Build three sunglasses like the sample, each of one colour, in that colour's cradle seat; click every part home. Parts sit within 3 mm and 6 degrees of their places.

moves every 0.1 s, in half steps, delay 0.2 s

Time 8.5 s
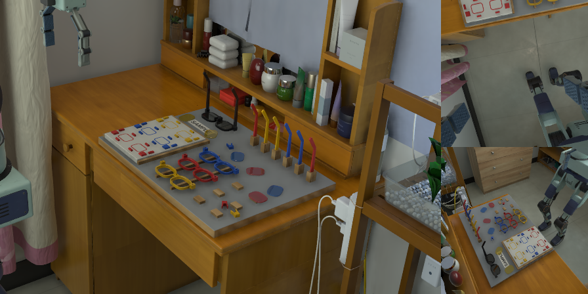C528 R419656650500600500565500424138e395553572

hold
B504501499
B515502497
B529504493
B542507490
B551508488
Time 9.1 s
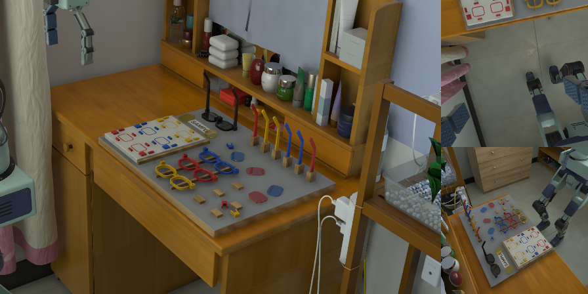C528 R424656654500600500564500423138e399553577

B557509487
B559509486
B558509486
B550508488
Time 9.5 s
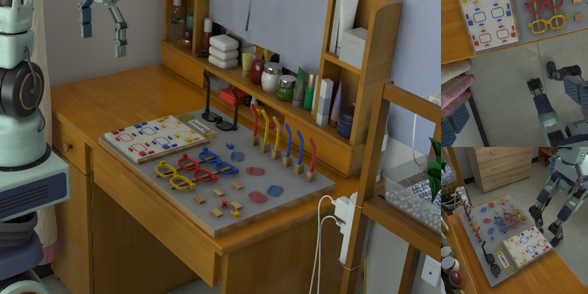C528 R441656668500600500561500421138e411553589

B541506490
B529504493
B516503496
hold
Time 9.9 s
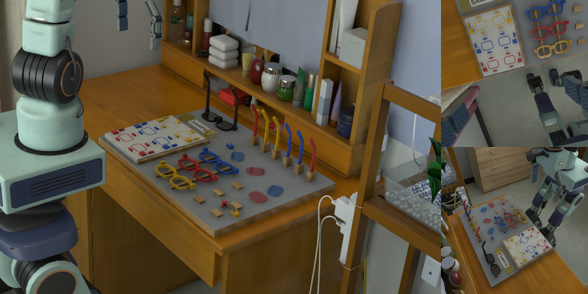C528 R460656683500600500558500419138e428553606

hold
hold
hold
hold
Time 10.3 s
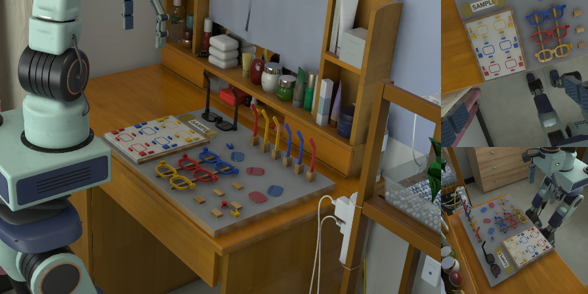C528 R461656684500600500558500419138e431553609

hold
R507514495500492500460
R517532490500480500460
R530556483500464500460
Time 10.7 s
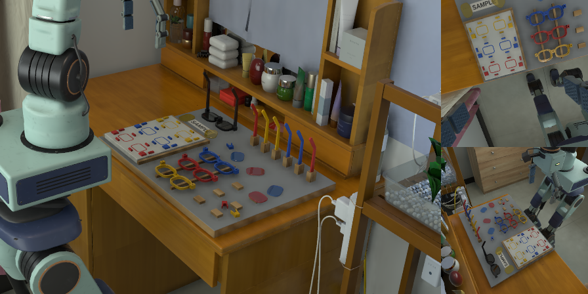C528 R461656684500600500559500419138e431553609

R541574476500450500460
R549588473500442500460
R551594469500438500460
R553596469502434500460
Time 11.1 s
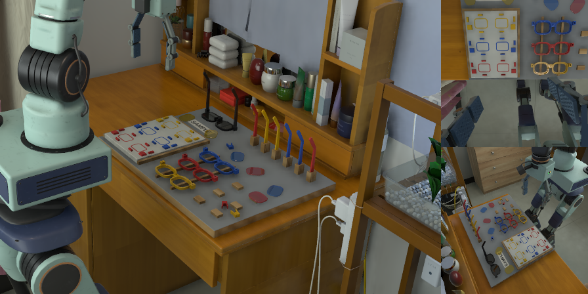C528 R469670680500600500580500441096e434554612

R554598467502434498474
R551596469500434498500
R551596469500434498500
R551596469500436498500
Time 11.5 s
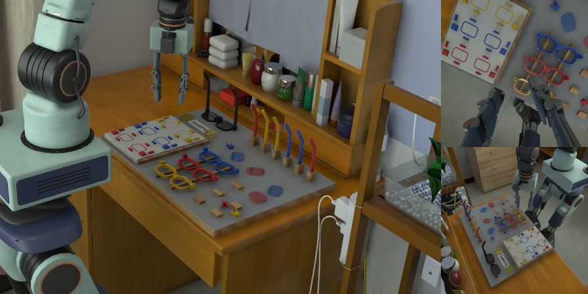C528 R481694672500600500600500491049e448560622

R551594469502436498500
R547590471502438500500
R545580474500446500500
R532560481500460498500
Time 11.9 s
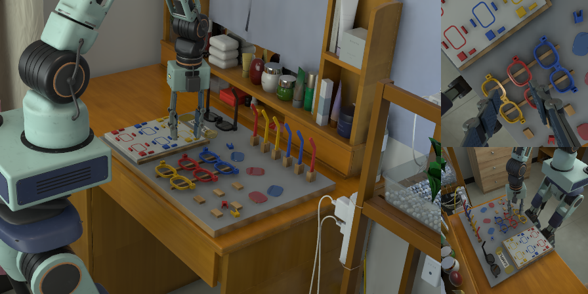C528 R491713666499600500594501534049e461568627

R519536488502474498500
R511518493500486498500
hold
hold
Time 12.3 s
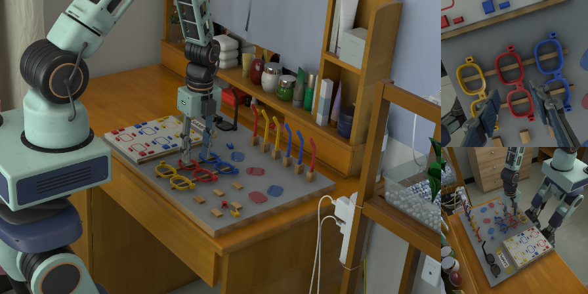C528 R498725662499600500581500559049e474577628

hold
hold
hold
R498512500
R498526500
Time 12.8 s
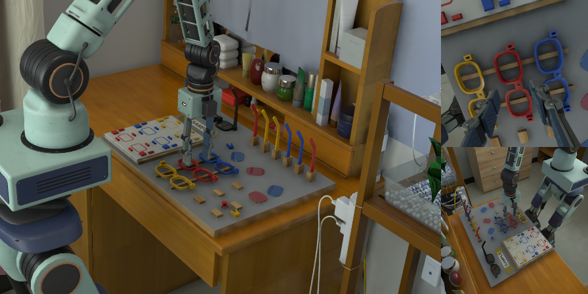C528 R498725662500600500581500559049e473577629

R500530500
R500526500
R500518500
R500510500
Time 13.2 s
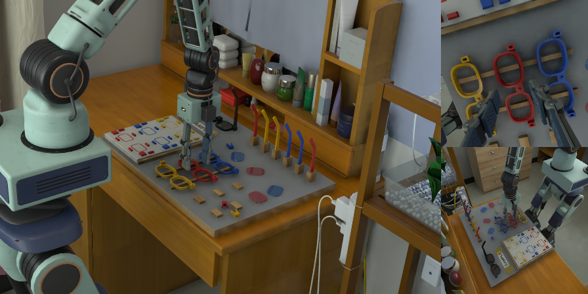C528 R497730662500600499581500559049e476581632

hold
hold
R500500500500500500482
hold
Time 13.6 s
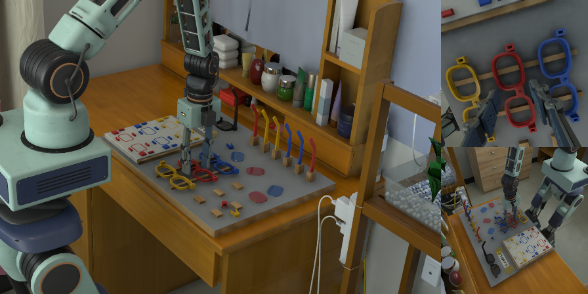C528 R497732662500600500581500558049e476582632

hold
hold
hold
R500500500500500500493
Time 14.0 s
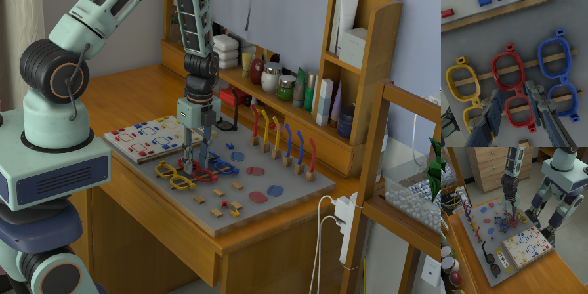C528 R497732662500600500581500558036e476582632

R500500500500500500504
hold
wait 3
R500488500
R498476502
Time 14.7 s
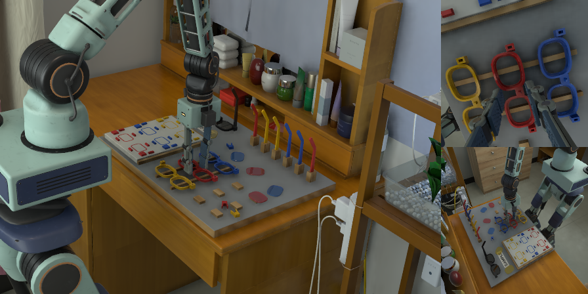C528 R497732662500600500581500558036e476582632

R483474512
R463478524
R441486542
R422494556
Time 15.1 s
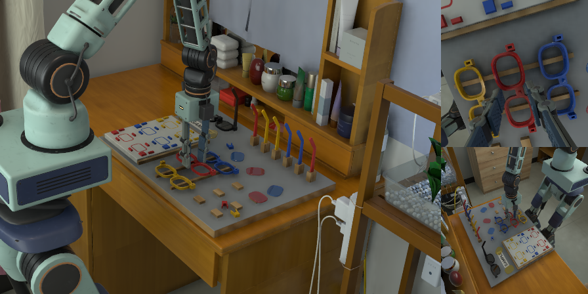C528 R494727664500600500581500558036e472578632

R413498562
R413498562
R416498560
R415498562
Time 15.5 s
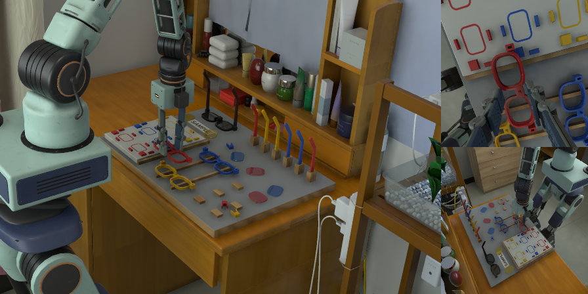C528 R476726677501600499581500558036e461577641

R415498562
R422500554
R442508540
R465514525
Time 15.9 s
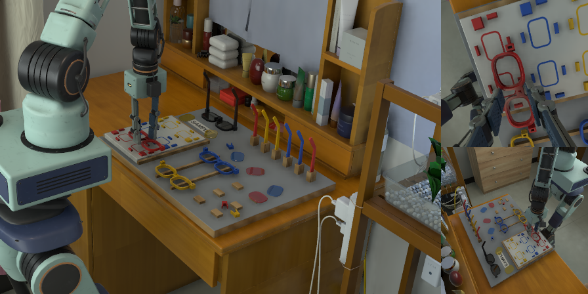C528 R458725691501600499581500558036e450578649

R487510511
R498504502
hold
R500500500
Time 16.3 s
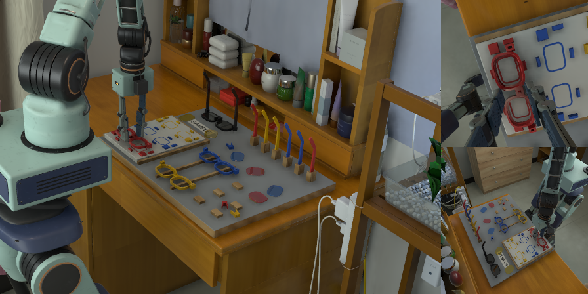C528 R454727694500600500581500558036e447580652

hold
R500504500
R500510500
R500512500
R500512500
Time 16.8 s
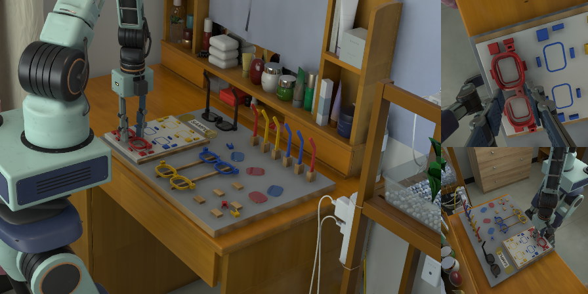C528 R454728694500600500581500558036e448581653

hold
R500504500500500500510
R500502500500500500509
hold
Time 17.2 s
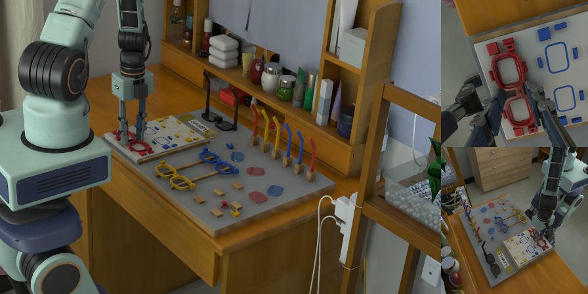C528 R454730694500600500581500558038e448582654

hold
hold
hold
hold
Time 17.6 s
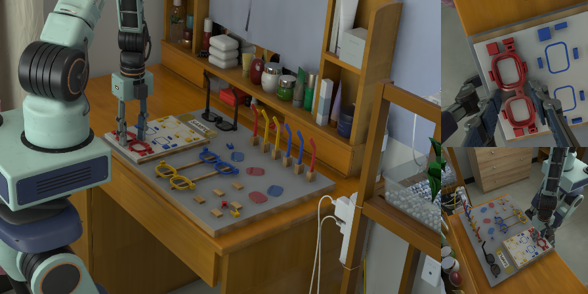C528 R454730694500600500581500558045e448582654

hold
R500488500
R502476498
R517474492
R538478486
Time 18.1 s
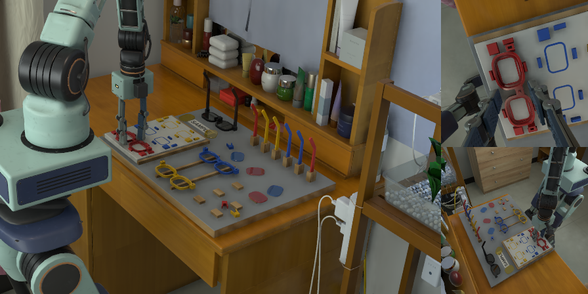C528 R454728694500600500581500558045e447581652

R563488478
R583496470500500500503
R592500465
R592500467e549504475
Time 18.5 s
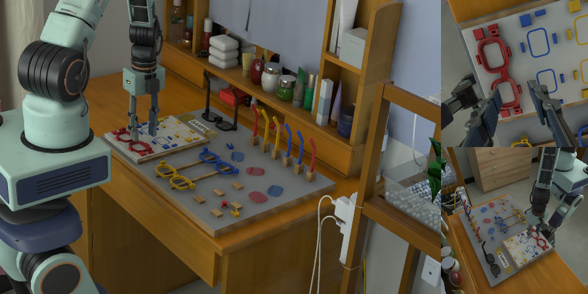C528 R464725690500600500581500558045e452579648

R594500467e547506475
R594500467
R594500467
R590500467
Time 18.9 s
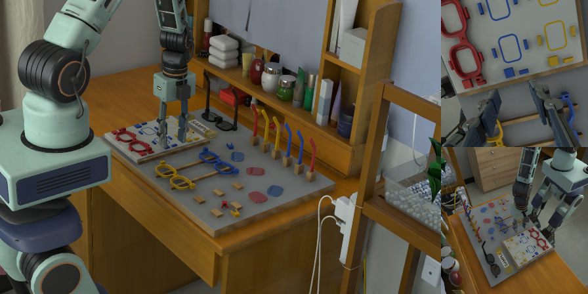C528 R484725683500600500581500558048e463579642

R590500467
R581500472
R565500476
R540500484
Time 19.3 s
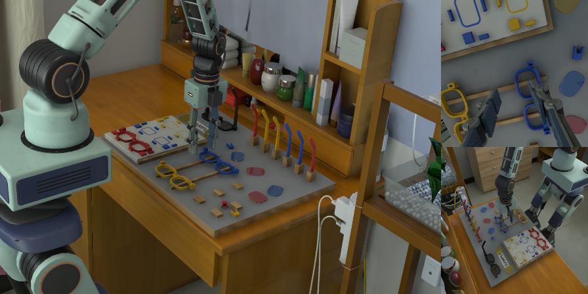C528 R504724675500600500581501558048e474582635

R519500494
hold
hold
R500500500
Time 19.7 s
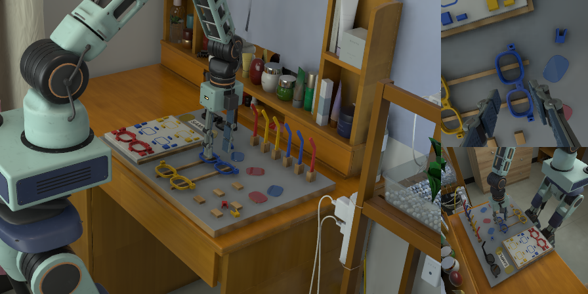C528 R511725672500600500581500558048e479584631

R500502500
R500514500
R500526500
R500530500
R500526500
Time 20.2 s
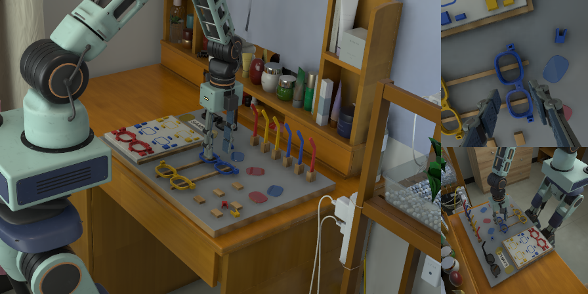C528 R511726672500600500581500558048e479585632

R498516500
R498508500
R500502500
hold
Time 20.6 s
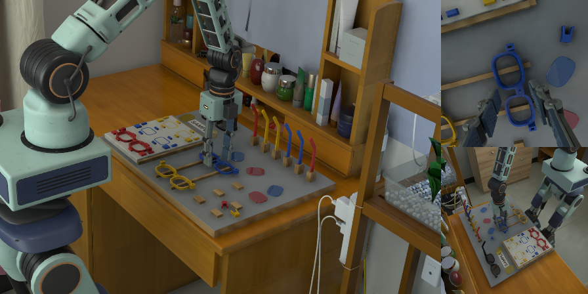C528 R511731672500600499581500558048e481588634

R500500500500500500483
hold
hold
hold
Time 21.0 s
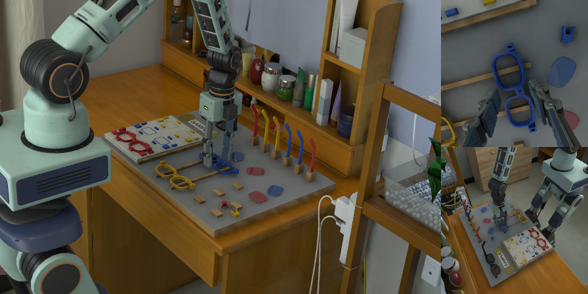C528 R511732672500600499581500558042e481588634

hold
R500500500500500500493
R500500500500500500504
hold
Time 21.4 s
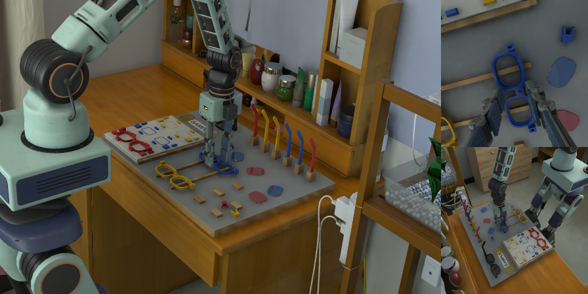C528 R511732672500600499581500558036e481588634

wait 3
R500488500
R498478502
R483474512
R463478526
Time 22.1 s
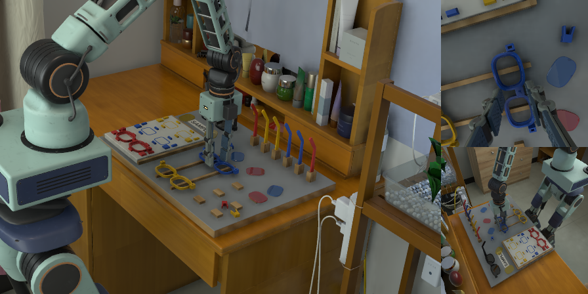C528 R511730672500600500581500558036e481587633

R443484544
R426492557
R417498562
R415500564
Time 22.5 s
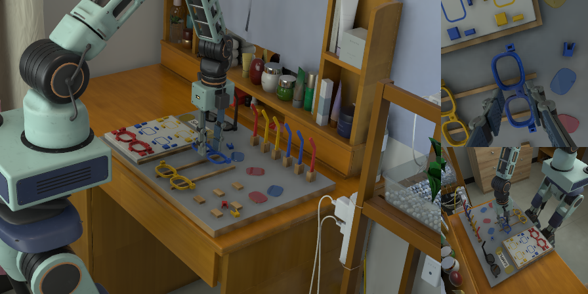C528 R502726679500600500581500558036e473584638

R415498564
R415498562
R419498560
R426500557
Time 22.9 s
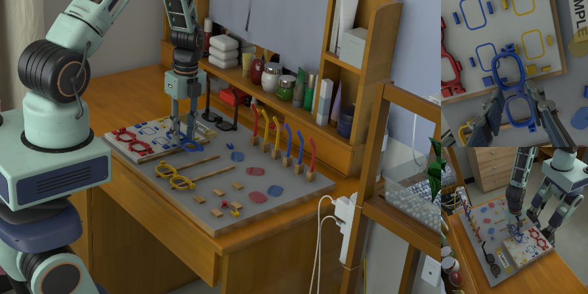C528 R484725693500600499581500558036e463584648

R446508541
R467514525
R485512511
hold
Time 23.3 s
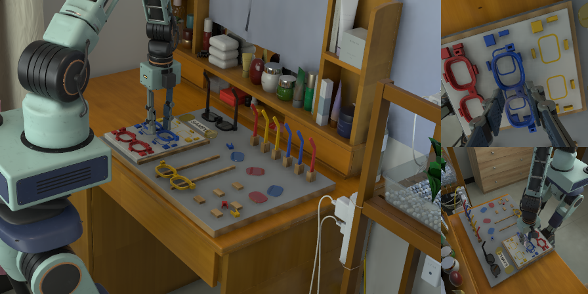C528 R470726704501600499581500558036e456587654

hold
hold
R502504500
R502508500
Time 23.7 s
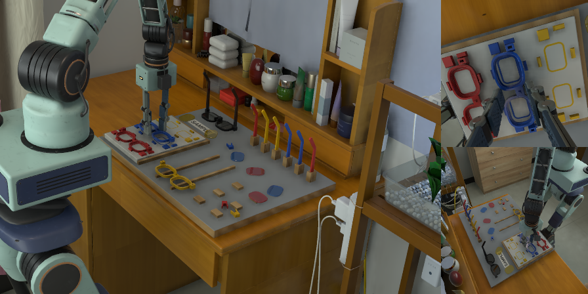C528 R469727705500600500581500558036e456587654

R500512500
R500512500
R500508500
R500504500500500500510
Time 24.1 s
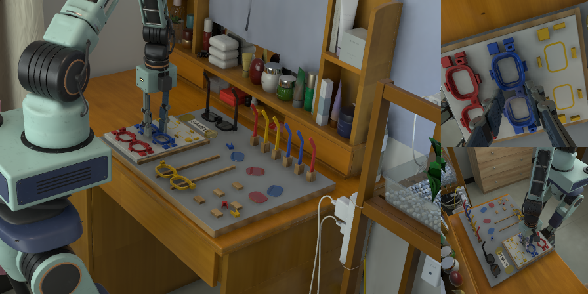C528 R469729705500600500581500558036e456588655

R500500500500500500509
hold
hold
hold
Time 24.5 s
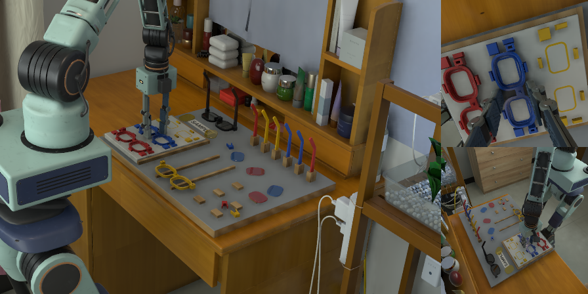C528 R469730705500600500581500558045e456589656

hold
R500490498
R500478496
R506472479
R512476457
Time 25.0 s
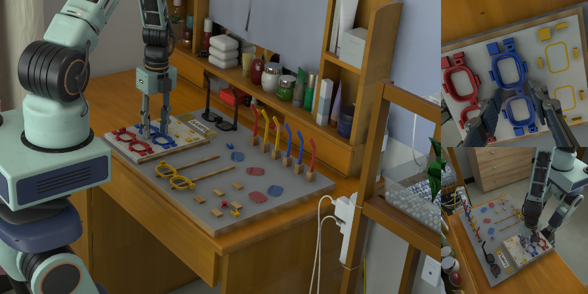C528 R469729705500600500581500558045e456587654

R521488430
R525496410500498500503
R528500400
R528500400
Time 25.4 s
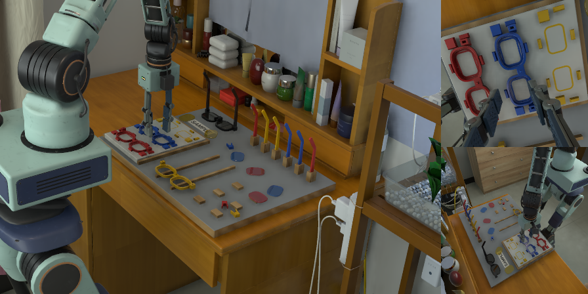C528 R472725696500600500581500558045e458582649

R528500400
R528500400
R528500402
R526500406
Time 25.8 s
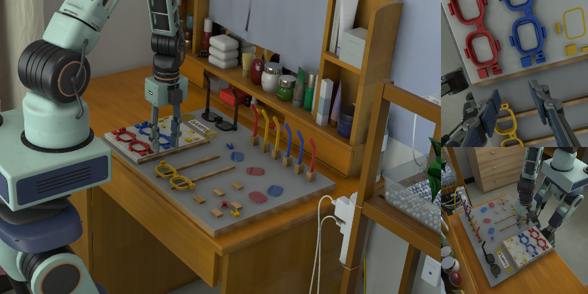C528 R478725671500600500581500559048e463574635

R519500428
R513500453498502500500
R506500477
hold
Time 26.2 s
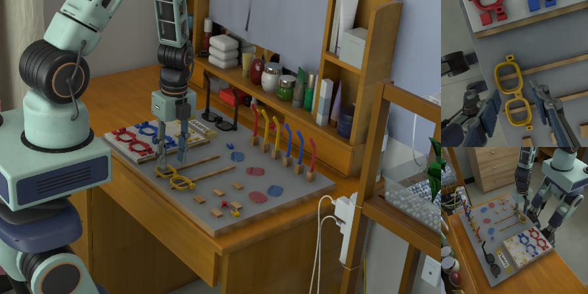C528 R483725653500600500581500559048e467572627

hold
hold
R502514502
R502526502
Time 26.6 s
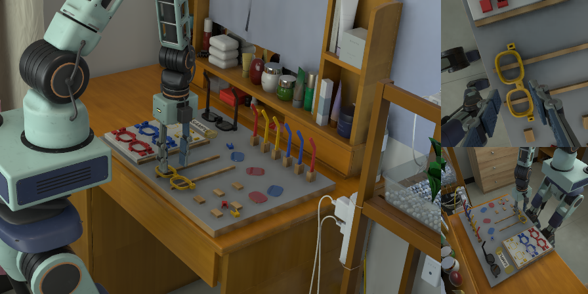C528 R483725651500600500581500558048e467572627

R500530500
R500526500
R500518500
R500510500
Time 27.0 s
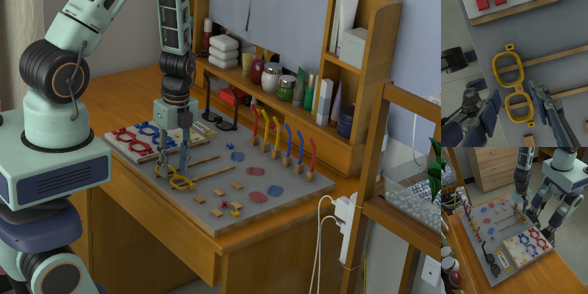C528 R483730651500600499581500558048e470576631

hold
hold
R500498500500500500483
hold
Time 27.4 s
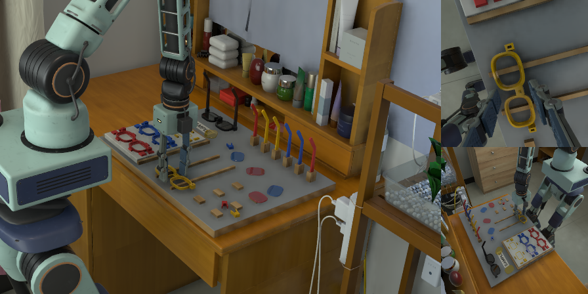C528 R483732651500600500581500558048e470577632

R500500500
hold
hold
hold
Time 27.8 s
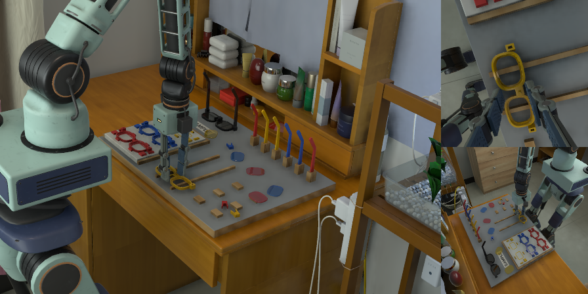C528 R483731651500600500581500558036e470577632

R500502500500498500493
R500502500500498500504
R500502500500500500500
hold
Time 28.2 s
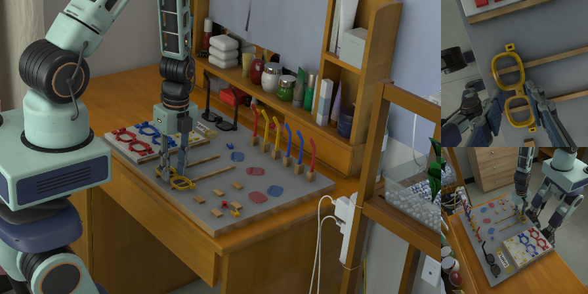C528 R483731651500600500581500559036e470577632

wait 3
R500490500
R500476502
R499458506
R500452518e472470477
R501470554
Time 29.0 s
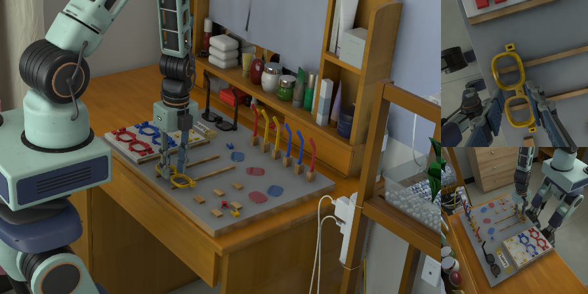C528 R483728652500600500581500559036e468573629

R499490592
R499504608
R501506611
R501506611
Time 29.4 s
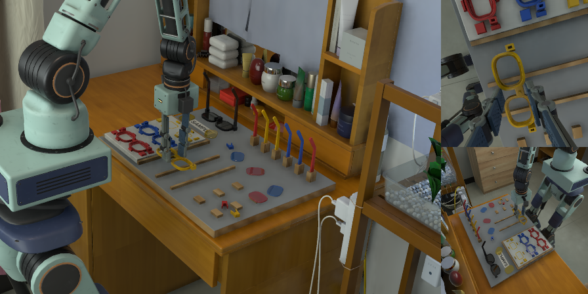C528 R483722666500600499581501559036e465574634

R501506609
R499506610
R499506608
R499504606
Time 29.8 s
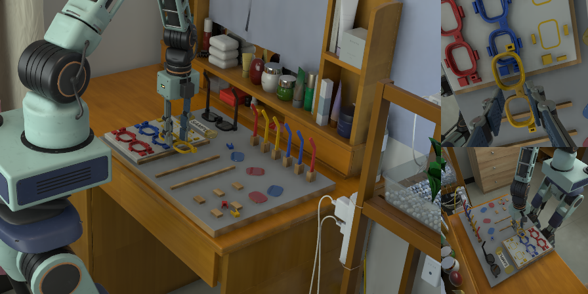C528 R484724687500600499581501559036e464581643

R500506599
R501512572
R502518544
R502512520
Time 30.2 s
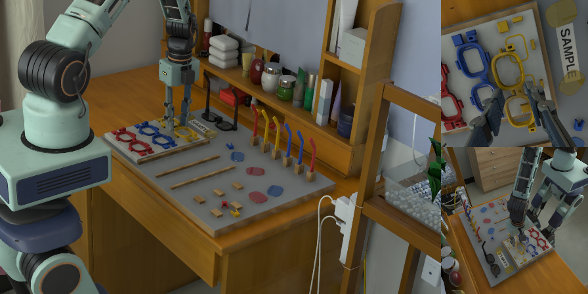C528 R484725710500600499581501559036e463591654

hold
R500500500
hold
hold
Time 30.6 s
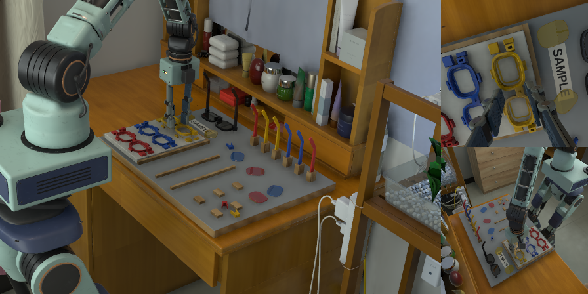C528 R484727716500600499581500559036e463596657

R500504500
R500508500
R500512500
R500512500
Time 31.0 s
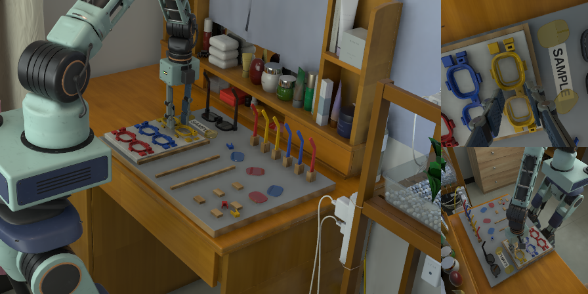C528 R484728716500600500581500559036e463596657

R500508500
R500504500500500500510
R500500500500500500509
hold
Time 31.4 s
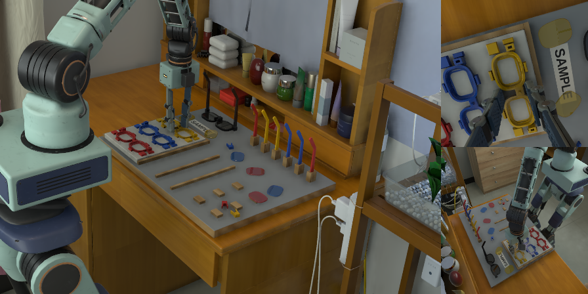C528 R484730716500600500581500559038e464598658

hold
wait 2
R500488500
R502478498500502500500
R511474487500518500500
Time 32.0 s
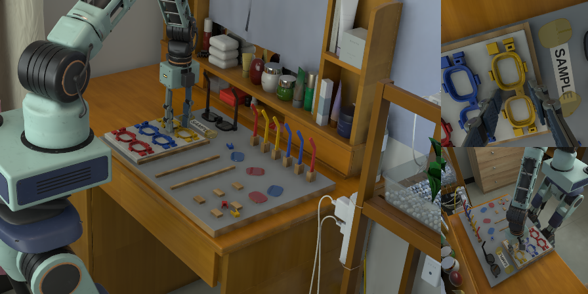C528 R484730716500600500581500559045e464597657

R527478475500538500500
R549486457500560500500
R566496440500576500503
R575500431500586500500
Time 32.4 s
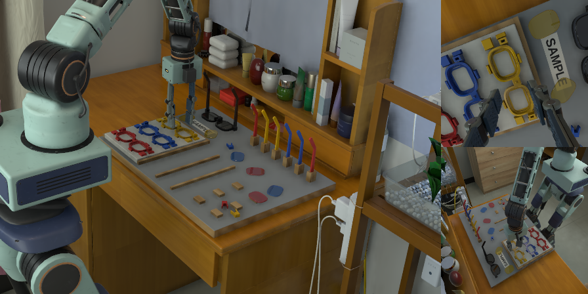C528 R487725713501600500588500547045e463593655

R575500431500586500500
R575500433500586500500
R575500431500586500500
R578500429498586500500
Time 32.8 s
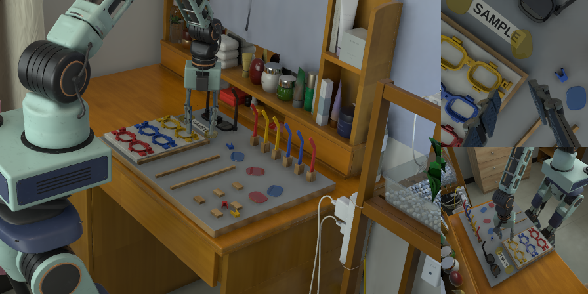C528 R504724697500600500598500480048e468590649

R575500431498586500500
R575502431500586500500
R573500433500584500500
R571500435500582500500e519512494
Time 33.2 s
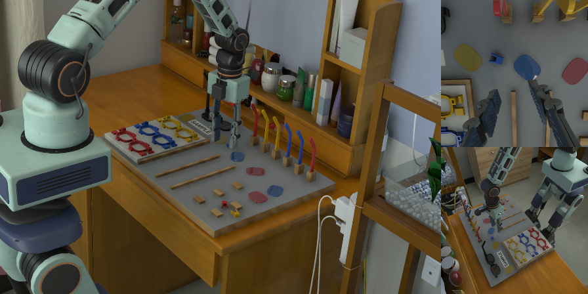C528 R518724684500600499571500429048e471590646

R564504442500574500500
R546512458498556500500
R529514475498536498500
R509510491500516498500
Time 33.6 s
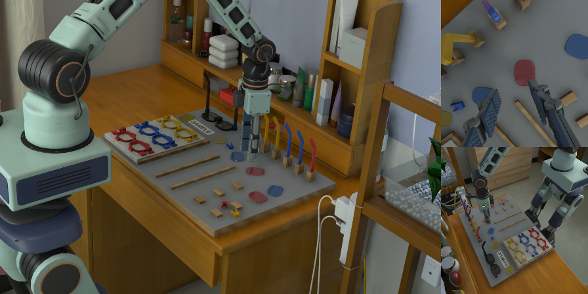C528 R535725668499600500511500401048e478594644

hold
hold
R500500502
R500502502
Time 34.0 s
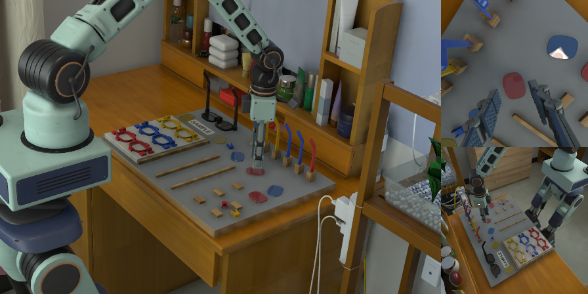C528 R537727666500600500500500400048e478595644

R500514500
R500526500
R500530500
R500528500
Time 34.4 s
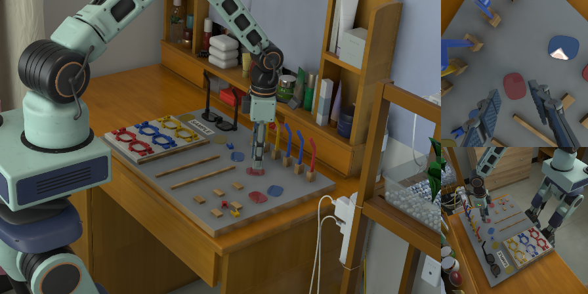C528 R537728666500600500500500400048e479596645

R500518500
R500508500
hold
hold
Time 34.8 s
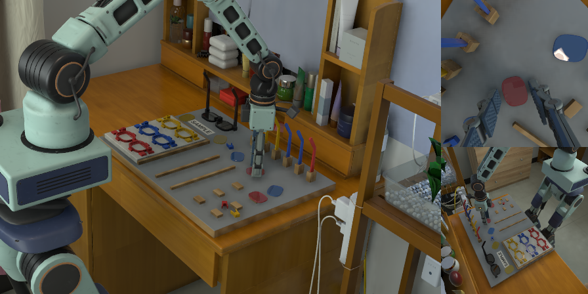C528 R537733667500600500500500400048e480599646

R500500500500500500483
hold
hold
hold
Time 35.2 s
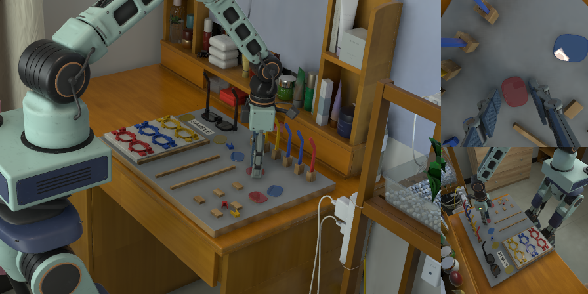C528 R537734667500600500500500400045e481599646

hold
hold
R500500500500500500493
R500500500500500500504
hold
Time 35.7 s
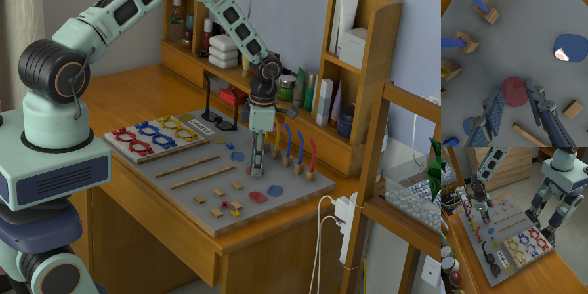C528 R537734667500600500500500400036e481599646

hold
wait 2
R500488500
R496478500500502500500
R479472504500508500500
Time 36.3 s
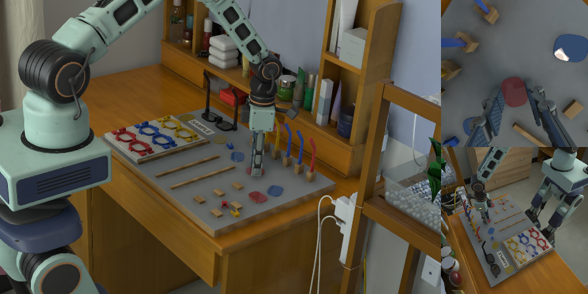C528 R537734667500600500500500400036e481599646

R459474512500516500500
R428480519498526500500
R401486524498534502500
R387490529500538500500
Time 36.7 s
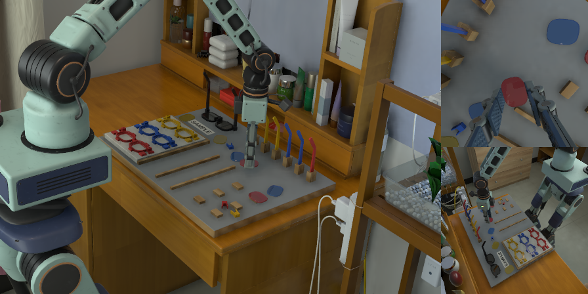C528 R528728669500600500488500401036e473592647

R387490529500538500500
R385490528500540502500
R385490528498540502500
R385490528498538502500
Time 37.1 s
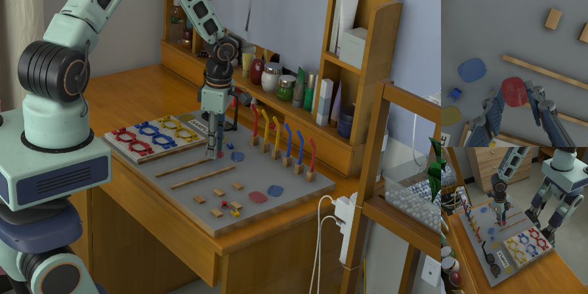C528 R503725676501600500460500408036e456584652

R385490528500538502500
R389492527500538500500
R387492529500540500500
R391494527500538500500
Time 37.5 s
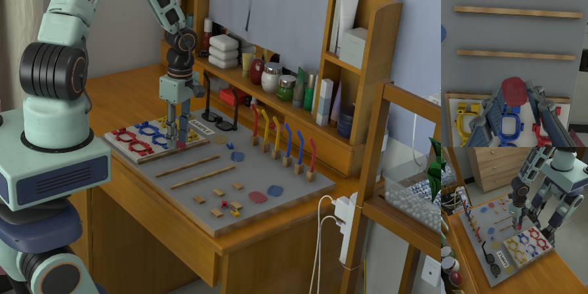C528 R478723682500600500435500424036e437580655

R401500522500534502500
R440516514500522502500
R479530506500510502500
R500524502500504502500
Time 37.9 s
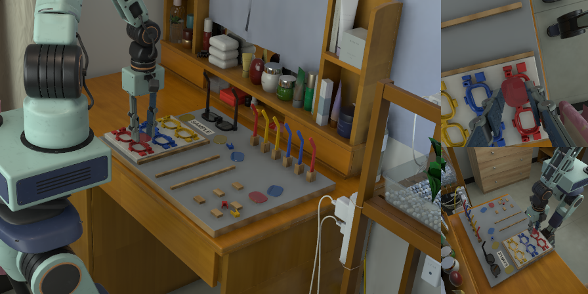C528 R459723687501600500420500440036e424579656

hold
hold
hold
R500504500
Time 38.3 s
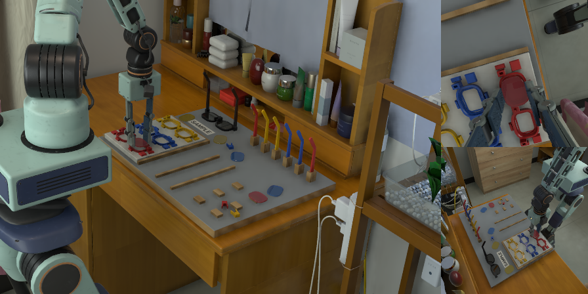C528 R459727687500600500418500443036e423582658

R500508500
R500510500
R500508500
hold
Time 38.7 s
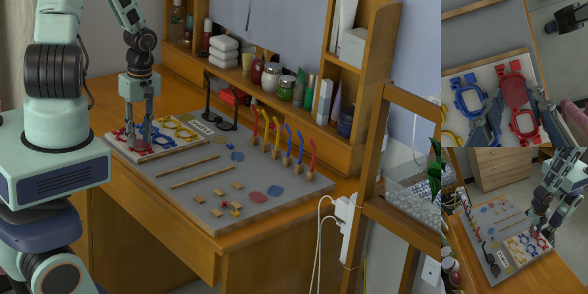C528 R459728687500600500418500443036e424583659

R502500500500500500510
R500500500500500500508
R500500500
hold
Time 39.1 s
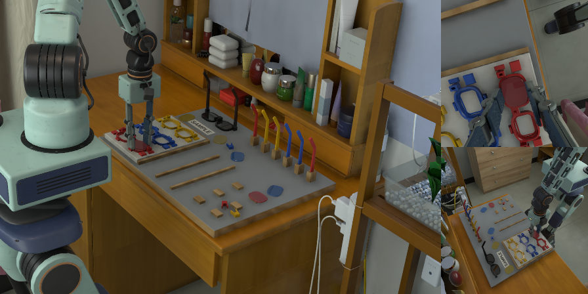C528 R459729687500600500418500443046e424583659

hold
R500496500
R500494500
hold
hold
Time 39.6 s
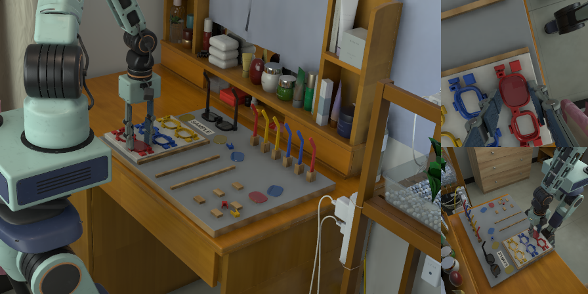C528 R459728687500600500418500443044e424583659

R500500500
hold
R500500500500500500460
R500500500500500500460
R500498500500500500460
R500498500500500500465
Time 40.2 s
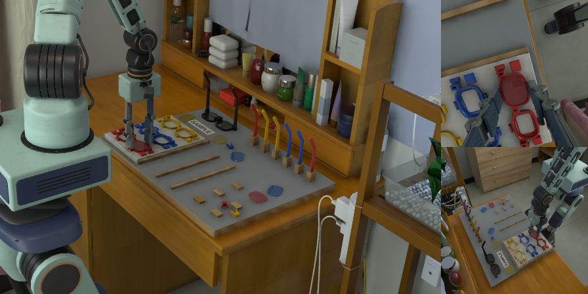C528 R459728687500600500418500443043e424582659

hold
hold
hold
hold
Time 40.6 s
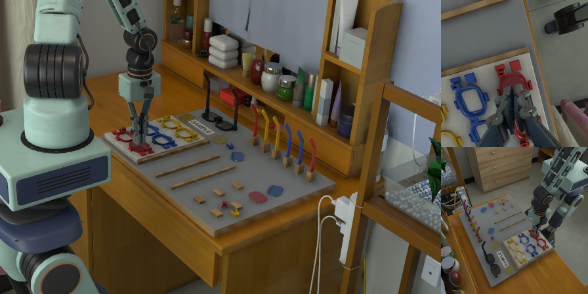C528 R459727687500600500418500443000e424582659

R500502500
R500506500
R500512500
R500516500
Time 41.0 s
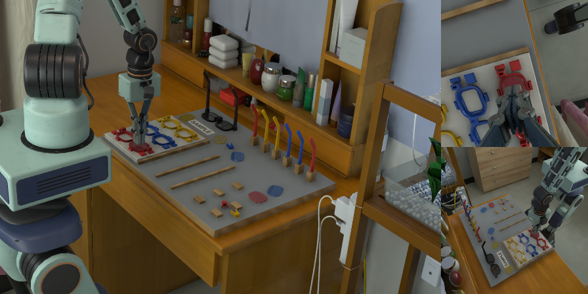C528 R459728687500600500418500443000e424583659

R500518500
R500522500
R500528500
R500528500
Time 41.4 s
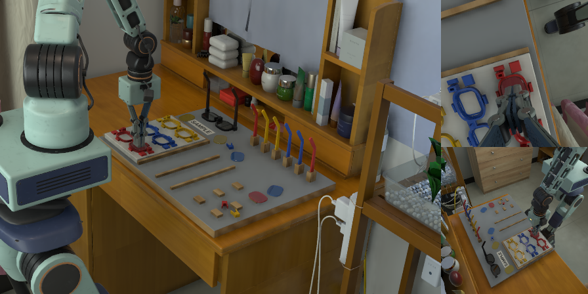C528 R459730687500600500418500443000e425584660

R500522500
R500500500
R500480500
R500476500
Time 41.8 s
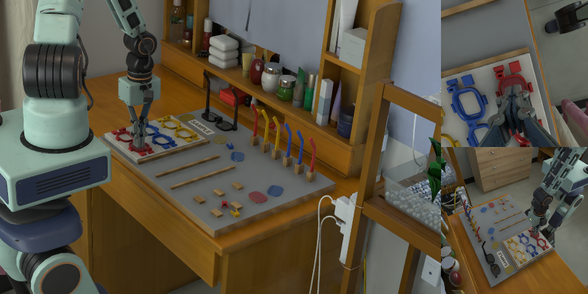C528 R459730687500600500418500443000e425584660

hold
R500498500
hold
R502498498
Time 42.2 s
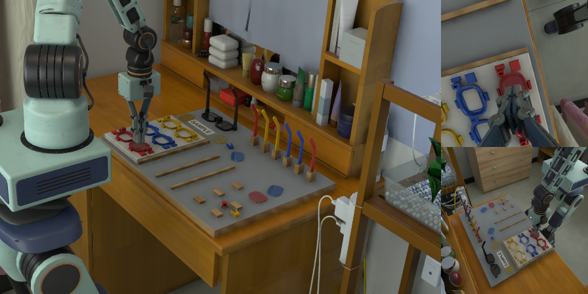C528 R459727687500600500418500443000e423582658

R511494493
R524488484
R548490467
R569496453500500500540
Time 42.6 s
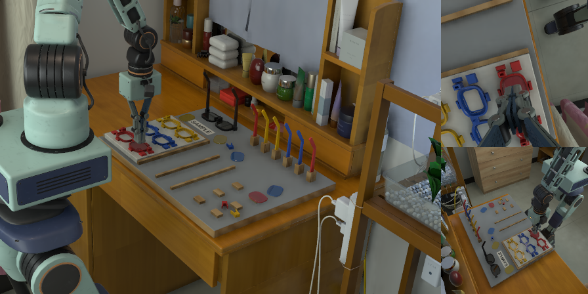C528 R460726686500600499418500443000e425580657

R582500444500500500540e559494490
R582500442500498500540e560496488
R582500442500498500540
R584500442500500500530
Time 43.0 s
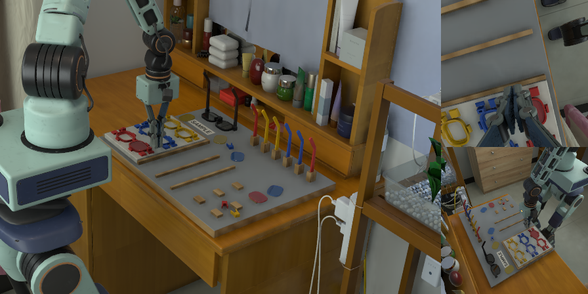C528 R475725675500600500418500442012e437579654

R582500444
R582500444
R582500444
R582500442500498498500
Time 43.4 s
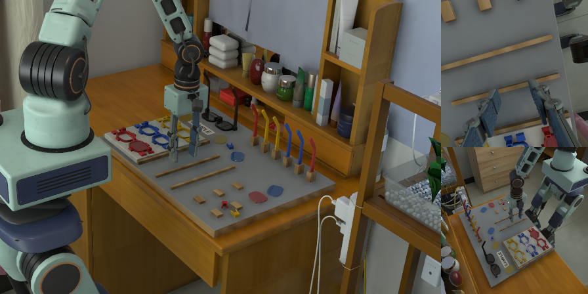C528 R493725662499600500418499442048e452579649

R582502442
R584502442
R582500444
R584498442
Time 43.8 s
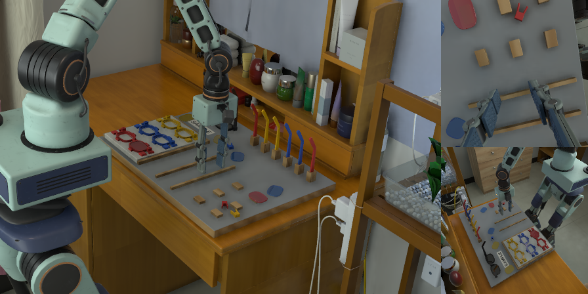C528 R509725651500600500419500441048e462581645

R580500444
R576500447
R556500460498498500500
R539500474
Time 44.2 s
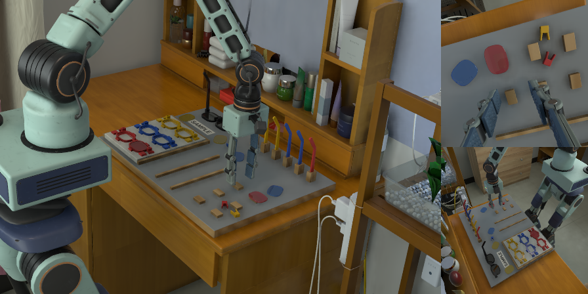C528 R529725637500600500419500441048e476586638

R519500488
hold
hold
hold
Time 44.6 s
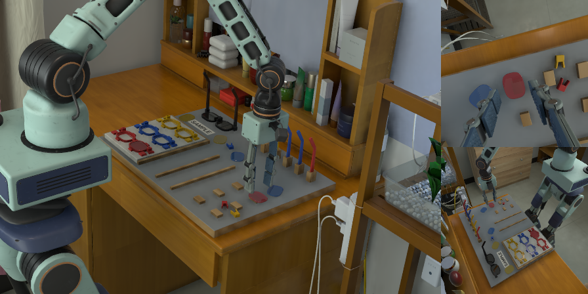C528 R536725632499600499420499441048e479588636

hold
R500514500
R500528500
R500532500
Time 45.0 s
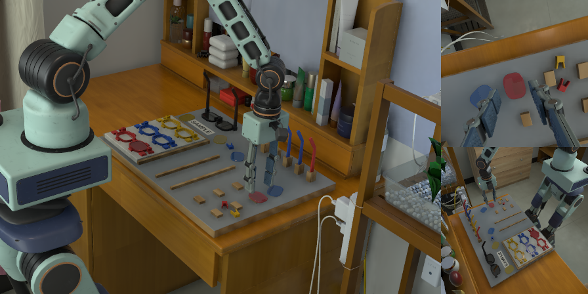C528 R536725632500600499420500441048e480588636

R500526500
R500516500
R500510500
hold
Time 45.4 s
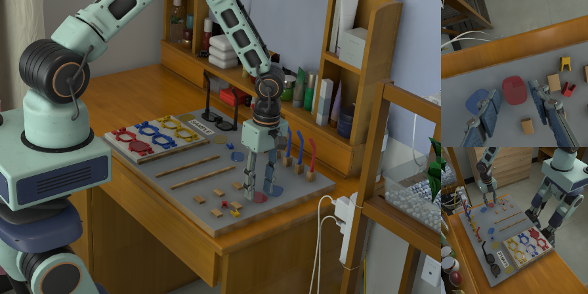C528 R536731632500600499420499441048e482592637

hold
hold
R500500500500500500483
hold
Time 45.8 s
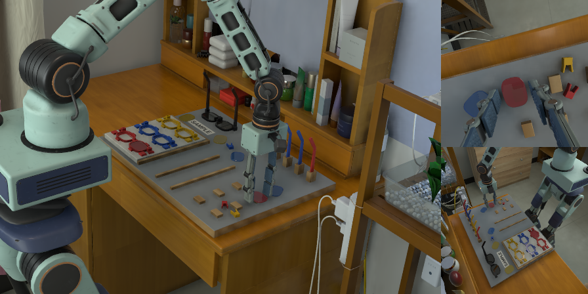C528 R536732632500600499420499441048e483592637

hold
hold
hold
hold
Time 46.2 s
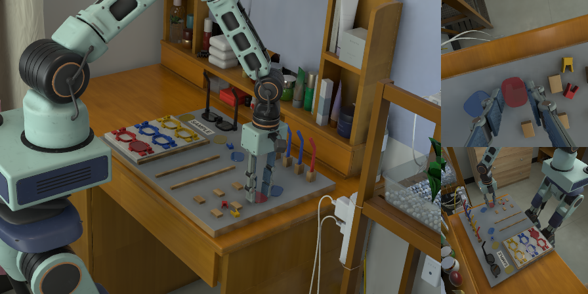C528 R536732632500600499420499441036e483592637

R500498500500500500493
R500498500500500500504
R500500500
hold
hold
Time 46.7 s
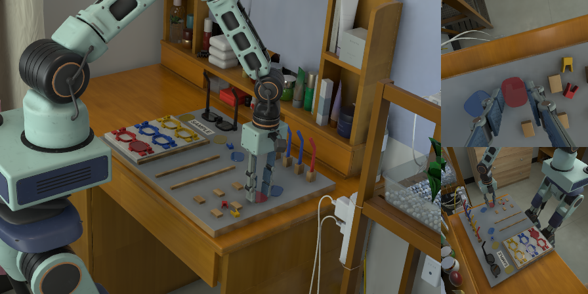C528 R536732632500600499420499441036e483592637

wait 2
R500488500
R498476502
R489466507
R476466518
R452476537
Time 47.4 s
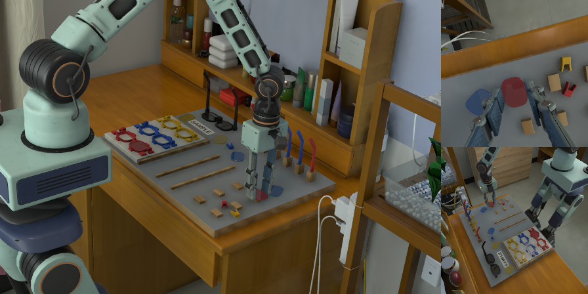C528 R536728632500600499420500441036e480589637

R428492555
R415500564
R415500566500502500500
R417500564e440488532
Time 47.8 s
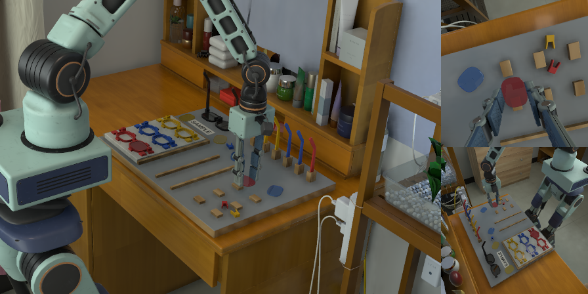C528 R524724642500600499420500441036e469583642

R417500566e438490532
R415500564e439492528
R415500566e439492526
R417500564e439496524
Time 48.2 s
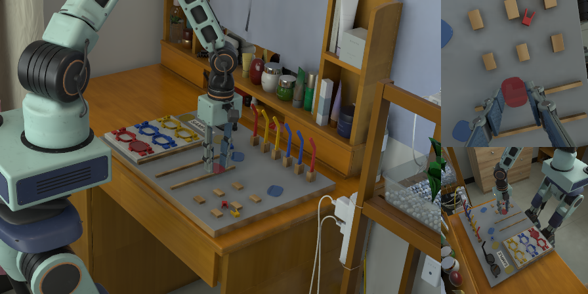C528 R505724656500600499419500441036e456581649

R417500564502500502500e437498524
R415500564e435500522
R415500566e436502520
R415502568e434504517
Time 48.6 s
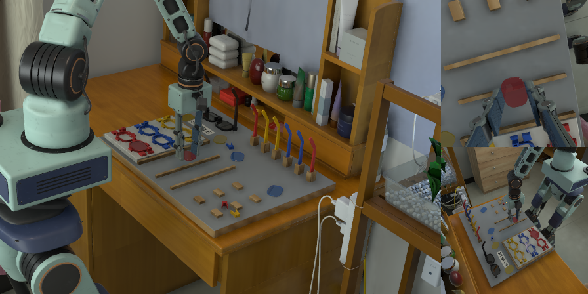C528 R487724670500600500419500441036e441580654

R415500568e434508515
R417500564500502500500e434508513
R415500566
R415500564
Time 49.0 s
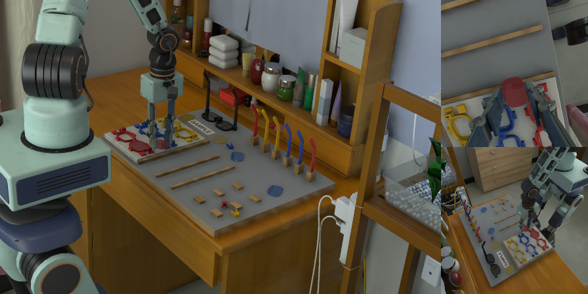C528 R469724685500600500419500441036e426582658

R424502559
R445508543
R465516527
R485512513
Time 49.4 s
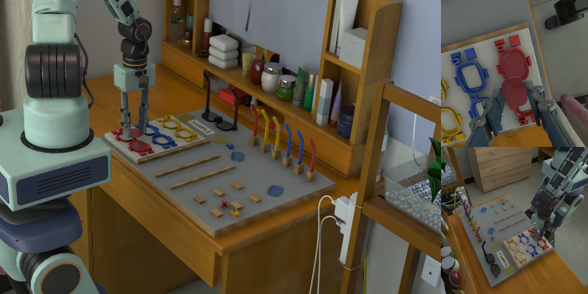C528 R453724698501600500418500442036e416584660

R496504504
hold
hold
R502504500
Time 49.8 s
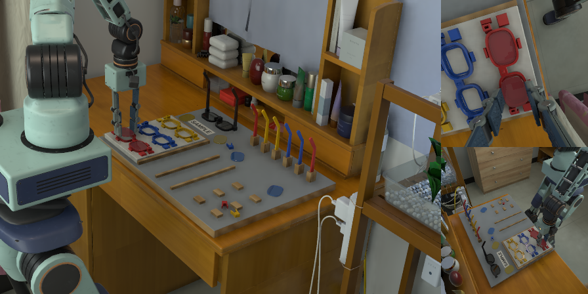C528 R449727701500600500419500442036e413586661

R500510498
R500510498
R500508500
hold
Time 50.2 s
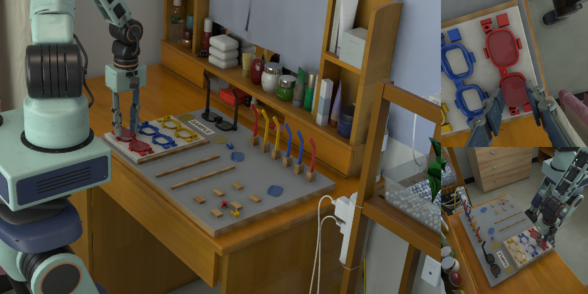C528 R449728701500600500419500442036e414587662

R500500500500500500510
R500500500500500500508
hold
hold
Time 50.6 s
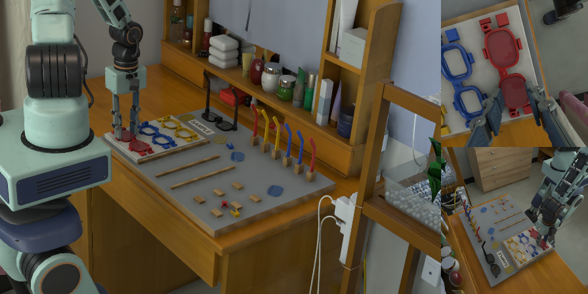C528 R449729701500600500419500442037e414588662

hold
R500496500
R500494500
R500494500
hold
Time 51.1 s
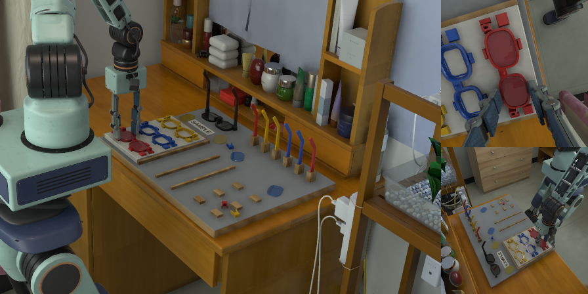C528 R449728701500600500419500442044e414588662

hold
hold
R500500500500500500460
R500500500500500500460
R500500500500500500460
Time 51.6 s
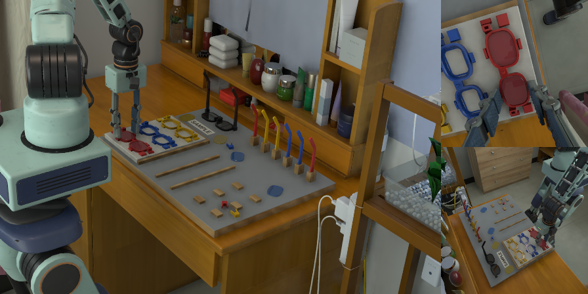C528 R449728701500600500419500442044e414587662

R500500500500500500464
hold
hold
hold
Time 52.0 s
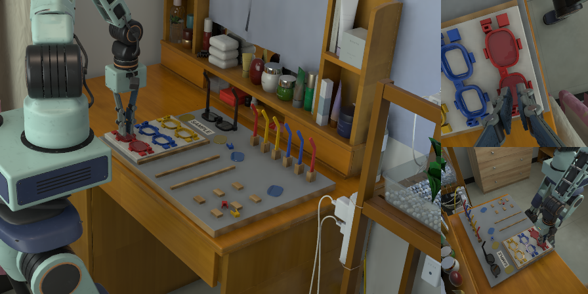C528 R449728701500600500419500442003e414587662

hold
hold
hold
R500502500
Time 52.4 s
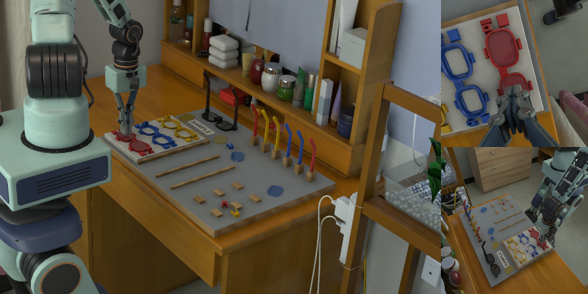C528 R449728701500600500419500442000e414587662

R500508500
R500514500
R500518500
R500520500
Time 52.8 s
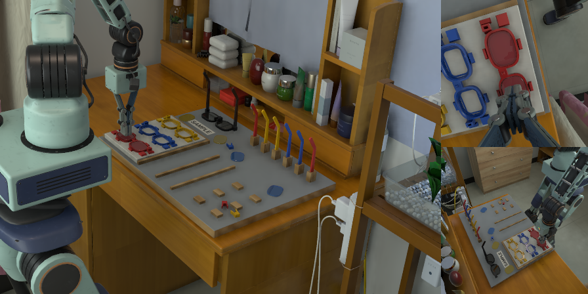C528 R449729701500600500419500442000e414588662

R500526500
R500530500
hold
R500516500
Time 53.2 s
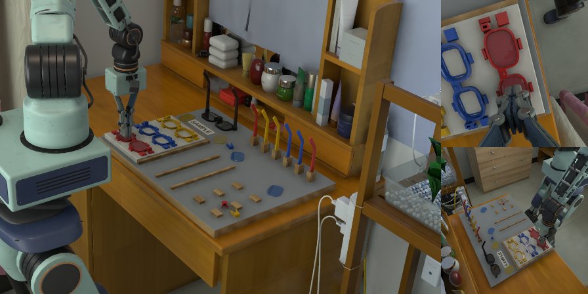C528 R449730701500600501419500442000e415589663

R500490500
R500476500
R500480498
hold
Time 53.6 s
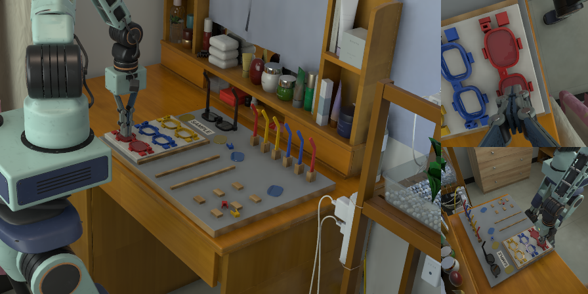C528 R449727701500600500418500442000e414587662

R500500500
hold
R504492500500502500500
R510478499500506500500
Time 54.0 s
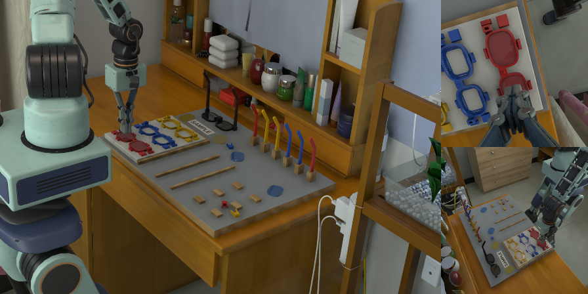C528 R449727701500600500418500442000e414586661

R533472495500514500500
R568478487500522500500
R596490482500526500540
R608502481500528500540
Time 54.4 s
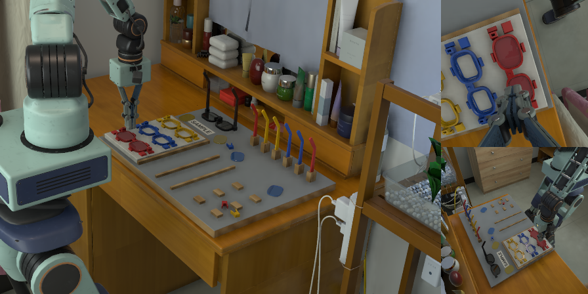C528 R454722700500600500414500448000e414584660

R613508479500530500540
R613510479500530500540
R615512480500532500530
R613510479500530500500
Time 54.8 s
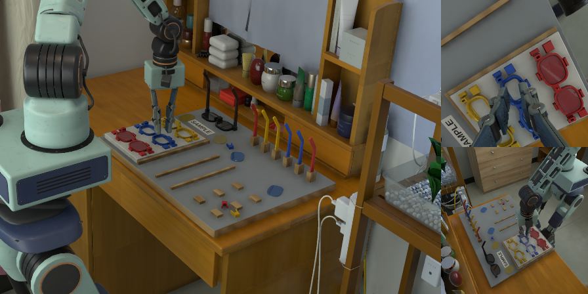C528 R478723695500600500405500468025e427587662

R615510478500530498500
R613510479500530498500
R610510481500530498500
R607508481500528498500e560544504
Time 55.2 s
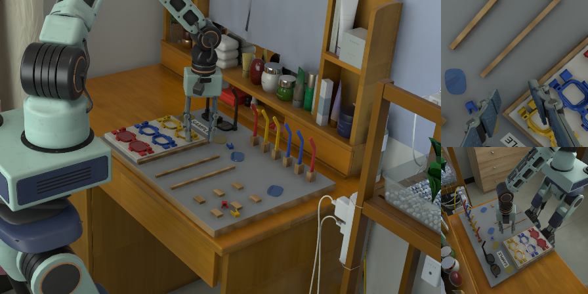C528 R502725690500600499400500491048e442594665

R586506485500524500500e550538501
R560504488502516500500e536526500
R533504495502508498500e518514500
R512502497e506504499
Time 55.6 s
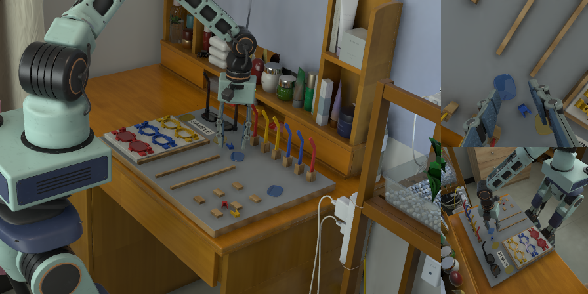C528 R524726686499600500401499511048e457604665

hold
hold
hold
R500500500
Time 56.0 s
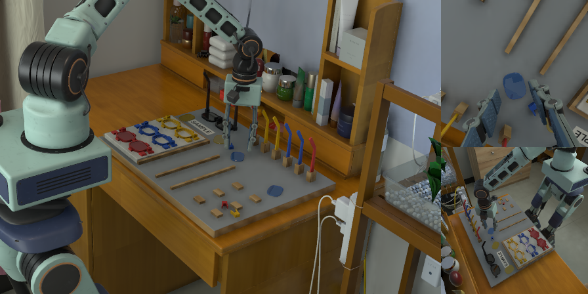C528 R526727686500600500401500513048e458605665

R500502500
R500512500
R500526500
R500530500
R500526502
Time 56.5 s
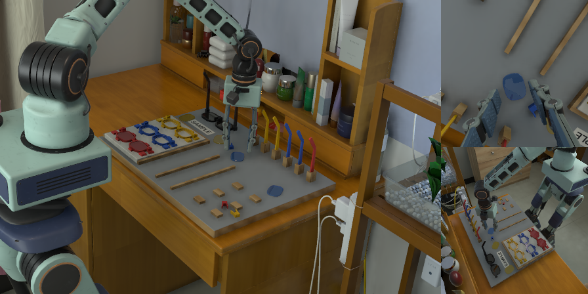C528 R526728685500600500401500513048e458605665

R500518502
R500510500
hold
hold
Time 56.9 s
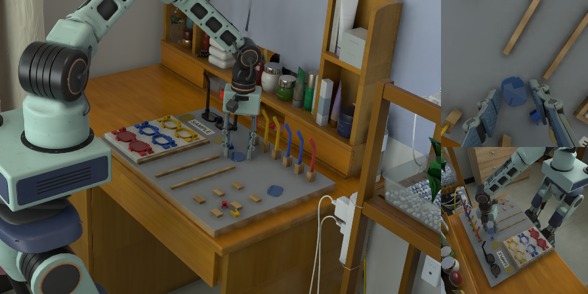C528 R526734686500600500401500513048e459609666

hold
R500500500500500500483
hold
hold
hold
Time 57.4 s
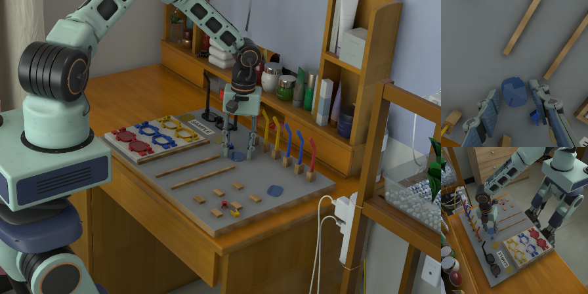C528 R526734686500600500401500513040e459609666

hold
hold
R500500500500500500493
R500500500500500500504
hold
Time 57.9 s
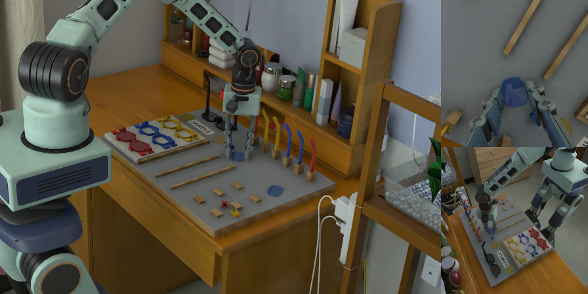C528 R526734686500600500401500513036e459609666

hold
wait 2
R500488500
R498478502
R481472504500492500500
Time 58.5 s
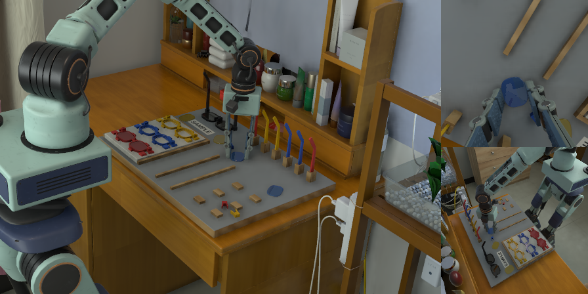C528 R526733686500600500401500513036e459609666

R459474510500480500500
R428476517500470500500
R403482522498462500500
R389484525498458500500
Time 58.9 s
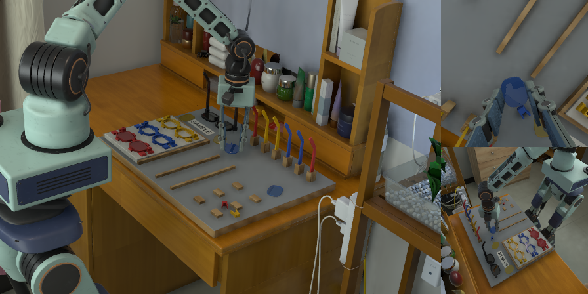C528 R517727688500600501400500499036e453601665

R387486525498456502500
R387486525500456502500
R389486525500456502500
R391490525500458502500
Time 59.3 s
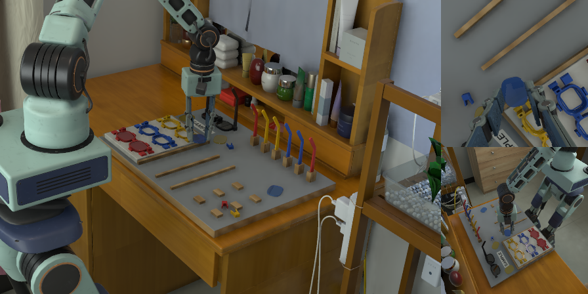C528 R496724693501600500404501471036e441593664

R405498523498462502500
R442514512498474500500
R481528504500488500500
R500522500
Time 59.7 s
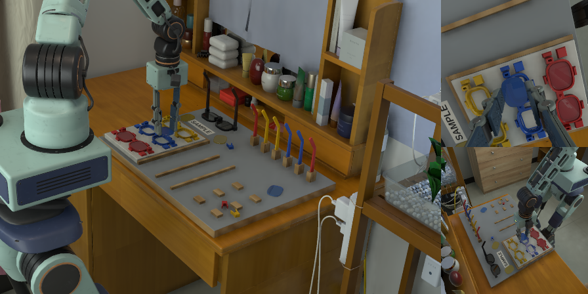C528 R474723698501600499417500444036e429587662

R502508500
hold
hold
R500504500
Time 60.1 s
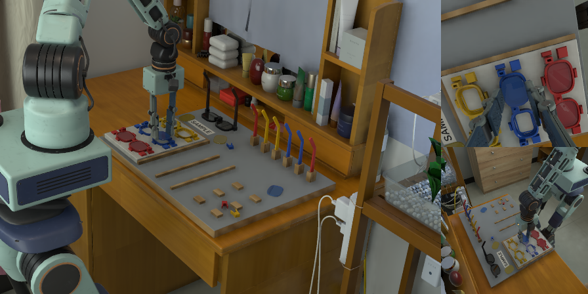C528 R474727698500600500419500442036e429589663

R500508500
R500510502
R500508502
hold
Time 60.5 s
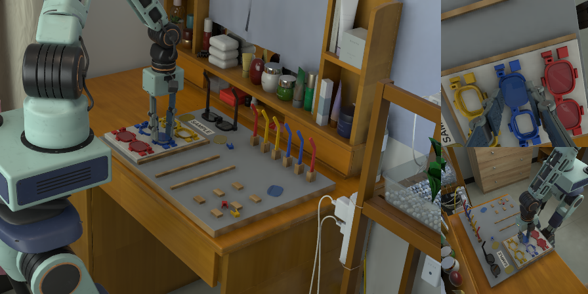C528 R474728698500600500419500442036e430590664

R500500500500500500510
R500500500500500500508
hold
hold
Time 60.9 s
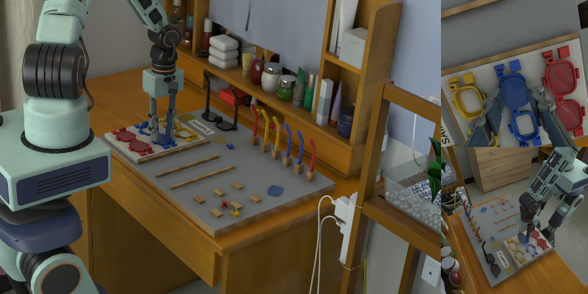C528 R474729698500600500419500442044e430590664

hold
R500496500
R500494500
hold
hold
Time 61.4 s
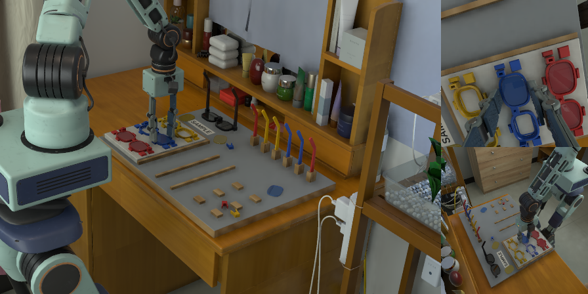C528 R474728699500600500419500442044e430590664

hold
R500498500500500500460
R500498498500500500460
R500500498500500500460
R502500500
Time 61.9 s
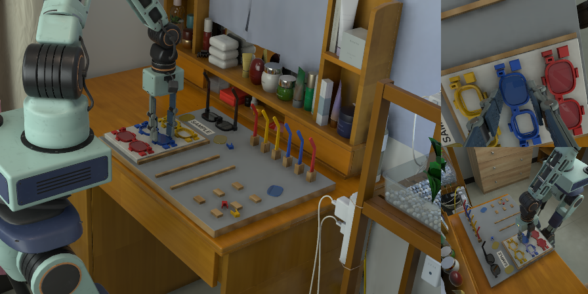C528 R474728698500600500419500442030e430590664

hold
R500500500
hold
hold
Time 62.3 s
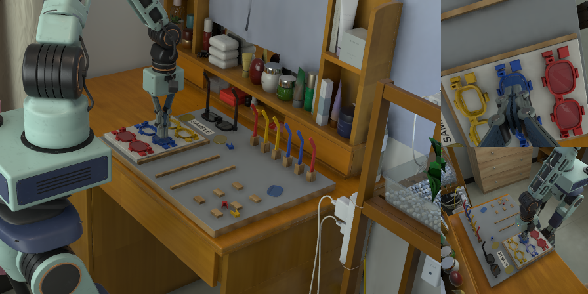C528 R474728698500600500419500442000e430590664

R500502500
R500508500e497508506
R500514500e499512508
R500518500e503512508
R500520500e507512509
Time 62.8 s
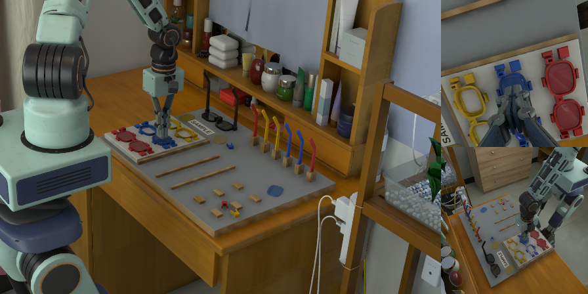C528 R474729698500600500419500442000e429591665

R500528500e509518511
R500530500e507518511
R500530500e505518509
R500514500e502508502
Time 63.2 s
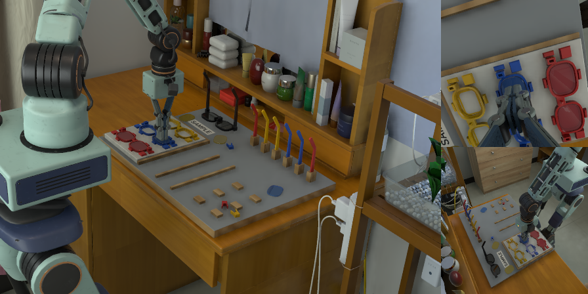C528 R474730698500600500419501442000e430591665

R500488500e495490493
R500476500e493484491
R500480498e495488493
Re498496498
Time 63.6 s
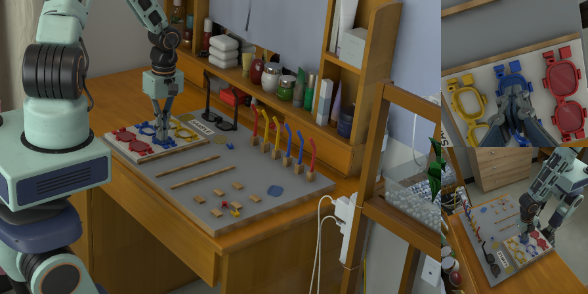C528 R474728699500600500419500442000e429590664

hold
hold
R509490495500488500500
R522482484500476500500
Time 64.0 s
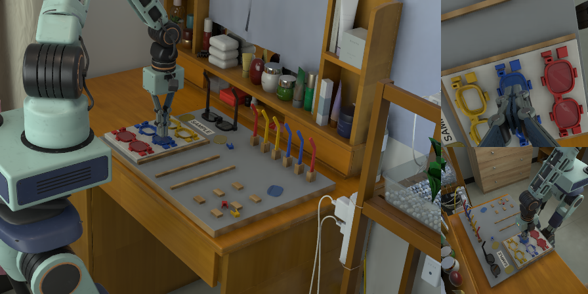C528 R474727698500600500419500442000e429589664

R548486465500458502500
R572496449500442502540
R587502438500432500540
R593502433500426500540
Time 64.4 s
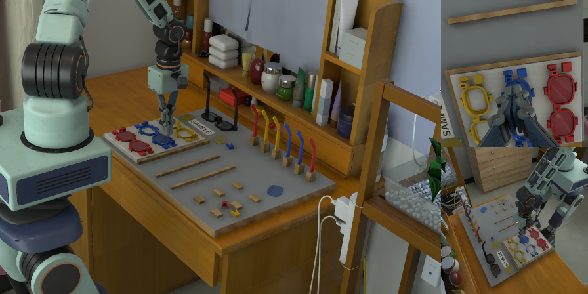C528 R479724694500600500431500428000e434586661

R595504431500424500540
R593504433500426500532
R591504435500426500500
R593504433500424500500
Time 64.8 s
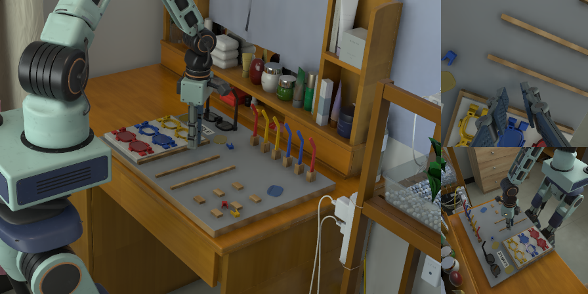C528 R499725680500600500477500403031e454584653

R593504433500424500500
R593504431500424500500
R591504433500426500500
R591504435500426500500e564520444
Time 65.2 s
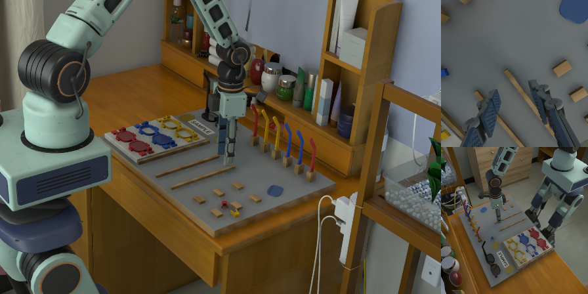C528 R519726665500600500534500406049e472585641

R589504437500430500500e558522446
R580504442500436498500
R561502456500452498500
R539502474500468500500
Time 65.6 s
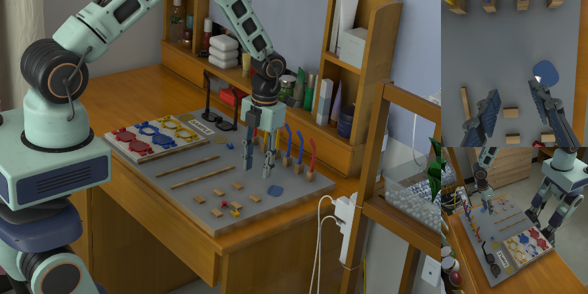C528 R541726648500600499582500442049e489591625

R517502488500484500500
hold
R500498500500500498500
hold
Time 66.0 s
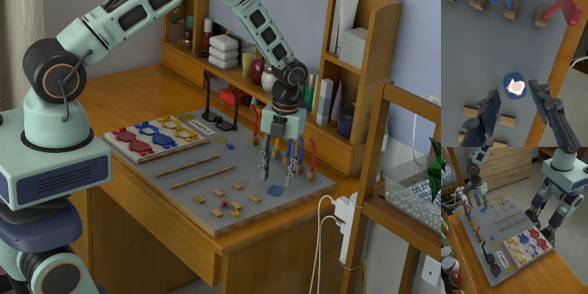C528 R548727643499600499592500460049e493593621

R500502502
R500514502
R500526500
R500530500
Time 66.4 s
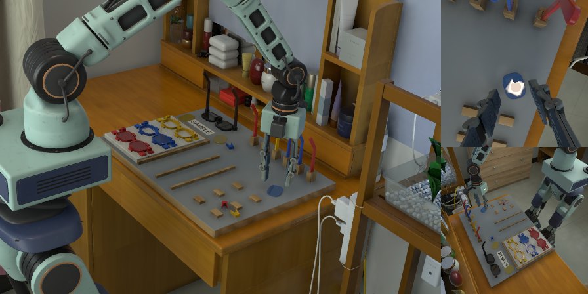C528 R548727643500600499592500460049e493593621

R500526500
R500518500
R500508500
R500504500
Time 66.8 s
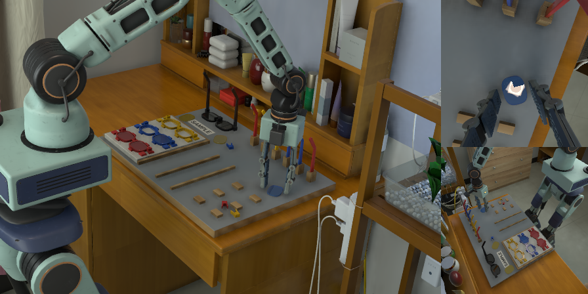C528 R548733643500600499592500460049e495597622

hold
R500500500500500500482
hold
hold
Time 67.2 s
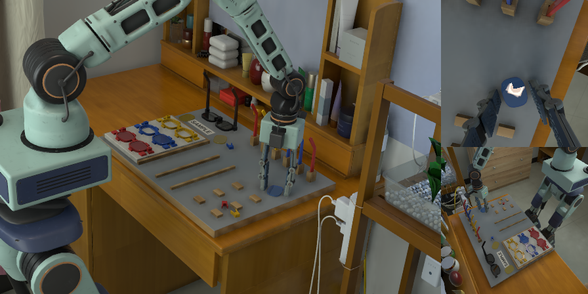C528 R548734643500600499592500460047e495597622

hold
hold
hold
R500500500500500500493
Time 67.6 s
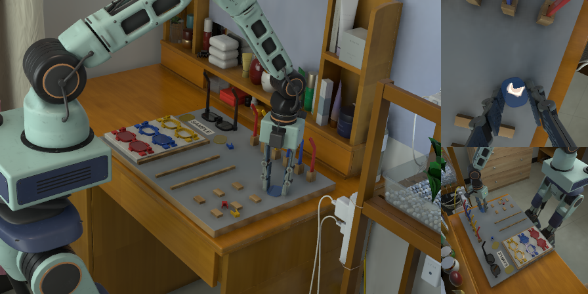C528 R548734643500600499592500460036e495597622

R500500500500500500504
hold
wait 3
R500488500
R496478502500498500500
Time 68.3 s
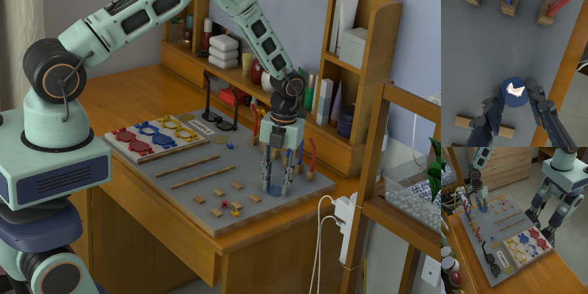C528 R548734643500600499592500460036e495597622

R483472512500492500500
R465474529500486500500
R439482550500478500500
R419490566500472500500
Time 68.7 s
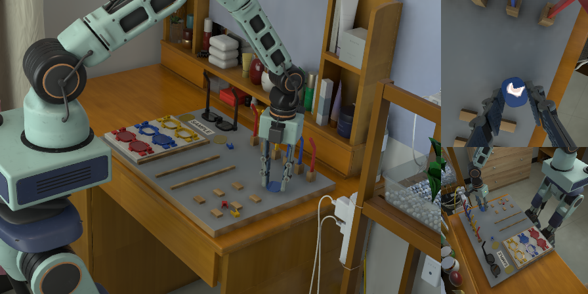C528 R546730644500600500593500463036e493594622

R408492573498470502500
R406492575500470502500
R406492573500470502500
R406492575500468500500
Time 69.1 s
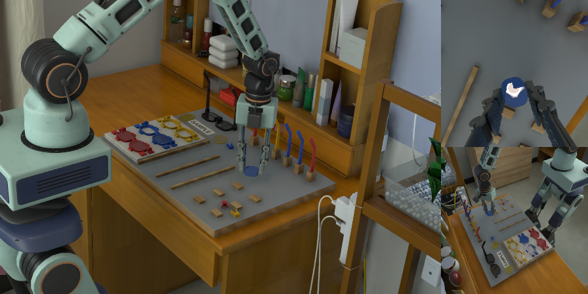C528 R528727659500600499599500484036e483586630

R408492575500468500500
R406494573500468502500
R406494573500470502500
R406492575502470500500
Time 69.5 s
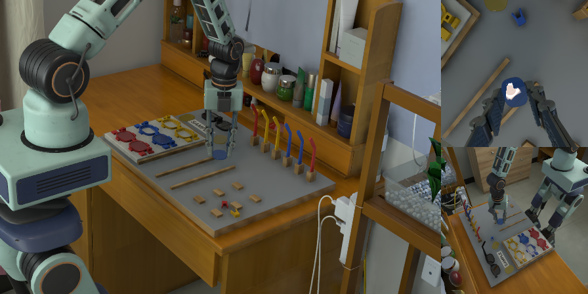C528 R508725676500600499600500508036e473583639

R406492575502468500500
R408492575500468502500
R408492573500470502500
R406494575502468500500e448508537
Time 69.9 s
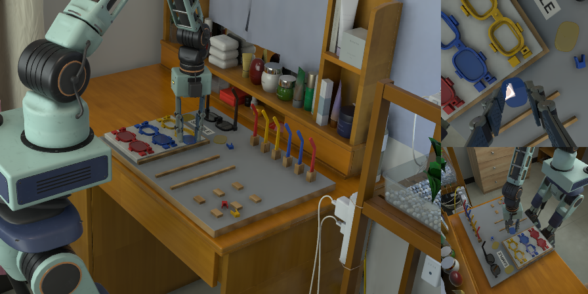C528 R490724691501600500596500529036e465583645

R410496571502470500500e450512537
R421502564500474500500e462518534
R452518539500482500500
R485530513502490500500
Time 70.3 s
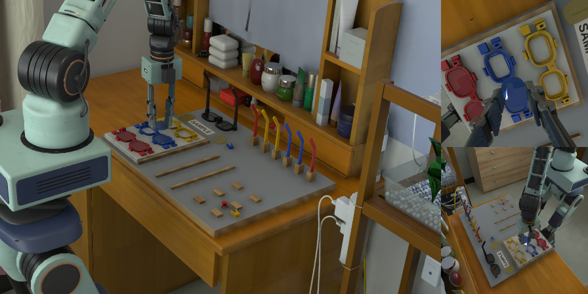C528 R470722707500600500587500550036e455585653

R500522500
hold
hold
R500500500
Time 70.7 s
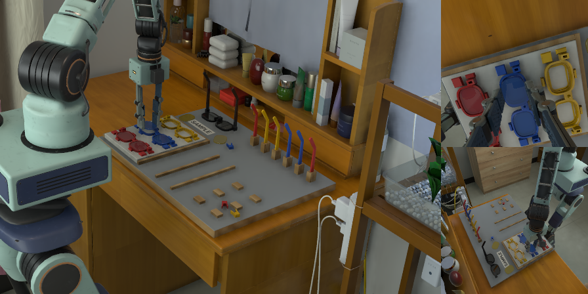C528 R464727712500600500582500558036e453589657

R500502500
R500506500
R500510500
R500510500
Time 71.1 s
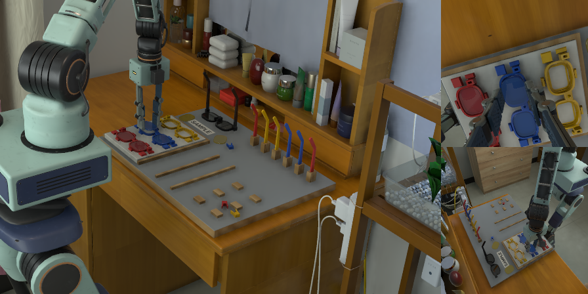C528 R464727712500600500582500558036e453589658

R500506500
R500502500
R500502500500500500510
R500502500498500500508
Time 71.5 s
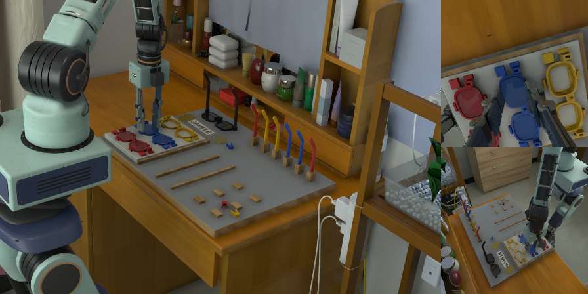C528 R464729712500600500582500558036e453590658

R500500500
R500500500500500500500
hold
R500496500
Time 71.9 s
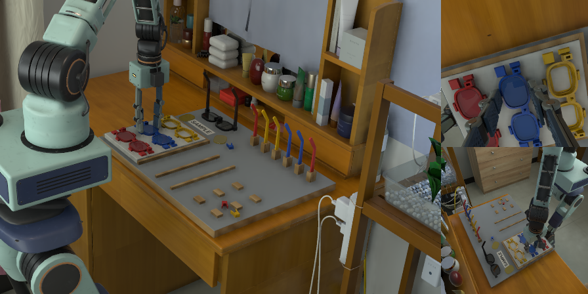C528 R464729712500600499582500558044e453590659

R500494500
R500494500
hold
hold
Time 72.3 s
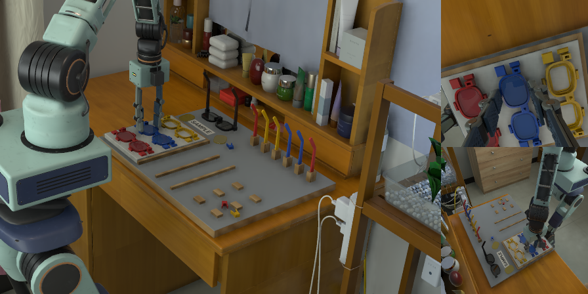C528 R464728712500600500582500558044e453590658

hold
R500500498500500500460
R500500498500500500460
R502500500500500500460
R502500500500500500465
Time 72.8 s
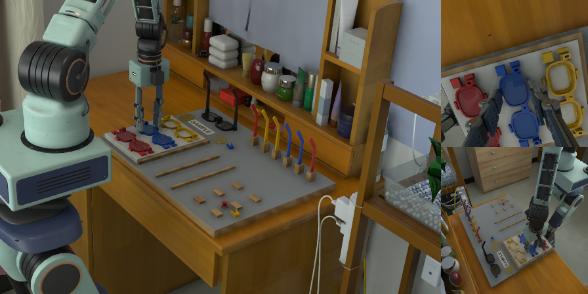C528 R464728712500600500582500558035e453590658

R500500500
hold
hold
hold
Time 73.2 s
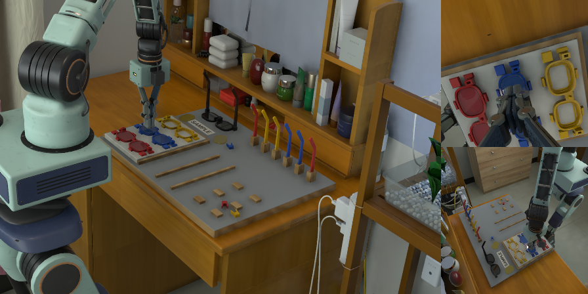C528 R464728712500600500582500558000e453590658

hold
hold
R500504500
R500508500
R500514500
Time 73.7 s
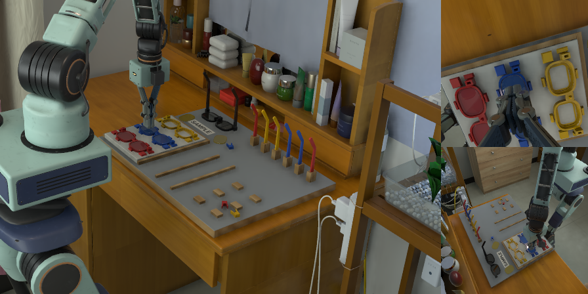C528 R464728712500600500582500558000e453590658

R500518500
R500520500
R500528500
R500532500
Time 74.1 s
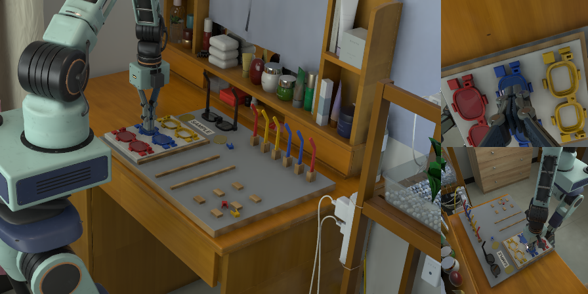C528 R464730712500600500582500558000e453591659

hold
R500516500
R500490500
R500476500
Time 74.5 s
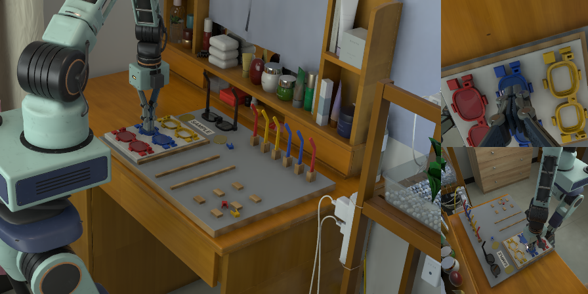C528 R464730712501600500582500558000e453591659

R500478500
hold
hold
R516498502500506500500
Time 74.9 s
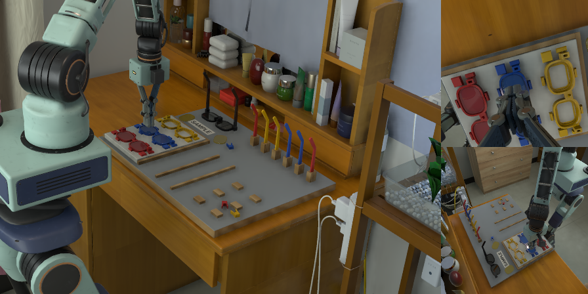C528 R464727712500600500582500558000e453589657

R534498499500516500500
R562498498500528500500
R585496497500536500540
R601494496500544500540
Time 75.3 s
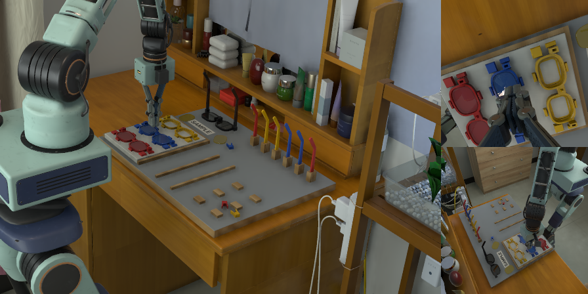C528 R471726712500600500588500548000e456590657

R609494497500548500540
R611494497500550500536
R607494495500548500500
R601496496500544498500
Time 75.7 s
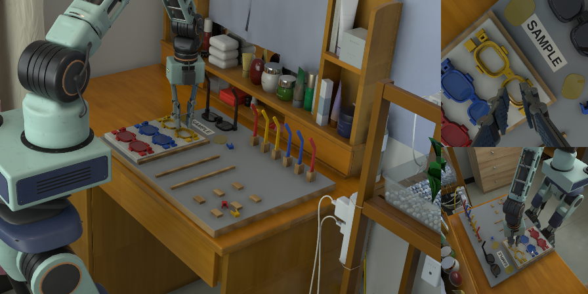C528 R491725711500600499598500520028e462593655

R593500497500540498500
R564510499500530498500
R536516500502520498500
R512512499502510500500
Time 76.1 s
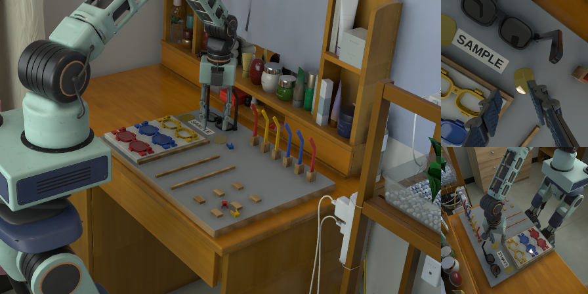C528 R512725710500600499599500487044e470599655

hold
hold
hold
hold
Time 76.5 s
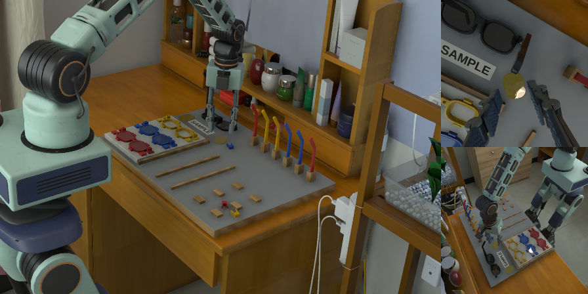C528 R515727709500600500598500481044e473602655

R500514500
R500528500
R500532500
R500526500
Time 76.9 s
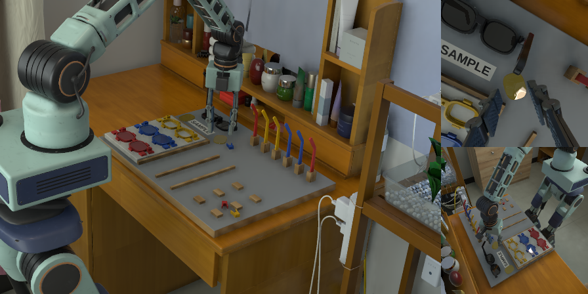C528 R514730709500600500598500481044e473604655

R500518500
R500510500
R500504500
hold
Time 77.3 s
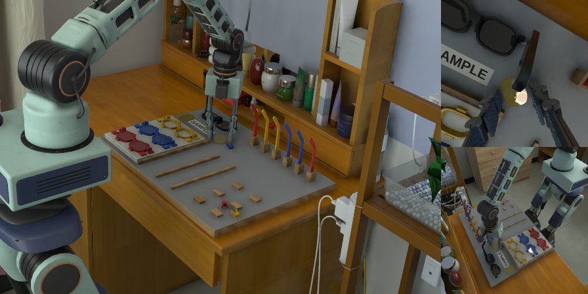C528 R515734709500600500598500481044e474607656

R500500500500500500487
hold
hold
hold
hold
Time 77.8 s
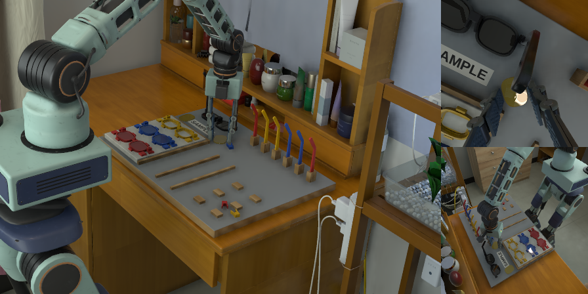C528 R515734709500600500598500481037e474607656

R500500500500500500493
R500500500500500500504
hold
hold
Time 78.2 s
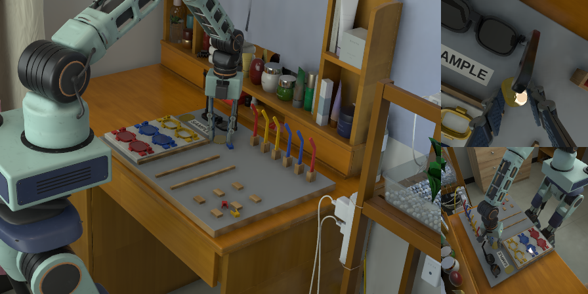C528 R515734709500600500598500481036e474607656

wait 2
R500494500
R500484500
R500470500
R496460500498496500500
R480464500498478500500
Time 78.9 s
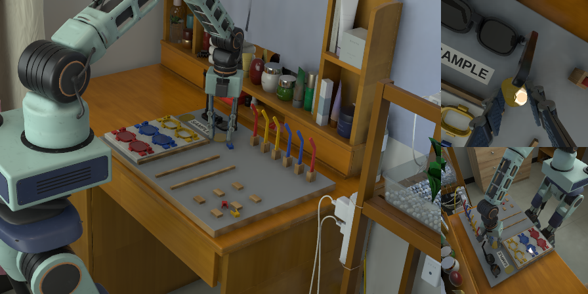C528 R515730709500600500598500481036e473604655

R460474500500456500500
R438486498500438500500
R422494498500424500500
R416502497500422500500
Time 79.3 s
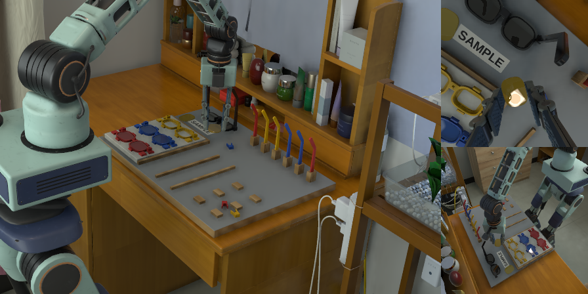C528 R507724709500600500599500510036e470597653

R424504498500432502500
R448508499500456502500
R468514499500478502500
R486512501
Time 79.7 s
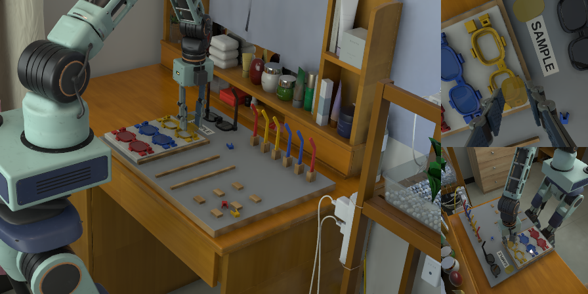C528 R491725709500600500583500556036e467593652

R496504500500498500500
R500500500
hold
hold
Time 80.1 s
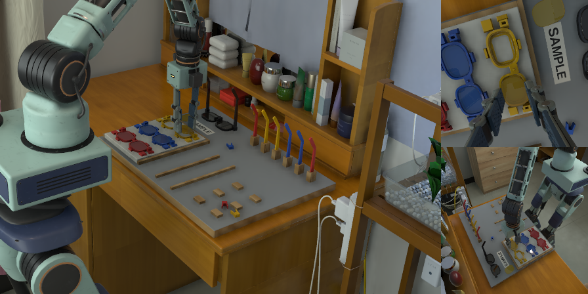C528 R489727709500600500581500559036e467593653

R500504500
R500510500
R500510500
R500508500
hold
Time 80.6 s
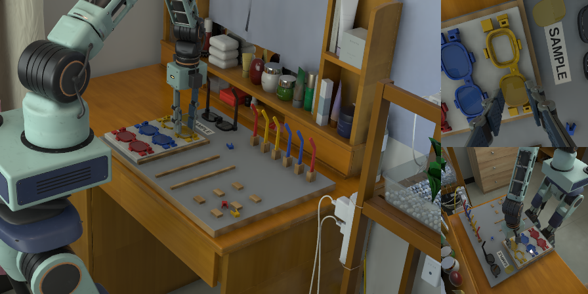C528 R489728709500600500581500559036e467594653

R500502500500500500510
R500500498500500500508
hold
hold
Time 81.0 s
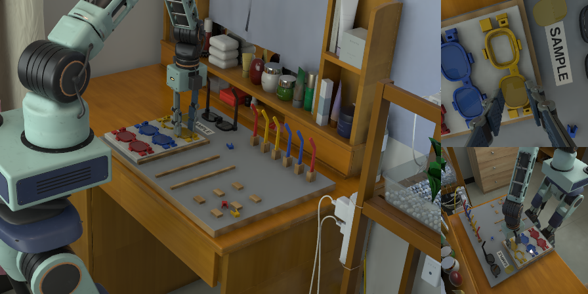C528 R489729709500600500581500559040e467595654

hold
R500496500
R500494500
hold
R500498500
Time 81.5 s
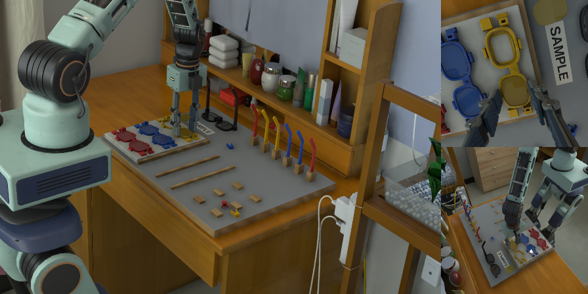C528 R489728709500600500581500559044e467594653

hold
hold
R500500500500500500460
R500500502500500500460
R500500502500500500460
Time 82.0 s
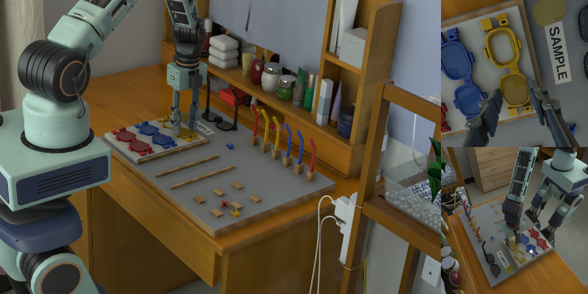C528 R489728709500600500581500559043e467594653

R500500500500500500465
hold
hold
hold
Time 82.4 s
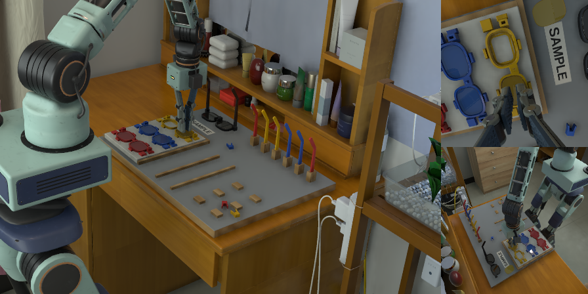C528 R489728709500600500581500559000e467594653

hold
hold
R500506500
R500512500
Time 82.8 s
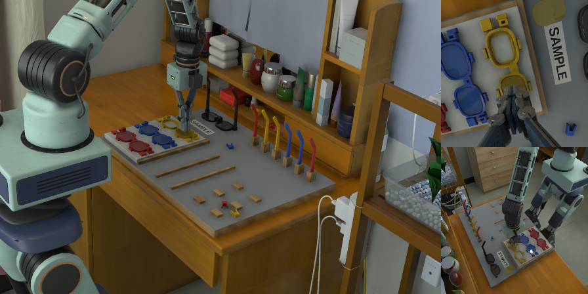C528 R489728709500600500581500559000e467594653

R500518500
R500520500
R500526500
R500532500
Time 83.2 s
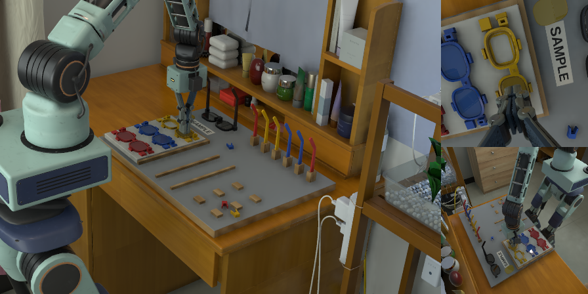C528 R489730709500600500581500559000e468595654

R500534500
R500530500
R500504500
R500480500
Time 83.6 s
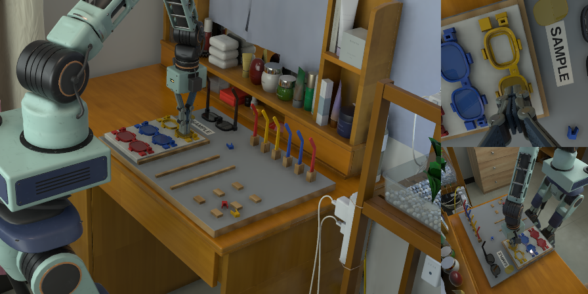C528 R489730709500600500581500559000e468596654

R500476500
hold
R500498500
hold
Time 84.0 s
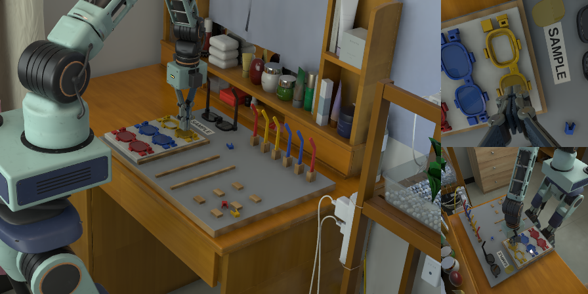C528 R489727709500600500581500559000e467593653

R500498502500502500500
R501498510500512500500
R500498522500526500500
R500498538500548500500
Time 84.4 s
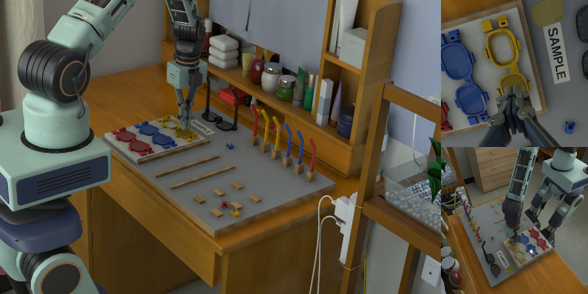C528 R489727710500600500582500557000e467593653

R501496552498568500540
R501494566500580500540
R499494568500584498540
R499494566500586498540
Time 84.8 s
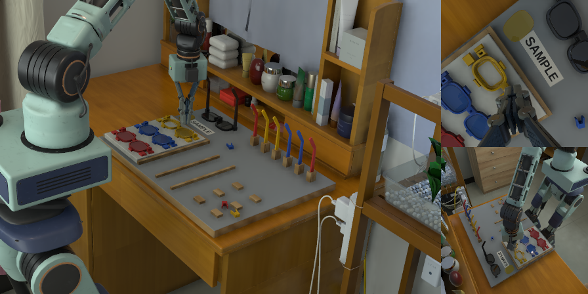C528 R489726721500600499599500512007e462599660

R499496568500586500529
R501500566500584500500
R502504559502576498500
R500510540502556498500
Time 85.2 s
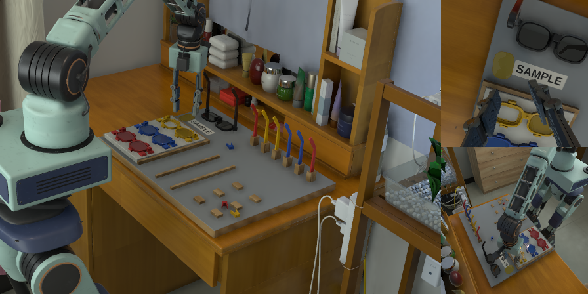C528 R490725735500600499587499450048e456610668

R500514520502536500500
R501512506500518500500
hold
hold
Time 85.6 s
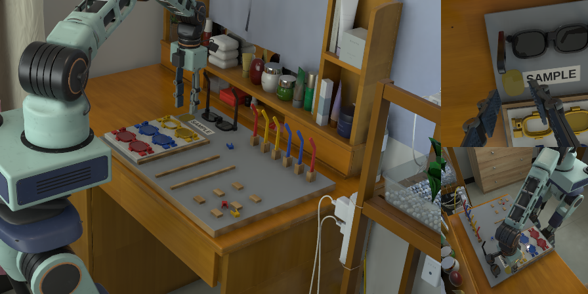C528 R490727741500600499568499427048e454618672

hold
R502512500
R500526500
R500532500
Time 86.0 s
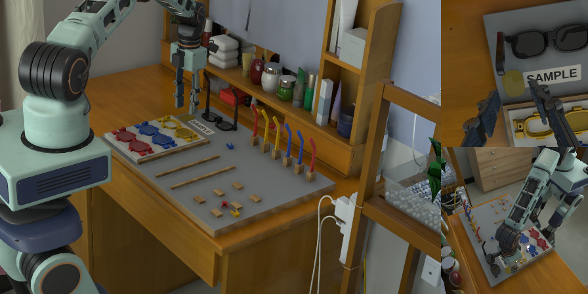C528 R490727741500600499568499427048e454618672

R500526500
R500518500
R500508500
R500502500
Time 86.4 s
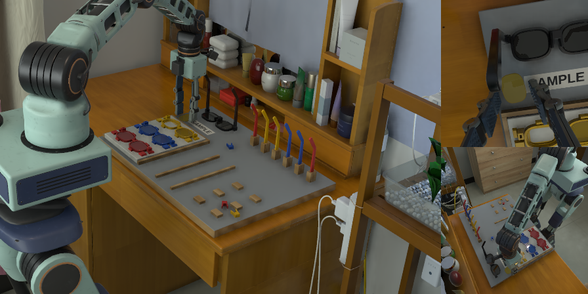C528 R490734741500600499568499427048e455622673

hold
R500500500502500500483
hold
R500500500500500500500
hold
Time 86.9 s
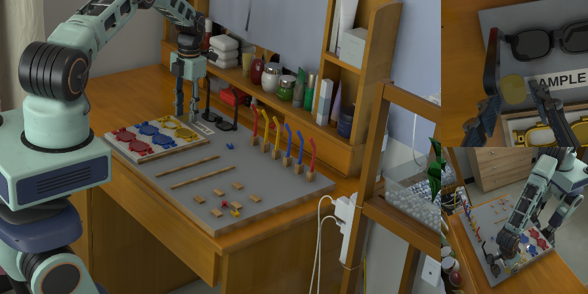C528 R490734741500600500568500427048e455622672

hold
hold
R500502500500500500493
R500502500500500500504
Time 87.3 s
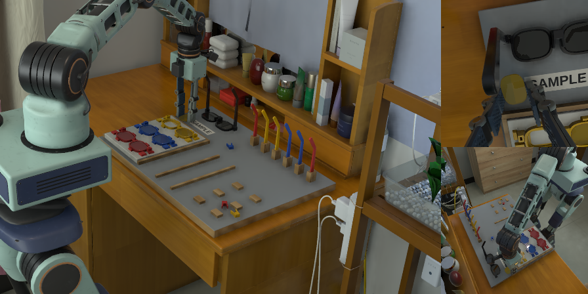C528 R490734741500600500568500427036e455622672

hold
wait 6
R500490500
R500478500500498500500
R500470502500482500500
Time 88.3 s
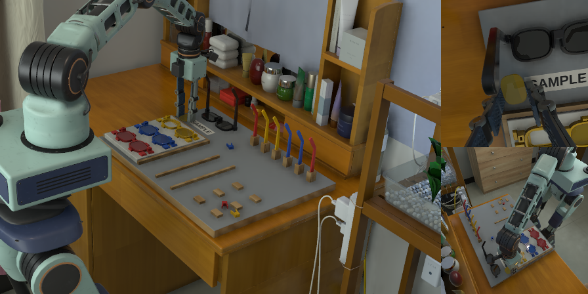C528 R490734741500600500568500427036e455622672

R500472498500464500500
R497472490500442500500
R490472479500426500500
R481480468500418500500e500448482
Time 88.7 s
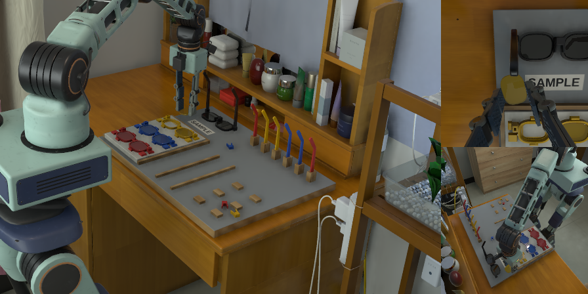C528 R490728741500600500581500441036e455618671

R478492458498418500500
R477500453498416500500
R479500454498416500500
R476500455500418502500
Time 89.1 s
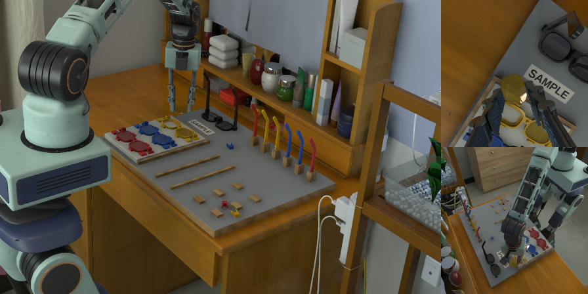C528 R485724733501600500600499499036e456607667

R480502460500430502500
R485510468498452500500
R490514479498476500500
R493510489500490500500
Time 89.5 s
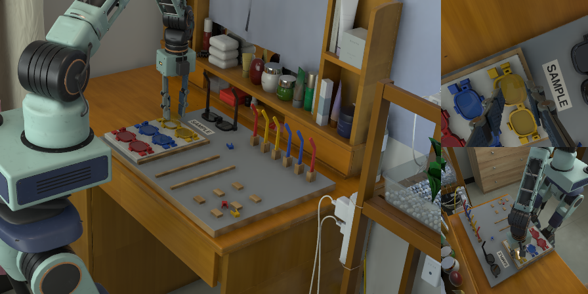C528 R481725724500600500585500552036e459598661

hold
hold
hold
R502506500
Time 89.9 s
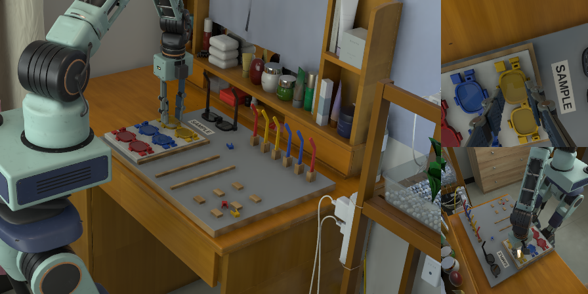C528 R480727722500600500581500558036e460597660

R502510500
R500510502
R500508502
hold
R500502500500500500510
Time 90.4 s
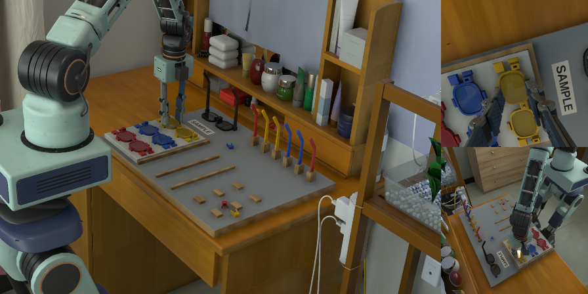C528 R480728722500600500581500558036e460599661

R500500498500500500508
hold
R500500500
hold
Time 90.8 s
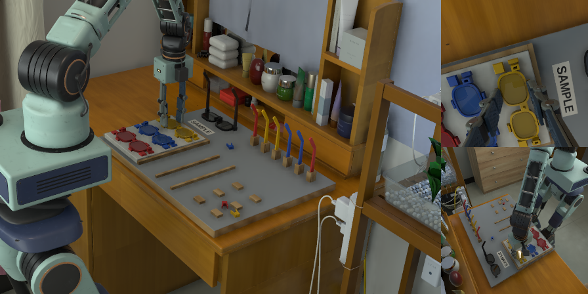C528 R480729722500600500581500558046e460599661

R500496500
R500494500
hold
hold
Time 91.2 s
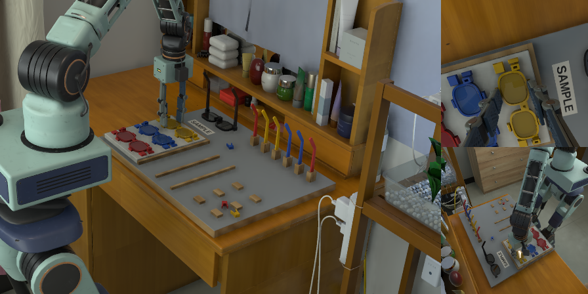C528 R480728722500600500581500558044e460599661

hold
R500498500500500500460
R500498500500500500460
R500500500500500500460
R500502500500500500464
hold
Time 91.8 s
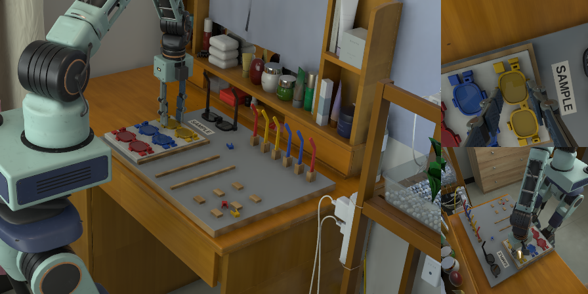C528 R480728722500600500581500558036e460598661

hold
hold
hold
R498500502
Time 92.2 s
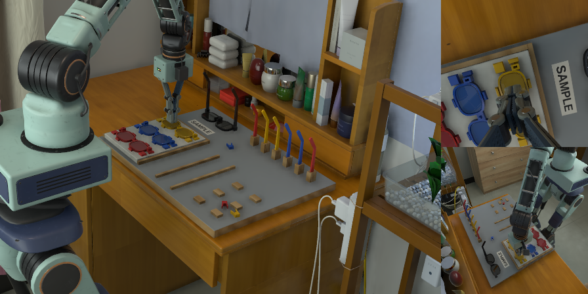C528 R480728722500600500581500558000e460599661

R495500506
R495502506
R498508504
R500514500
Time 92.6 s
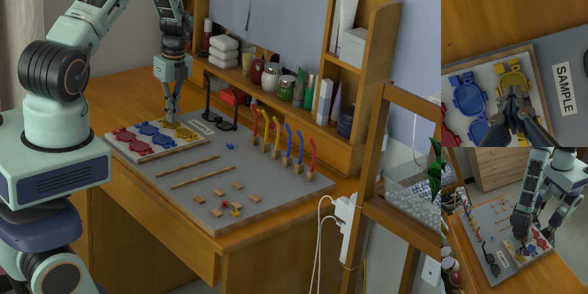C528 R479728723500600500581500558000e459599661

R502518500
R502520500
R500530500
R500534500
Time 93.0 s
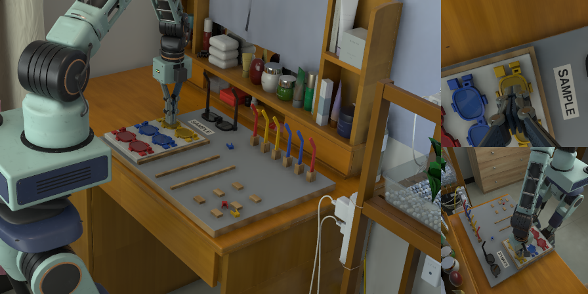C528 R479730723501600500581500558000e460600662

hold
R502518500
R502490500
R500476500
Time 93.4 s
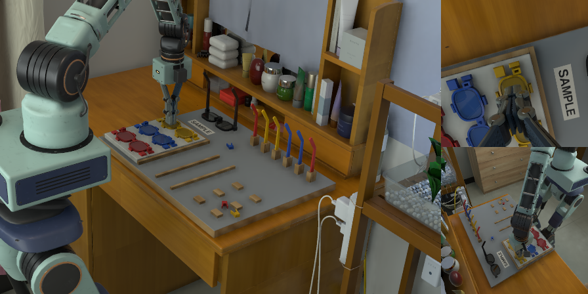C528 R479730723501600500581499558000e460601662

R500478500
hold
hold
hold
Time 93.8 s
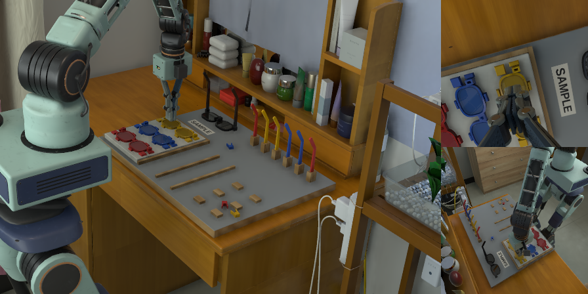C528 R479727723501600500581500558000e459598661

R503488488500508500500
R509482473500520500500
R522484444500538500500
R533494417500554500532
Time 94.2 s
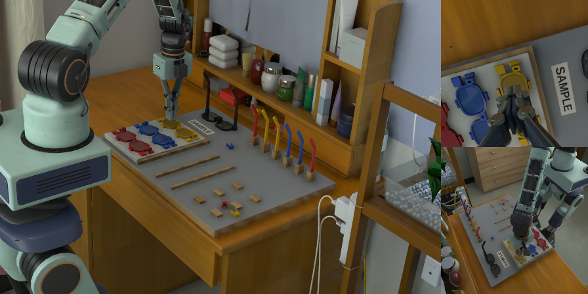C528 R480725722501600500584500554000e459595659

R538500401500562500500
R541504394500566500500
R541504392500568502500
R541504390498570502500
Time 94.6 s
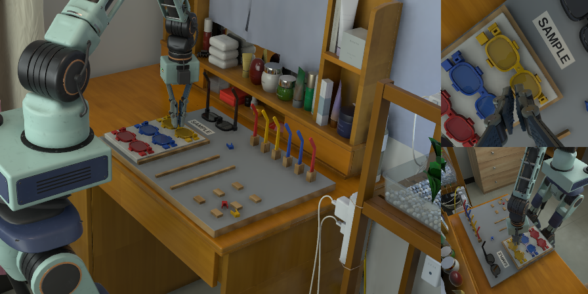C528 R485724706501600500597499522012e460588653

R541502392498568500500
R541502394498566500500
R541504392498568500500
R541504394500566500500
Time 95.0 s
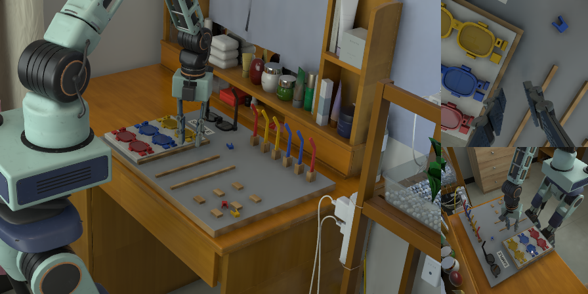C528 R494725682500600500596500471032e463581645

R541504394500566500500
R541504390498568502500
R543504390498568502500
R541502396498566500500
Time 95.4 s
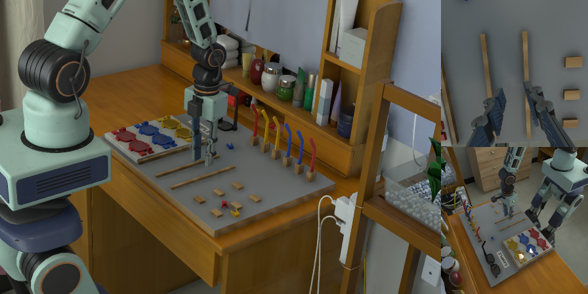C528 R503726658500600501569500428032e468578636

R538502399498564500500e521498468
R536502405498560500500e523502468
R527502428500544500500e519502474
R517502455500526498500e512502485
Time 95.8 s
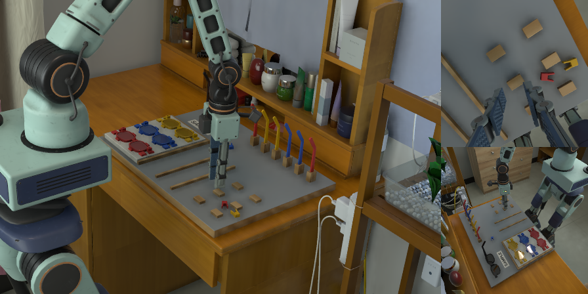C528 R512726632500600500519500402032e476577625

R508502479498512500500e507502495
R503500494498504500500e502502502
hold
hold
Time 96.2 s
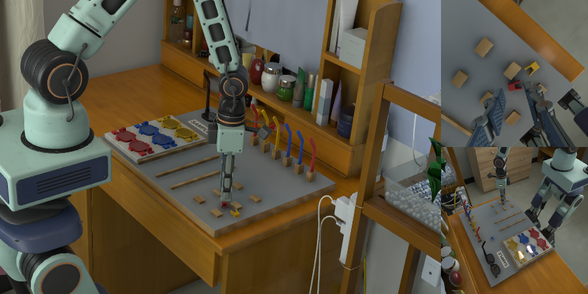C528 R515726624500600500501500400032e478577622

R500514500
R500528500
R500532502
R500526500
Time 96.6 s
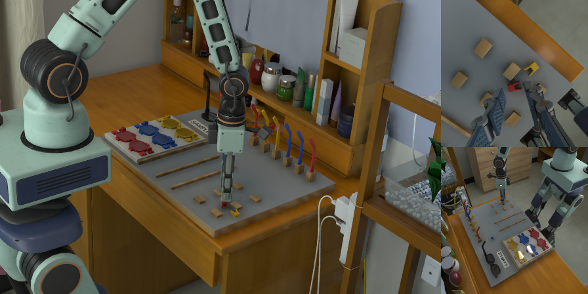C528 R515727624500600500501500400032e478578623

R498516500
R500508500
hold
R500502500
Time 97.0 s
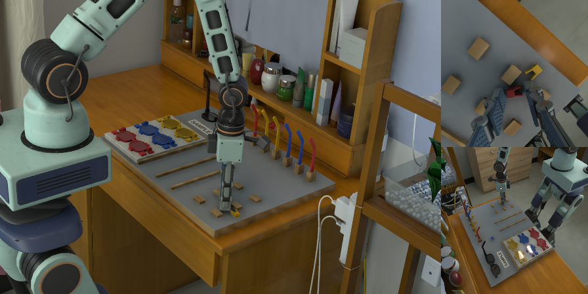C528 R515733624500600500502500400032e482582623

R500500500500500500480
hold
hold
hold
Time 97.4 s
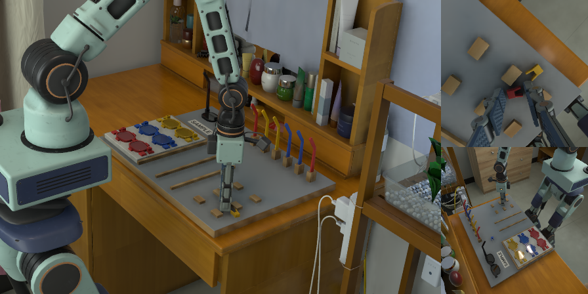C528 R515734624500600500502500400025e482582623

hold
hold
hold
hold
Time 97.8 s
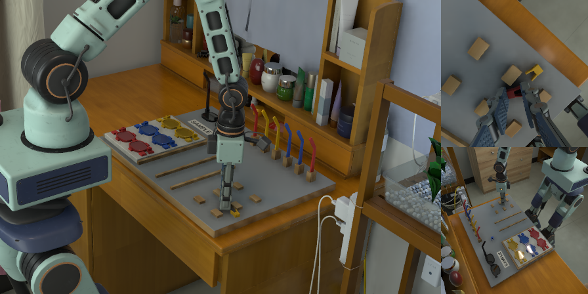C528 R515733624500600500502500400022e482582623

R500494500
R500484500
R500468500
R496460504500502500500
R476466522500512500500
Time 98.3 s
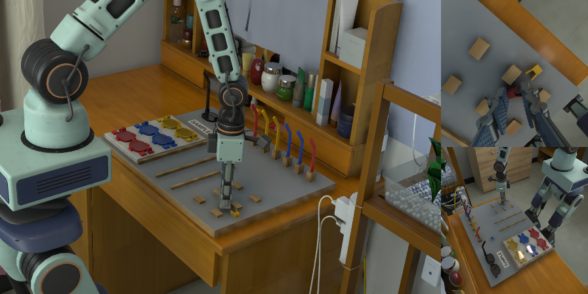C528 R515732624500600500502500400022e481581623

R455474544500522500500
R433486568500528500500
R417496582500534500500
R411502587500536502500
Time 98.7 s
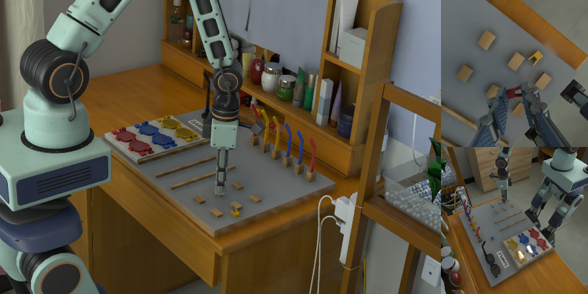C528 R510725629500600500493500400022e473575626

R413500588500536502500
R410500589500536500500
R411500587500536500500
R411500585502536500500
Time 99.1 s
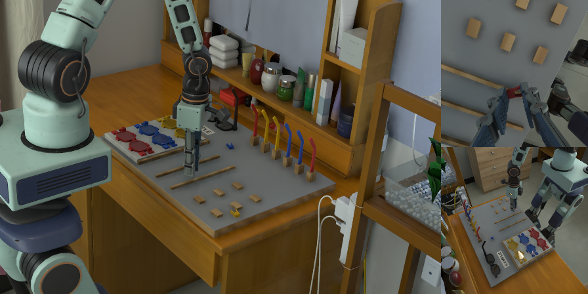C528 R490724650500600499464500407022e453574642

R411500587502536502500
R413502588500536500500
R415500588500536500500
R413500586502536500500
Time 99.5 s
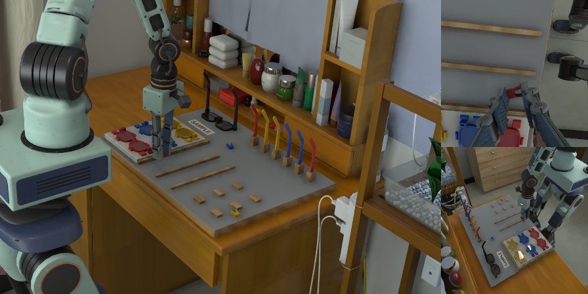C528 R471724669500600500440500420022e433576652

R419500580502532500500
R440500560502524500500
R462500538502516500500
R482500518502510502500
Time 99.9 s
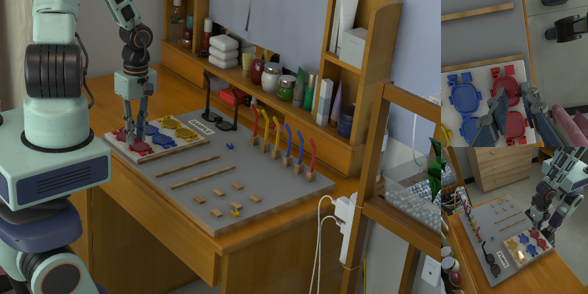C528 R453724688501600500422500437022e415581657

hold
R500500500
hold
R502500500
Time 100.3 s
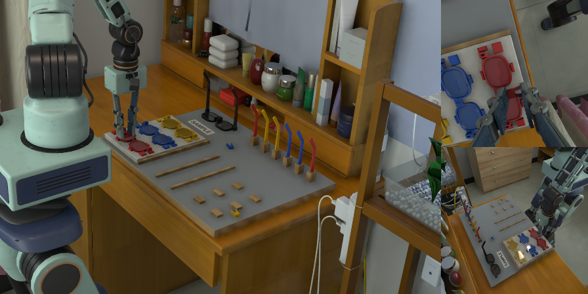C528 R450724691500600500419500442022e413581657

R509504507
R517506512
R519506514
R519506514
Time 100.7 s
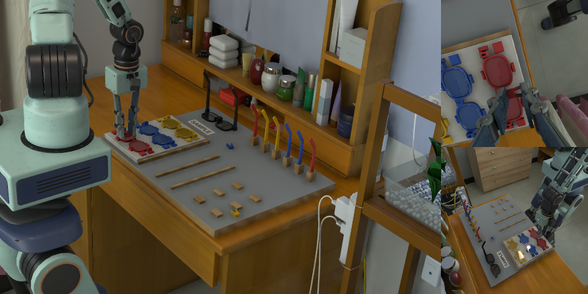C528 R450724692500600500419500442022e414582658

R513506509
R508508505
R504510502500500498500
R500512502
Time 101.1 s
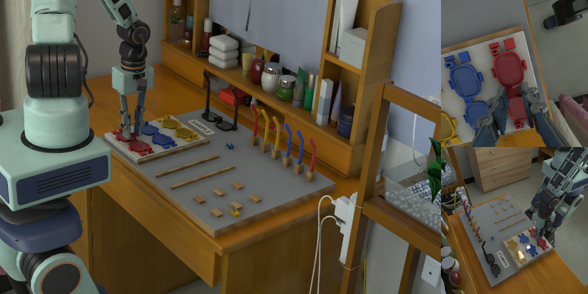C528 R454726694500600500419500442022e416585660

R498514502
R500514500
R500514500
R500518500e499514510
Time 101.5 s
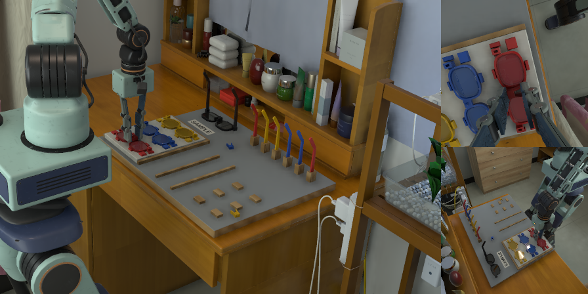C528 R454728695501600500419500442022e416586661

hold
hold
R500510500
R500502500
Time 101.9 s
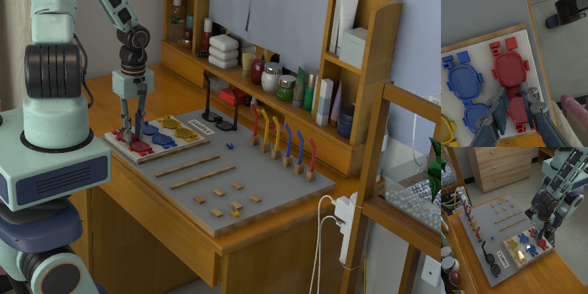C528 R454728695501600501419501442022e416587662

hold
R500500498
hold
hold
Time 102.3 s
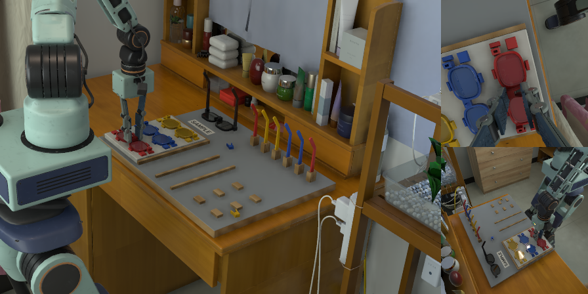C528 R454728695500600500419501442022e416586662

R500500500500500500510
R500500500500500500507
hold
hold
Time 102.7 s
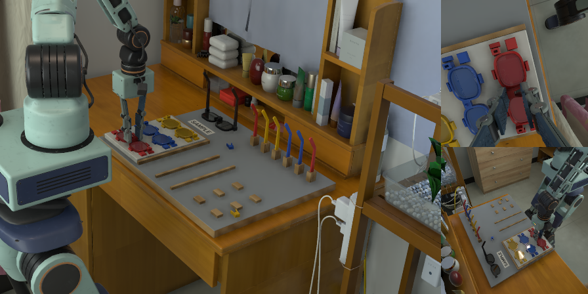C528 R454728694500600500419501442027e416586661

R500498500
R500488500
R502476500500498500500
R508464501500486500500
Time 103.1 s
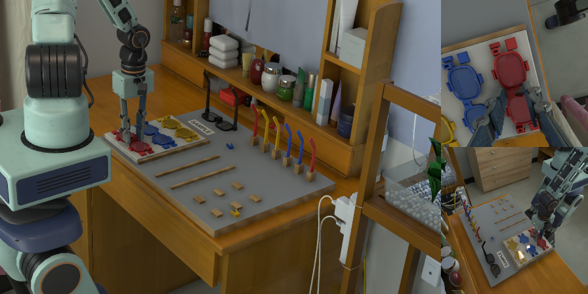C528 R454728694500600500419500442029e415586661

R522460502500474500500
R558476506498460500500
R594500510498450500503
R614512510500444502500
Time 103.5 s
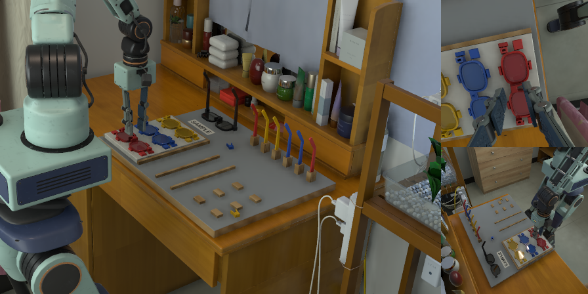C528 R456721695500600500425501434029e416582658

R614512510500444502500
R616512510500442500500
R613512512502444500500
R618512510502442500500
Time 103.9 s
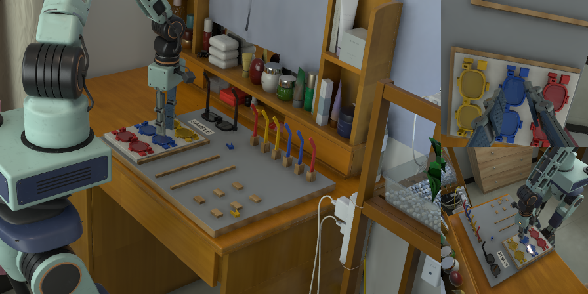C528 R479722696500600499457499410032e434586661

R614512508502444498500
R606512509502448498500e571542497
R596510510500452500500
R574506507500462498500
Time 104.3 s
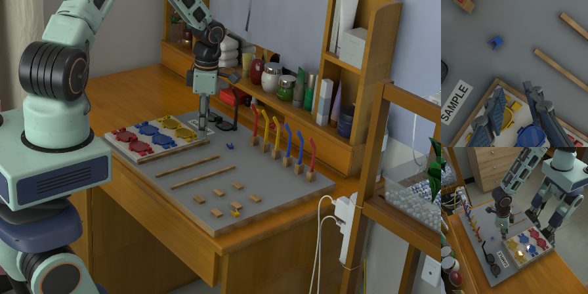C528 R507725698500600499504499400032e457596660

R550504503502474498500
R520502502
hold
hold
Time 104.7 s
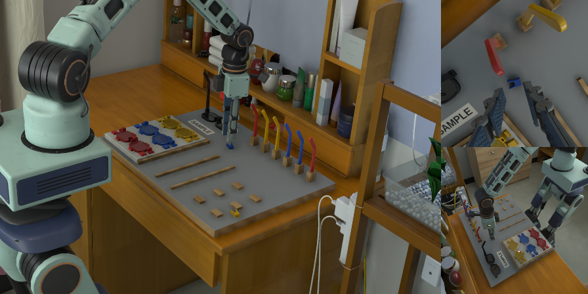C528 R521726699500600500528500404032e465602659

R500500500
R500502500500500500500
R500514500
R500526500
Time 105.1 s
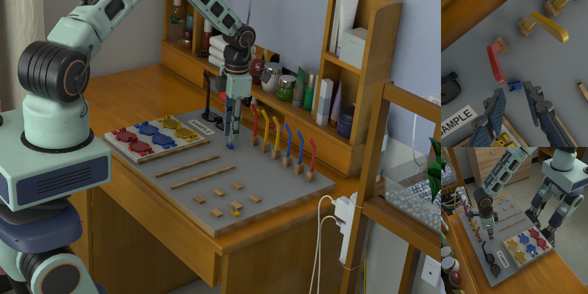C528 R521727699500600500528500404032e465602659

R500528500
R500526500
R500518500
R500508500
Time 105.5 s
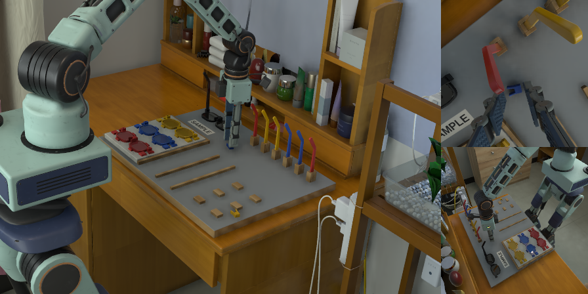C528 R521731699500600500528500404032e466604660

R500502500
hold
R502500500500500500480
hold
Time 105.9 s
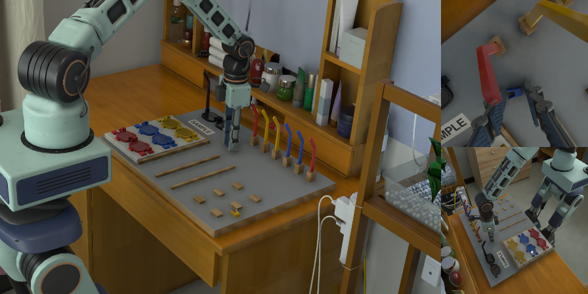C528 R521733699500600500528500404032e467606661

R500500500
hold
hold
hold
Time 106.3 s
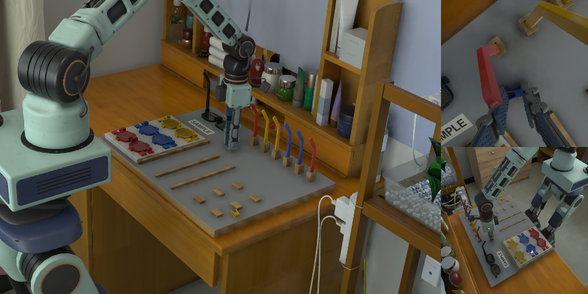C528 R521733699500600500528500404022e467606661

hold
hold
R500490500
R500476500500496500500
R500464500500480500500
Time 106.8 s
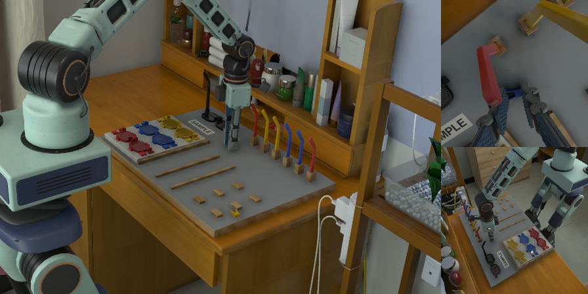C528 R521733699500600500528500404022e467606661

R494460501500462500500
R465468505500440500500
R435480511500422500500
R418492516498414500500
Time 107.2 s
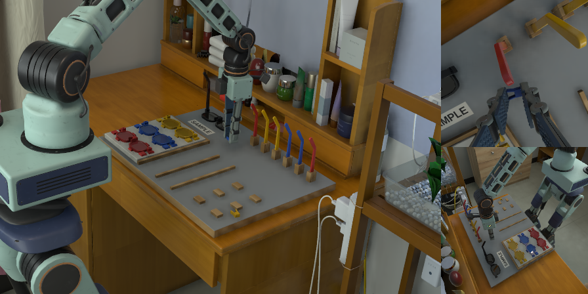C528 R520726699500600500547500412022e466599657

R414498515498412500500
R414500515500412502500
R414500515500414502500
R412500517500412500500
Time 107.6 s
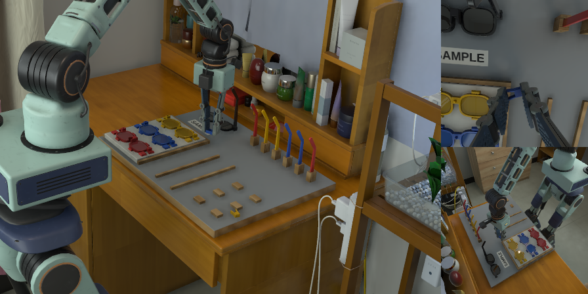C528 R503724703501600500591499458022e460592656

R414500515500414500500
R416500514500416500500
R424500514500422502500e480490502
R445498510500444502500e486494503
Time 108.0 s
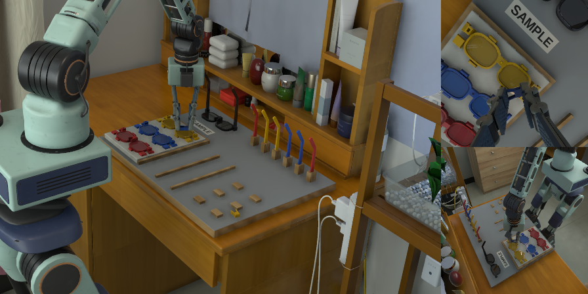C528 R484724706501600500597499523022e456588655

R463500506500464502500
R484500502500482502500
hold
R500500500500500500500
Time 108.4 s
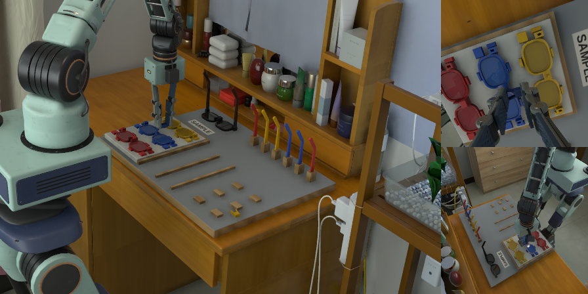C528 R473724708500600500582500557022e454587655

hold
R498502498
R489504493
R481508486
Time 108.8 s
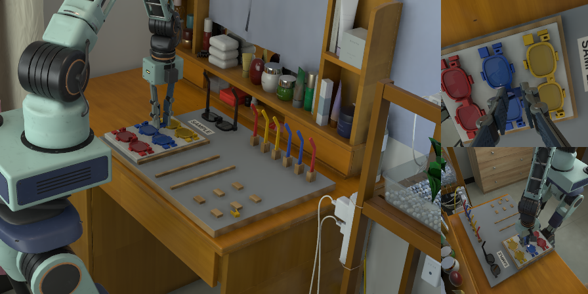C528 R473724708500600500581500558022e454587655

R483510486
R491510493
R494512495
R498514498
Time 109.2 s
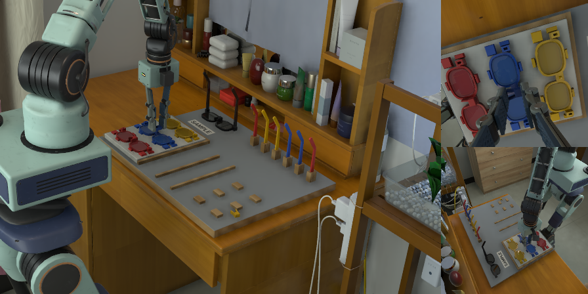C528 R470726706500600500581500558022e453586655

R500514500
R500514500
R500516500
R500520500
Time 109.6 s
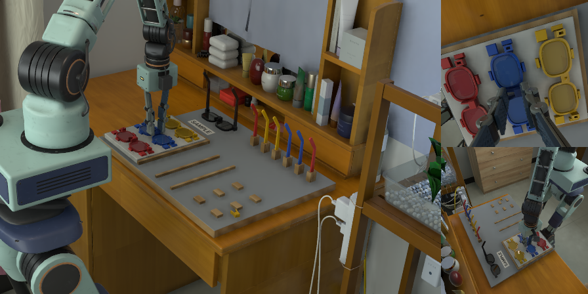C528 R469728706500600500582500558022e453588657

hold
hold
R500510500
R500502500
R500500500
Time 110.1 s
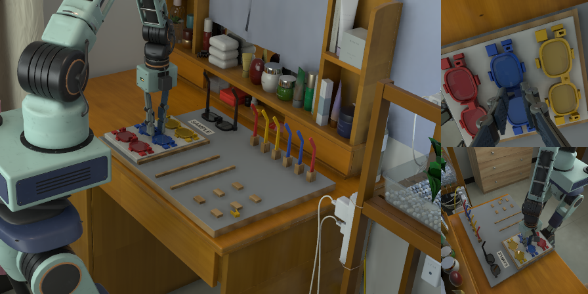C528 R469729706500600500582500558022e453588657

hold
hold
R500500500500500500510
R500500500500500500507
hold
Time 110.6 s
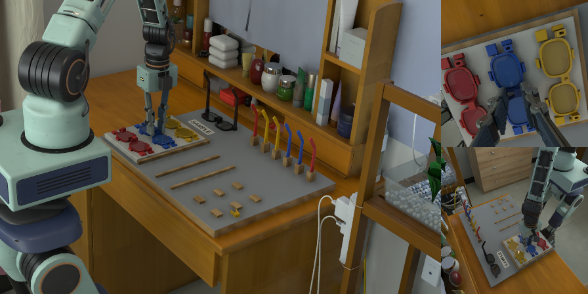C528 R469728706500600500582500558022e453588656

hold
R500494500
R500482500
R507474489500506500500
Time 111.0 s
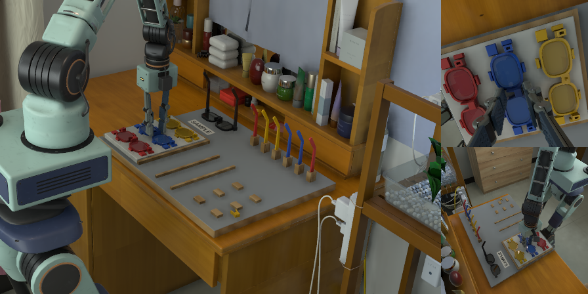C528 R469728706500600500582500558029e453587656

R519476470500520500500
R534484443500536500500
R547496414500548500500
R559502395500556500503
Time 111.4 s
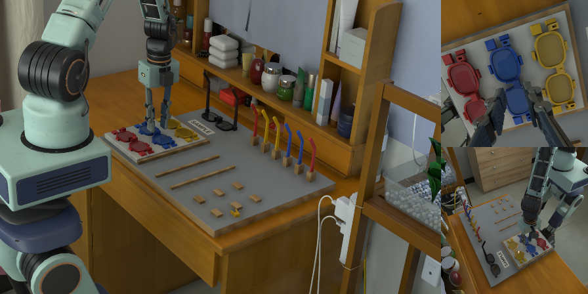C528 R472724701500600500587500549029e453582651

R561504392500558500500
R561504392498558500500
R561506392498558500500
R563504390498560500500
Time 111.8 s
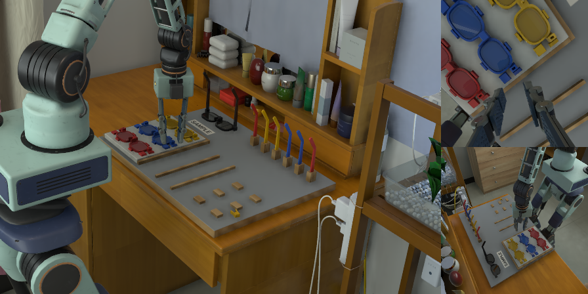C528 R482724682500600500599500515032e457578644

R563504390500560500500
R559504395500556500500
R559506393498558500500
R561506394498558500500
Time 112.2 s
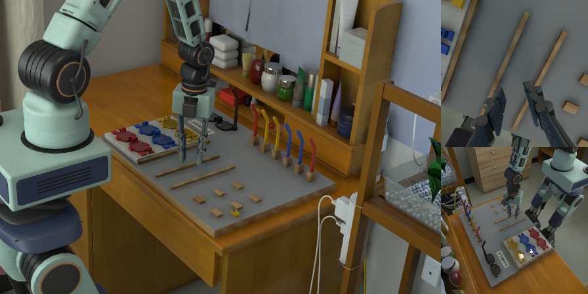C528 R497725655500600500594500465032e468575632

R559504391498558500500e538504458
R559504395500556500500e536506457
R559504397500556500500
R549504415498546500500
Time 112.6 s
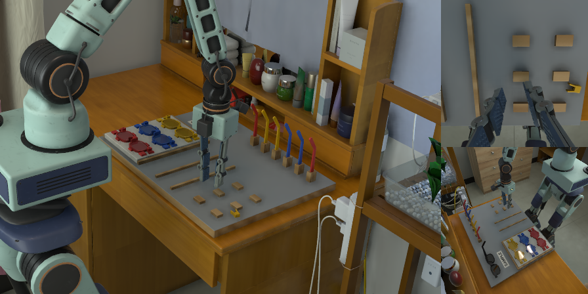C528 R508726634500600500574500433032e474575624

R534502439498532500500
R519502468500518500500
R507502487
R500500498
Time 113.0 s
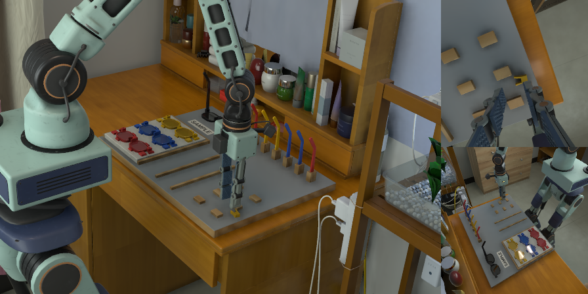C528 R519726615499600500545500411032e482577615

R500500500498500498500
hold
hold
R498512500
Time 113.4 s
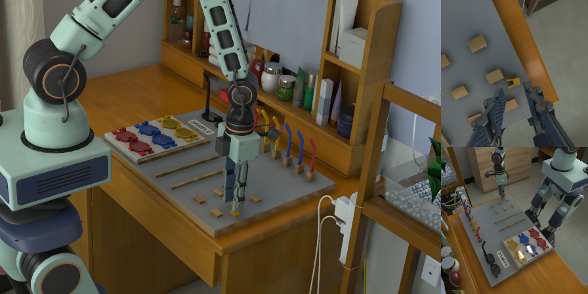C528 R519727614500600500544500410032e482577615

R498526500
R500530500
R502528500
R500518502
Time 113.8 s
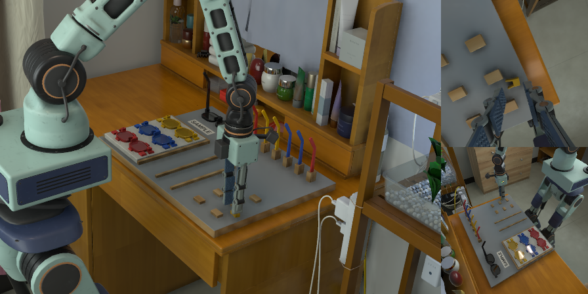C528 R519730614500600500544500410032e485580615

R500510502
hold
hold
R500500500500500500480
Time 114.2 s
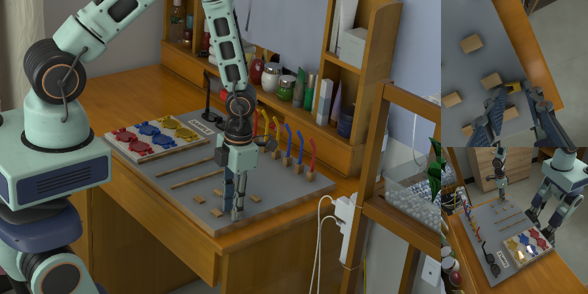C528 R519734614500600500544500410032e486582615

hold
hold
hold
hold
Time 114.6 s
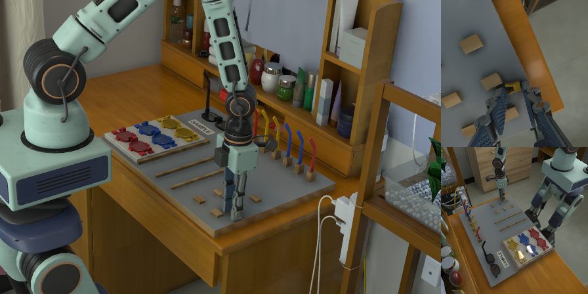C528 R519734614500600500544500410022e486582615

hold
hold
hold
R500488500
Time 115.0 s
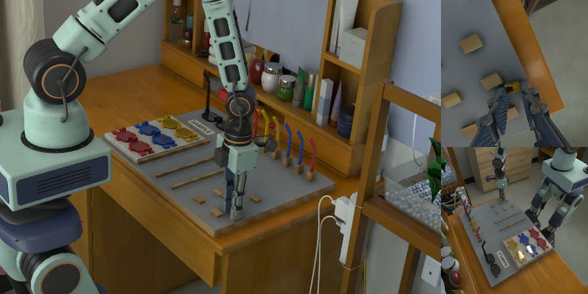C528 R519734614500600500544500410022e486582615

R500476502500498500500
R494472518500490500500
R488476541500478502500
R479482572500462502500
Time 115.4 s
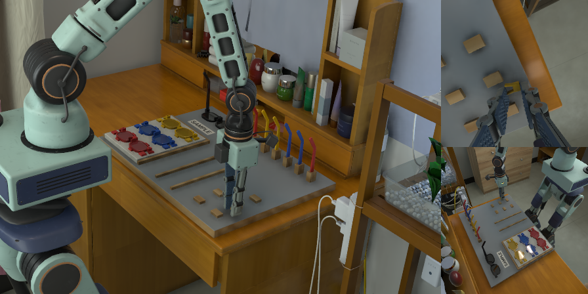C528 R519730614500600500545500411022e485580615

R470490597500452500500
R467494607500450500500
R466492613500448500500
R467492611502448500500
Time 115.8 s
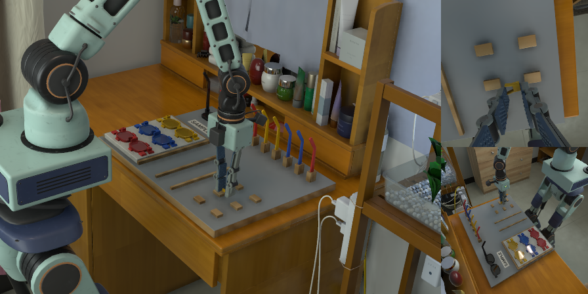C528 R514727631500600500569500428022e479577622

R467494609502448500500
R467494611502446500500
R467494611500448500500
R467492611500448500500
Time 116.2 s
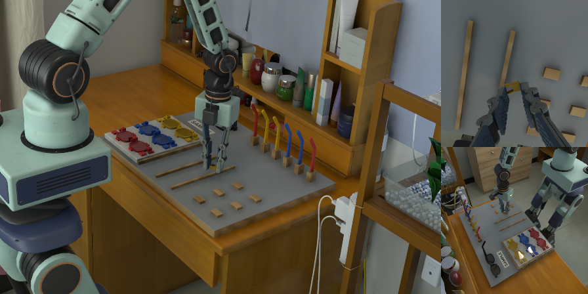C528 R506725659500600500594500465022e470579635

R467492611502448500500
R467494609502448500500e478520542
R467494609502448500500
R465494611502448500500
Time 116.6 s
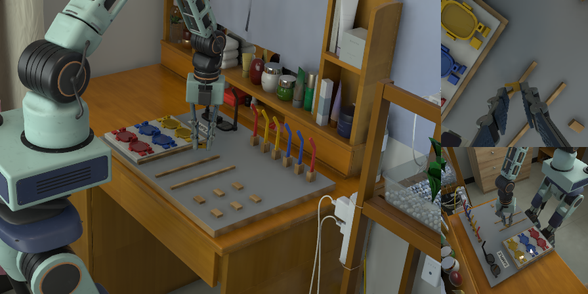C528 R500724680500600499600500500022e466582642

R467492609502448500500
R469494605502450498500
R472498594502456498500
R479508568502466500500
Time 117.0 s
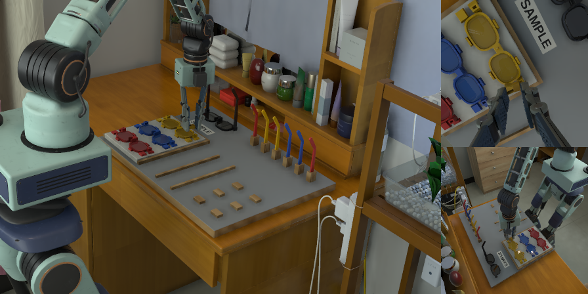C528 R493722705500600499592500539022e463588651

R488516537502478500500
R494514516502490500500
hold
hold
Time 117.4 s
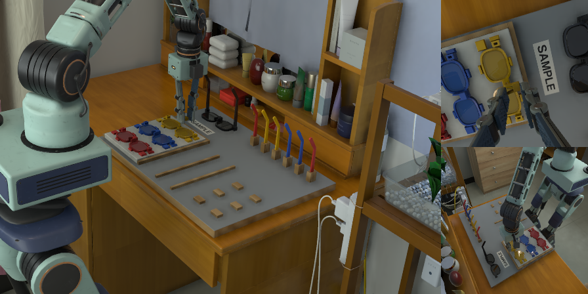C528 R490724718501600500581500559022e462596658

R500500498500500500500
hold
hold
R491504493
R480508484
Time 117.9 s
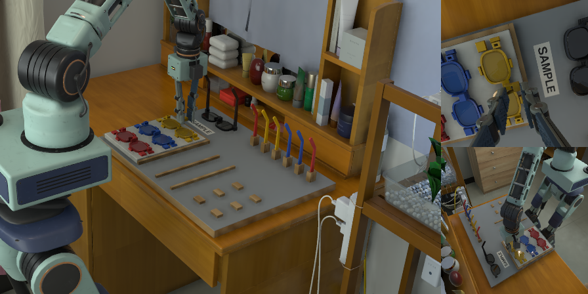C528 R490724717501600500581500559022e462596658

R481508486
R491510493
R498512498
R500514498
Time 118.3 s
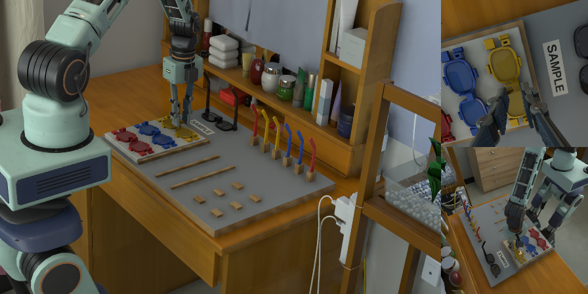C528 R486726715501600500581499559022e461594658

R500514500
R500516500
R500518500
R500522500
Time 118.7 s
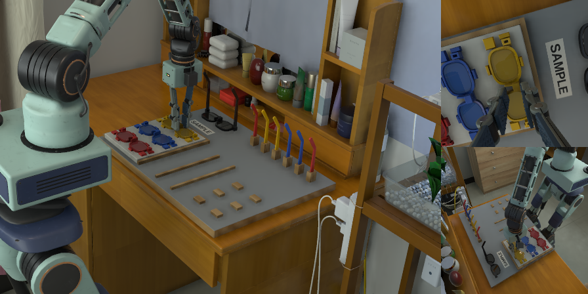C528 R486729715501600500581500559022e462596658

hold
R500522500498500500500
R500512500
R500504500
R500502500
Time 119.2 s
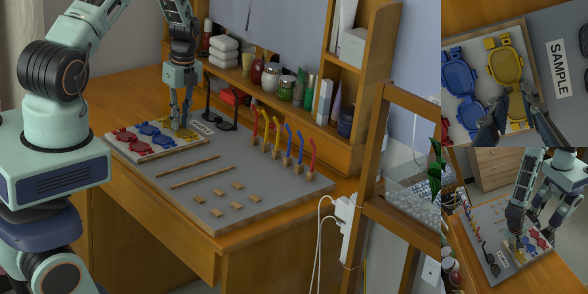C528 R486729715500600500581500559022e462596658

hold
hold
R500500500500500500510
R500500500500500500508
hold
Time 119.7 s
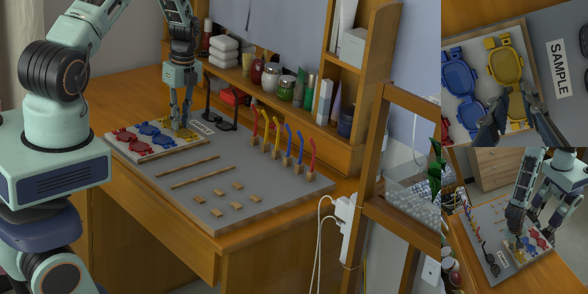C528 R486729715500600500581500559022e461596658

hold
R500494500
R500482500
R508474497500510500500
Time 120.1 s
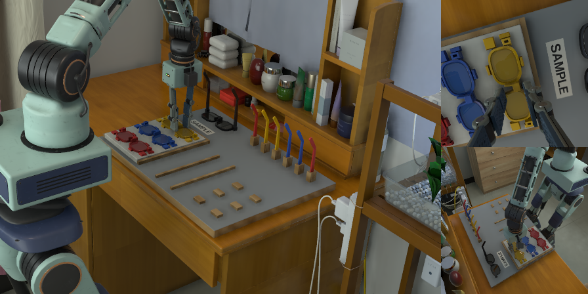C528 R486729715500600500581500559030e461596658

R523474492500528500500
R544482482500552500500
R567492475500572500500
R579498470500582500487
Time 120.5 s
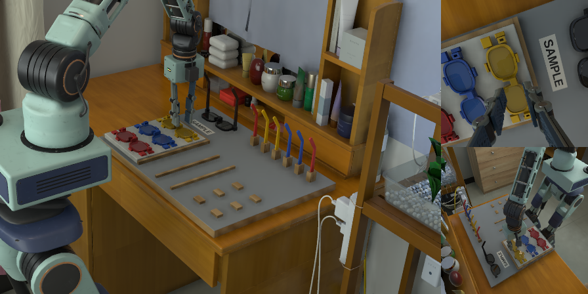C528 R488724714501600500586500551030e461593657

R584502466500586500500
R588502467500588500500
R586502467500586500500
R584500466500586500500
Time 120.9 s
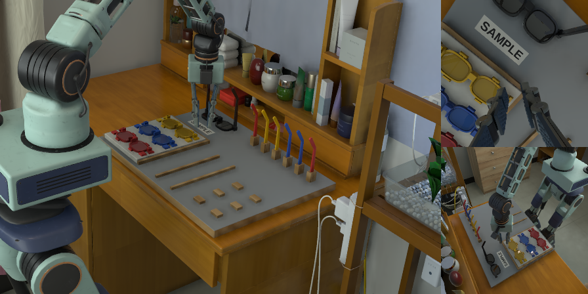C528 R506723706500600500599500486017e466595655

R580500468500582500500e518524504
R565500476500566500500
R546502483500548498500
R525502490500528498500
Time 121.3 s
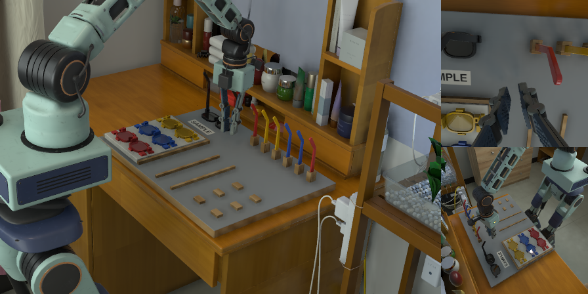C528 R524723699500600500572500431017e471600655

R509500495
hold
hold
hold
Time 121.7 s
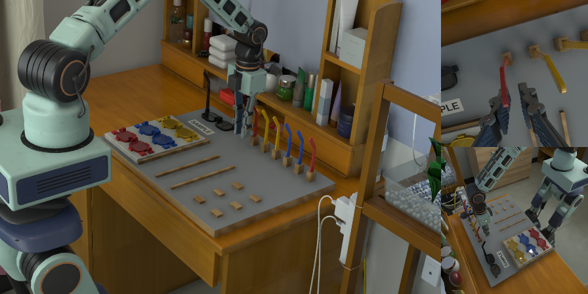C528 R529723697500600500559500419017e472601655

hold
R515500512
R532500523
R539502530
R537502528
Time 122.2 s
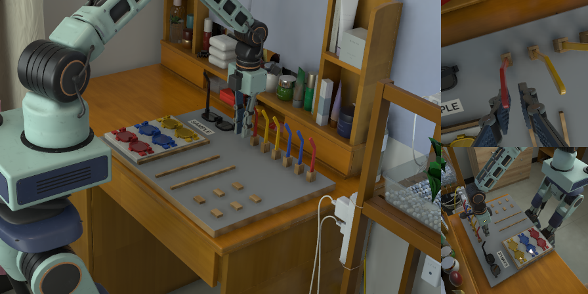C528 R530723698500600500559500419017e472602655

R530500523
R521500514
R511500509
R506500505
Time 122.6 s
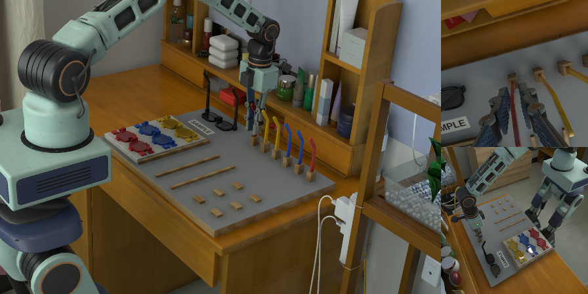C528 R537723704500600499559499419017e476611657

hold
hold
R500500502500498500483
hold
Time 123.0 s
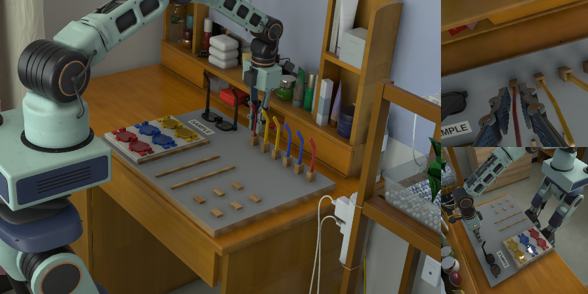C528 R539723705500600500559500419017e477613657

hold
hold
hold
hold
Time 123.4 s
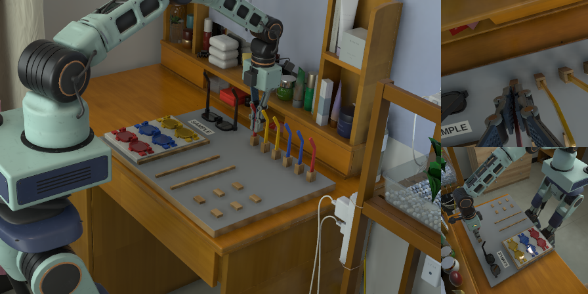C528 R539723705500600500560500420004e478614657

hold
hold
R500486500
R500470500
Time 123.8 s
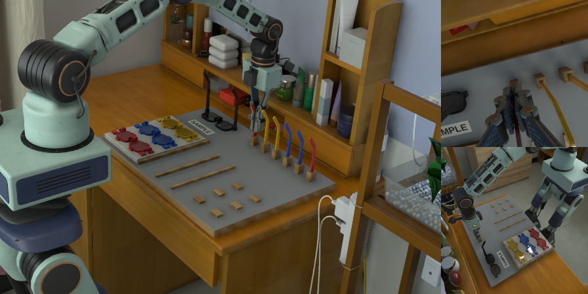C528 R539723705500600500560500420003e477614657

R500454500
R494446495
R472454479
R446468462
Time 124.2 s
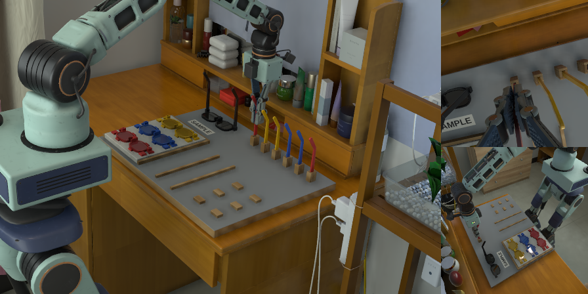C528 R539716705500600500560500420003e477610656

R427476464
R416480477498502502500
R406492496
R398504512
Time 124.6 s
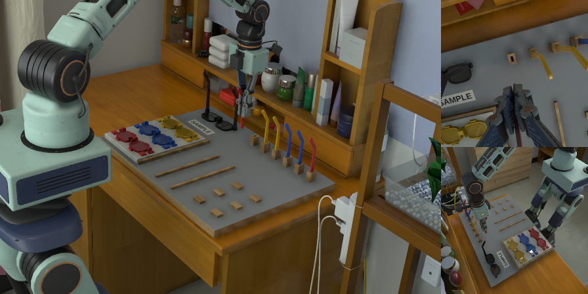C528 R527709699501600500559500420003e469594652

R395510520
R395510520
R396510518
R398510518
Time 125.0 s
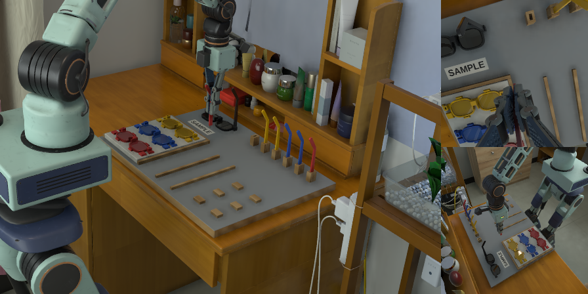C528 R502710702500600499559499419003e454584653

R397510520
R395510520e440494512
R394512517498500502500
R396510518
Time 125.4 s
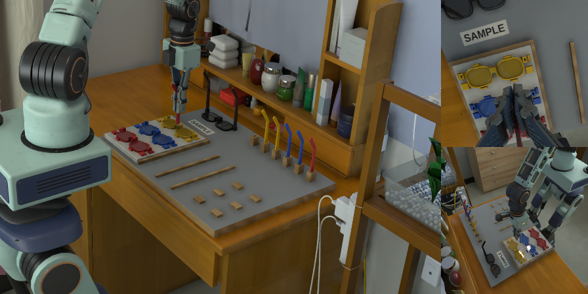C528 R482712706500600499559500419003e445582655

R397510520500502502500
R404508518
R426506513
R451504509
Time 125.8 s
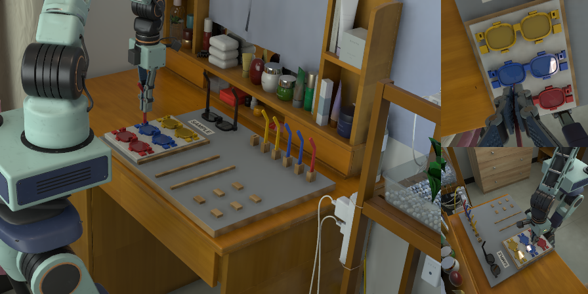C528 R459714710499600499558499419003e432581657

R476504504
hold
hold
hold
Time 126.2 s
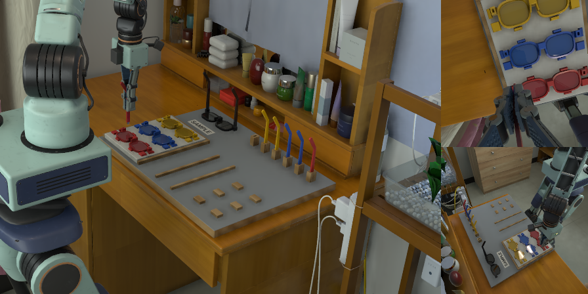C528 R450715712499600499558500419003e426581658

R491500493
R483502488
R485502488
R491504493
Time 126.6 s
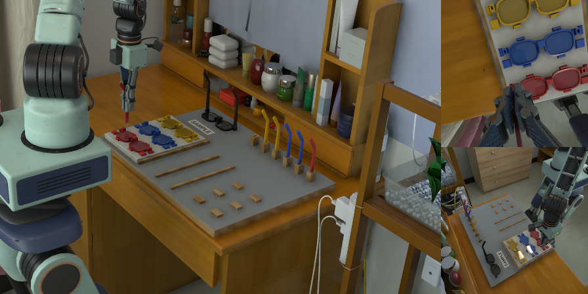C528 R448715711499600499558500419003e426580657

R496508498
R498514500
R500518500
R500520500
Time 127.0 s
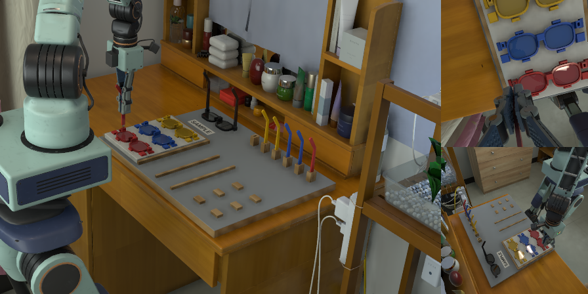C528 R447717710499600499558500419003e425581657

R500516500
R500518500
R500518500
hold
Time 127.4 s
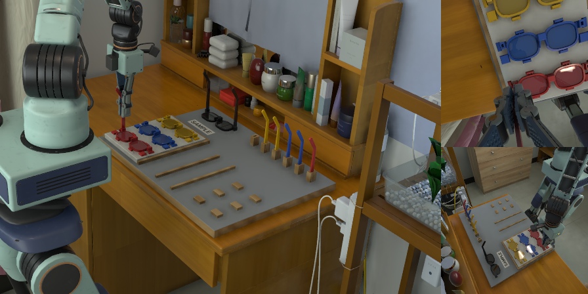C528 R447719710499600499558500419003e426582658

R500508500
R500500500
hold
R500500500
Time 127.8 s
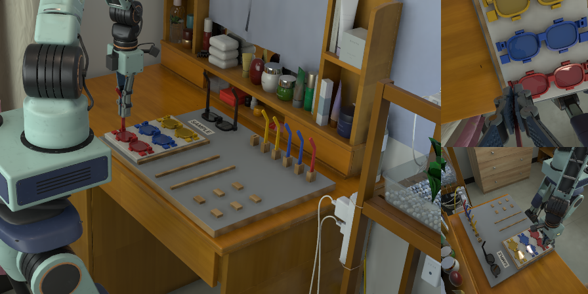C528 R447718710499600499558500419003e425582658

hold
hold
R500500500500500500510
hold
hold
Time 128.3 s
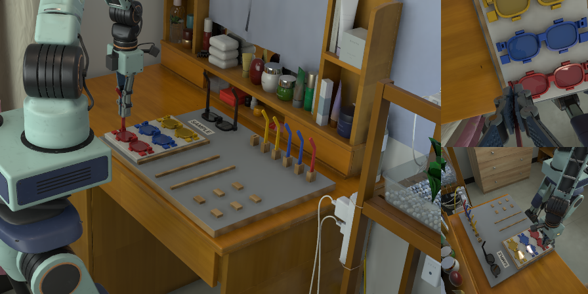C528 R447718710499600499558500419004e425582658

hold
R506500503
R515500510
R524500519
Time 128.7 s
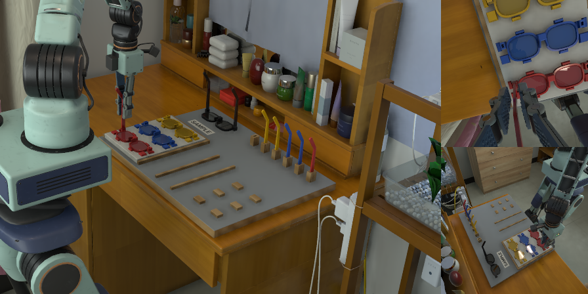C528 R447718710499600499558500419016e426582658

R532500523
R545500517
R560502502
R578504484
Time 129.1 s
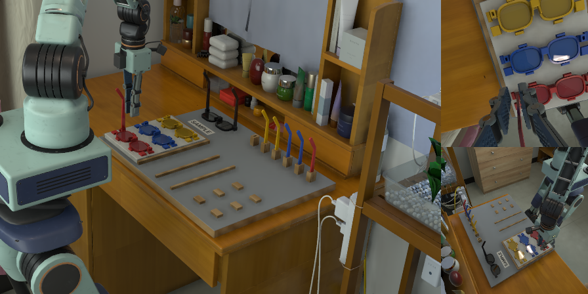C528 R453718714499600499558500419016e428584660

R590504465
R595504455
R597504454
R597506454500500498500
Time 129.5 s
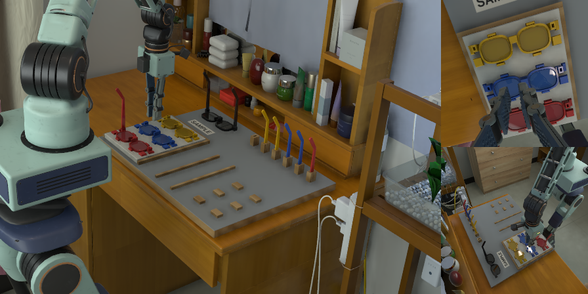C528 R470719709499600499558500419016e437585659

R597506454
R595504453
R595504453
R597504454e552512485
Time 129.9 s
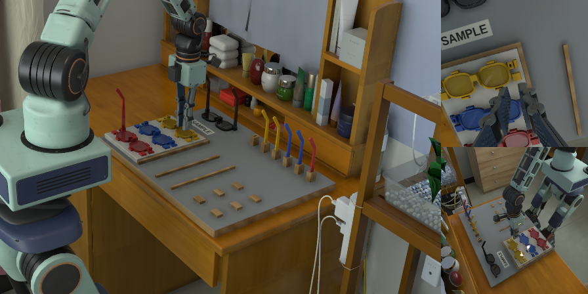C528 R494720697499600499558500419016e453586655

R595506455500498498500e550516485
R595506455e552518481
R597506454
R595504453
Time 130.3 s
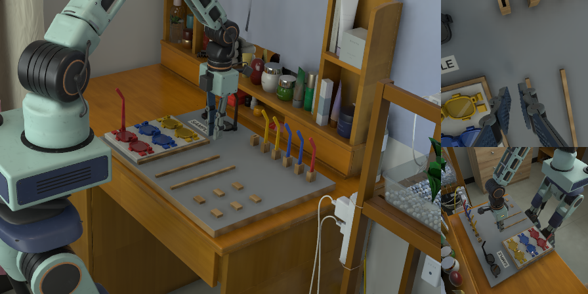C528 R515721687500600499559499419016e465589651

R595504453
R597504454
R595506455
R578506462502500498500
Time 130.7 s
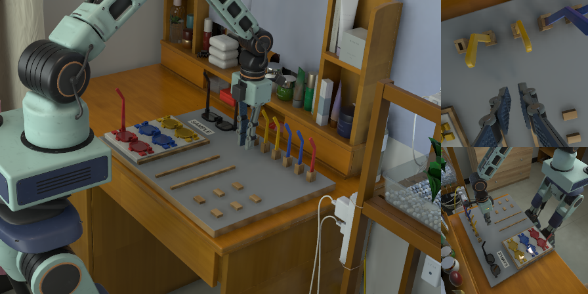C528 R533722677499600499559499419016e474593647

R557504472
R534500485
R513500495
hold
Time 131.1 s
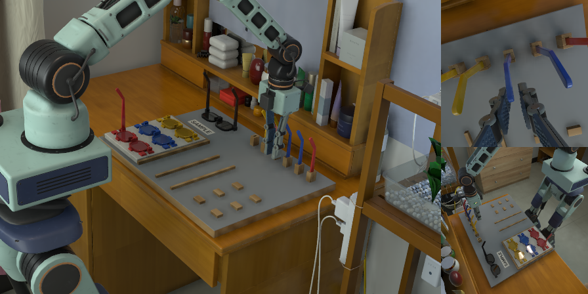C528 R548723670500600500559500419016e485599641

hold
R515500512
R532500523
R539502528
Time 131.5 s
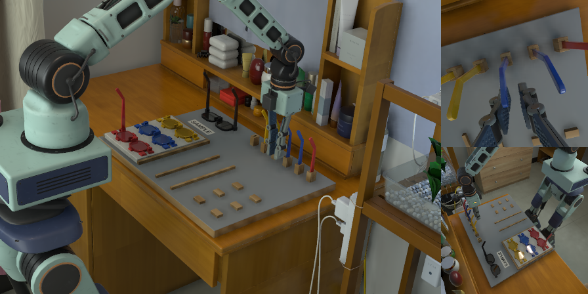C528 R550723670500600500559500419016e486601641

R537500528
R530500523
R520500516
R511502509
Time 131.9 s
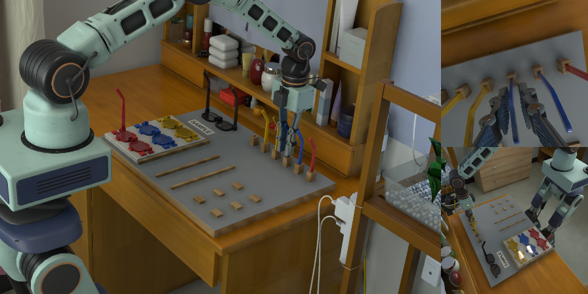C528 R558723676500600499559500419016e489610642

R506500505
hold
hold
R498500500500500500484
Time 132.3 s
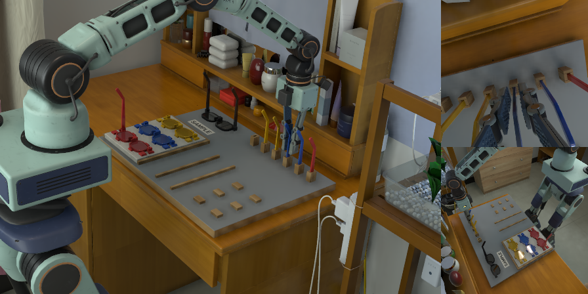C528 R560723677500600500559500419016e490612643

hold
hold
hold
hold
hold
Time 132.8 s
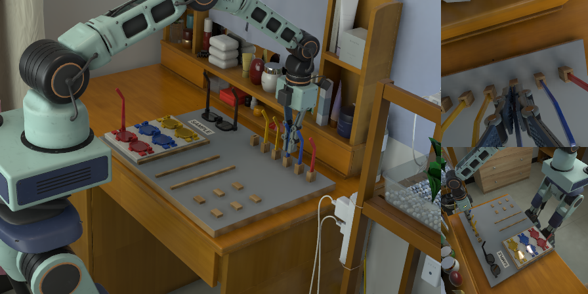C528 R559723677500600500559500419004e490611643

hold
hold
R500486500
R500470500
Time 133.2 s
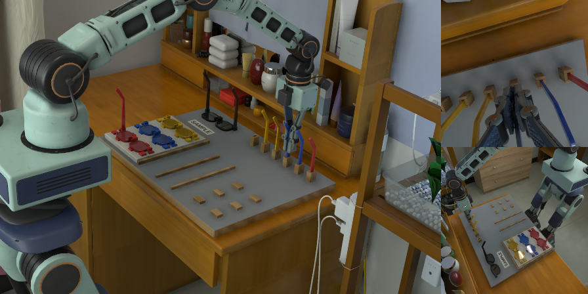C528 R559723677500600500559500419003e490611643

R500454500
R496446498
R474454479
R447468464
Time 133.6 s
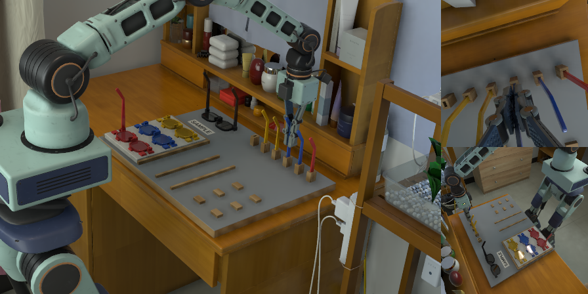C528 R559717677500600500559500419003e489608642

R433476471
R424478492498500502500
R419490522e450462519
R415502544
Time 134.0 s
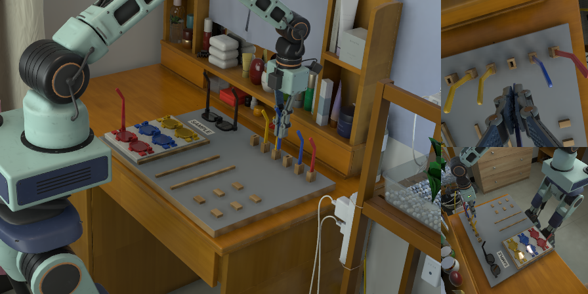C528 R548709672501600500559500419003e479590639

R412508553
R412508555
R412508555500500502500
R412508557
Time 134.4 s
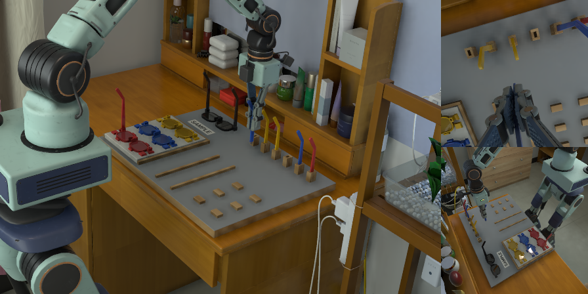C528 R529709681500600499559499419003e468586645

R412508557
R412508553
R412508553
R412508555500500502500
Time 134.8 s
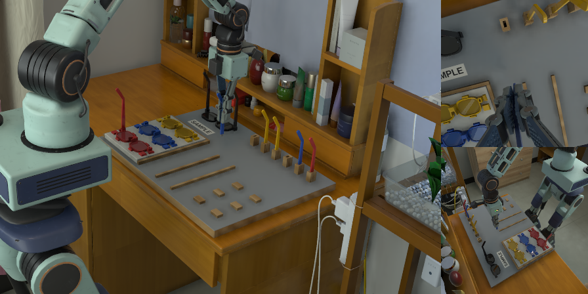C528 R513710692500600499559499419003e461584649

R412508557
R412508555
R412508555
R412508555
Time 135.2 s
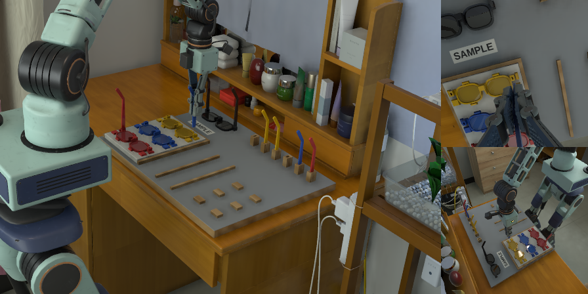C528 R491712706499600499559500419003e449585656

R412508555
R421508550e449516523
R438506538e460516520
R457504526e477510512
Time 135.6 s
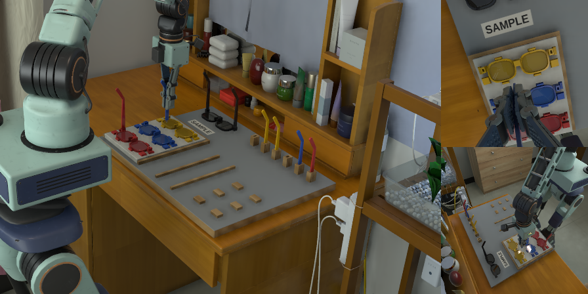C528 R473714718499600499559500419003e438588662

R483502512e493504505
R496500504e500502502
Re502500500
hold
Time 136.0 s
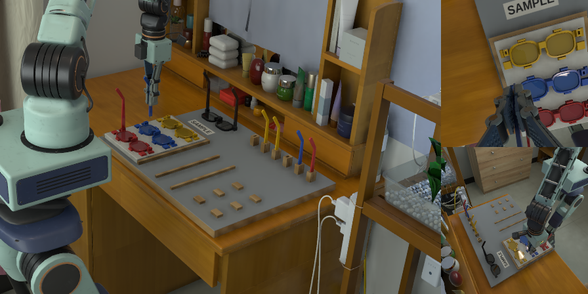C528 R465715723499600499559500419003e435589663

R498500498
R491502493
R483502488
R485502490
R491504493498500500500
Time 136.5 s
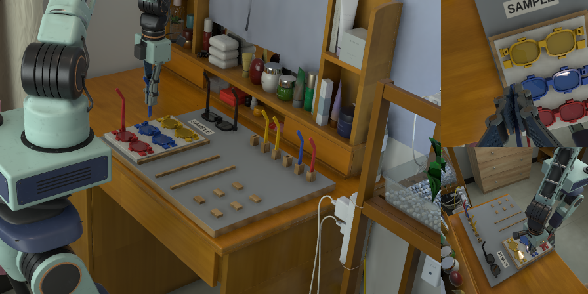C528 R464715722499600499559500419003e434588662

R496508498
R500512500
R500518500
R500520500
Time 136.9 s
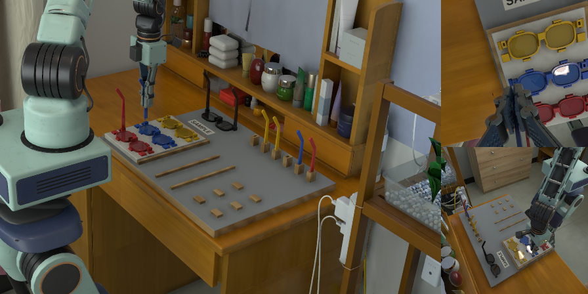C528 R462716721499600498559499419003e433588663

R500526500
R500532500
R500532498
hold
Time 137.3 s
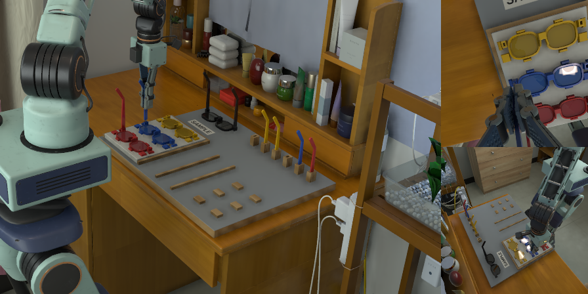C528 R462717721499600498559499419003e434589663

R498522498
R498514498
R498512496
hold
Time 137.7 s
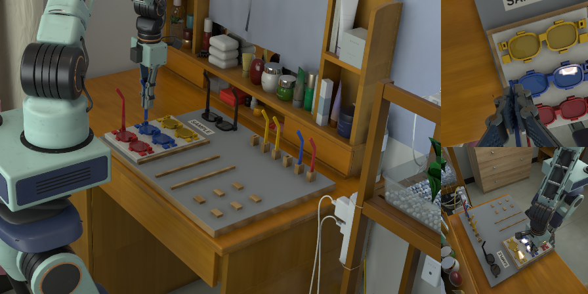C528 R462717722499600499559500419003e434589663

hold
R498512498
R498506498
R498494498
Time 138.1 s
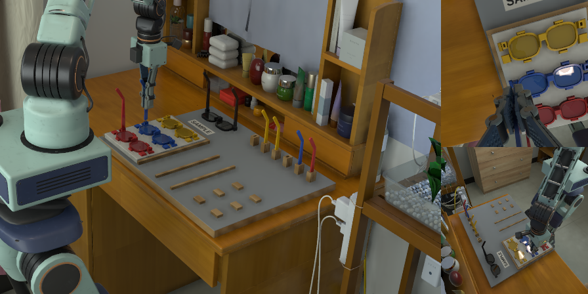C528 R462717721499600499559500419003e434589663

R502486500
R511482507
R515490512
R515500512
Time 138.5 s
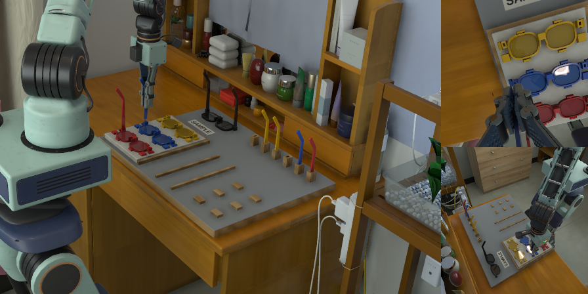C528 R462715721499600498559499419003e434588662

R509506507
hold
R500502500502500500500
hold
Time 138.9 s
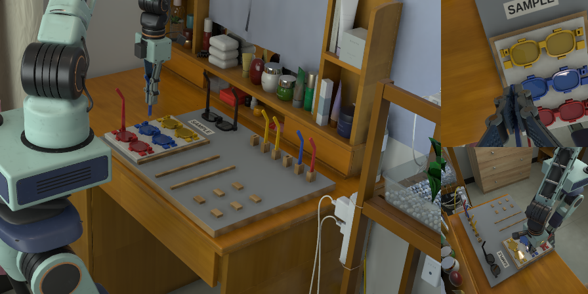C528 R465715723499600498559499419003e435590663

hold
R494502495500500498500
R489502493502498496500
R485502490
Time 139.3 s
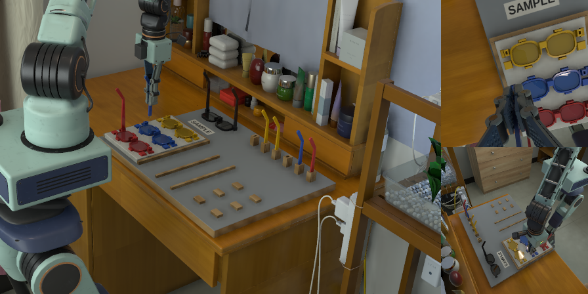C528 R465715723499600499559500419003e435589663

R487502491502500496500
R493502493
R494502497
R498508498
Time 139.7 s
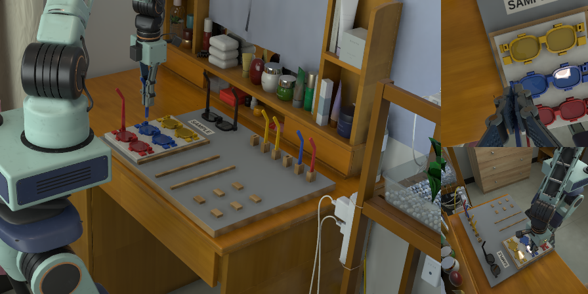C528 R462715721502600501559500419003e432587662

R500514498
R500518500
R500520500
R500518500
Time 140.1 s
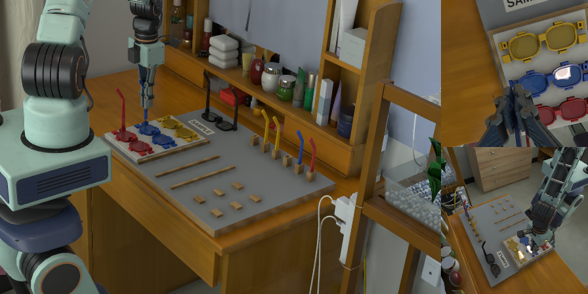C528 R462717721502600501559500419003e432588663

R500518500
R500520500
R500518500
R500510500
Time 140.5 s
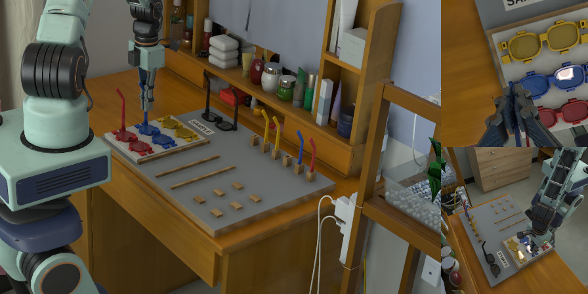C528 R462719721502600501559500419003e432589663

R500502500
R500500500
hold
hold
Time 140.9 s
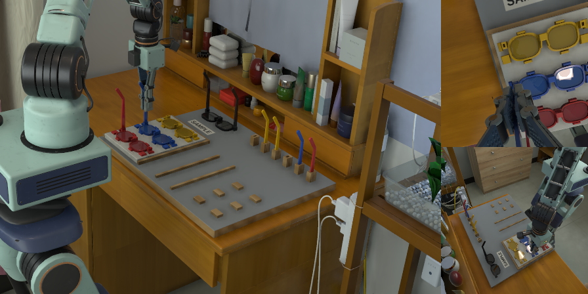C528 R462719721502600501559500419003e432588663

R500500500500500500510
hold
hold
hold
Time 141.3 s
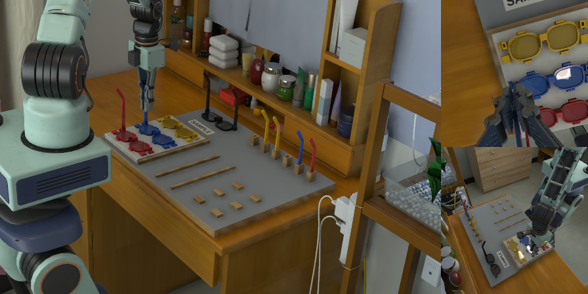C528 R462719721502600501559500419016e432588663

R504500504
R513500511
R524500519
R532500523
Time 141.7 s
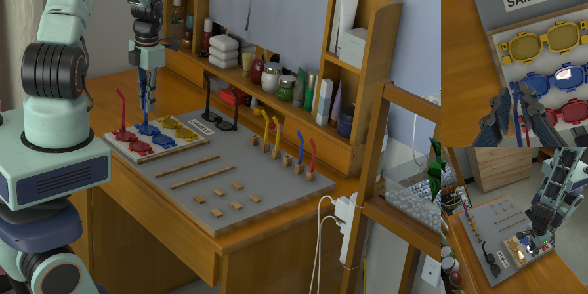C528 R462718722502600501559500419016e433588663

R545500517
R556502500
R572504479
R580506462
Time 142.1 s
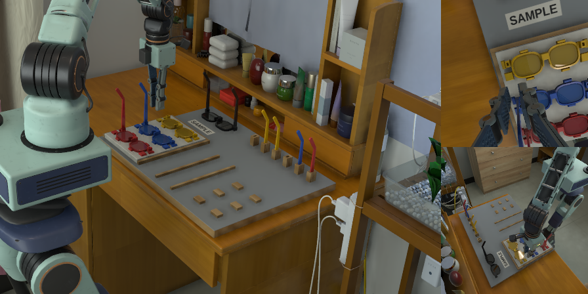C528 R472719725502600501559499419016e438593665

R585506452
R588506449
R587506451
R587506451
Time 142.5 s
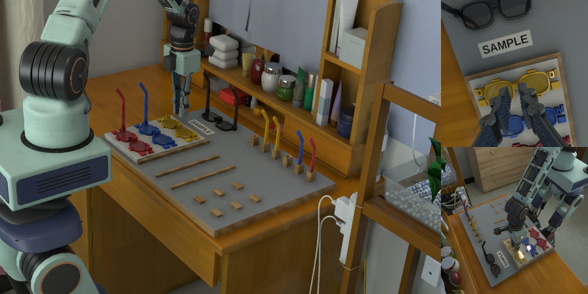C528 R488720716502600501559500419016e447592662

R588506449498500502500
R585506450
R587508451
R585508450
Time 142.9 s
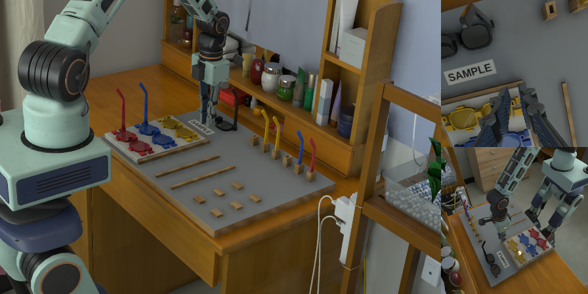C528 R507721705500600500559500419016e459593658

R588506449
R585506450500502500500e544520480
R571506459
R551504471
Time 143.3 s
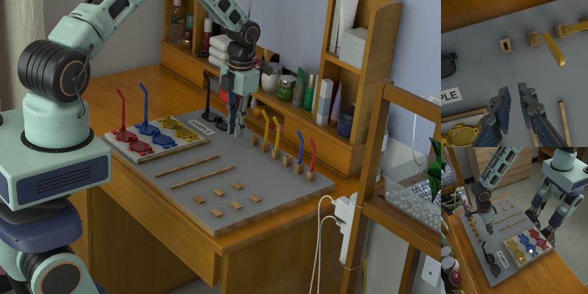C528 R526722694500600500559500419016e471596653

R528502483
R511500495
R502500500
hold
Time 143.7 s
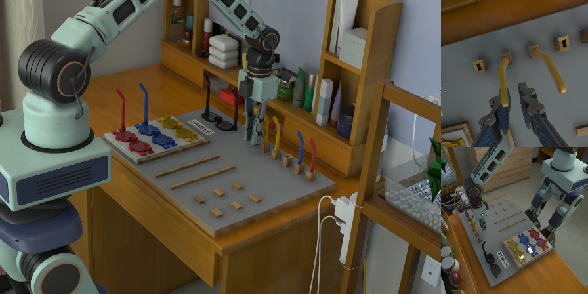C528 R535723688500600500559500419016e477600650

hold
R515498512
R532500523
R539502528
R537502528
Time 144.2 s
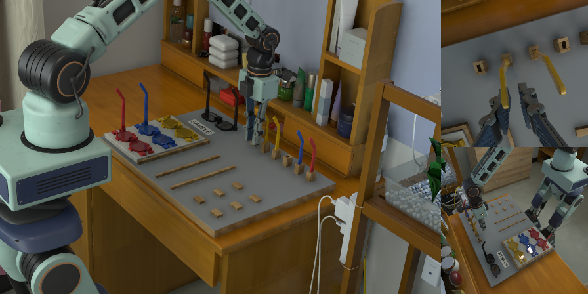C528 R536723689500600500559500419016e477601650

R530498523
R519500514
R511500507
R506500505
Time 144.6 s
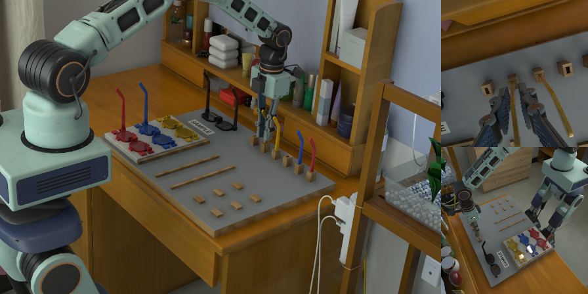C528 R545723695500600500559500419016e482611651

hold
hold
R500500500500500500484
R500500500
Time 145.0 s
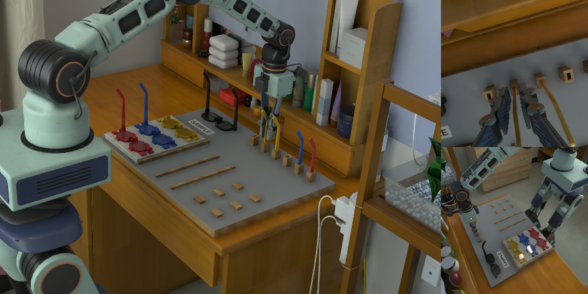C528 R546723696500600500559500419016e482612652

hold
hold
hold
hold
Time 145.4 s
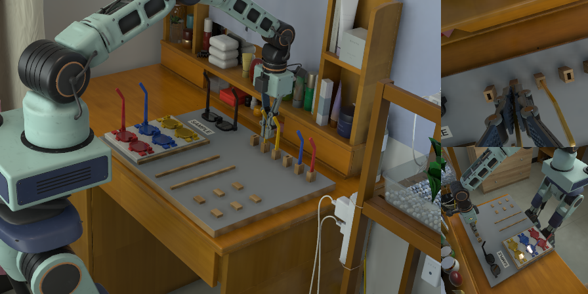C528 R546723696500600500559500419004e482612652

hold
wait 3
R498502498
hold
hold
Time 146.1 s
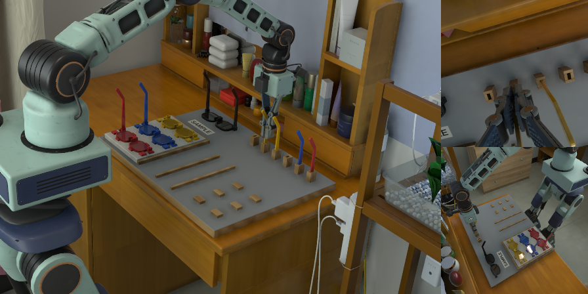C528 R546723696500600500559500419003e482611651

R498488498
R498472498
R498452500
R496442498
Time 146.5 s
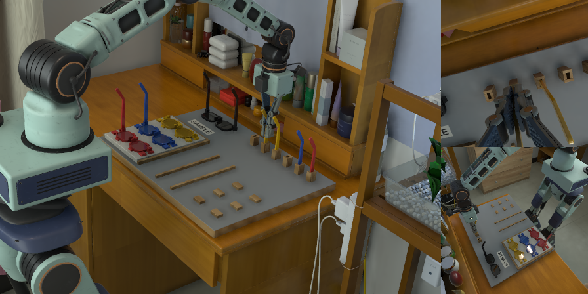C528 R546722696500600500559500419003e482611651

R472454481
R443472466
R419488486
R410498517498498502500
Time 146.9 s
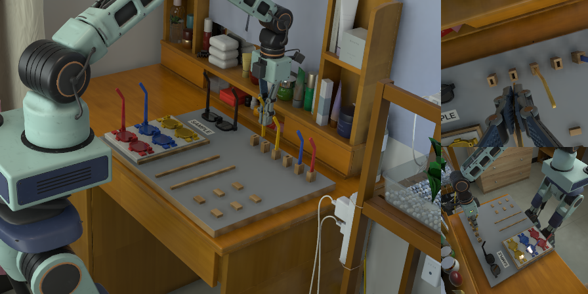C528 R539711692500600500559500419003e476597648

R409506543
R414508560
R417508568
R418508570
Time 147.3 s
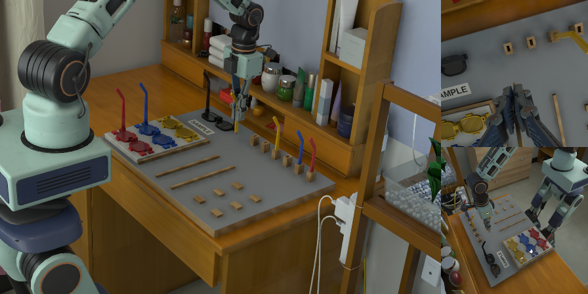C528 R522711698500600500559500419003e468592651

R419506568
R417506568
R419506568
R419508568e452522535
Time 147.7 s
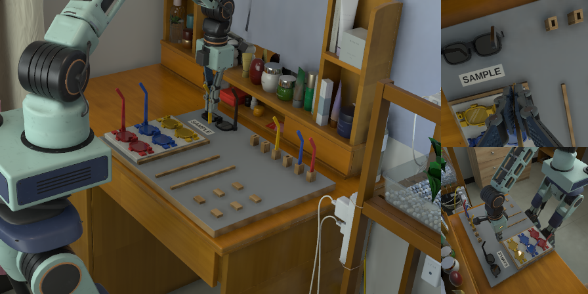C528 R502713715500600499559499419003e456594659

R421508566500500502500
R425506563
R441506550
R459504532
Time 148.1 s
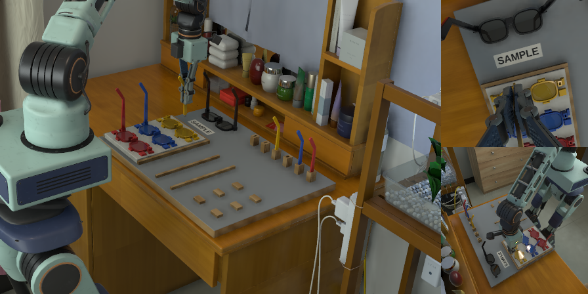C528 R486714730499600499559499419003e447599666

R482500514
hold
R500500500
hold
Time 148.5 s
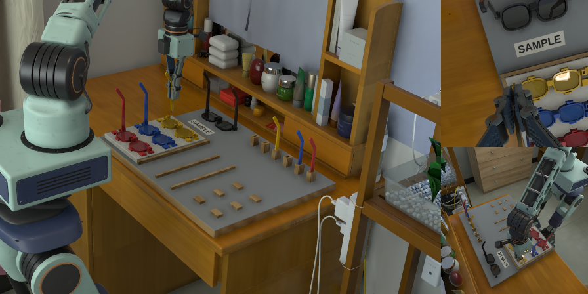C528 R480715734499600499559500419003e444601668

hold
R496500498498500502500
R491502493
R489504491496500504500
R489502491496500504500
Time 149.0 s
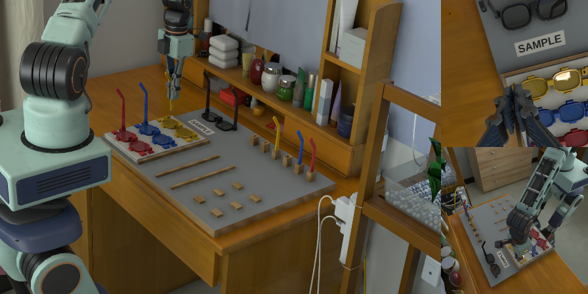C528 R480715734499600499559500419003e444601668

R493502493498500504500
R496504498
R500506500
R500512500
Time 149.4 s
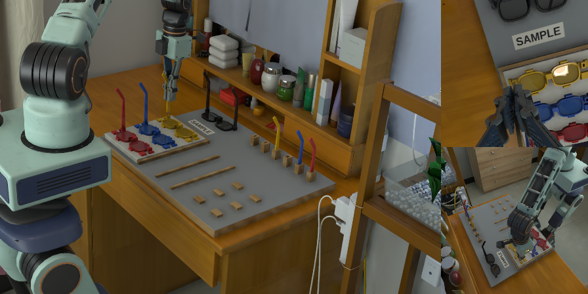C528 R477715732496600496559499419003e444601668

R500518500
R500522500
R500518500
R500522498
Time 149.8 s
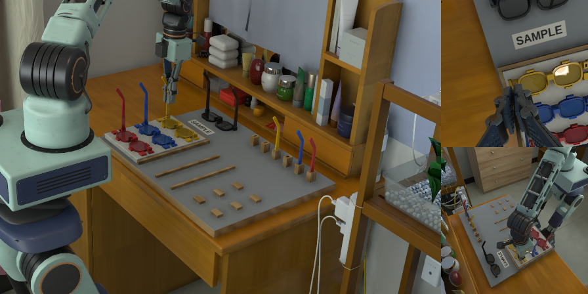C528 R477718732496600496559500419003e445603669

hold
hold
R500510498
R500502498
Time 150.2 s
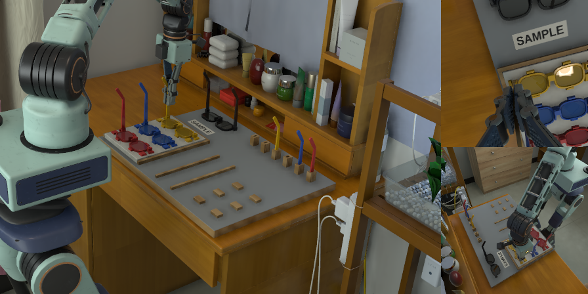C528 R477718732496600497559500419003e445603669

R498500498
hold
hold
hold
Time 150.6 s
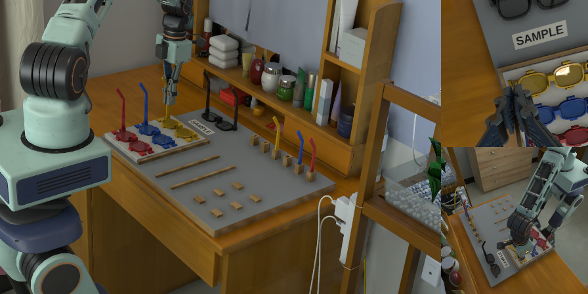C528 R477718732496600497559500419003e445602669

R500500500500500500510
hold
hold
hold
R506500505
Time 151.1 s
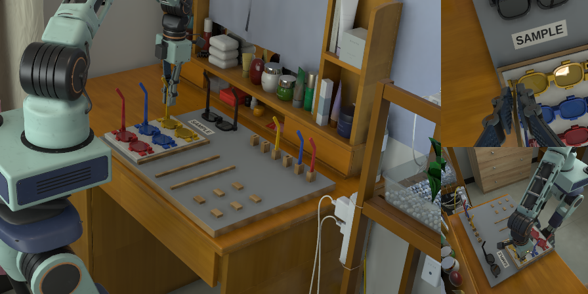C528 R477718732496600497559500419016e445602669

R515500512
R524502519
R532502523
R541502512
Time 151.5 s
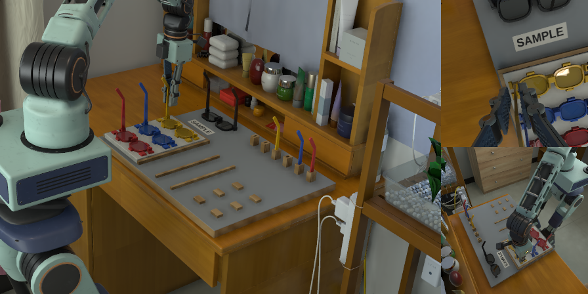C528 R479718733496600497559500419016e446603669

R554502487
R565502458
R569502437502500498500
R572504423
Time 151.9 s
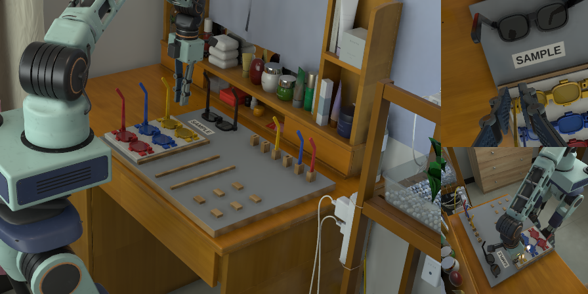C528 R489719733496600496559499419016e453608668

R570504421
R570504421500500498500
R570504423
R570504421
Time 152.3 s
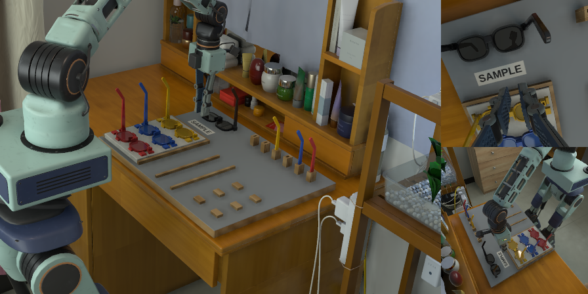C528 R503720719497600497559500419016e459602663

R572504421
R572504421500500498500
R570504421
R570504421e535496469
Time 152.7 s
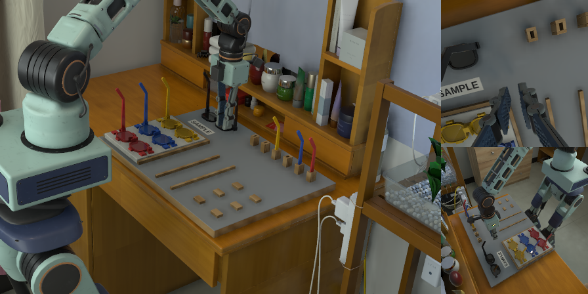C528 R520721699497600498559500419016e470597653

R573506419500502498500
R572506421
R572504421500500498500
R570504423
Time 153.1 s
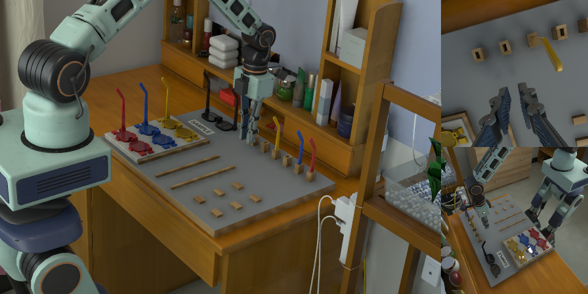C528 R535722682498600499559500419016e479597646

R570504423500500498500
R570504421
R570504423502500498500
R559504436
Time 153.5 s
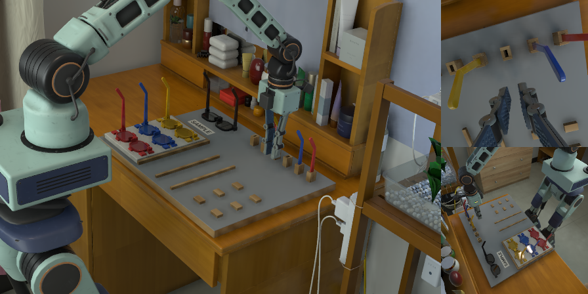C528 R551722664499600499559500419016e488599637

R543502454
R523502474
hold
R502500498
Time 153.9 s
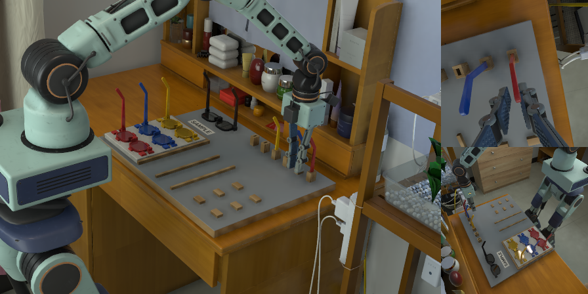C528 R562723651499600500559500419016e494602630

hold
hold
R515498512
R532498525
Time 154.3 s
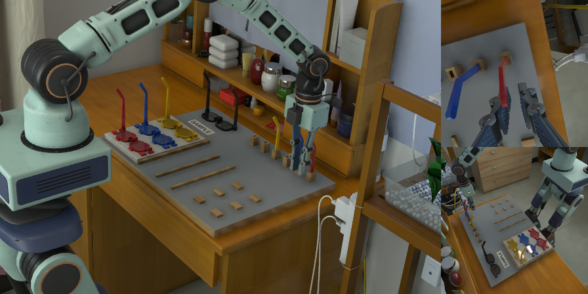C528 R562723651500600500559500419016e494602630

R539502530
R537502528
R528500521
R520500516
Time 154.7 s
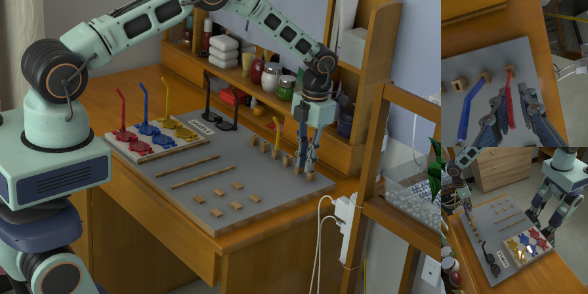C528 R569723656499600499559500419016e497611632

R511502509
R506500503
R502500500
hold
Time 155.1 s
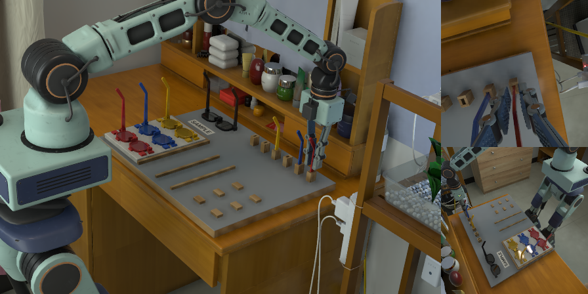C528 R573723658500600499559500419016e499615632

R500500502500500500484
hold
hold
hold
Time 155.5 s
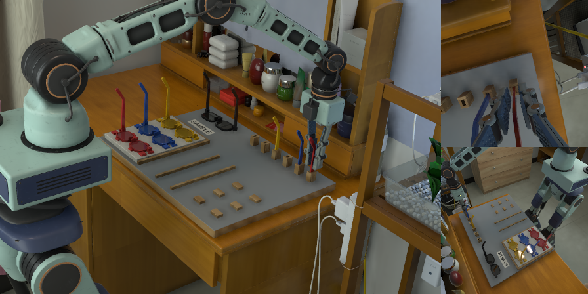C528 R573723659500600500559500419009e499615632

hold
hold
hold
hold
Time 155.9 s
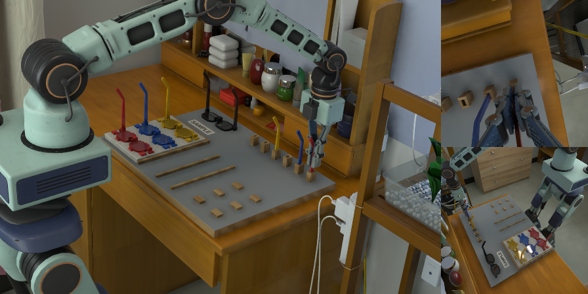C528 R573723659500600500559500419003e499615632

R500486498
R500470498
R500452500
R496444498
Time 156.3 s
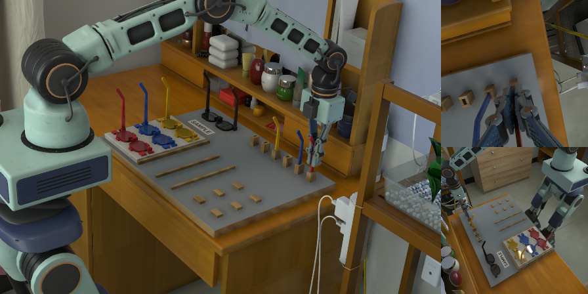C528 R573720658500600500559500419003e498613632

R474454481
R447470464
R429474467
R419478482e447426503
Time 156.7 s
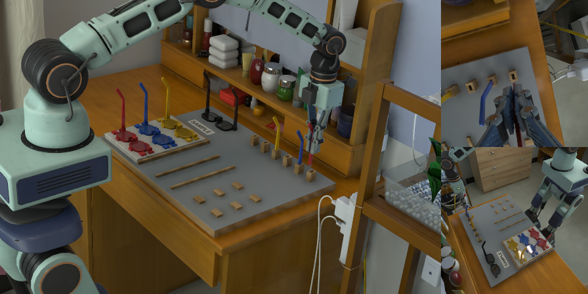C528 R567711655500600500559500419003e493600630

R413490507e446442515
R407502527
R402508534
R404508532
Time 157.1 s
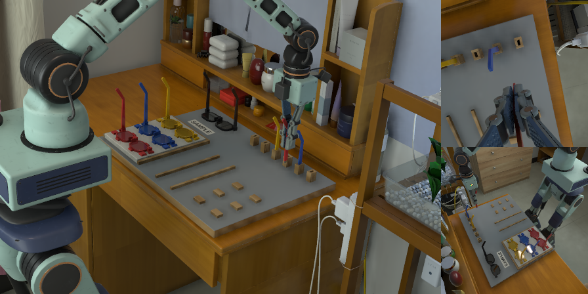C528 R549708655500600500559500419003e482586631

R402508534
R404508534
R404508534
R404508534
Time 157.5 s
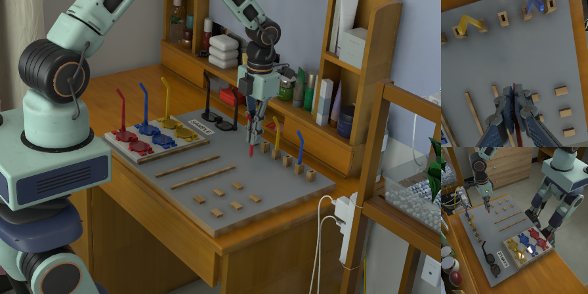C528 R530710662500600500559500419003e473580634

R404508534
R404508534498500502500
R402508534
R404508534500498502500
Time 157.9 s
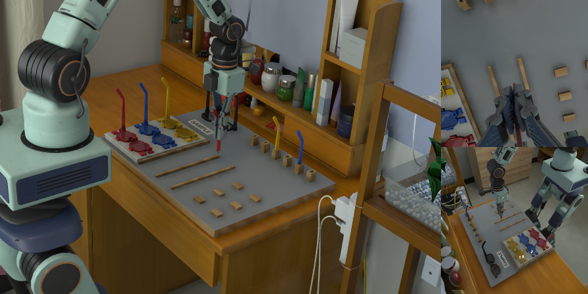C528 R506712671500600499559499419003e460575639

R404508534
R406508535
R404508534
R408508531
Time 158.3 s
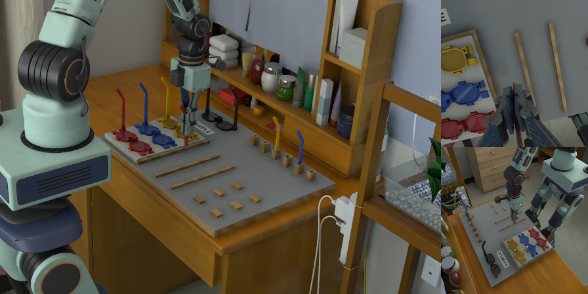C528 R486714679500600499559500420003e450573643

R433504523500500502500
R454504515
R479502508
hold
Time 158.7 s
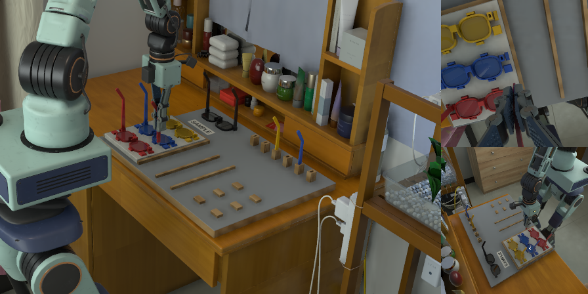C528 R471715684499600499559500420003e442572645

hold
R500500500
R498500500
R491502493
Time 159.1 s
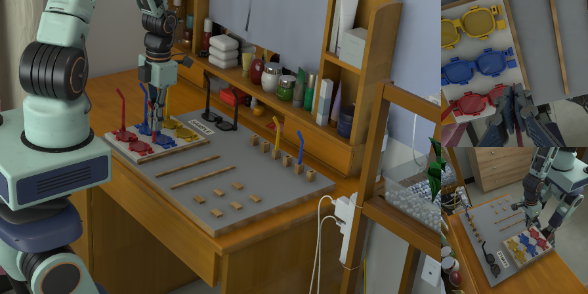C528 R470715685499600499559500420003e442572646

R483502486
R485502488
R491504493
R496508500
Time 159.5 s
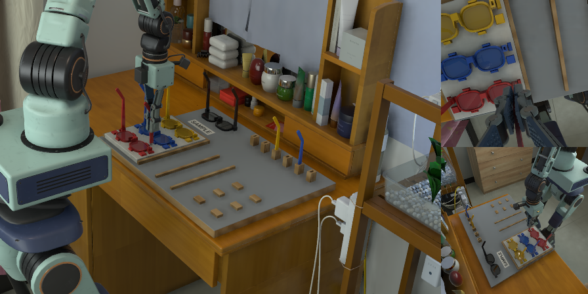C528 R467715683499600499559500420003e440571645

R500512500
R500516500
R500520500
R500518500
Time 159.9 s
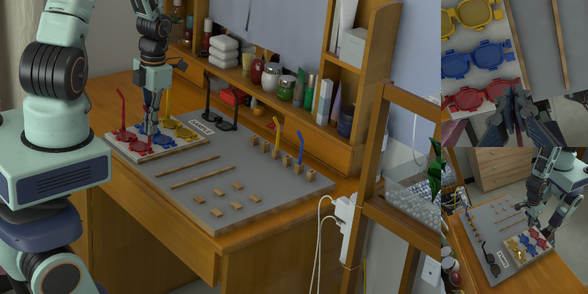C528 R467717683499600499559500419003e441572646

R500516500
hold
R500516500500500498500
R500508500
R500502500
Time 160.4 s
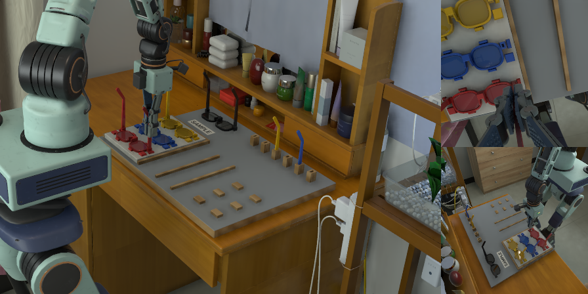C528 R467719683498600499559500419003e442573647

R500500500
hold
hold
R500500500500500500510
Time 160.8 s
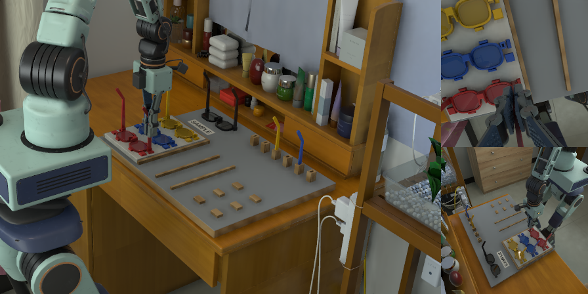C528 R467719682499600499559500419003e441573647

hold
hold
hold
R506500505
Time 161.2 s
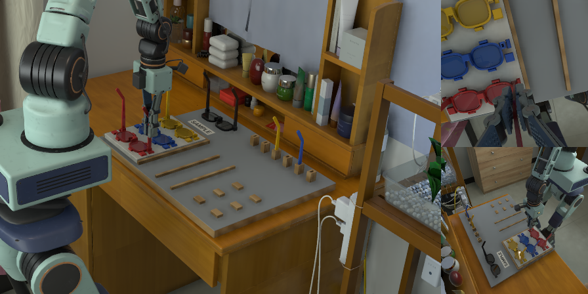C528 R467719682499600499559500419016e441573647

R513500511
R524500519
R532500523
R546502519
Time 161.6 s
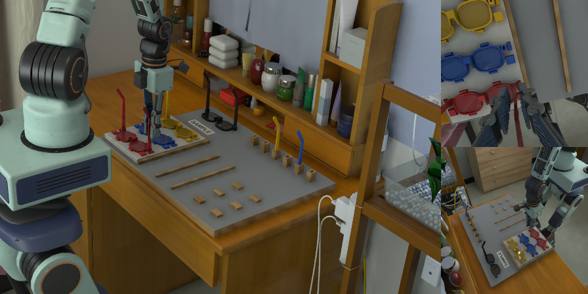C528 R469718684499600499559500419016e442574648

R566504505
R584504488
R597506474
R606506465e554516487
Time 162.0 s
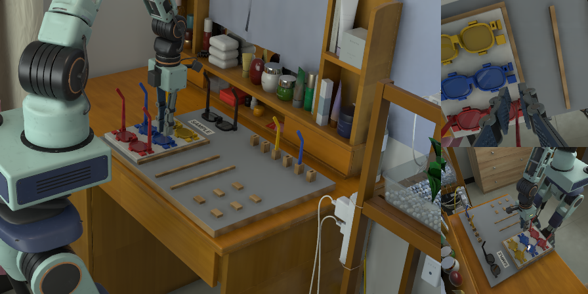C528 R481719686499600499559500419016e450578648

R608506463500500498500e554520487
R606506465
R604506464
R608506463
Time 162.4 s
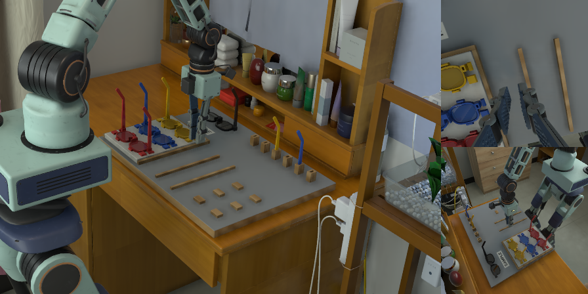C528 R500720680499600499559500419016e459581646

R606506465
R604506466502500498500
R604506464
R606506463
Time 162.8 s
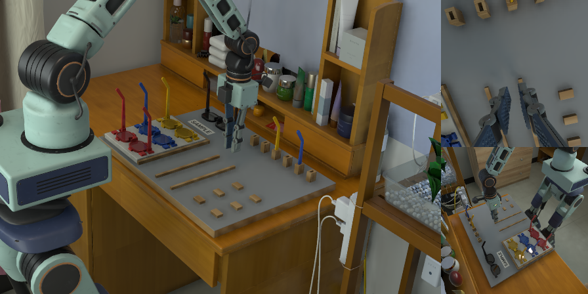C528 R524721671499600499559500419016e473587642

R600506466500502498500
R589506471
R565504478
R537502488
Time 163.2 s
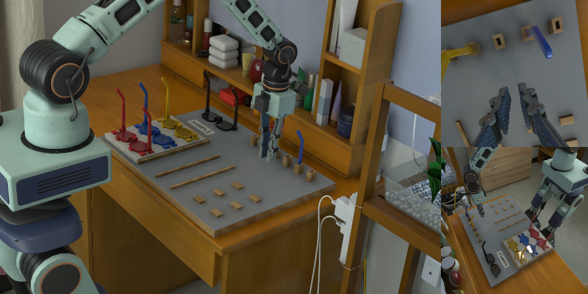C528 R549723662499600499559500419016e488598636

hold
hold
hold
R500500500
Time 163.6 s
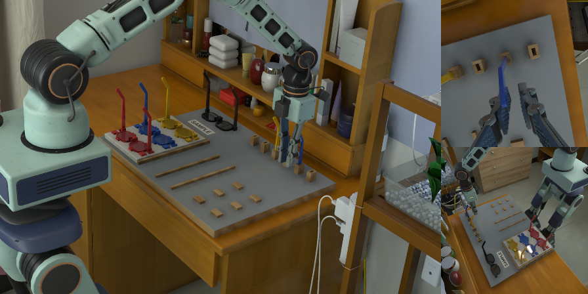C528 R556723660499600500558500419016e490601634

R504500502
R517500512
R530500523
R537502528
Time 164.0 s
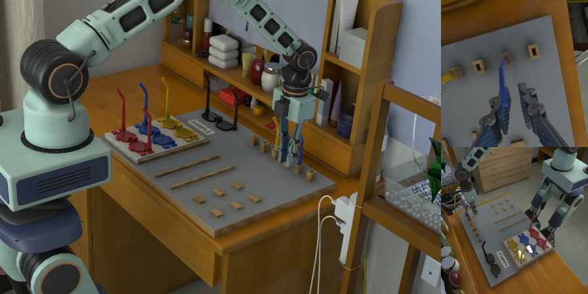C528 R556723660500600500559500419016e491602635

R537502528
R530500523
R520500516
R511500507
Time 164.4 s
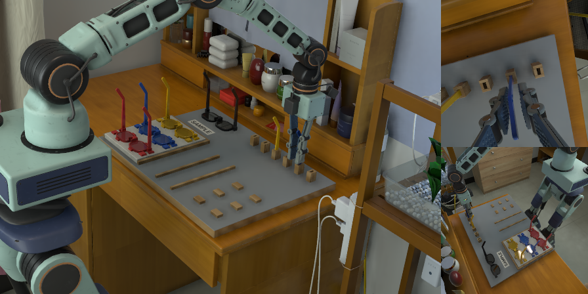C528 R564723666500600499559500419016e494611636

R504500502
hold
R500500502500500500484
hold
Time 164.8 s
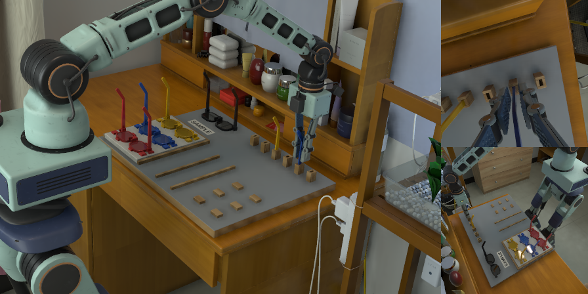C528 R566723668500600499559500419016e495612637

hold
hold
hold
hold
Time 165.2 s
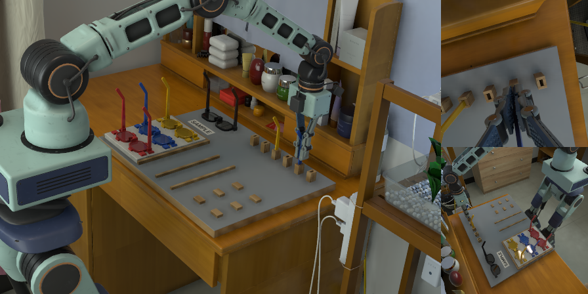C528 R566723668500600499559500419004e495613637

hold
hold
R500486500
R500470500
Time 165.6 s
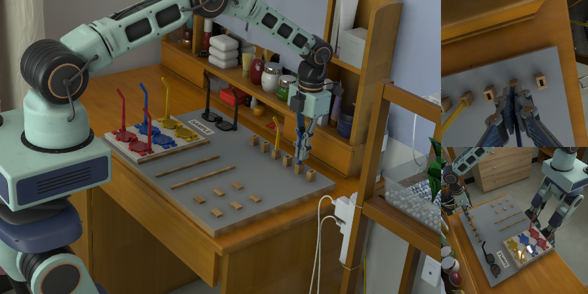C528 R566723668500600499559500419003e495613637

R500454500
R496444496
R474454481
R445472466
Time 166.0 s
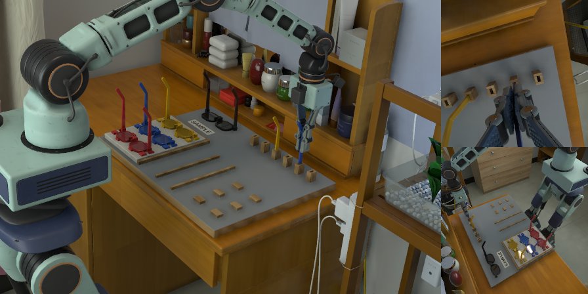C528 R566714668500600499559499419003e493607636

R420488476
R408498497
R403504520e445454523
R404506536
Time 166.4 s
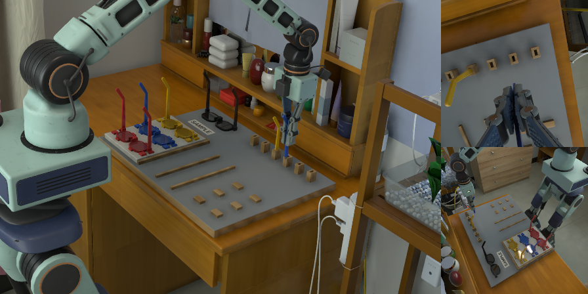C528 R553710663501600500558500419003e486594634

R405506545498498502500
R405506547
R409506545
R409508545500500502500
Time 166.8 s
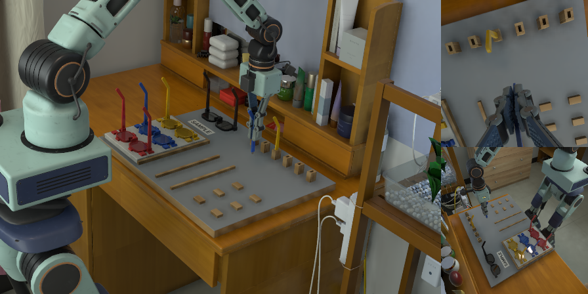C528 R530712673500600499559499419003e472584640

R409506545
R407506545
R407506547500500502500
R409506545
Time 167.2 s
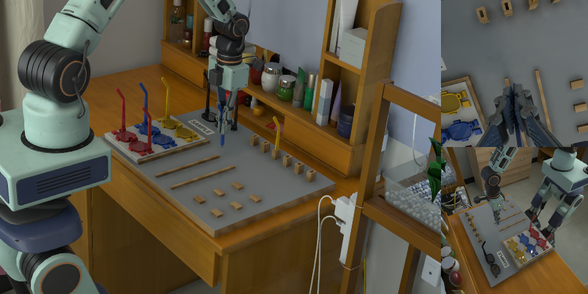C528 R510713683500600499559499419003e462581645

R409506545
R415506542500500502500
R434504532
R458502520
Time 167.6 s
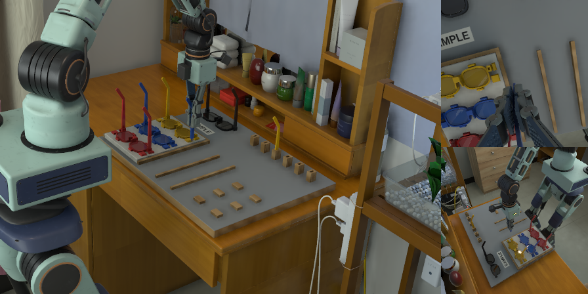C528 R493714692499600499559499419003e454580649

R479500510
hold
hold
hold
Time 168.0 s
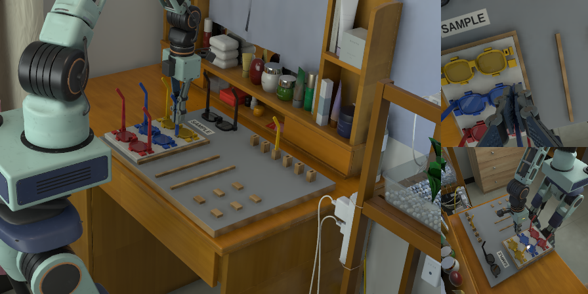C528 R485715696499600499559500419003e449580651

R491502493
R483504488
R485502490
R493504493
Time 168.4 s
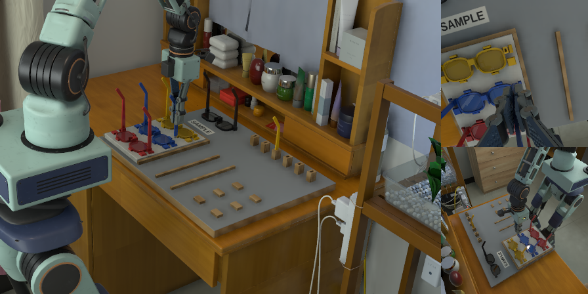C528 R483715695498600499559500419003e449579651

R496508496498500500500
R498514498
R500518500
R502520500
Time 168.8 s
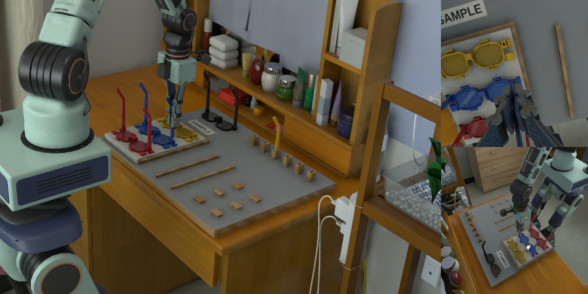C528 R482717694499600498559499419003e448579650

R500526500
R500530500
R498532500
R498530500
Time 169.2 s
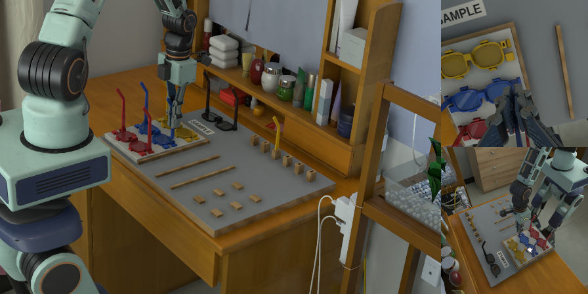C528 R482717694499600498559499419003e448580651

R498522498
R496514498
R496512498
hold
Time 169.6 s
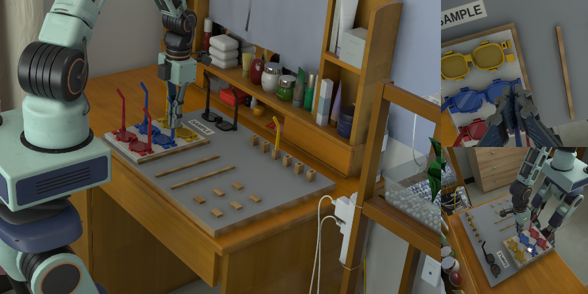C528 R482717694499600498559499419003e448580651

hold
R498500498
R498488498
R506482505
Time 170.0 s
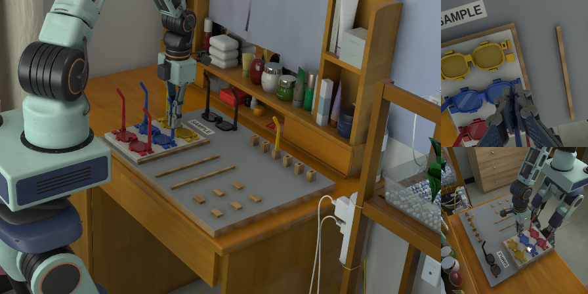C528 R482717694499600498559499419003e448579651

R513486509
R515498512500500502500
R513506509
hold
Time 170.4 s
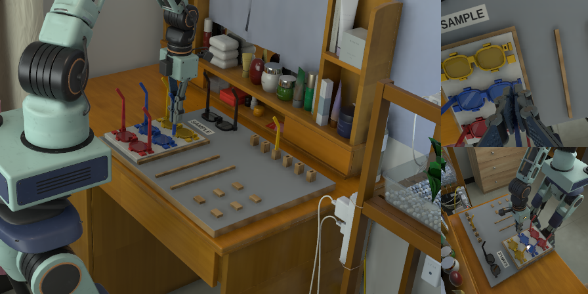C528 R484714695498600498559499419003e448579650

hold
R500500502
hold
R498500500
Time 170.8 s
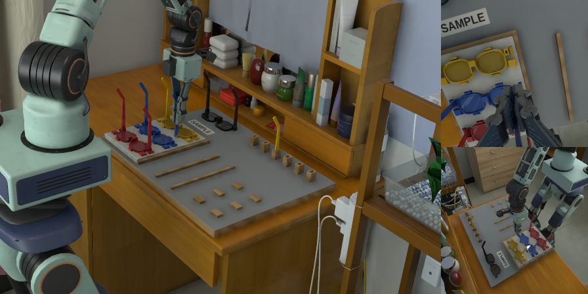C528 R485715696498600498559500419003e449580651

R494502495502500496500
R489502491505500494500
R485502488505500494500
R487502489505502494500
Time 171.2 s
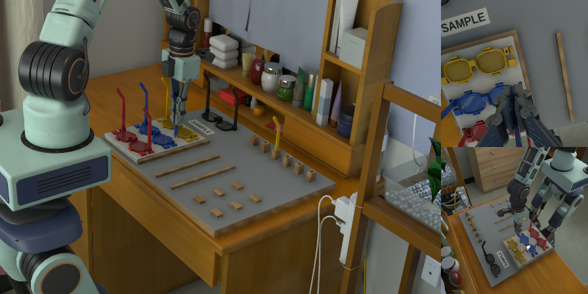C528 R484715695499600499559500419003e449579651

R491502493
R494502497
R498506500
R500512500
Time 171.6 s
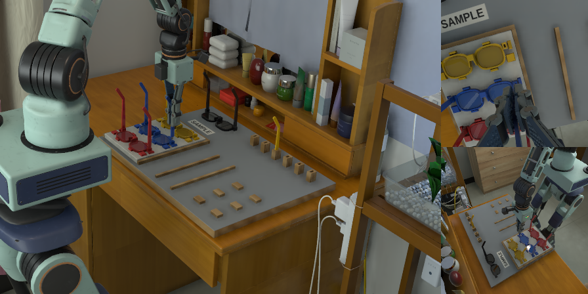C528 R481716694503600502559500419003e446577649

R500518500
R500520500
R500526500
R500530500
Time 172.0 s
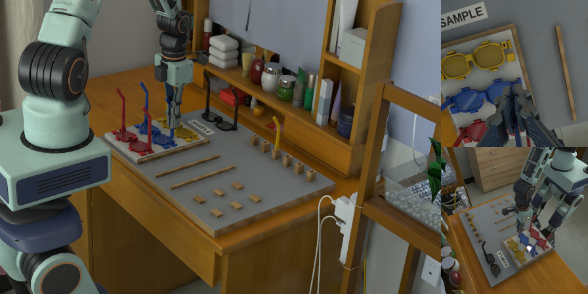C528 R481717693502600502559500419003e446578650

hold
hold
R494520495
R494512495
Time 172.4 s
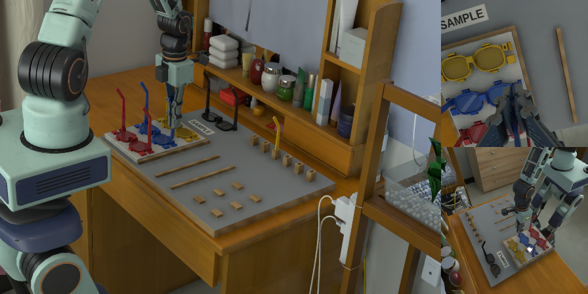C528 R482717694503600502558500419003e447578650

hold
hold
R496498496
R496488498
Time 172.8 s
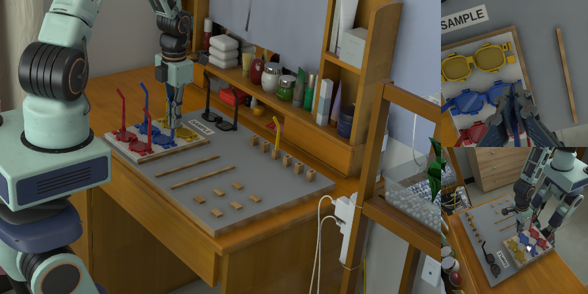C528 R482717694503600503558500419003e446578650

R506482505
R513484509
R515496512
R511506509
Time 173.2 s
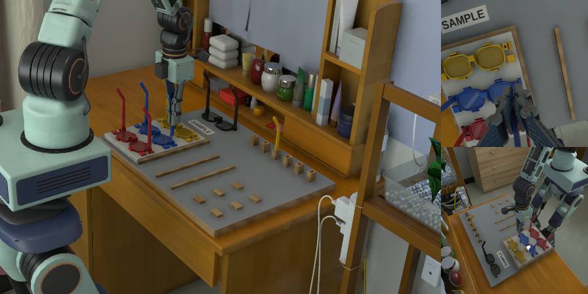C528 R482714694503600502559500419003e446577649

hold
R502502500
hold
hold
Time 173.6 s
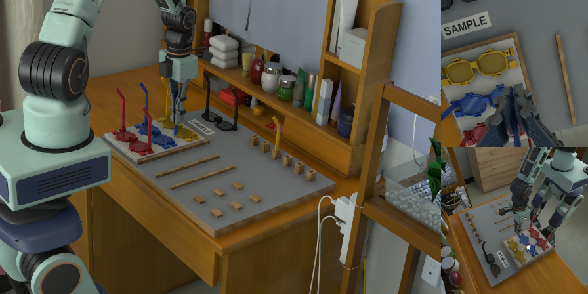C528 R484715696502600502559500419003e447578650

R496502498502500498500
R491504493502502496500
R487504491503502494500
R489504491503502494500
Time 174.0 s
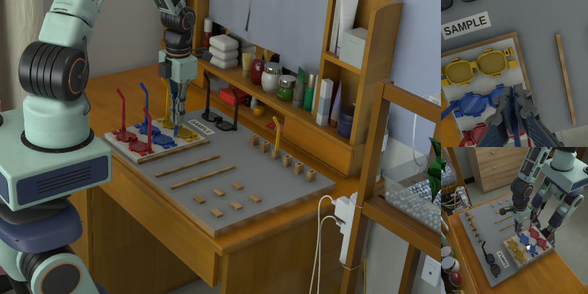C528 R483715695504600503558500419003e446577649

R493504493
R496504496
R498502500
hold
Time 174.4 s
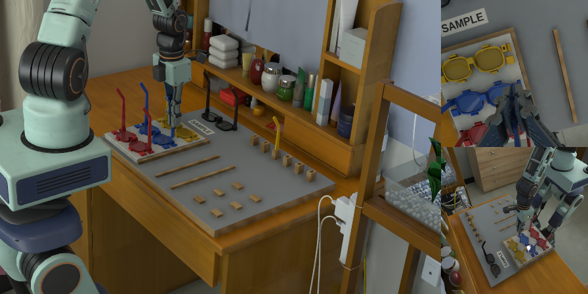C528 R482716693506600504557500418003e444576649

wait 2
R500502500
hold
R500504500
R500506500
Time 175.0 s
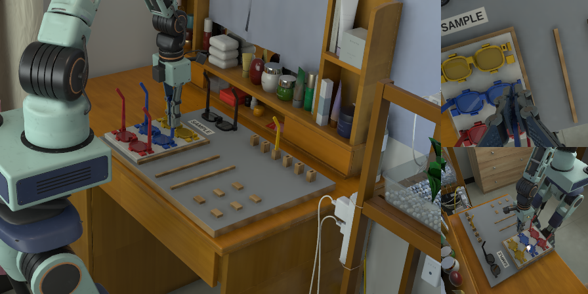C528 R481716693506600504557500418003e444576649

R500514500
R500518500
R500524502
R500528502
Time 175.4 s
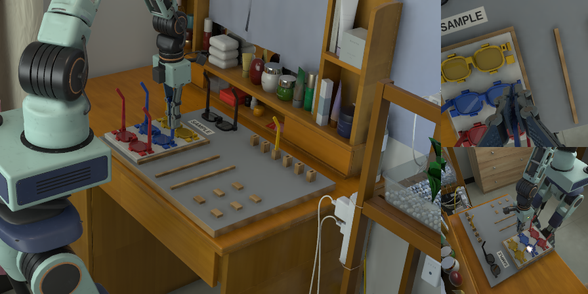C528 R482717693506600504557500418003e445577650

R498530500
R496526498
R494518497
R494510497
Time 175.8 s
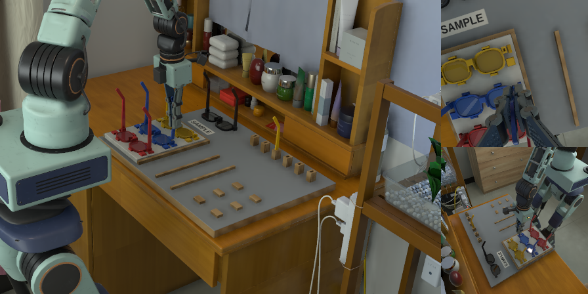C528 R482717694507600504557500418003e445577650

hold
R494510495
hold
hold
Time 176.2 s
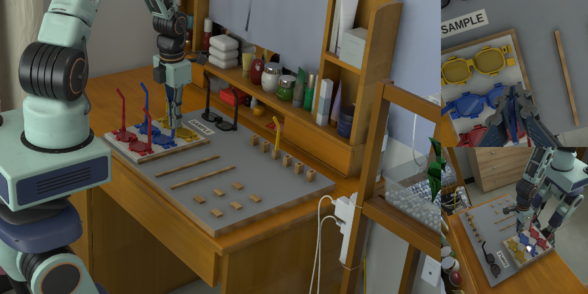C528 R482717694507600505557500418003e444577650

R496502498500500500500
R498498500
R500494500500500498500
R500492500502500496500
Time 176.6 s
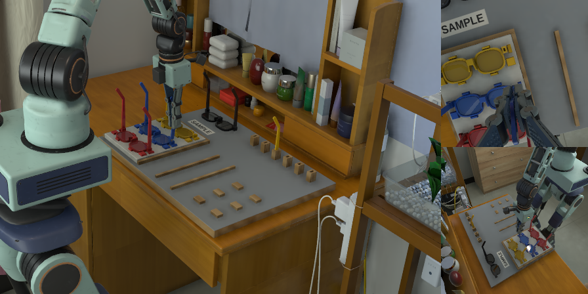C528 R482717694508600505557500418003e444577650

R496496498505500492500
R494500495507500489500
R494502495509500487500
R494500497509500489500
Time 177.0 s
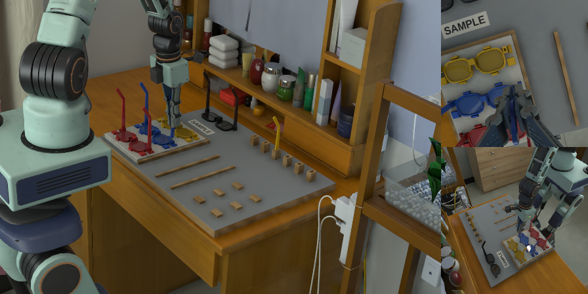C528 R481716693513599508557499418003e441575649

R498500498
hold
R500502500
hold
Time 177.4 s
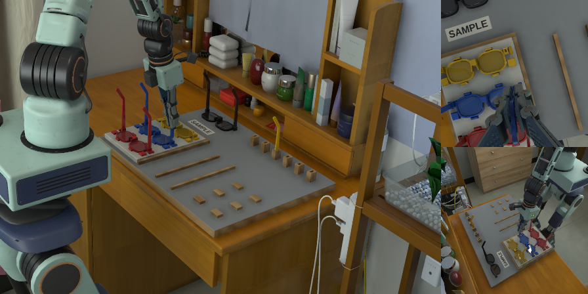C528 R481716693518598512557500418003e438574648

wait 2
R500500500502500500500
R500504500
R500508500
hold
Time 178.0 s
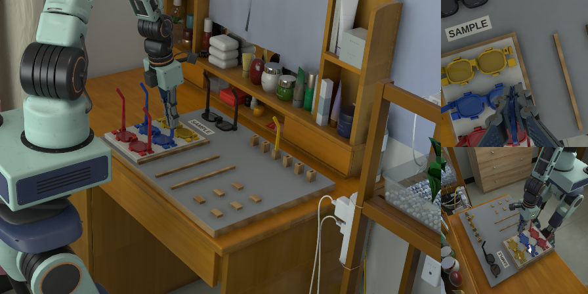C528 R481717693518598513557501418003e438574648

hold
hold
R500504498
R500506500
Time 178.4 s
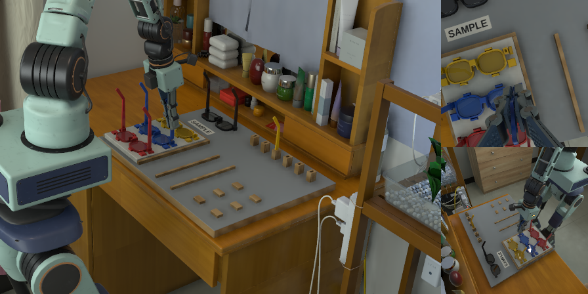C528 R481718693518598513557501418003e439574649

R500510500
R500512500
R498514500
R498516500
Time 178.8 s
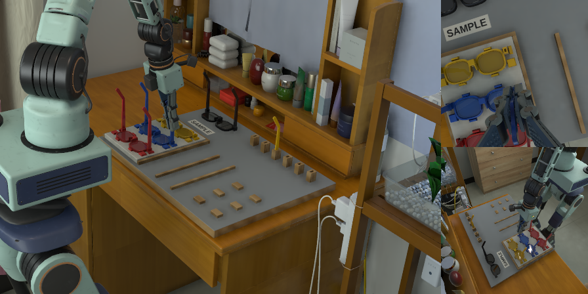C528 R481719693518598513557501418003e439575650

R498518500
R498516500
R498508500
R498502500
R498500500
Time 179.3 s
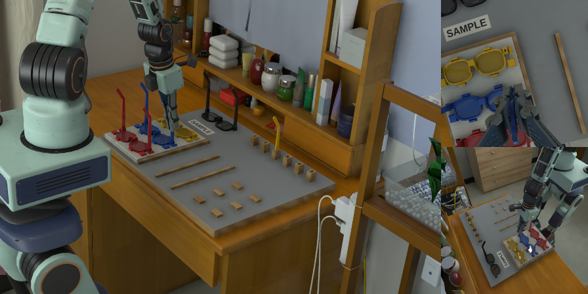C528 R481719693518598513557501418003e439575650

hold
hold
R498500500500500502510
hold
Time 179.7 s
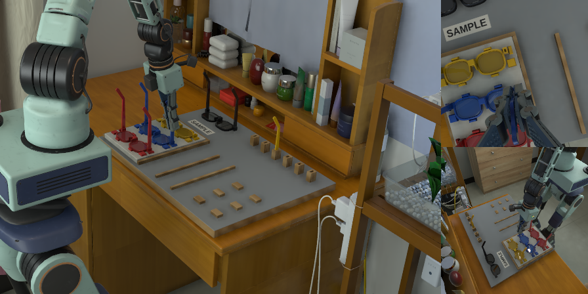C528 R481719693518598513557500418003e439575649

R500500500500500500500
hold
R506500503
R515500510
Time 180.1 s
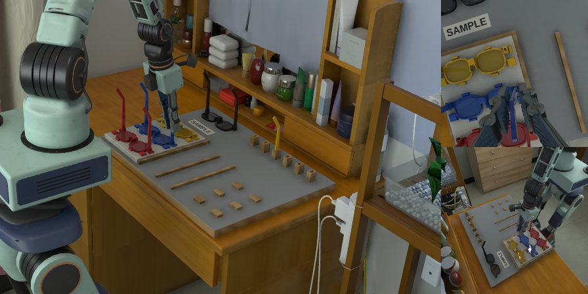C528 R480719693517598513557501418016e439575649

R524500519
R532500525
R530498523
R524496519
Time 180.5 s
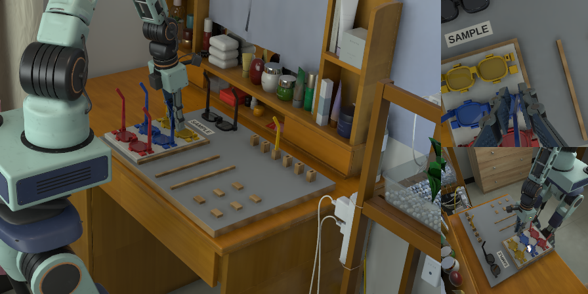C528 R484719696517598513557500418016e441576650

R529494511500500502500
R544496502498500504500
R565502489495500506500
R583508474495498508500
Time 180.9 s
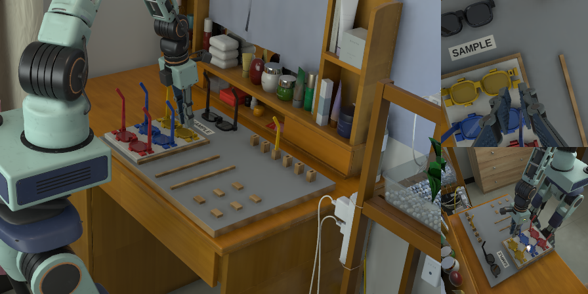C528 R493718699516598512557500418016e447579651

R594510463493498507500
R599512458493500507500e570530487
R601512460493500509500e570536487
R599512460493500509500
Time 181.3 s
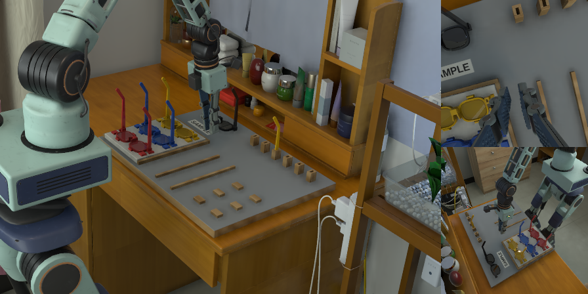C528 R509719693511599507558500419016e458582649

R599510460493498507500
R596510462493498507500
R580510468495500508500
R559508476496500504500
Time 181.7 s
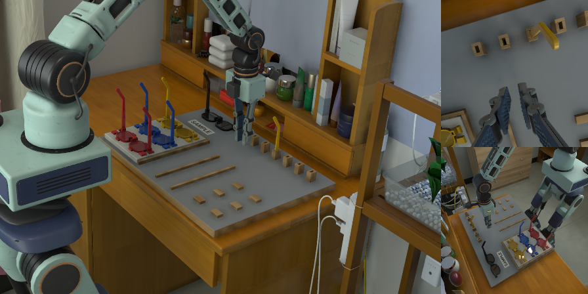C528 R534722682503600501559500419016e477594645

R533504487498500502500
R513502495
hold
hold
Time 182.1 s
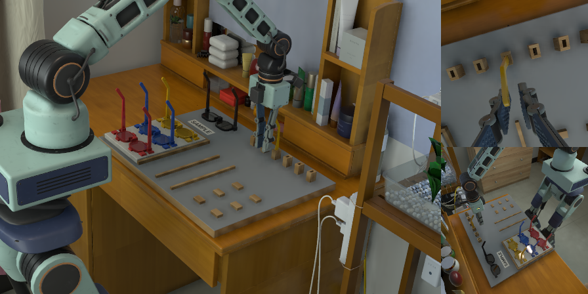C528 R542723679499600499559500419016e483599643

hold
R515500512
R532500523
R539500528
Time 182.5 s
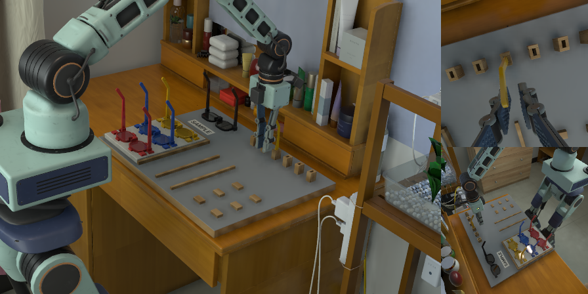C528 R542723679500600500559500419016e483599643

R537500528
R530500523
R520500516
R511500509
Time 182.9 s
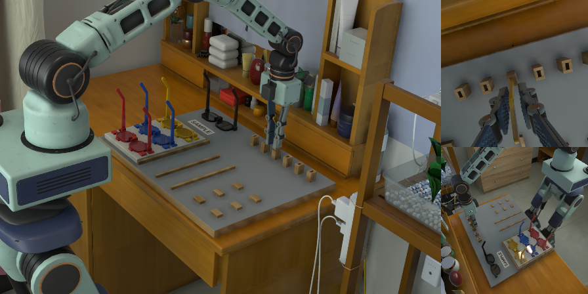C528 R550723685500600499559500419016e486607645

R506500505
hold
hold
R500500500500500500484
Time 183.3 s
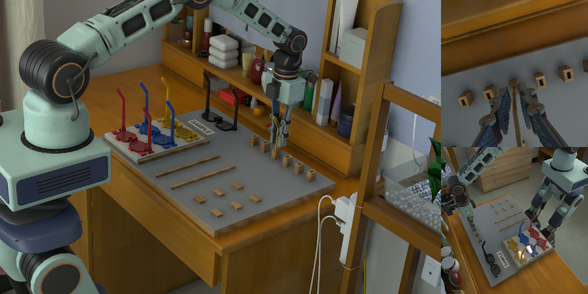C528 R553723686500600499559500419016e488611645

hold
hold
hold
hold
hold
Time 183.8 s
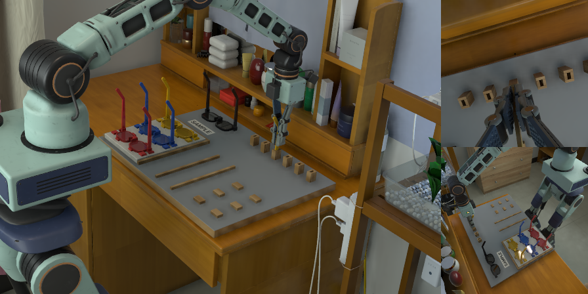C528 R553723686500600499559500419004e488611645

hold
hold
R500486500
R500470500
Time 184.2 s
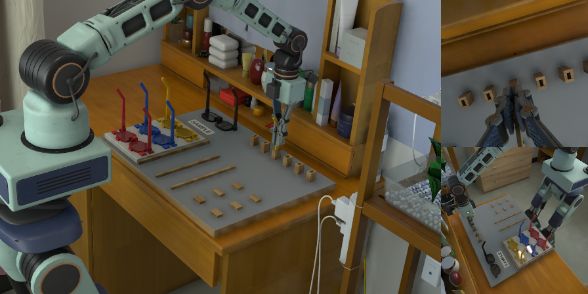C528 R553723686500600499559500419003e488611645

R500452500
R494444495
R470454479
R439472466
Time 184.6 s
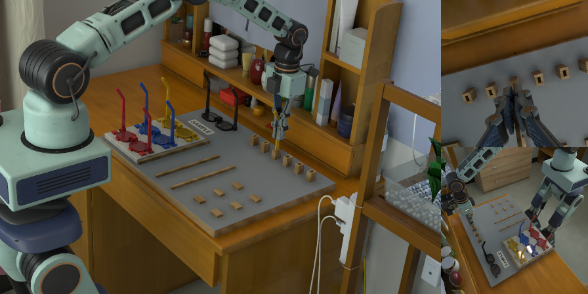C528 R553717686500600500559500419003e487607645

R415490483
R402502512498498502500
R399510540
R404510555
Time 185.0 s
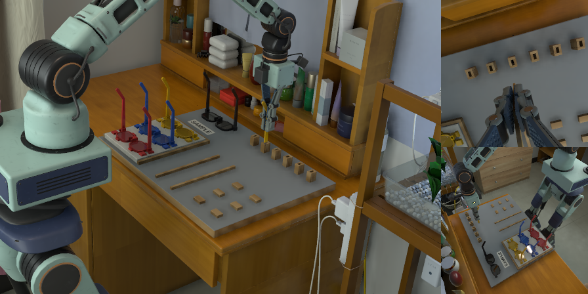C528 R538711683500600500559500419003e476591643

R410510559
R409512561500500502500
R407512561
R414510558
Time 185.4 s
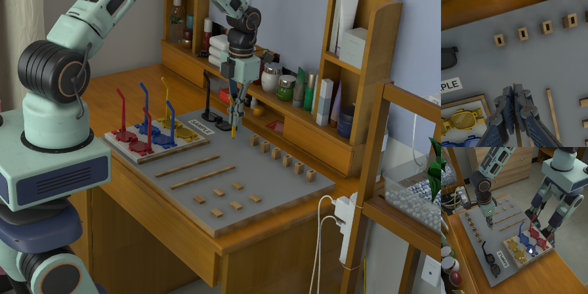C528 R518713694500600499559499419003e466589650

R435506544
R455504532500498502500
R478504516
R494502503
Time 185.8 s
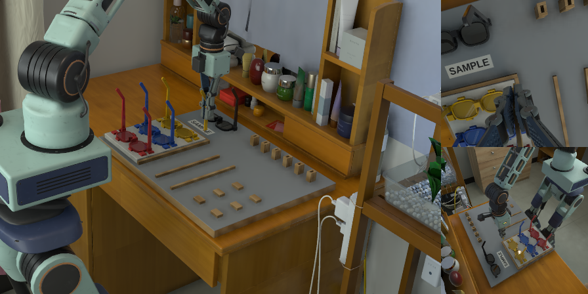C528 R503715705500600499559499419003e459589654

hold
hold
R493502493
R483502486
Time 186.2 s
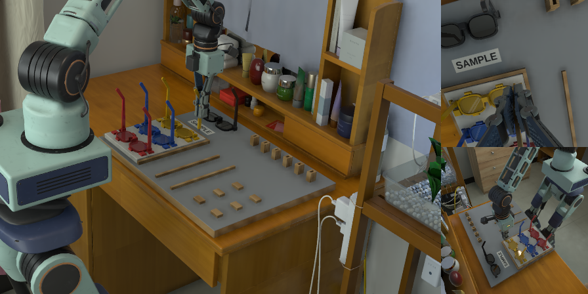C528 R500715707499600498560500420003e458589655

R483502488
R491502493
R498508498
R500514500
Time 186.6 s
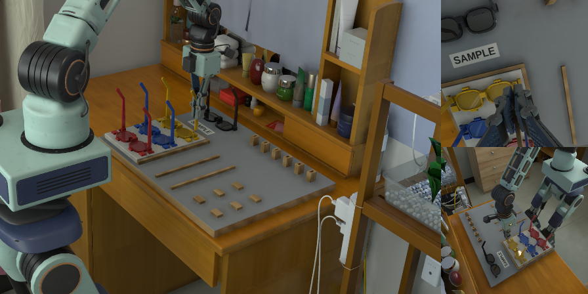C528 R497715705499600499560500420003e457588654

R500518500
R500520500
R500518500
R500522500
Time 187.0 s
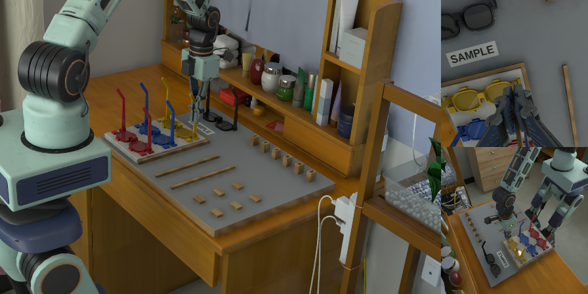C528 R497718705499600498560500420003e458589655

hold
hold
R498510500
R498502500
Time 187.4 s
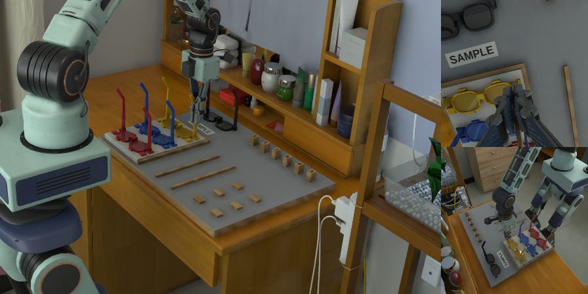C528 R497719705498600499560500420003e458590655

R500500500
Re491500505
hold
hold
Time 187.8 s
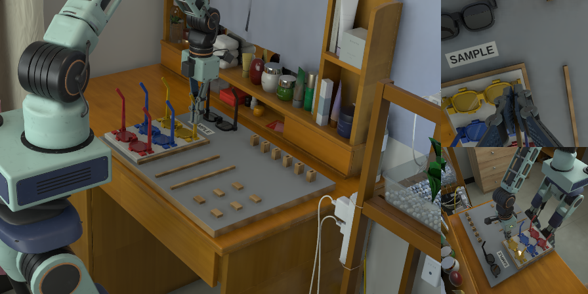C528 R497719705499600498560499420003e458589655

hold
R500500498500502500510
hold
R500500500
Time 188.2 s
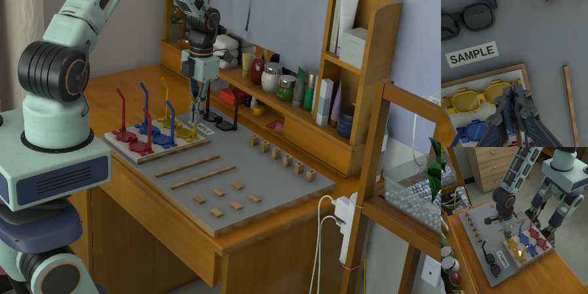C528 R497719705499600499560500420004e457589656

hold
R502500502
R509500507
R519500514
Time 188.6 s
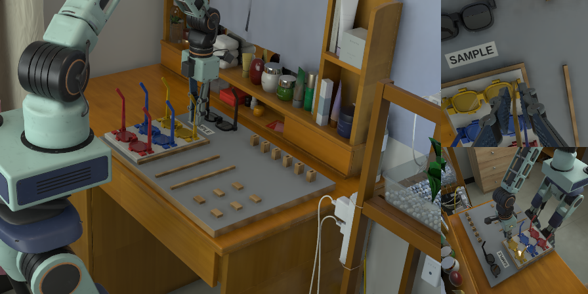C528 R497719705499600499559500420016e457589656

R528502521
R534498522
R532482499
R529464473
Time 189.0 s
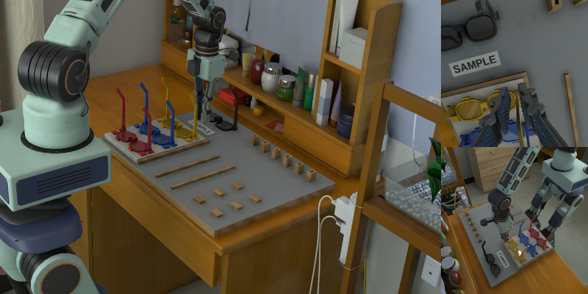C528 R503719708499600498559499420016e460593657

R523448448502500498500
R517440431500500498540
R514436425500500500540
R514438423500500500540
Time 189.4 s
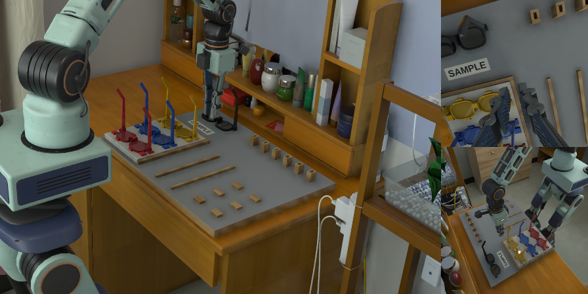C528 R508710701499600499559500419016e460588652

R514438423500500500540
R508440422498500500540
R494448423498502500537
R479460426
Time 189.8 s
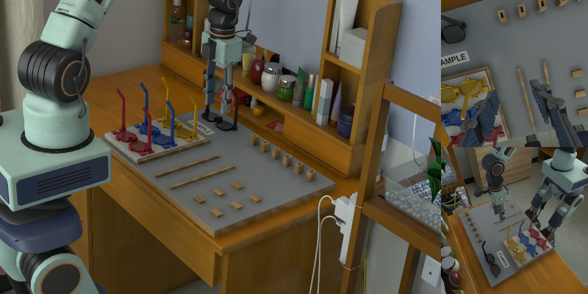C528 R510695682500600500559500419067e457571636

R473476445
R473490465
R483500486
hold
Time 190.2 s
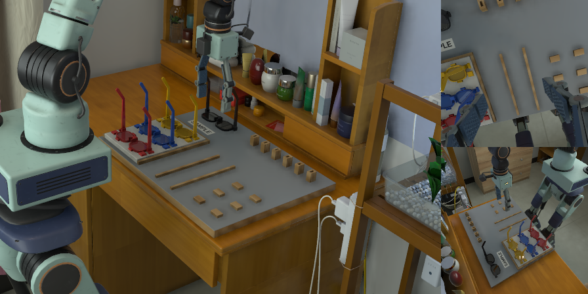C528 R505689669500600500559500419090e451564626

R500500500500500500500
R500500500
R500500500
hold
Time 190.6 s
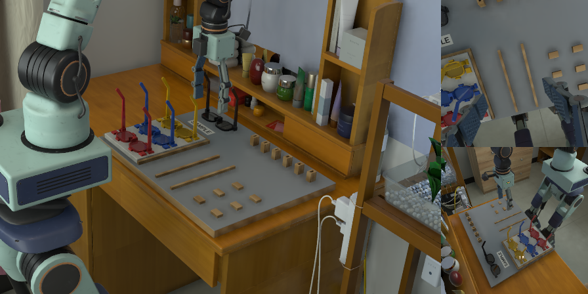C528 R504689669500600500559500419090e451563626

hold
hold
hold
hold
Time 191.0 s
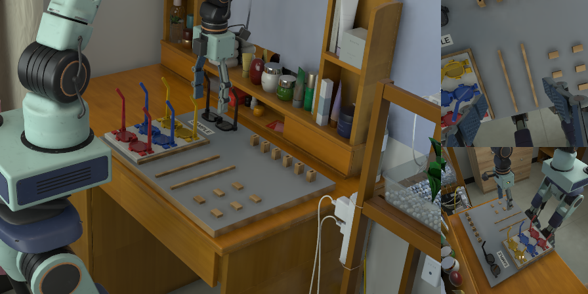C528 R504689669500600500559500419090e451563626

hold
hold
hold
hold
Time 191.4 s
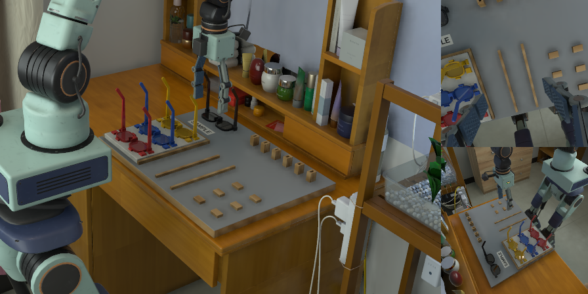C528 R504689669500600500559500419090e451563626

hold
hold
hold
hold
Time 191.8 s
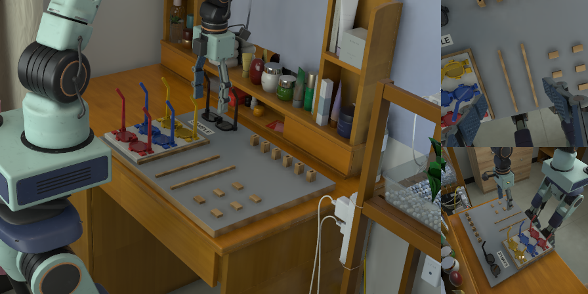C528 R504689669500600500559500419090e451563626

done
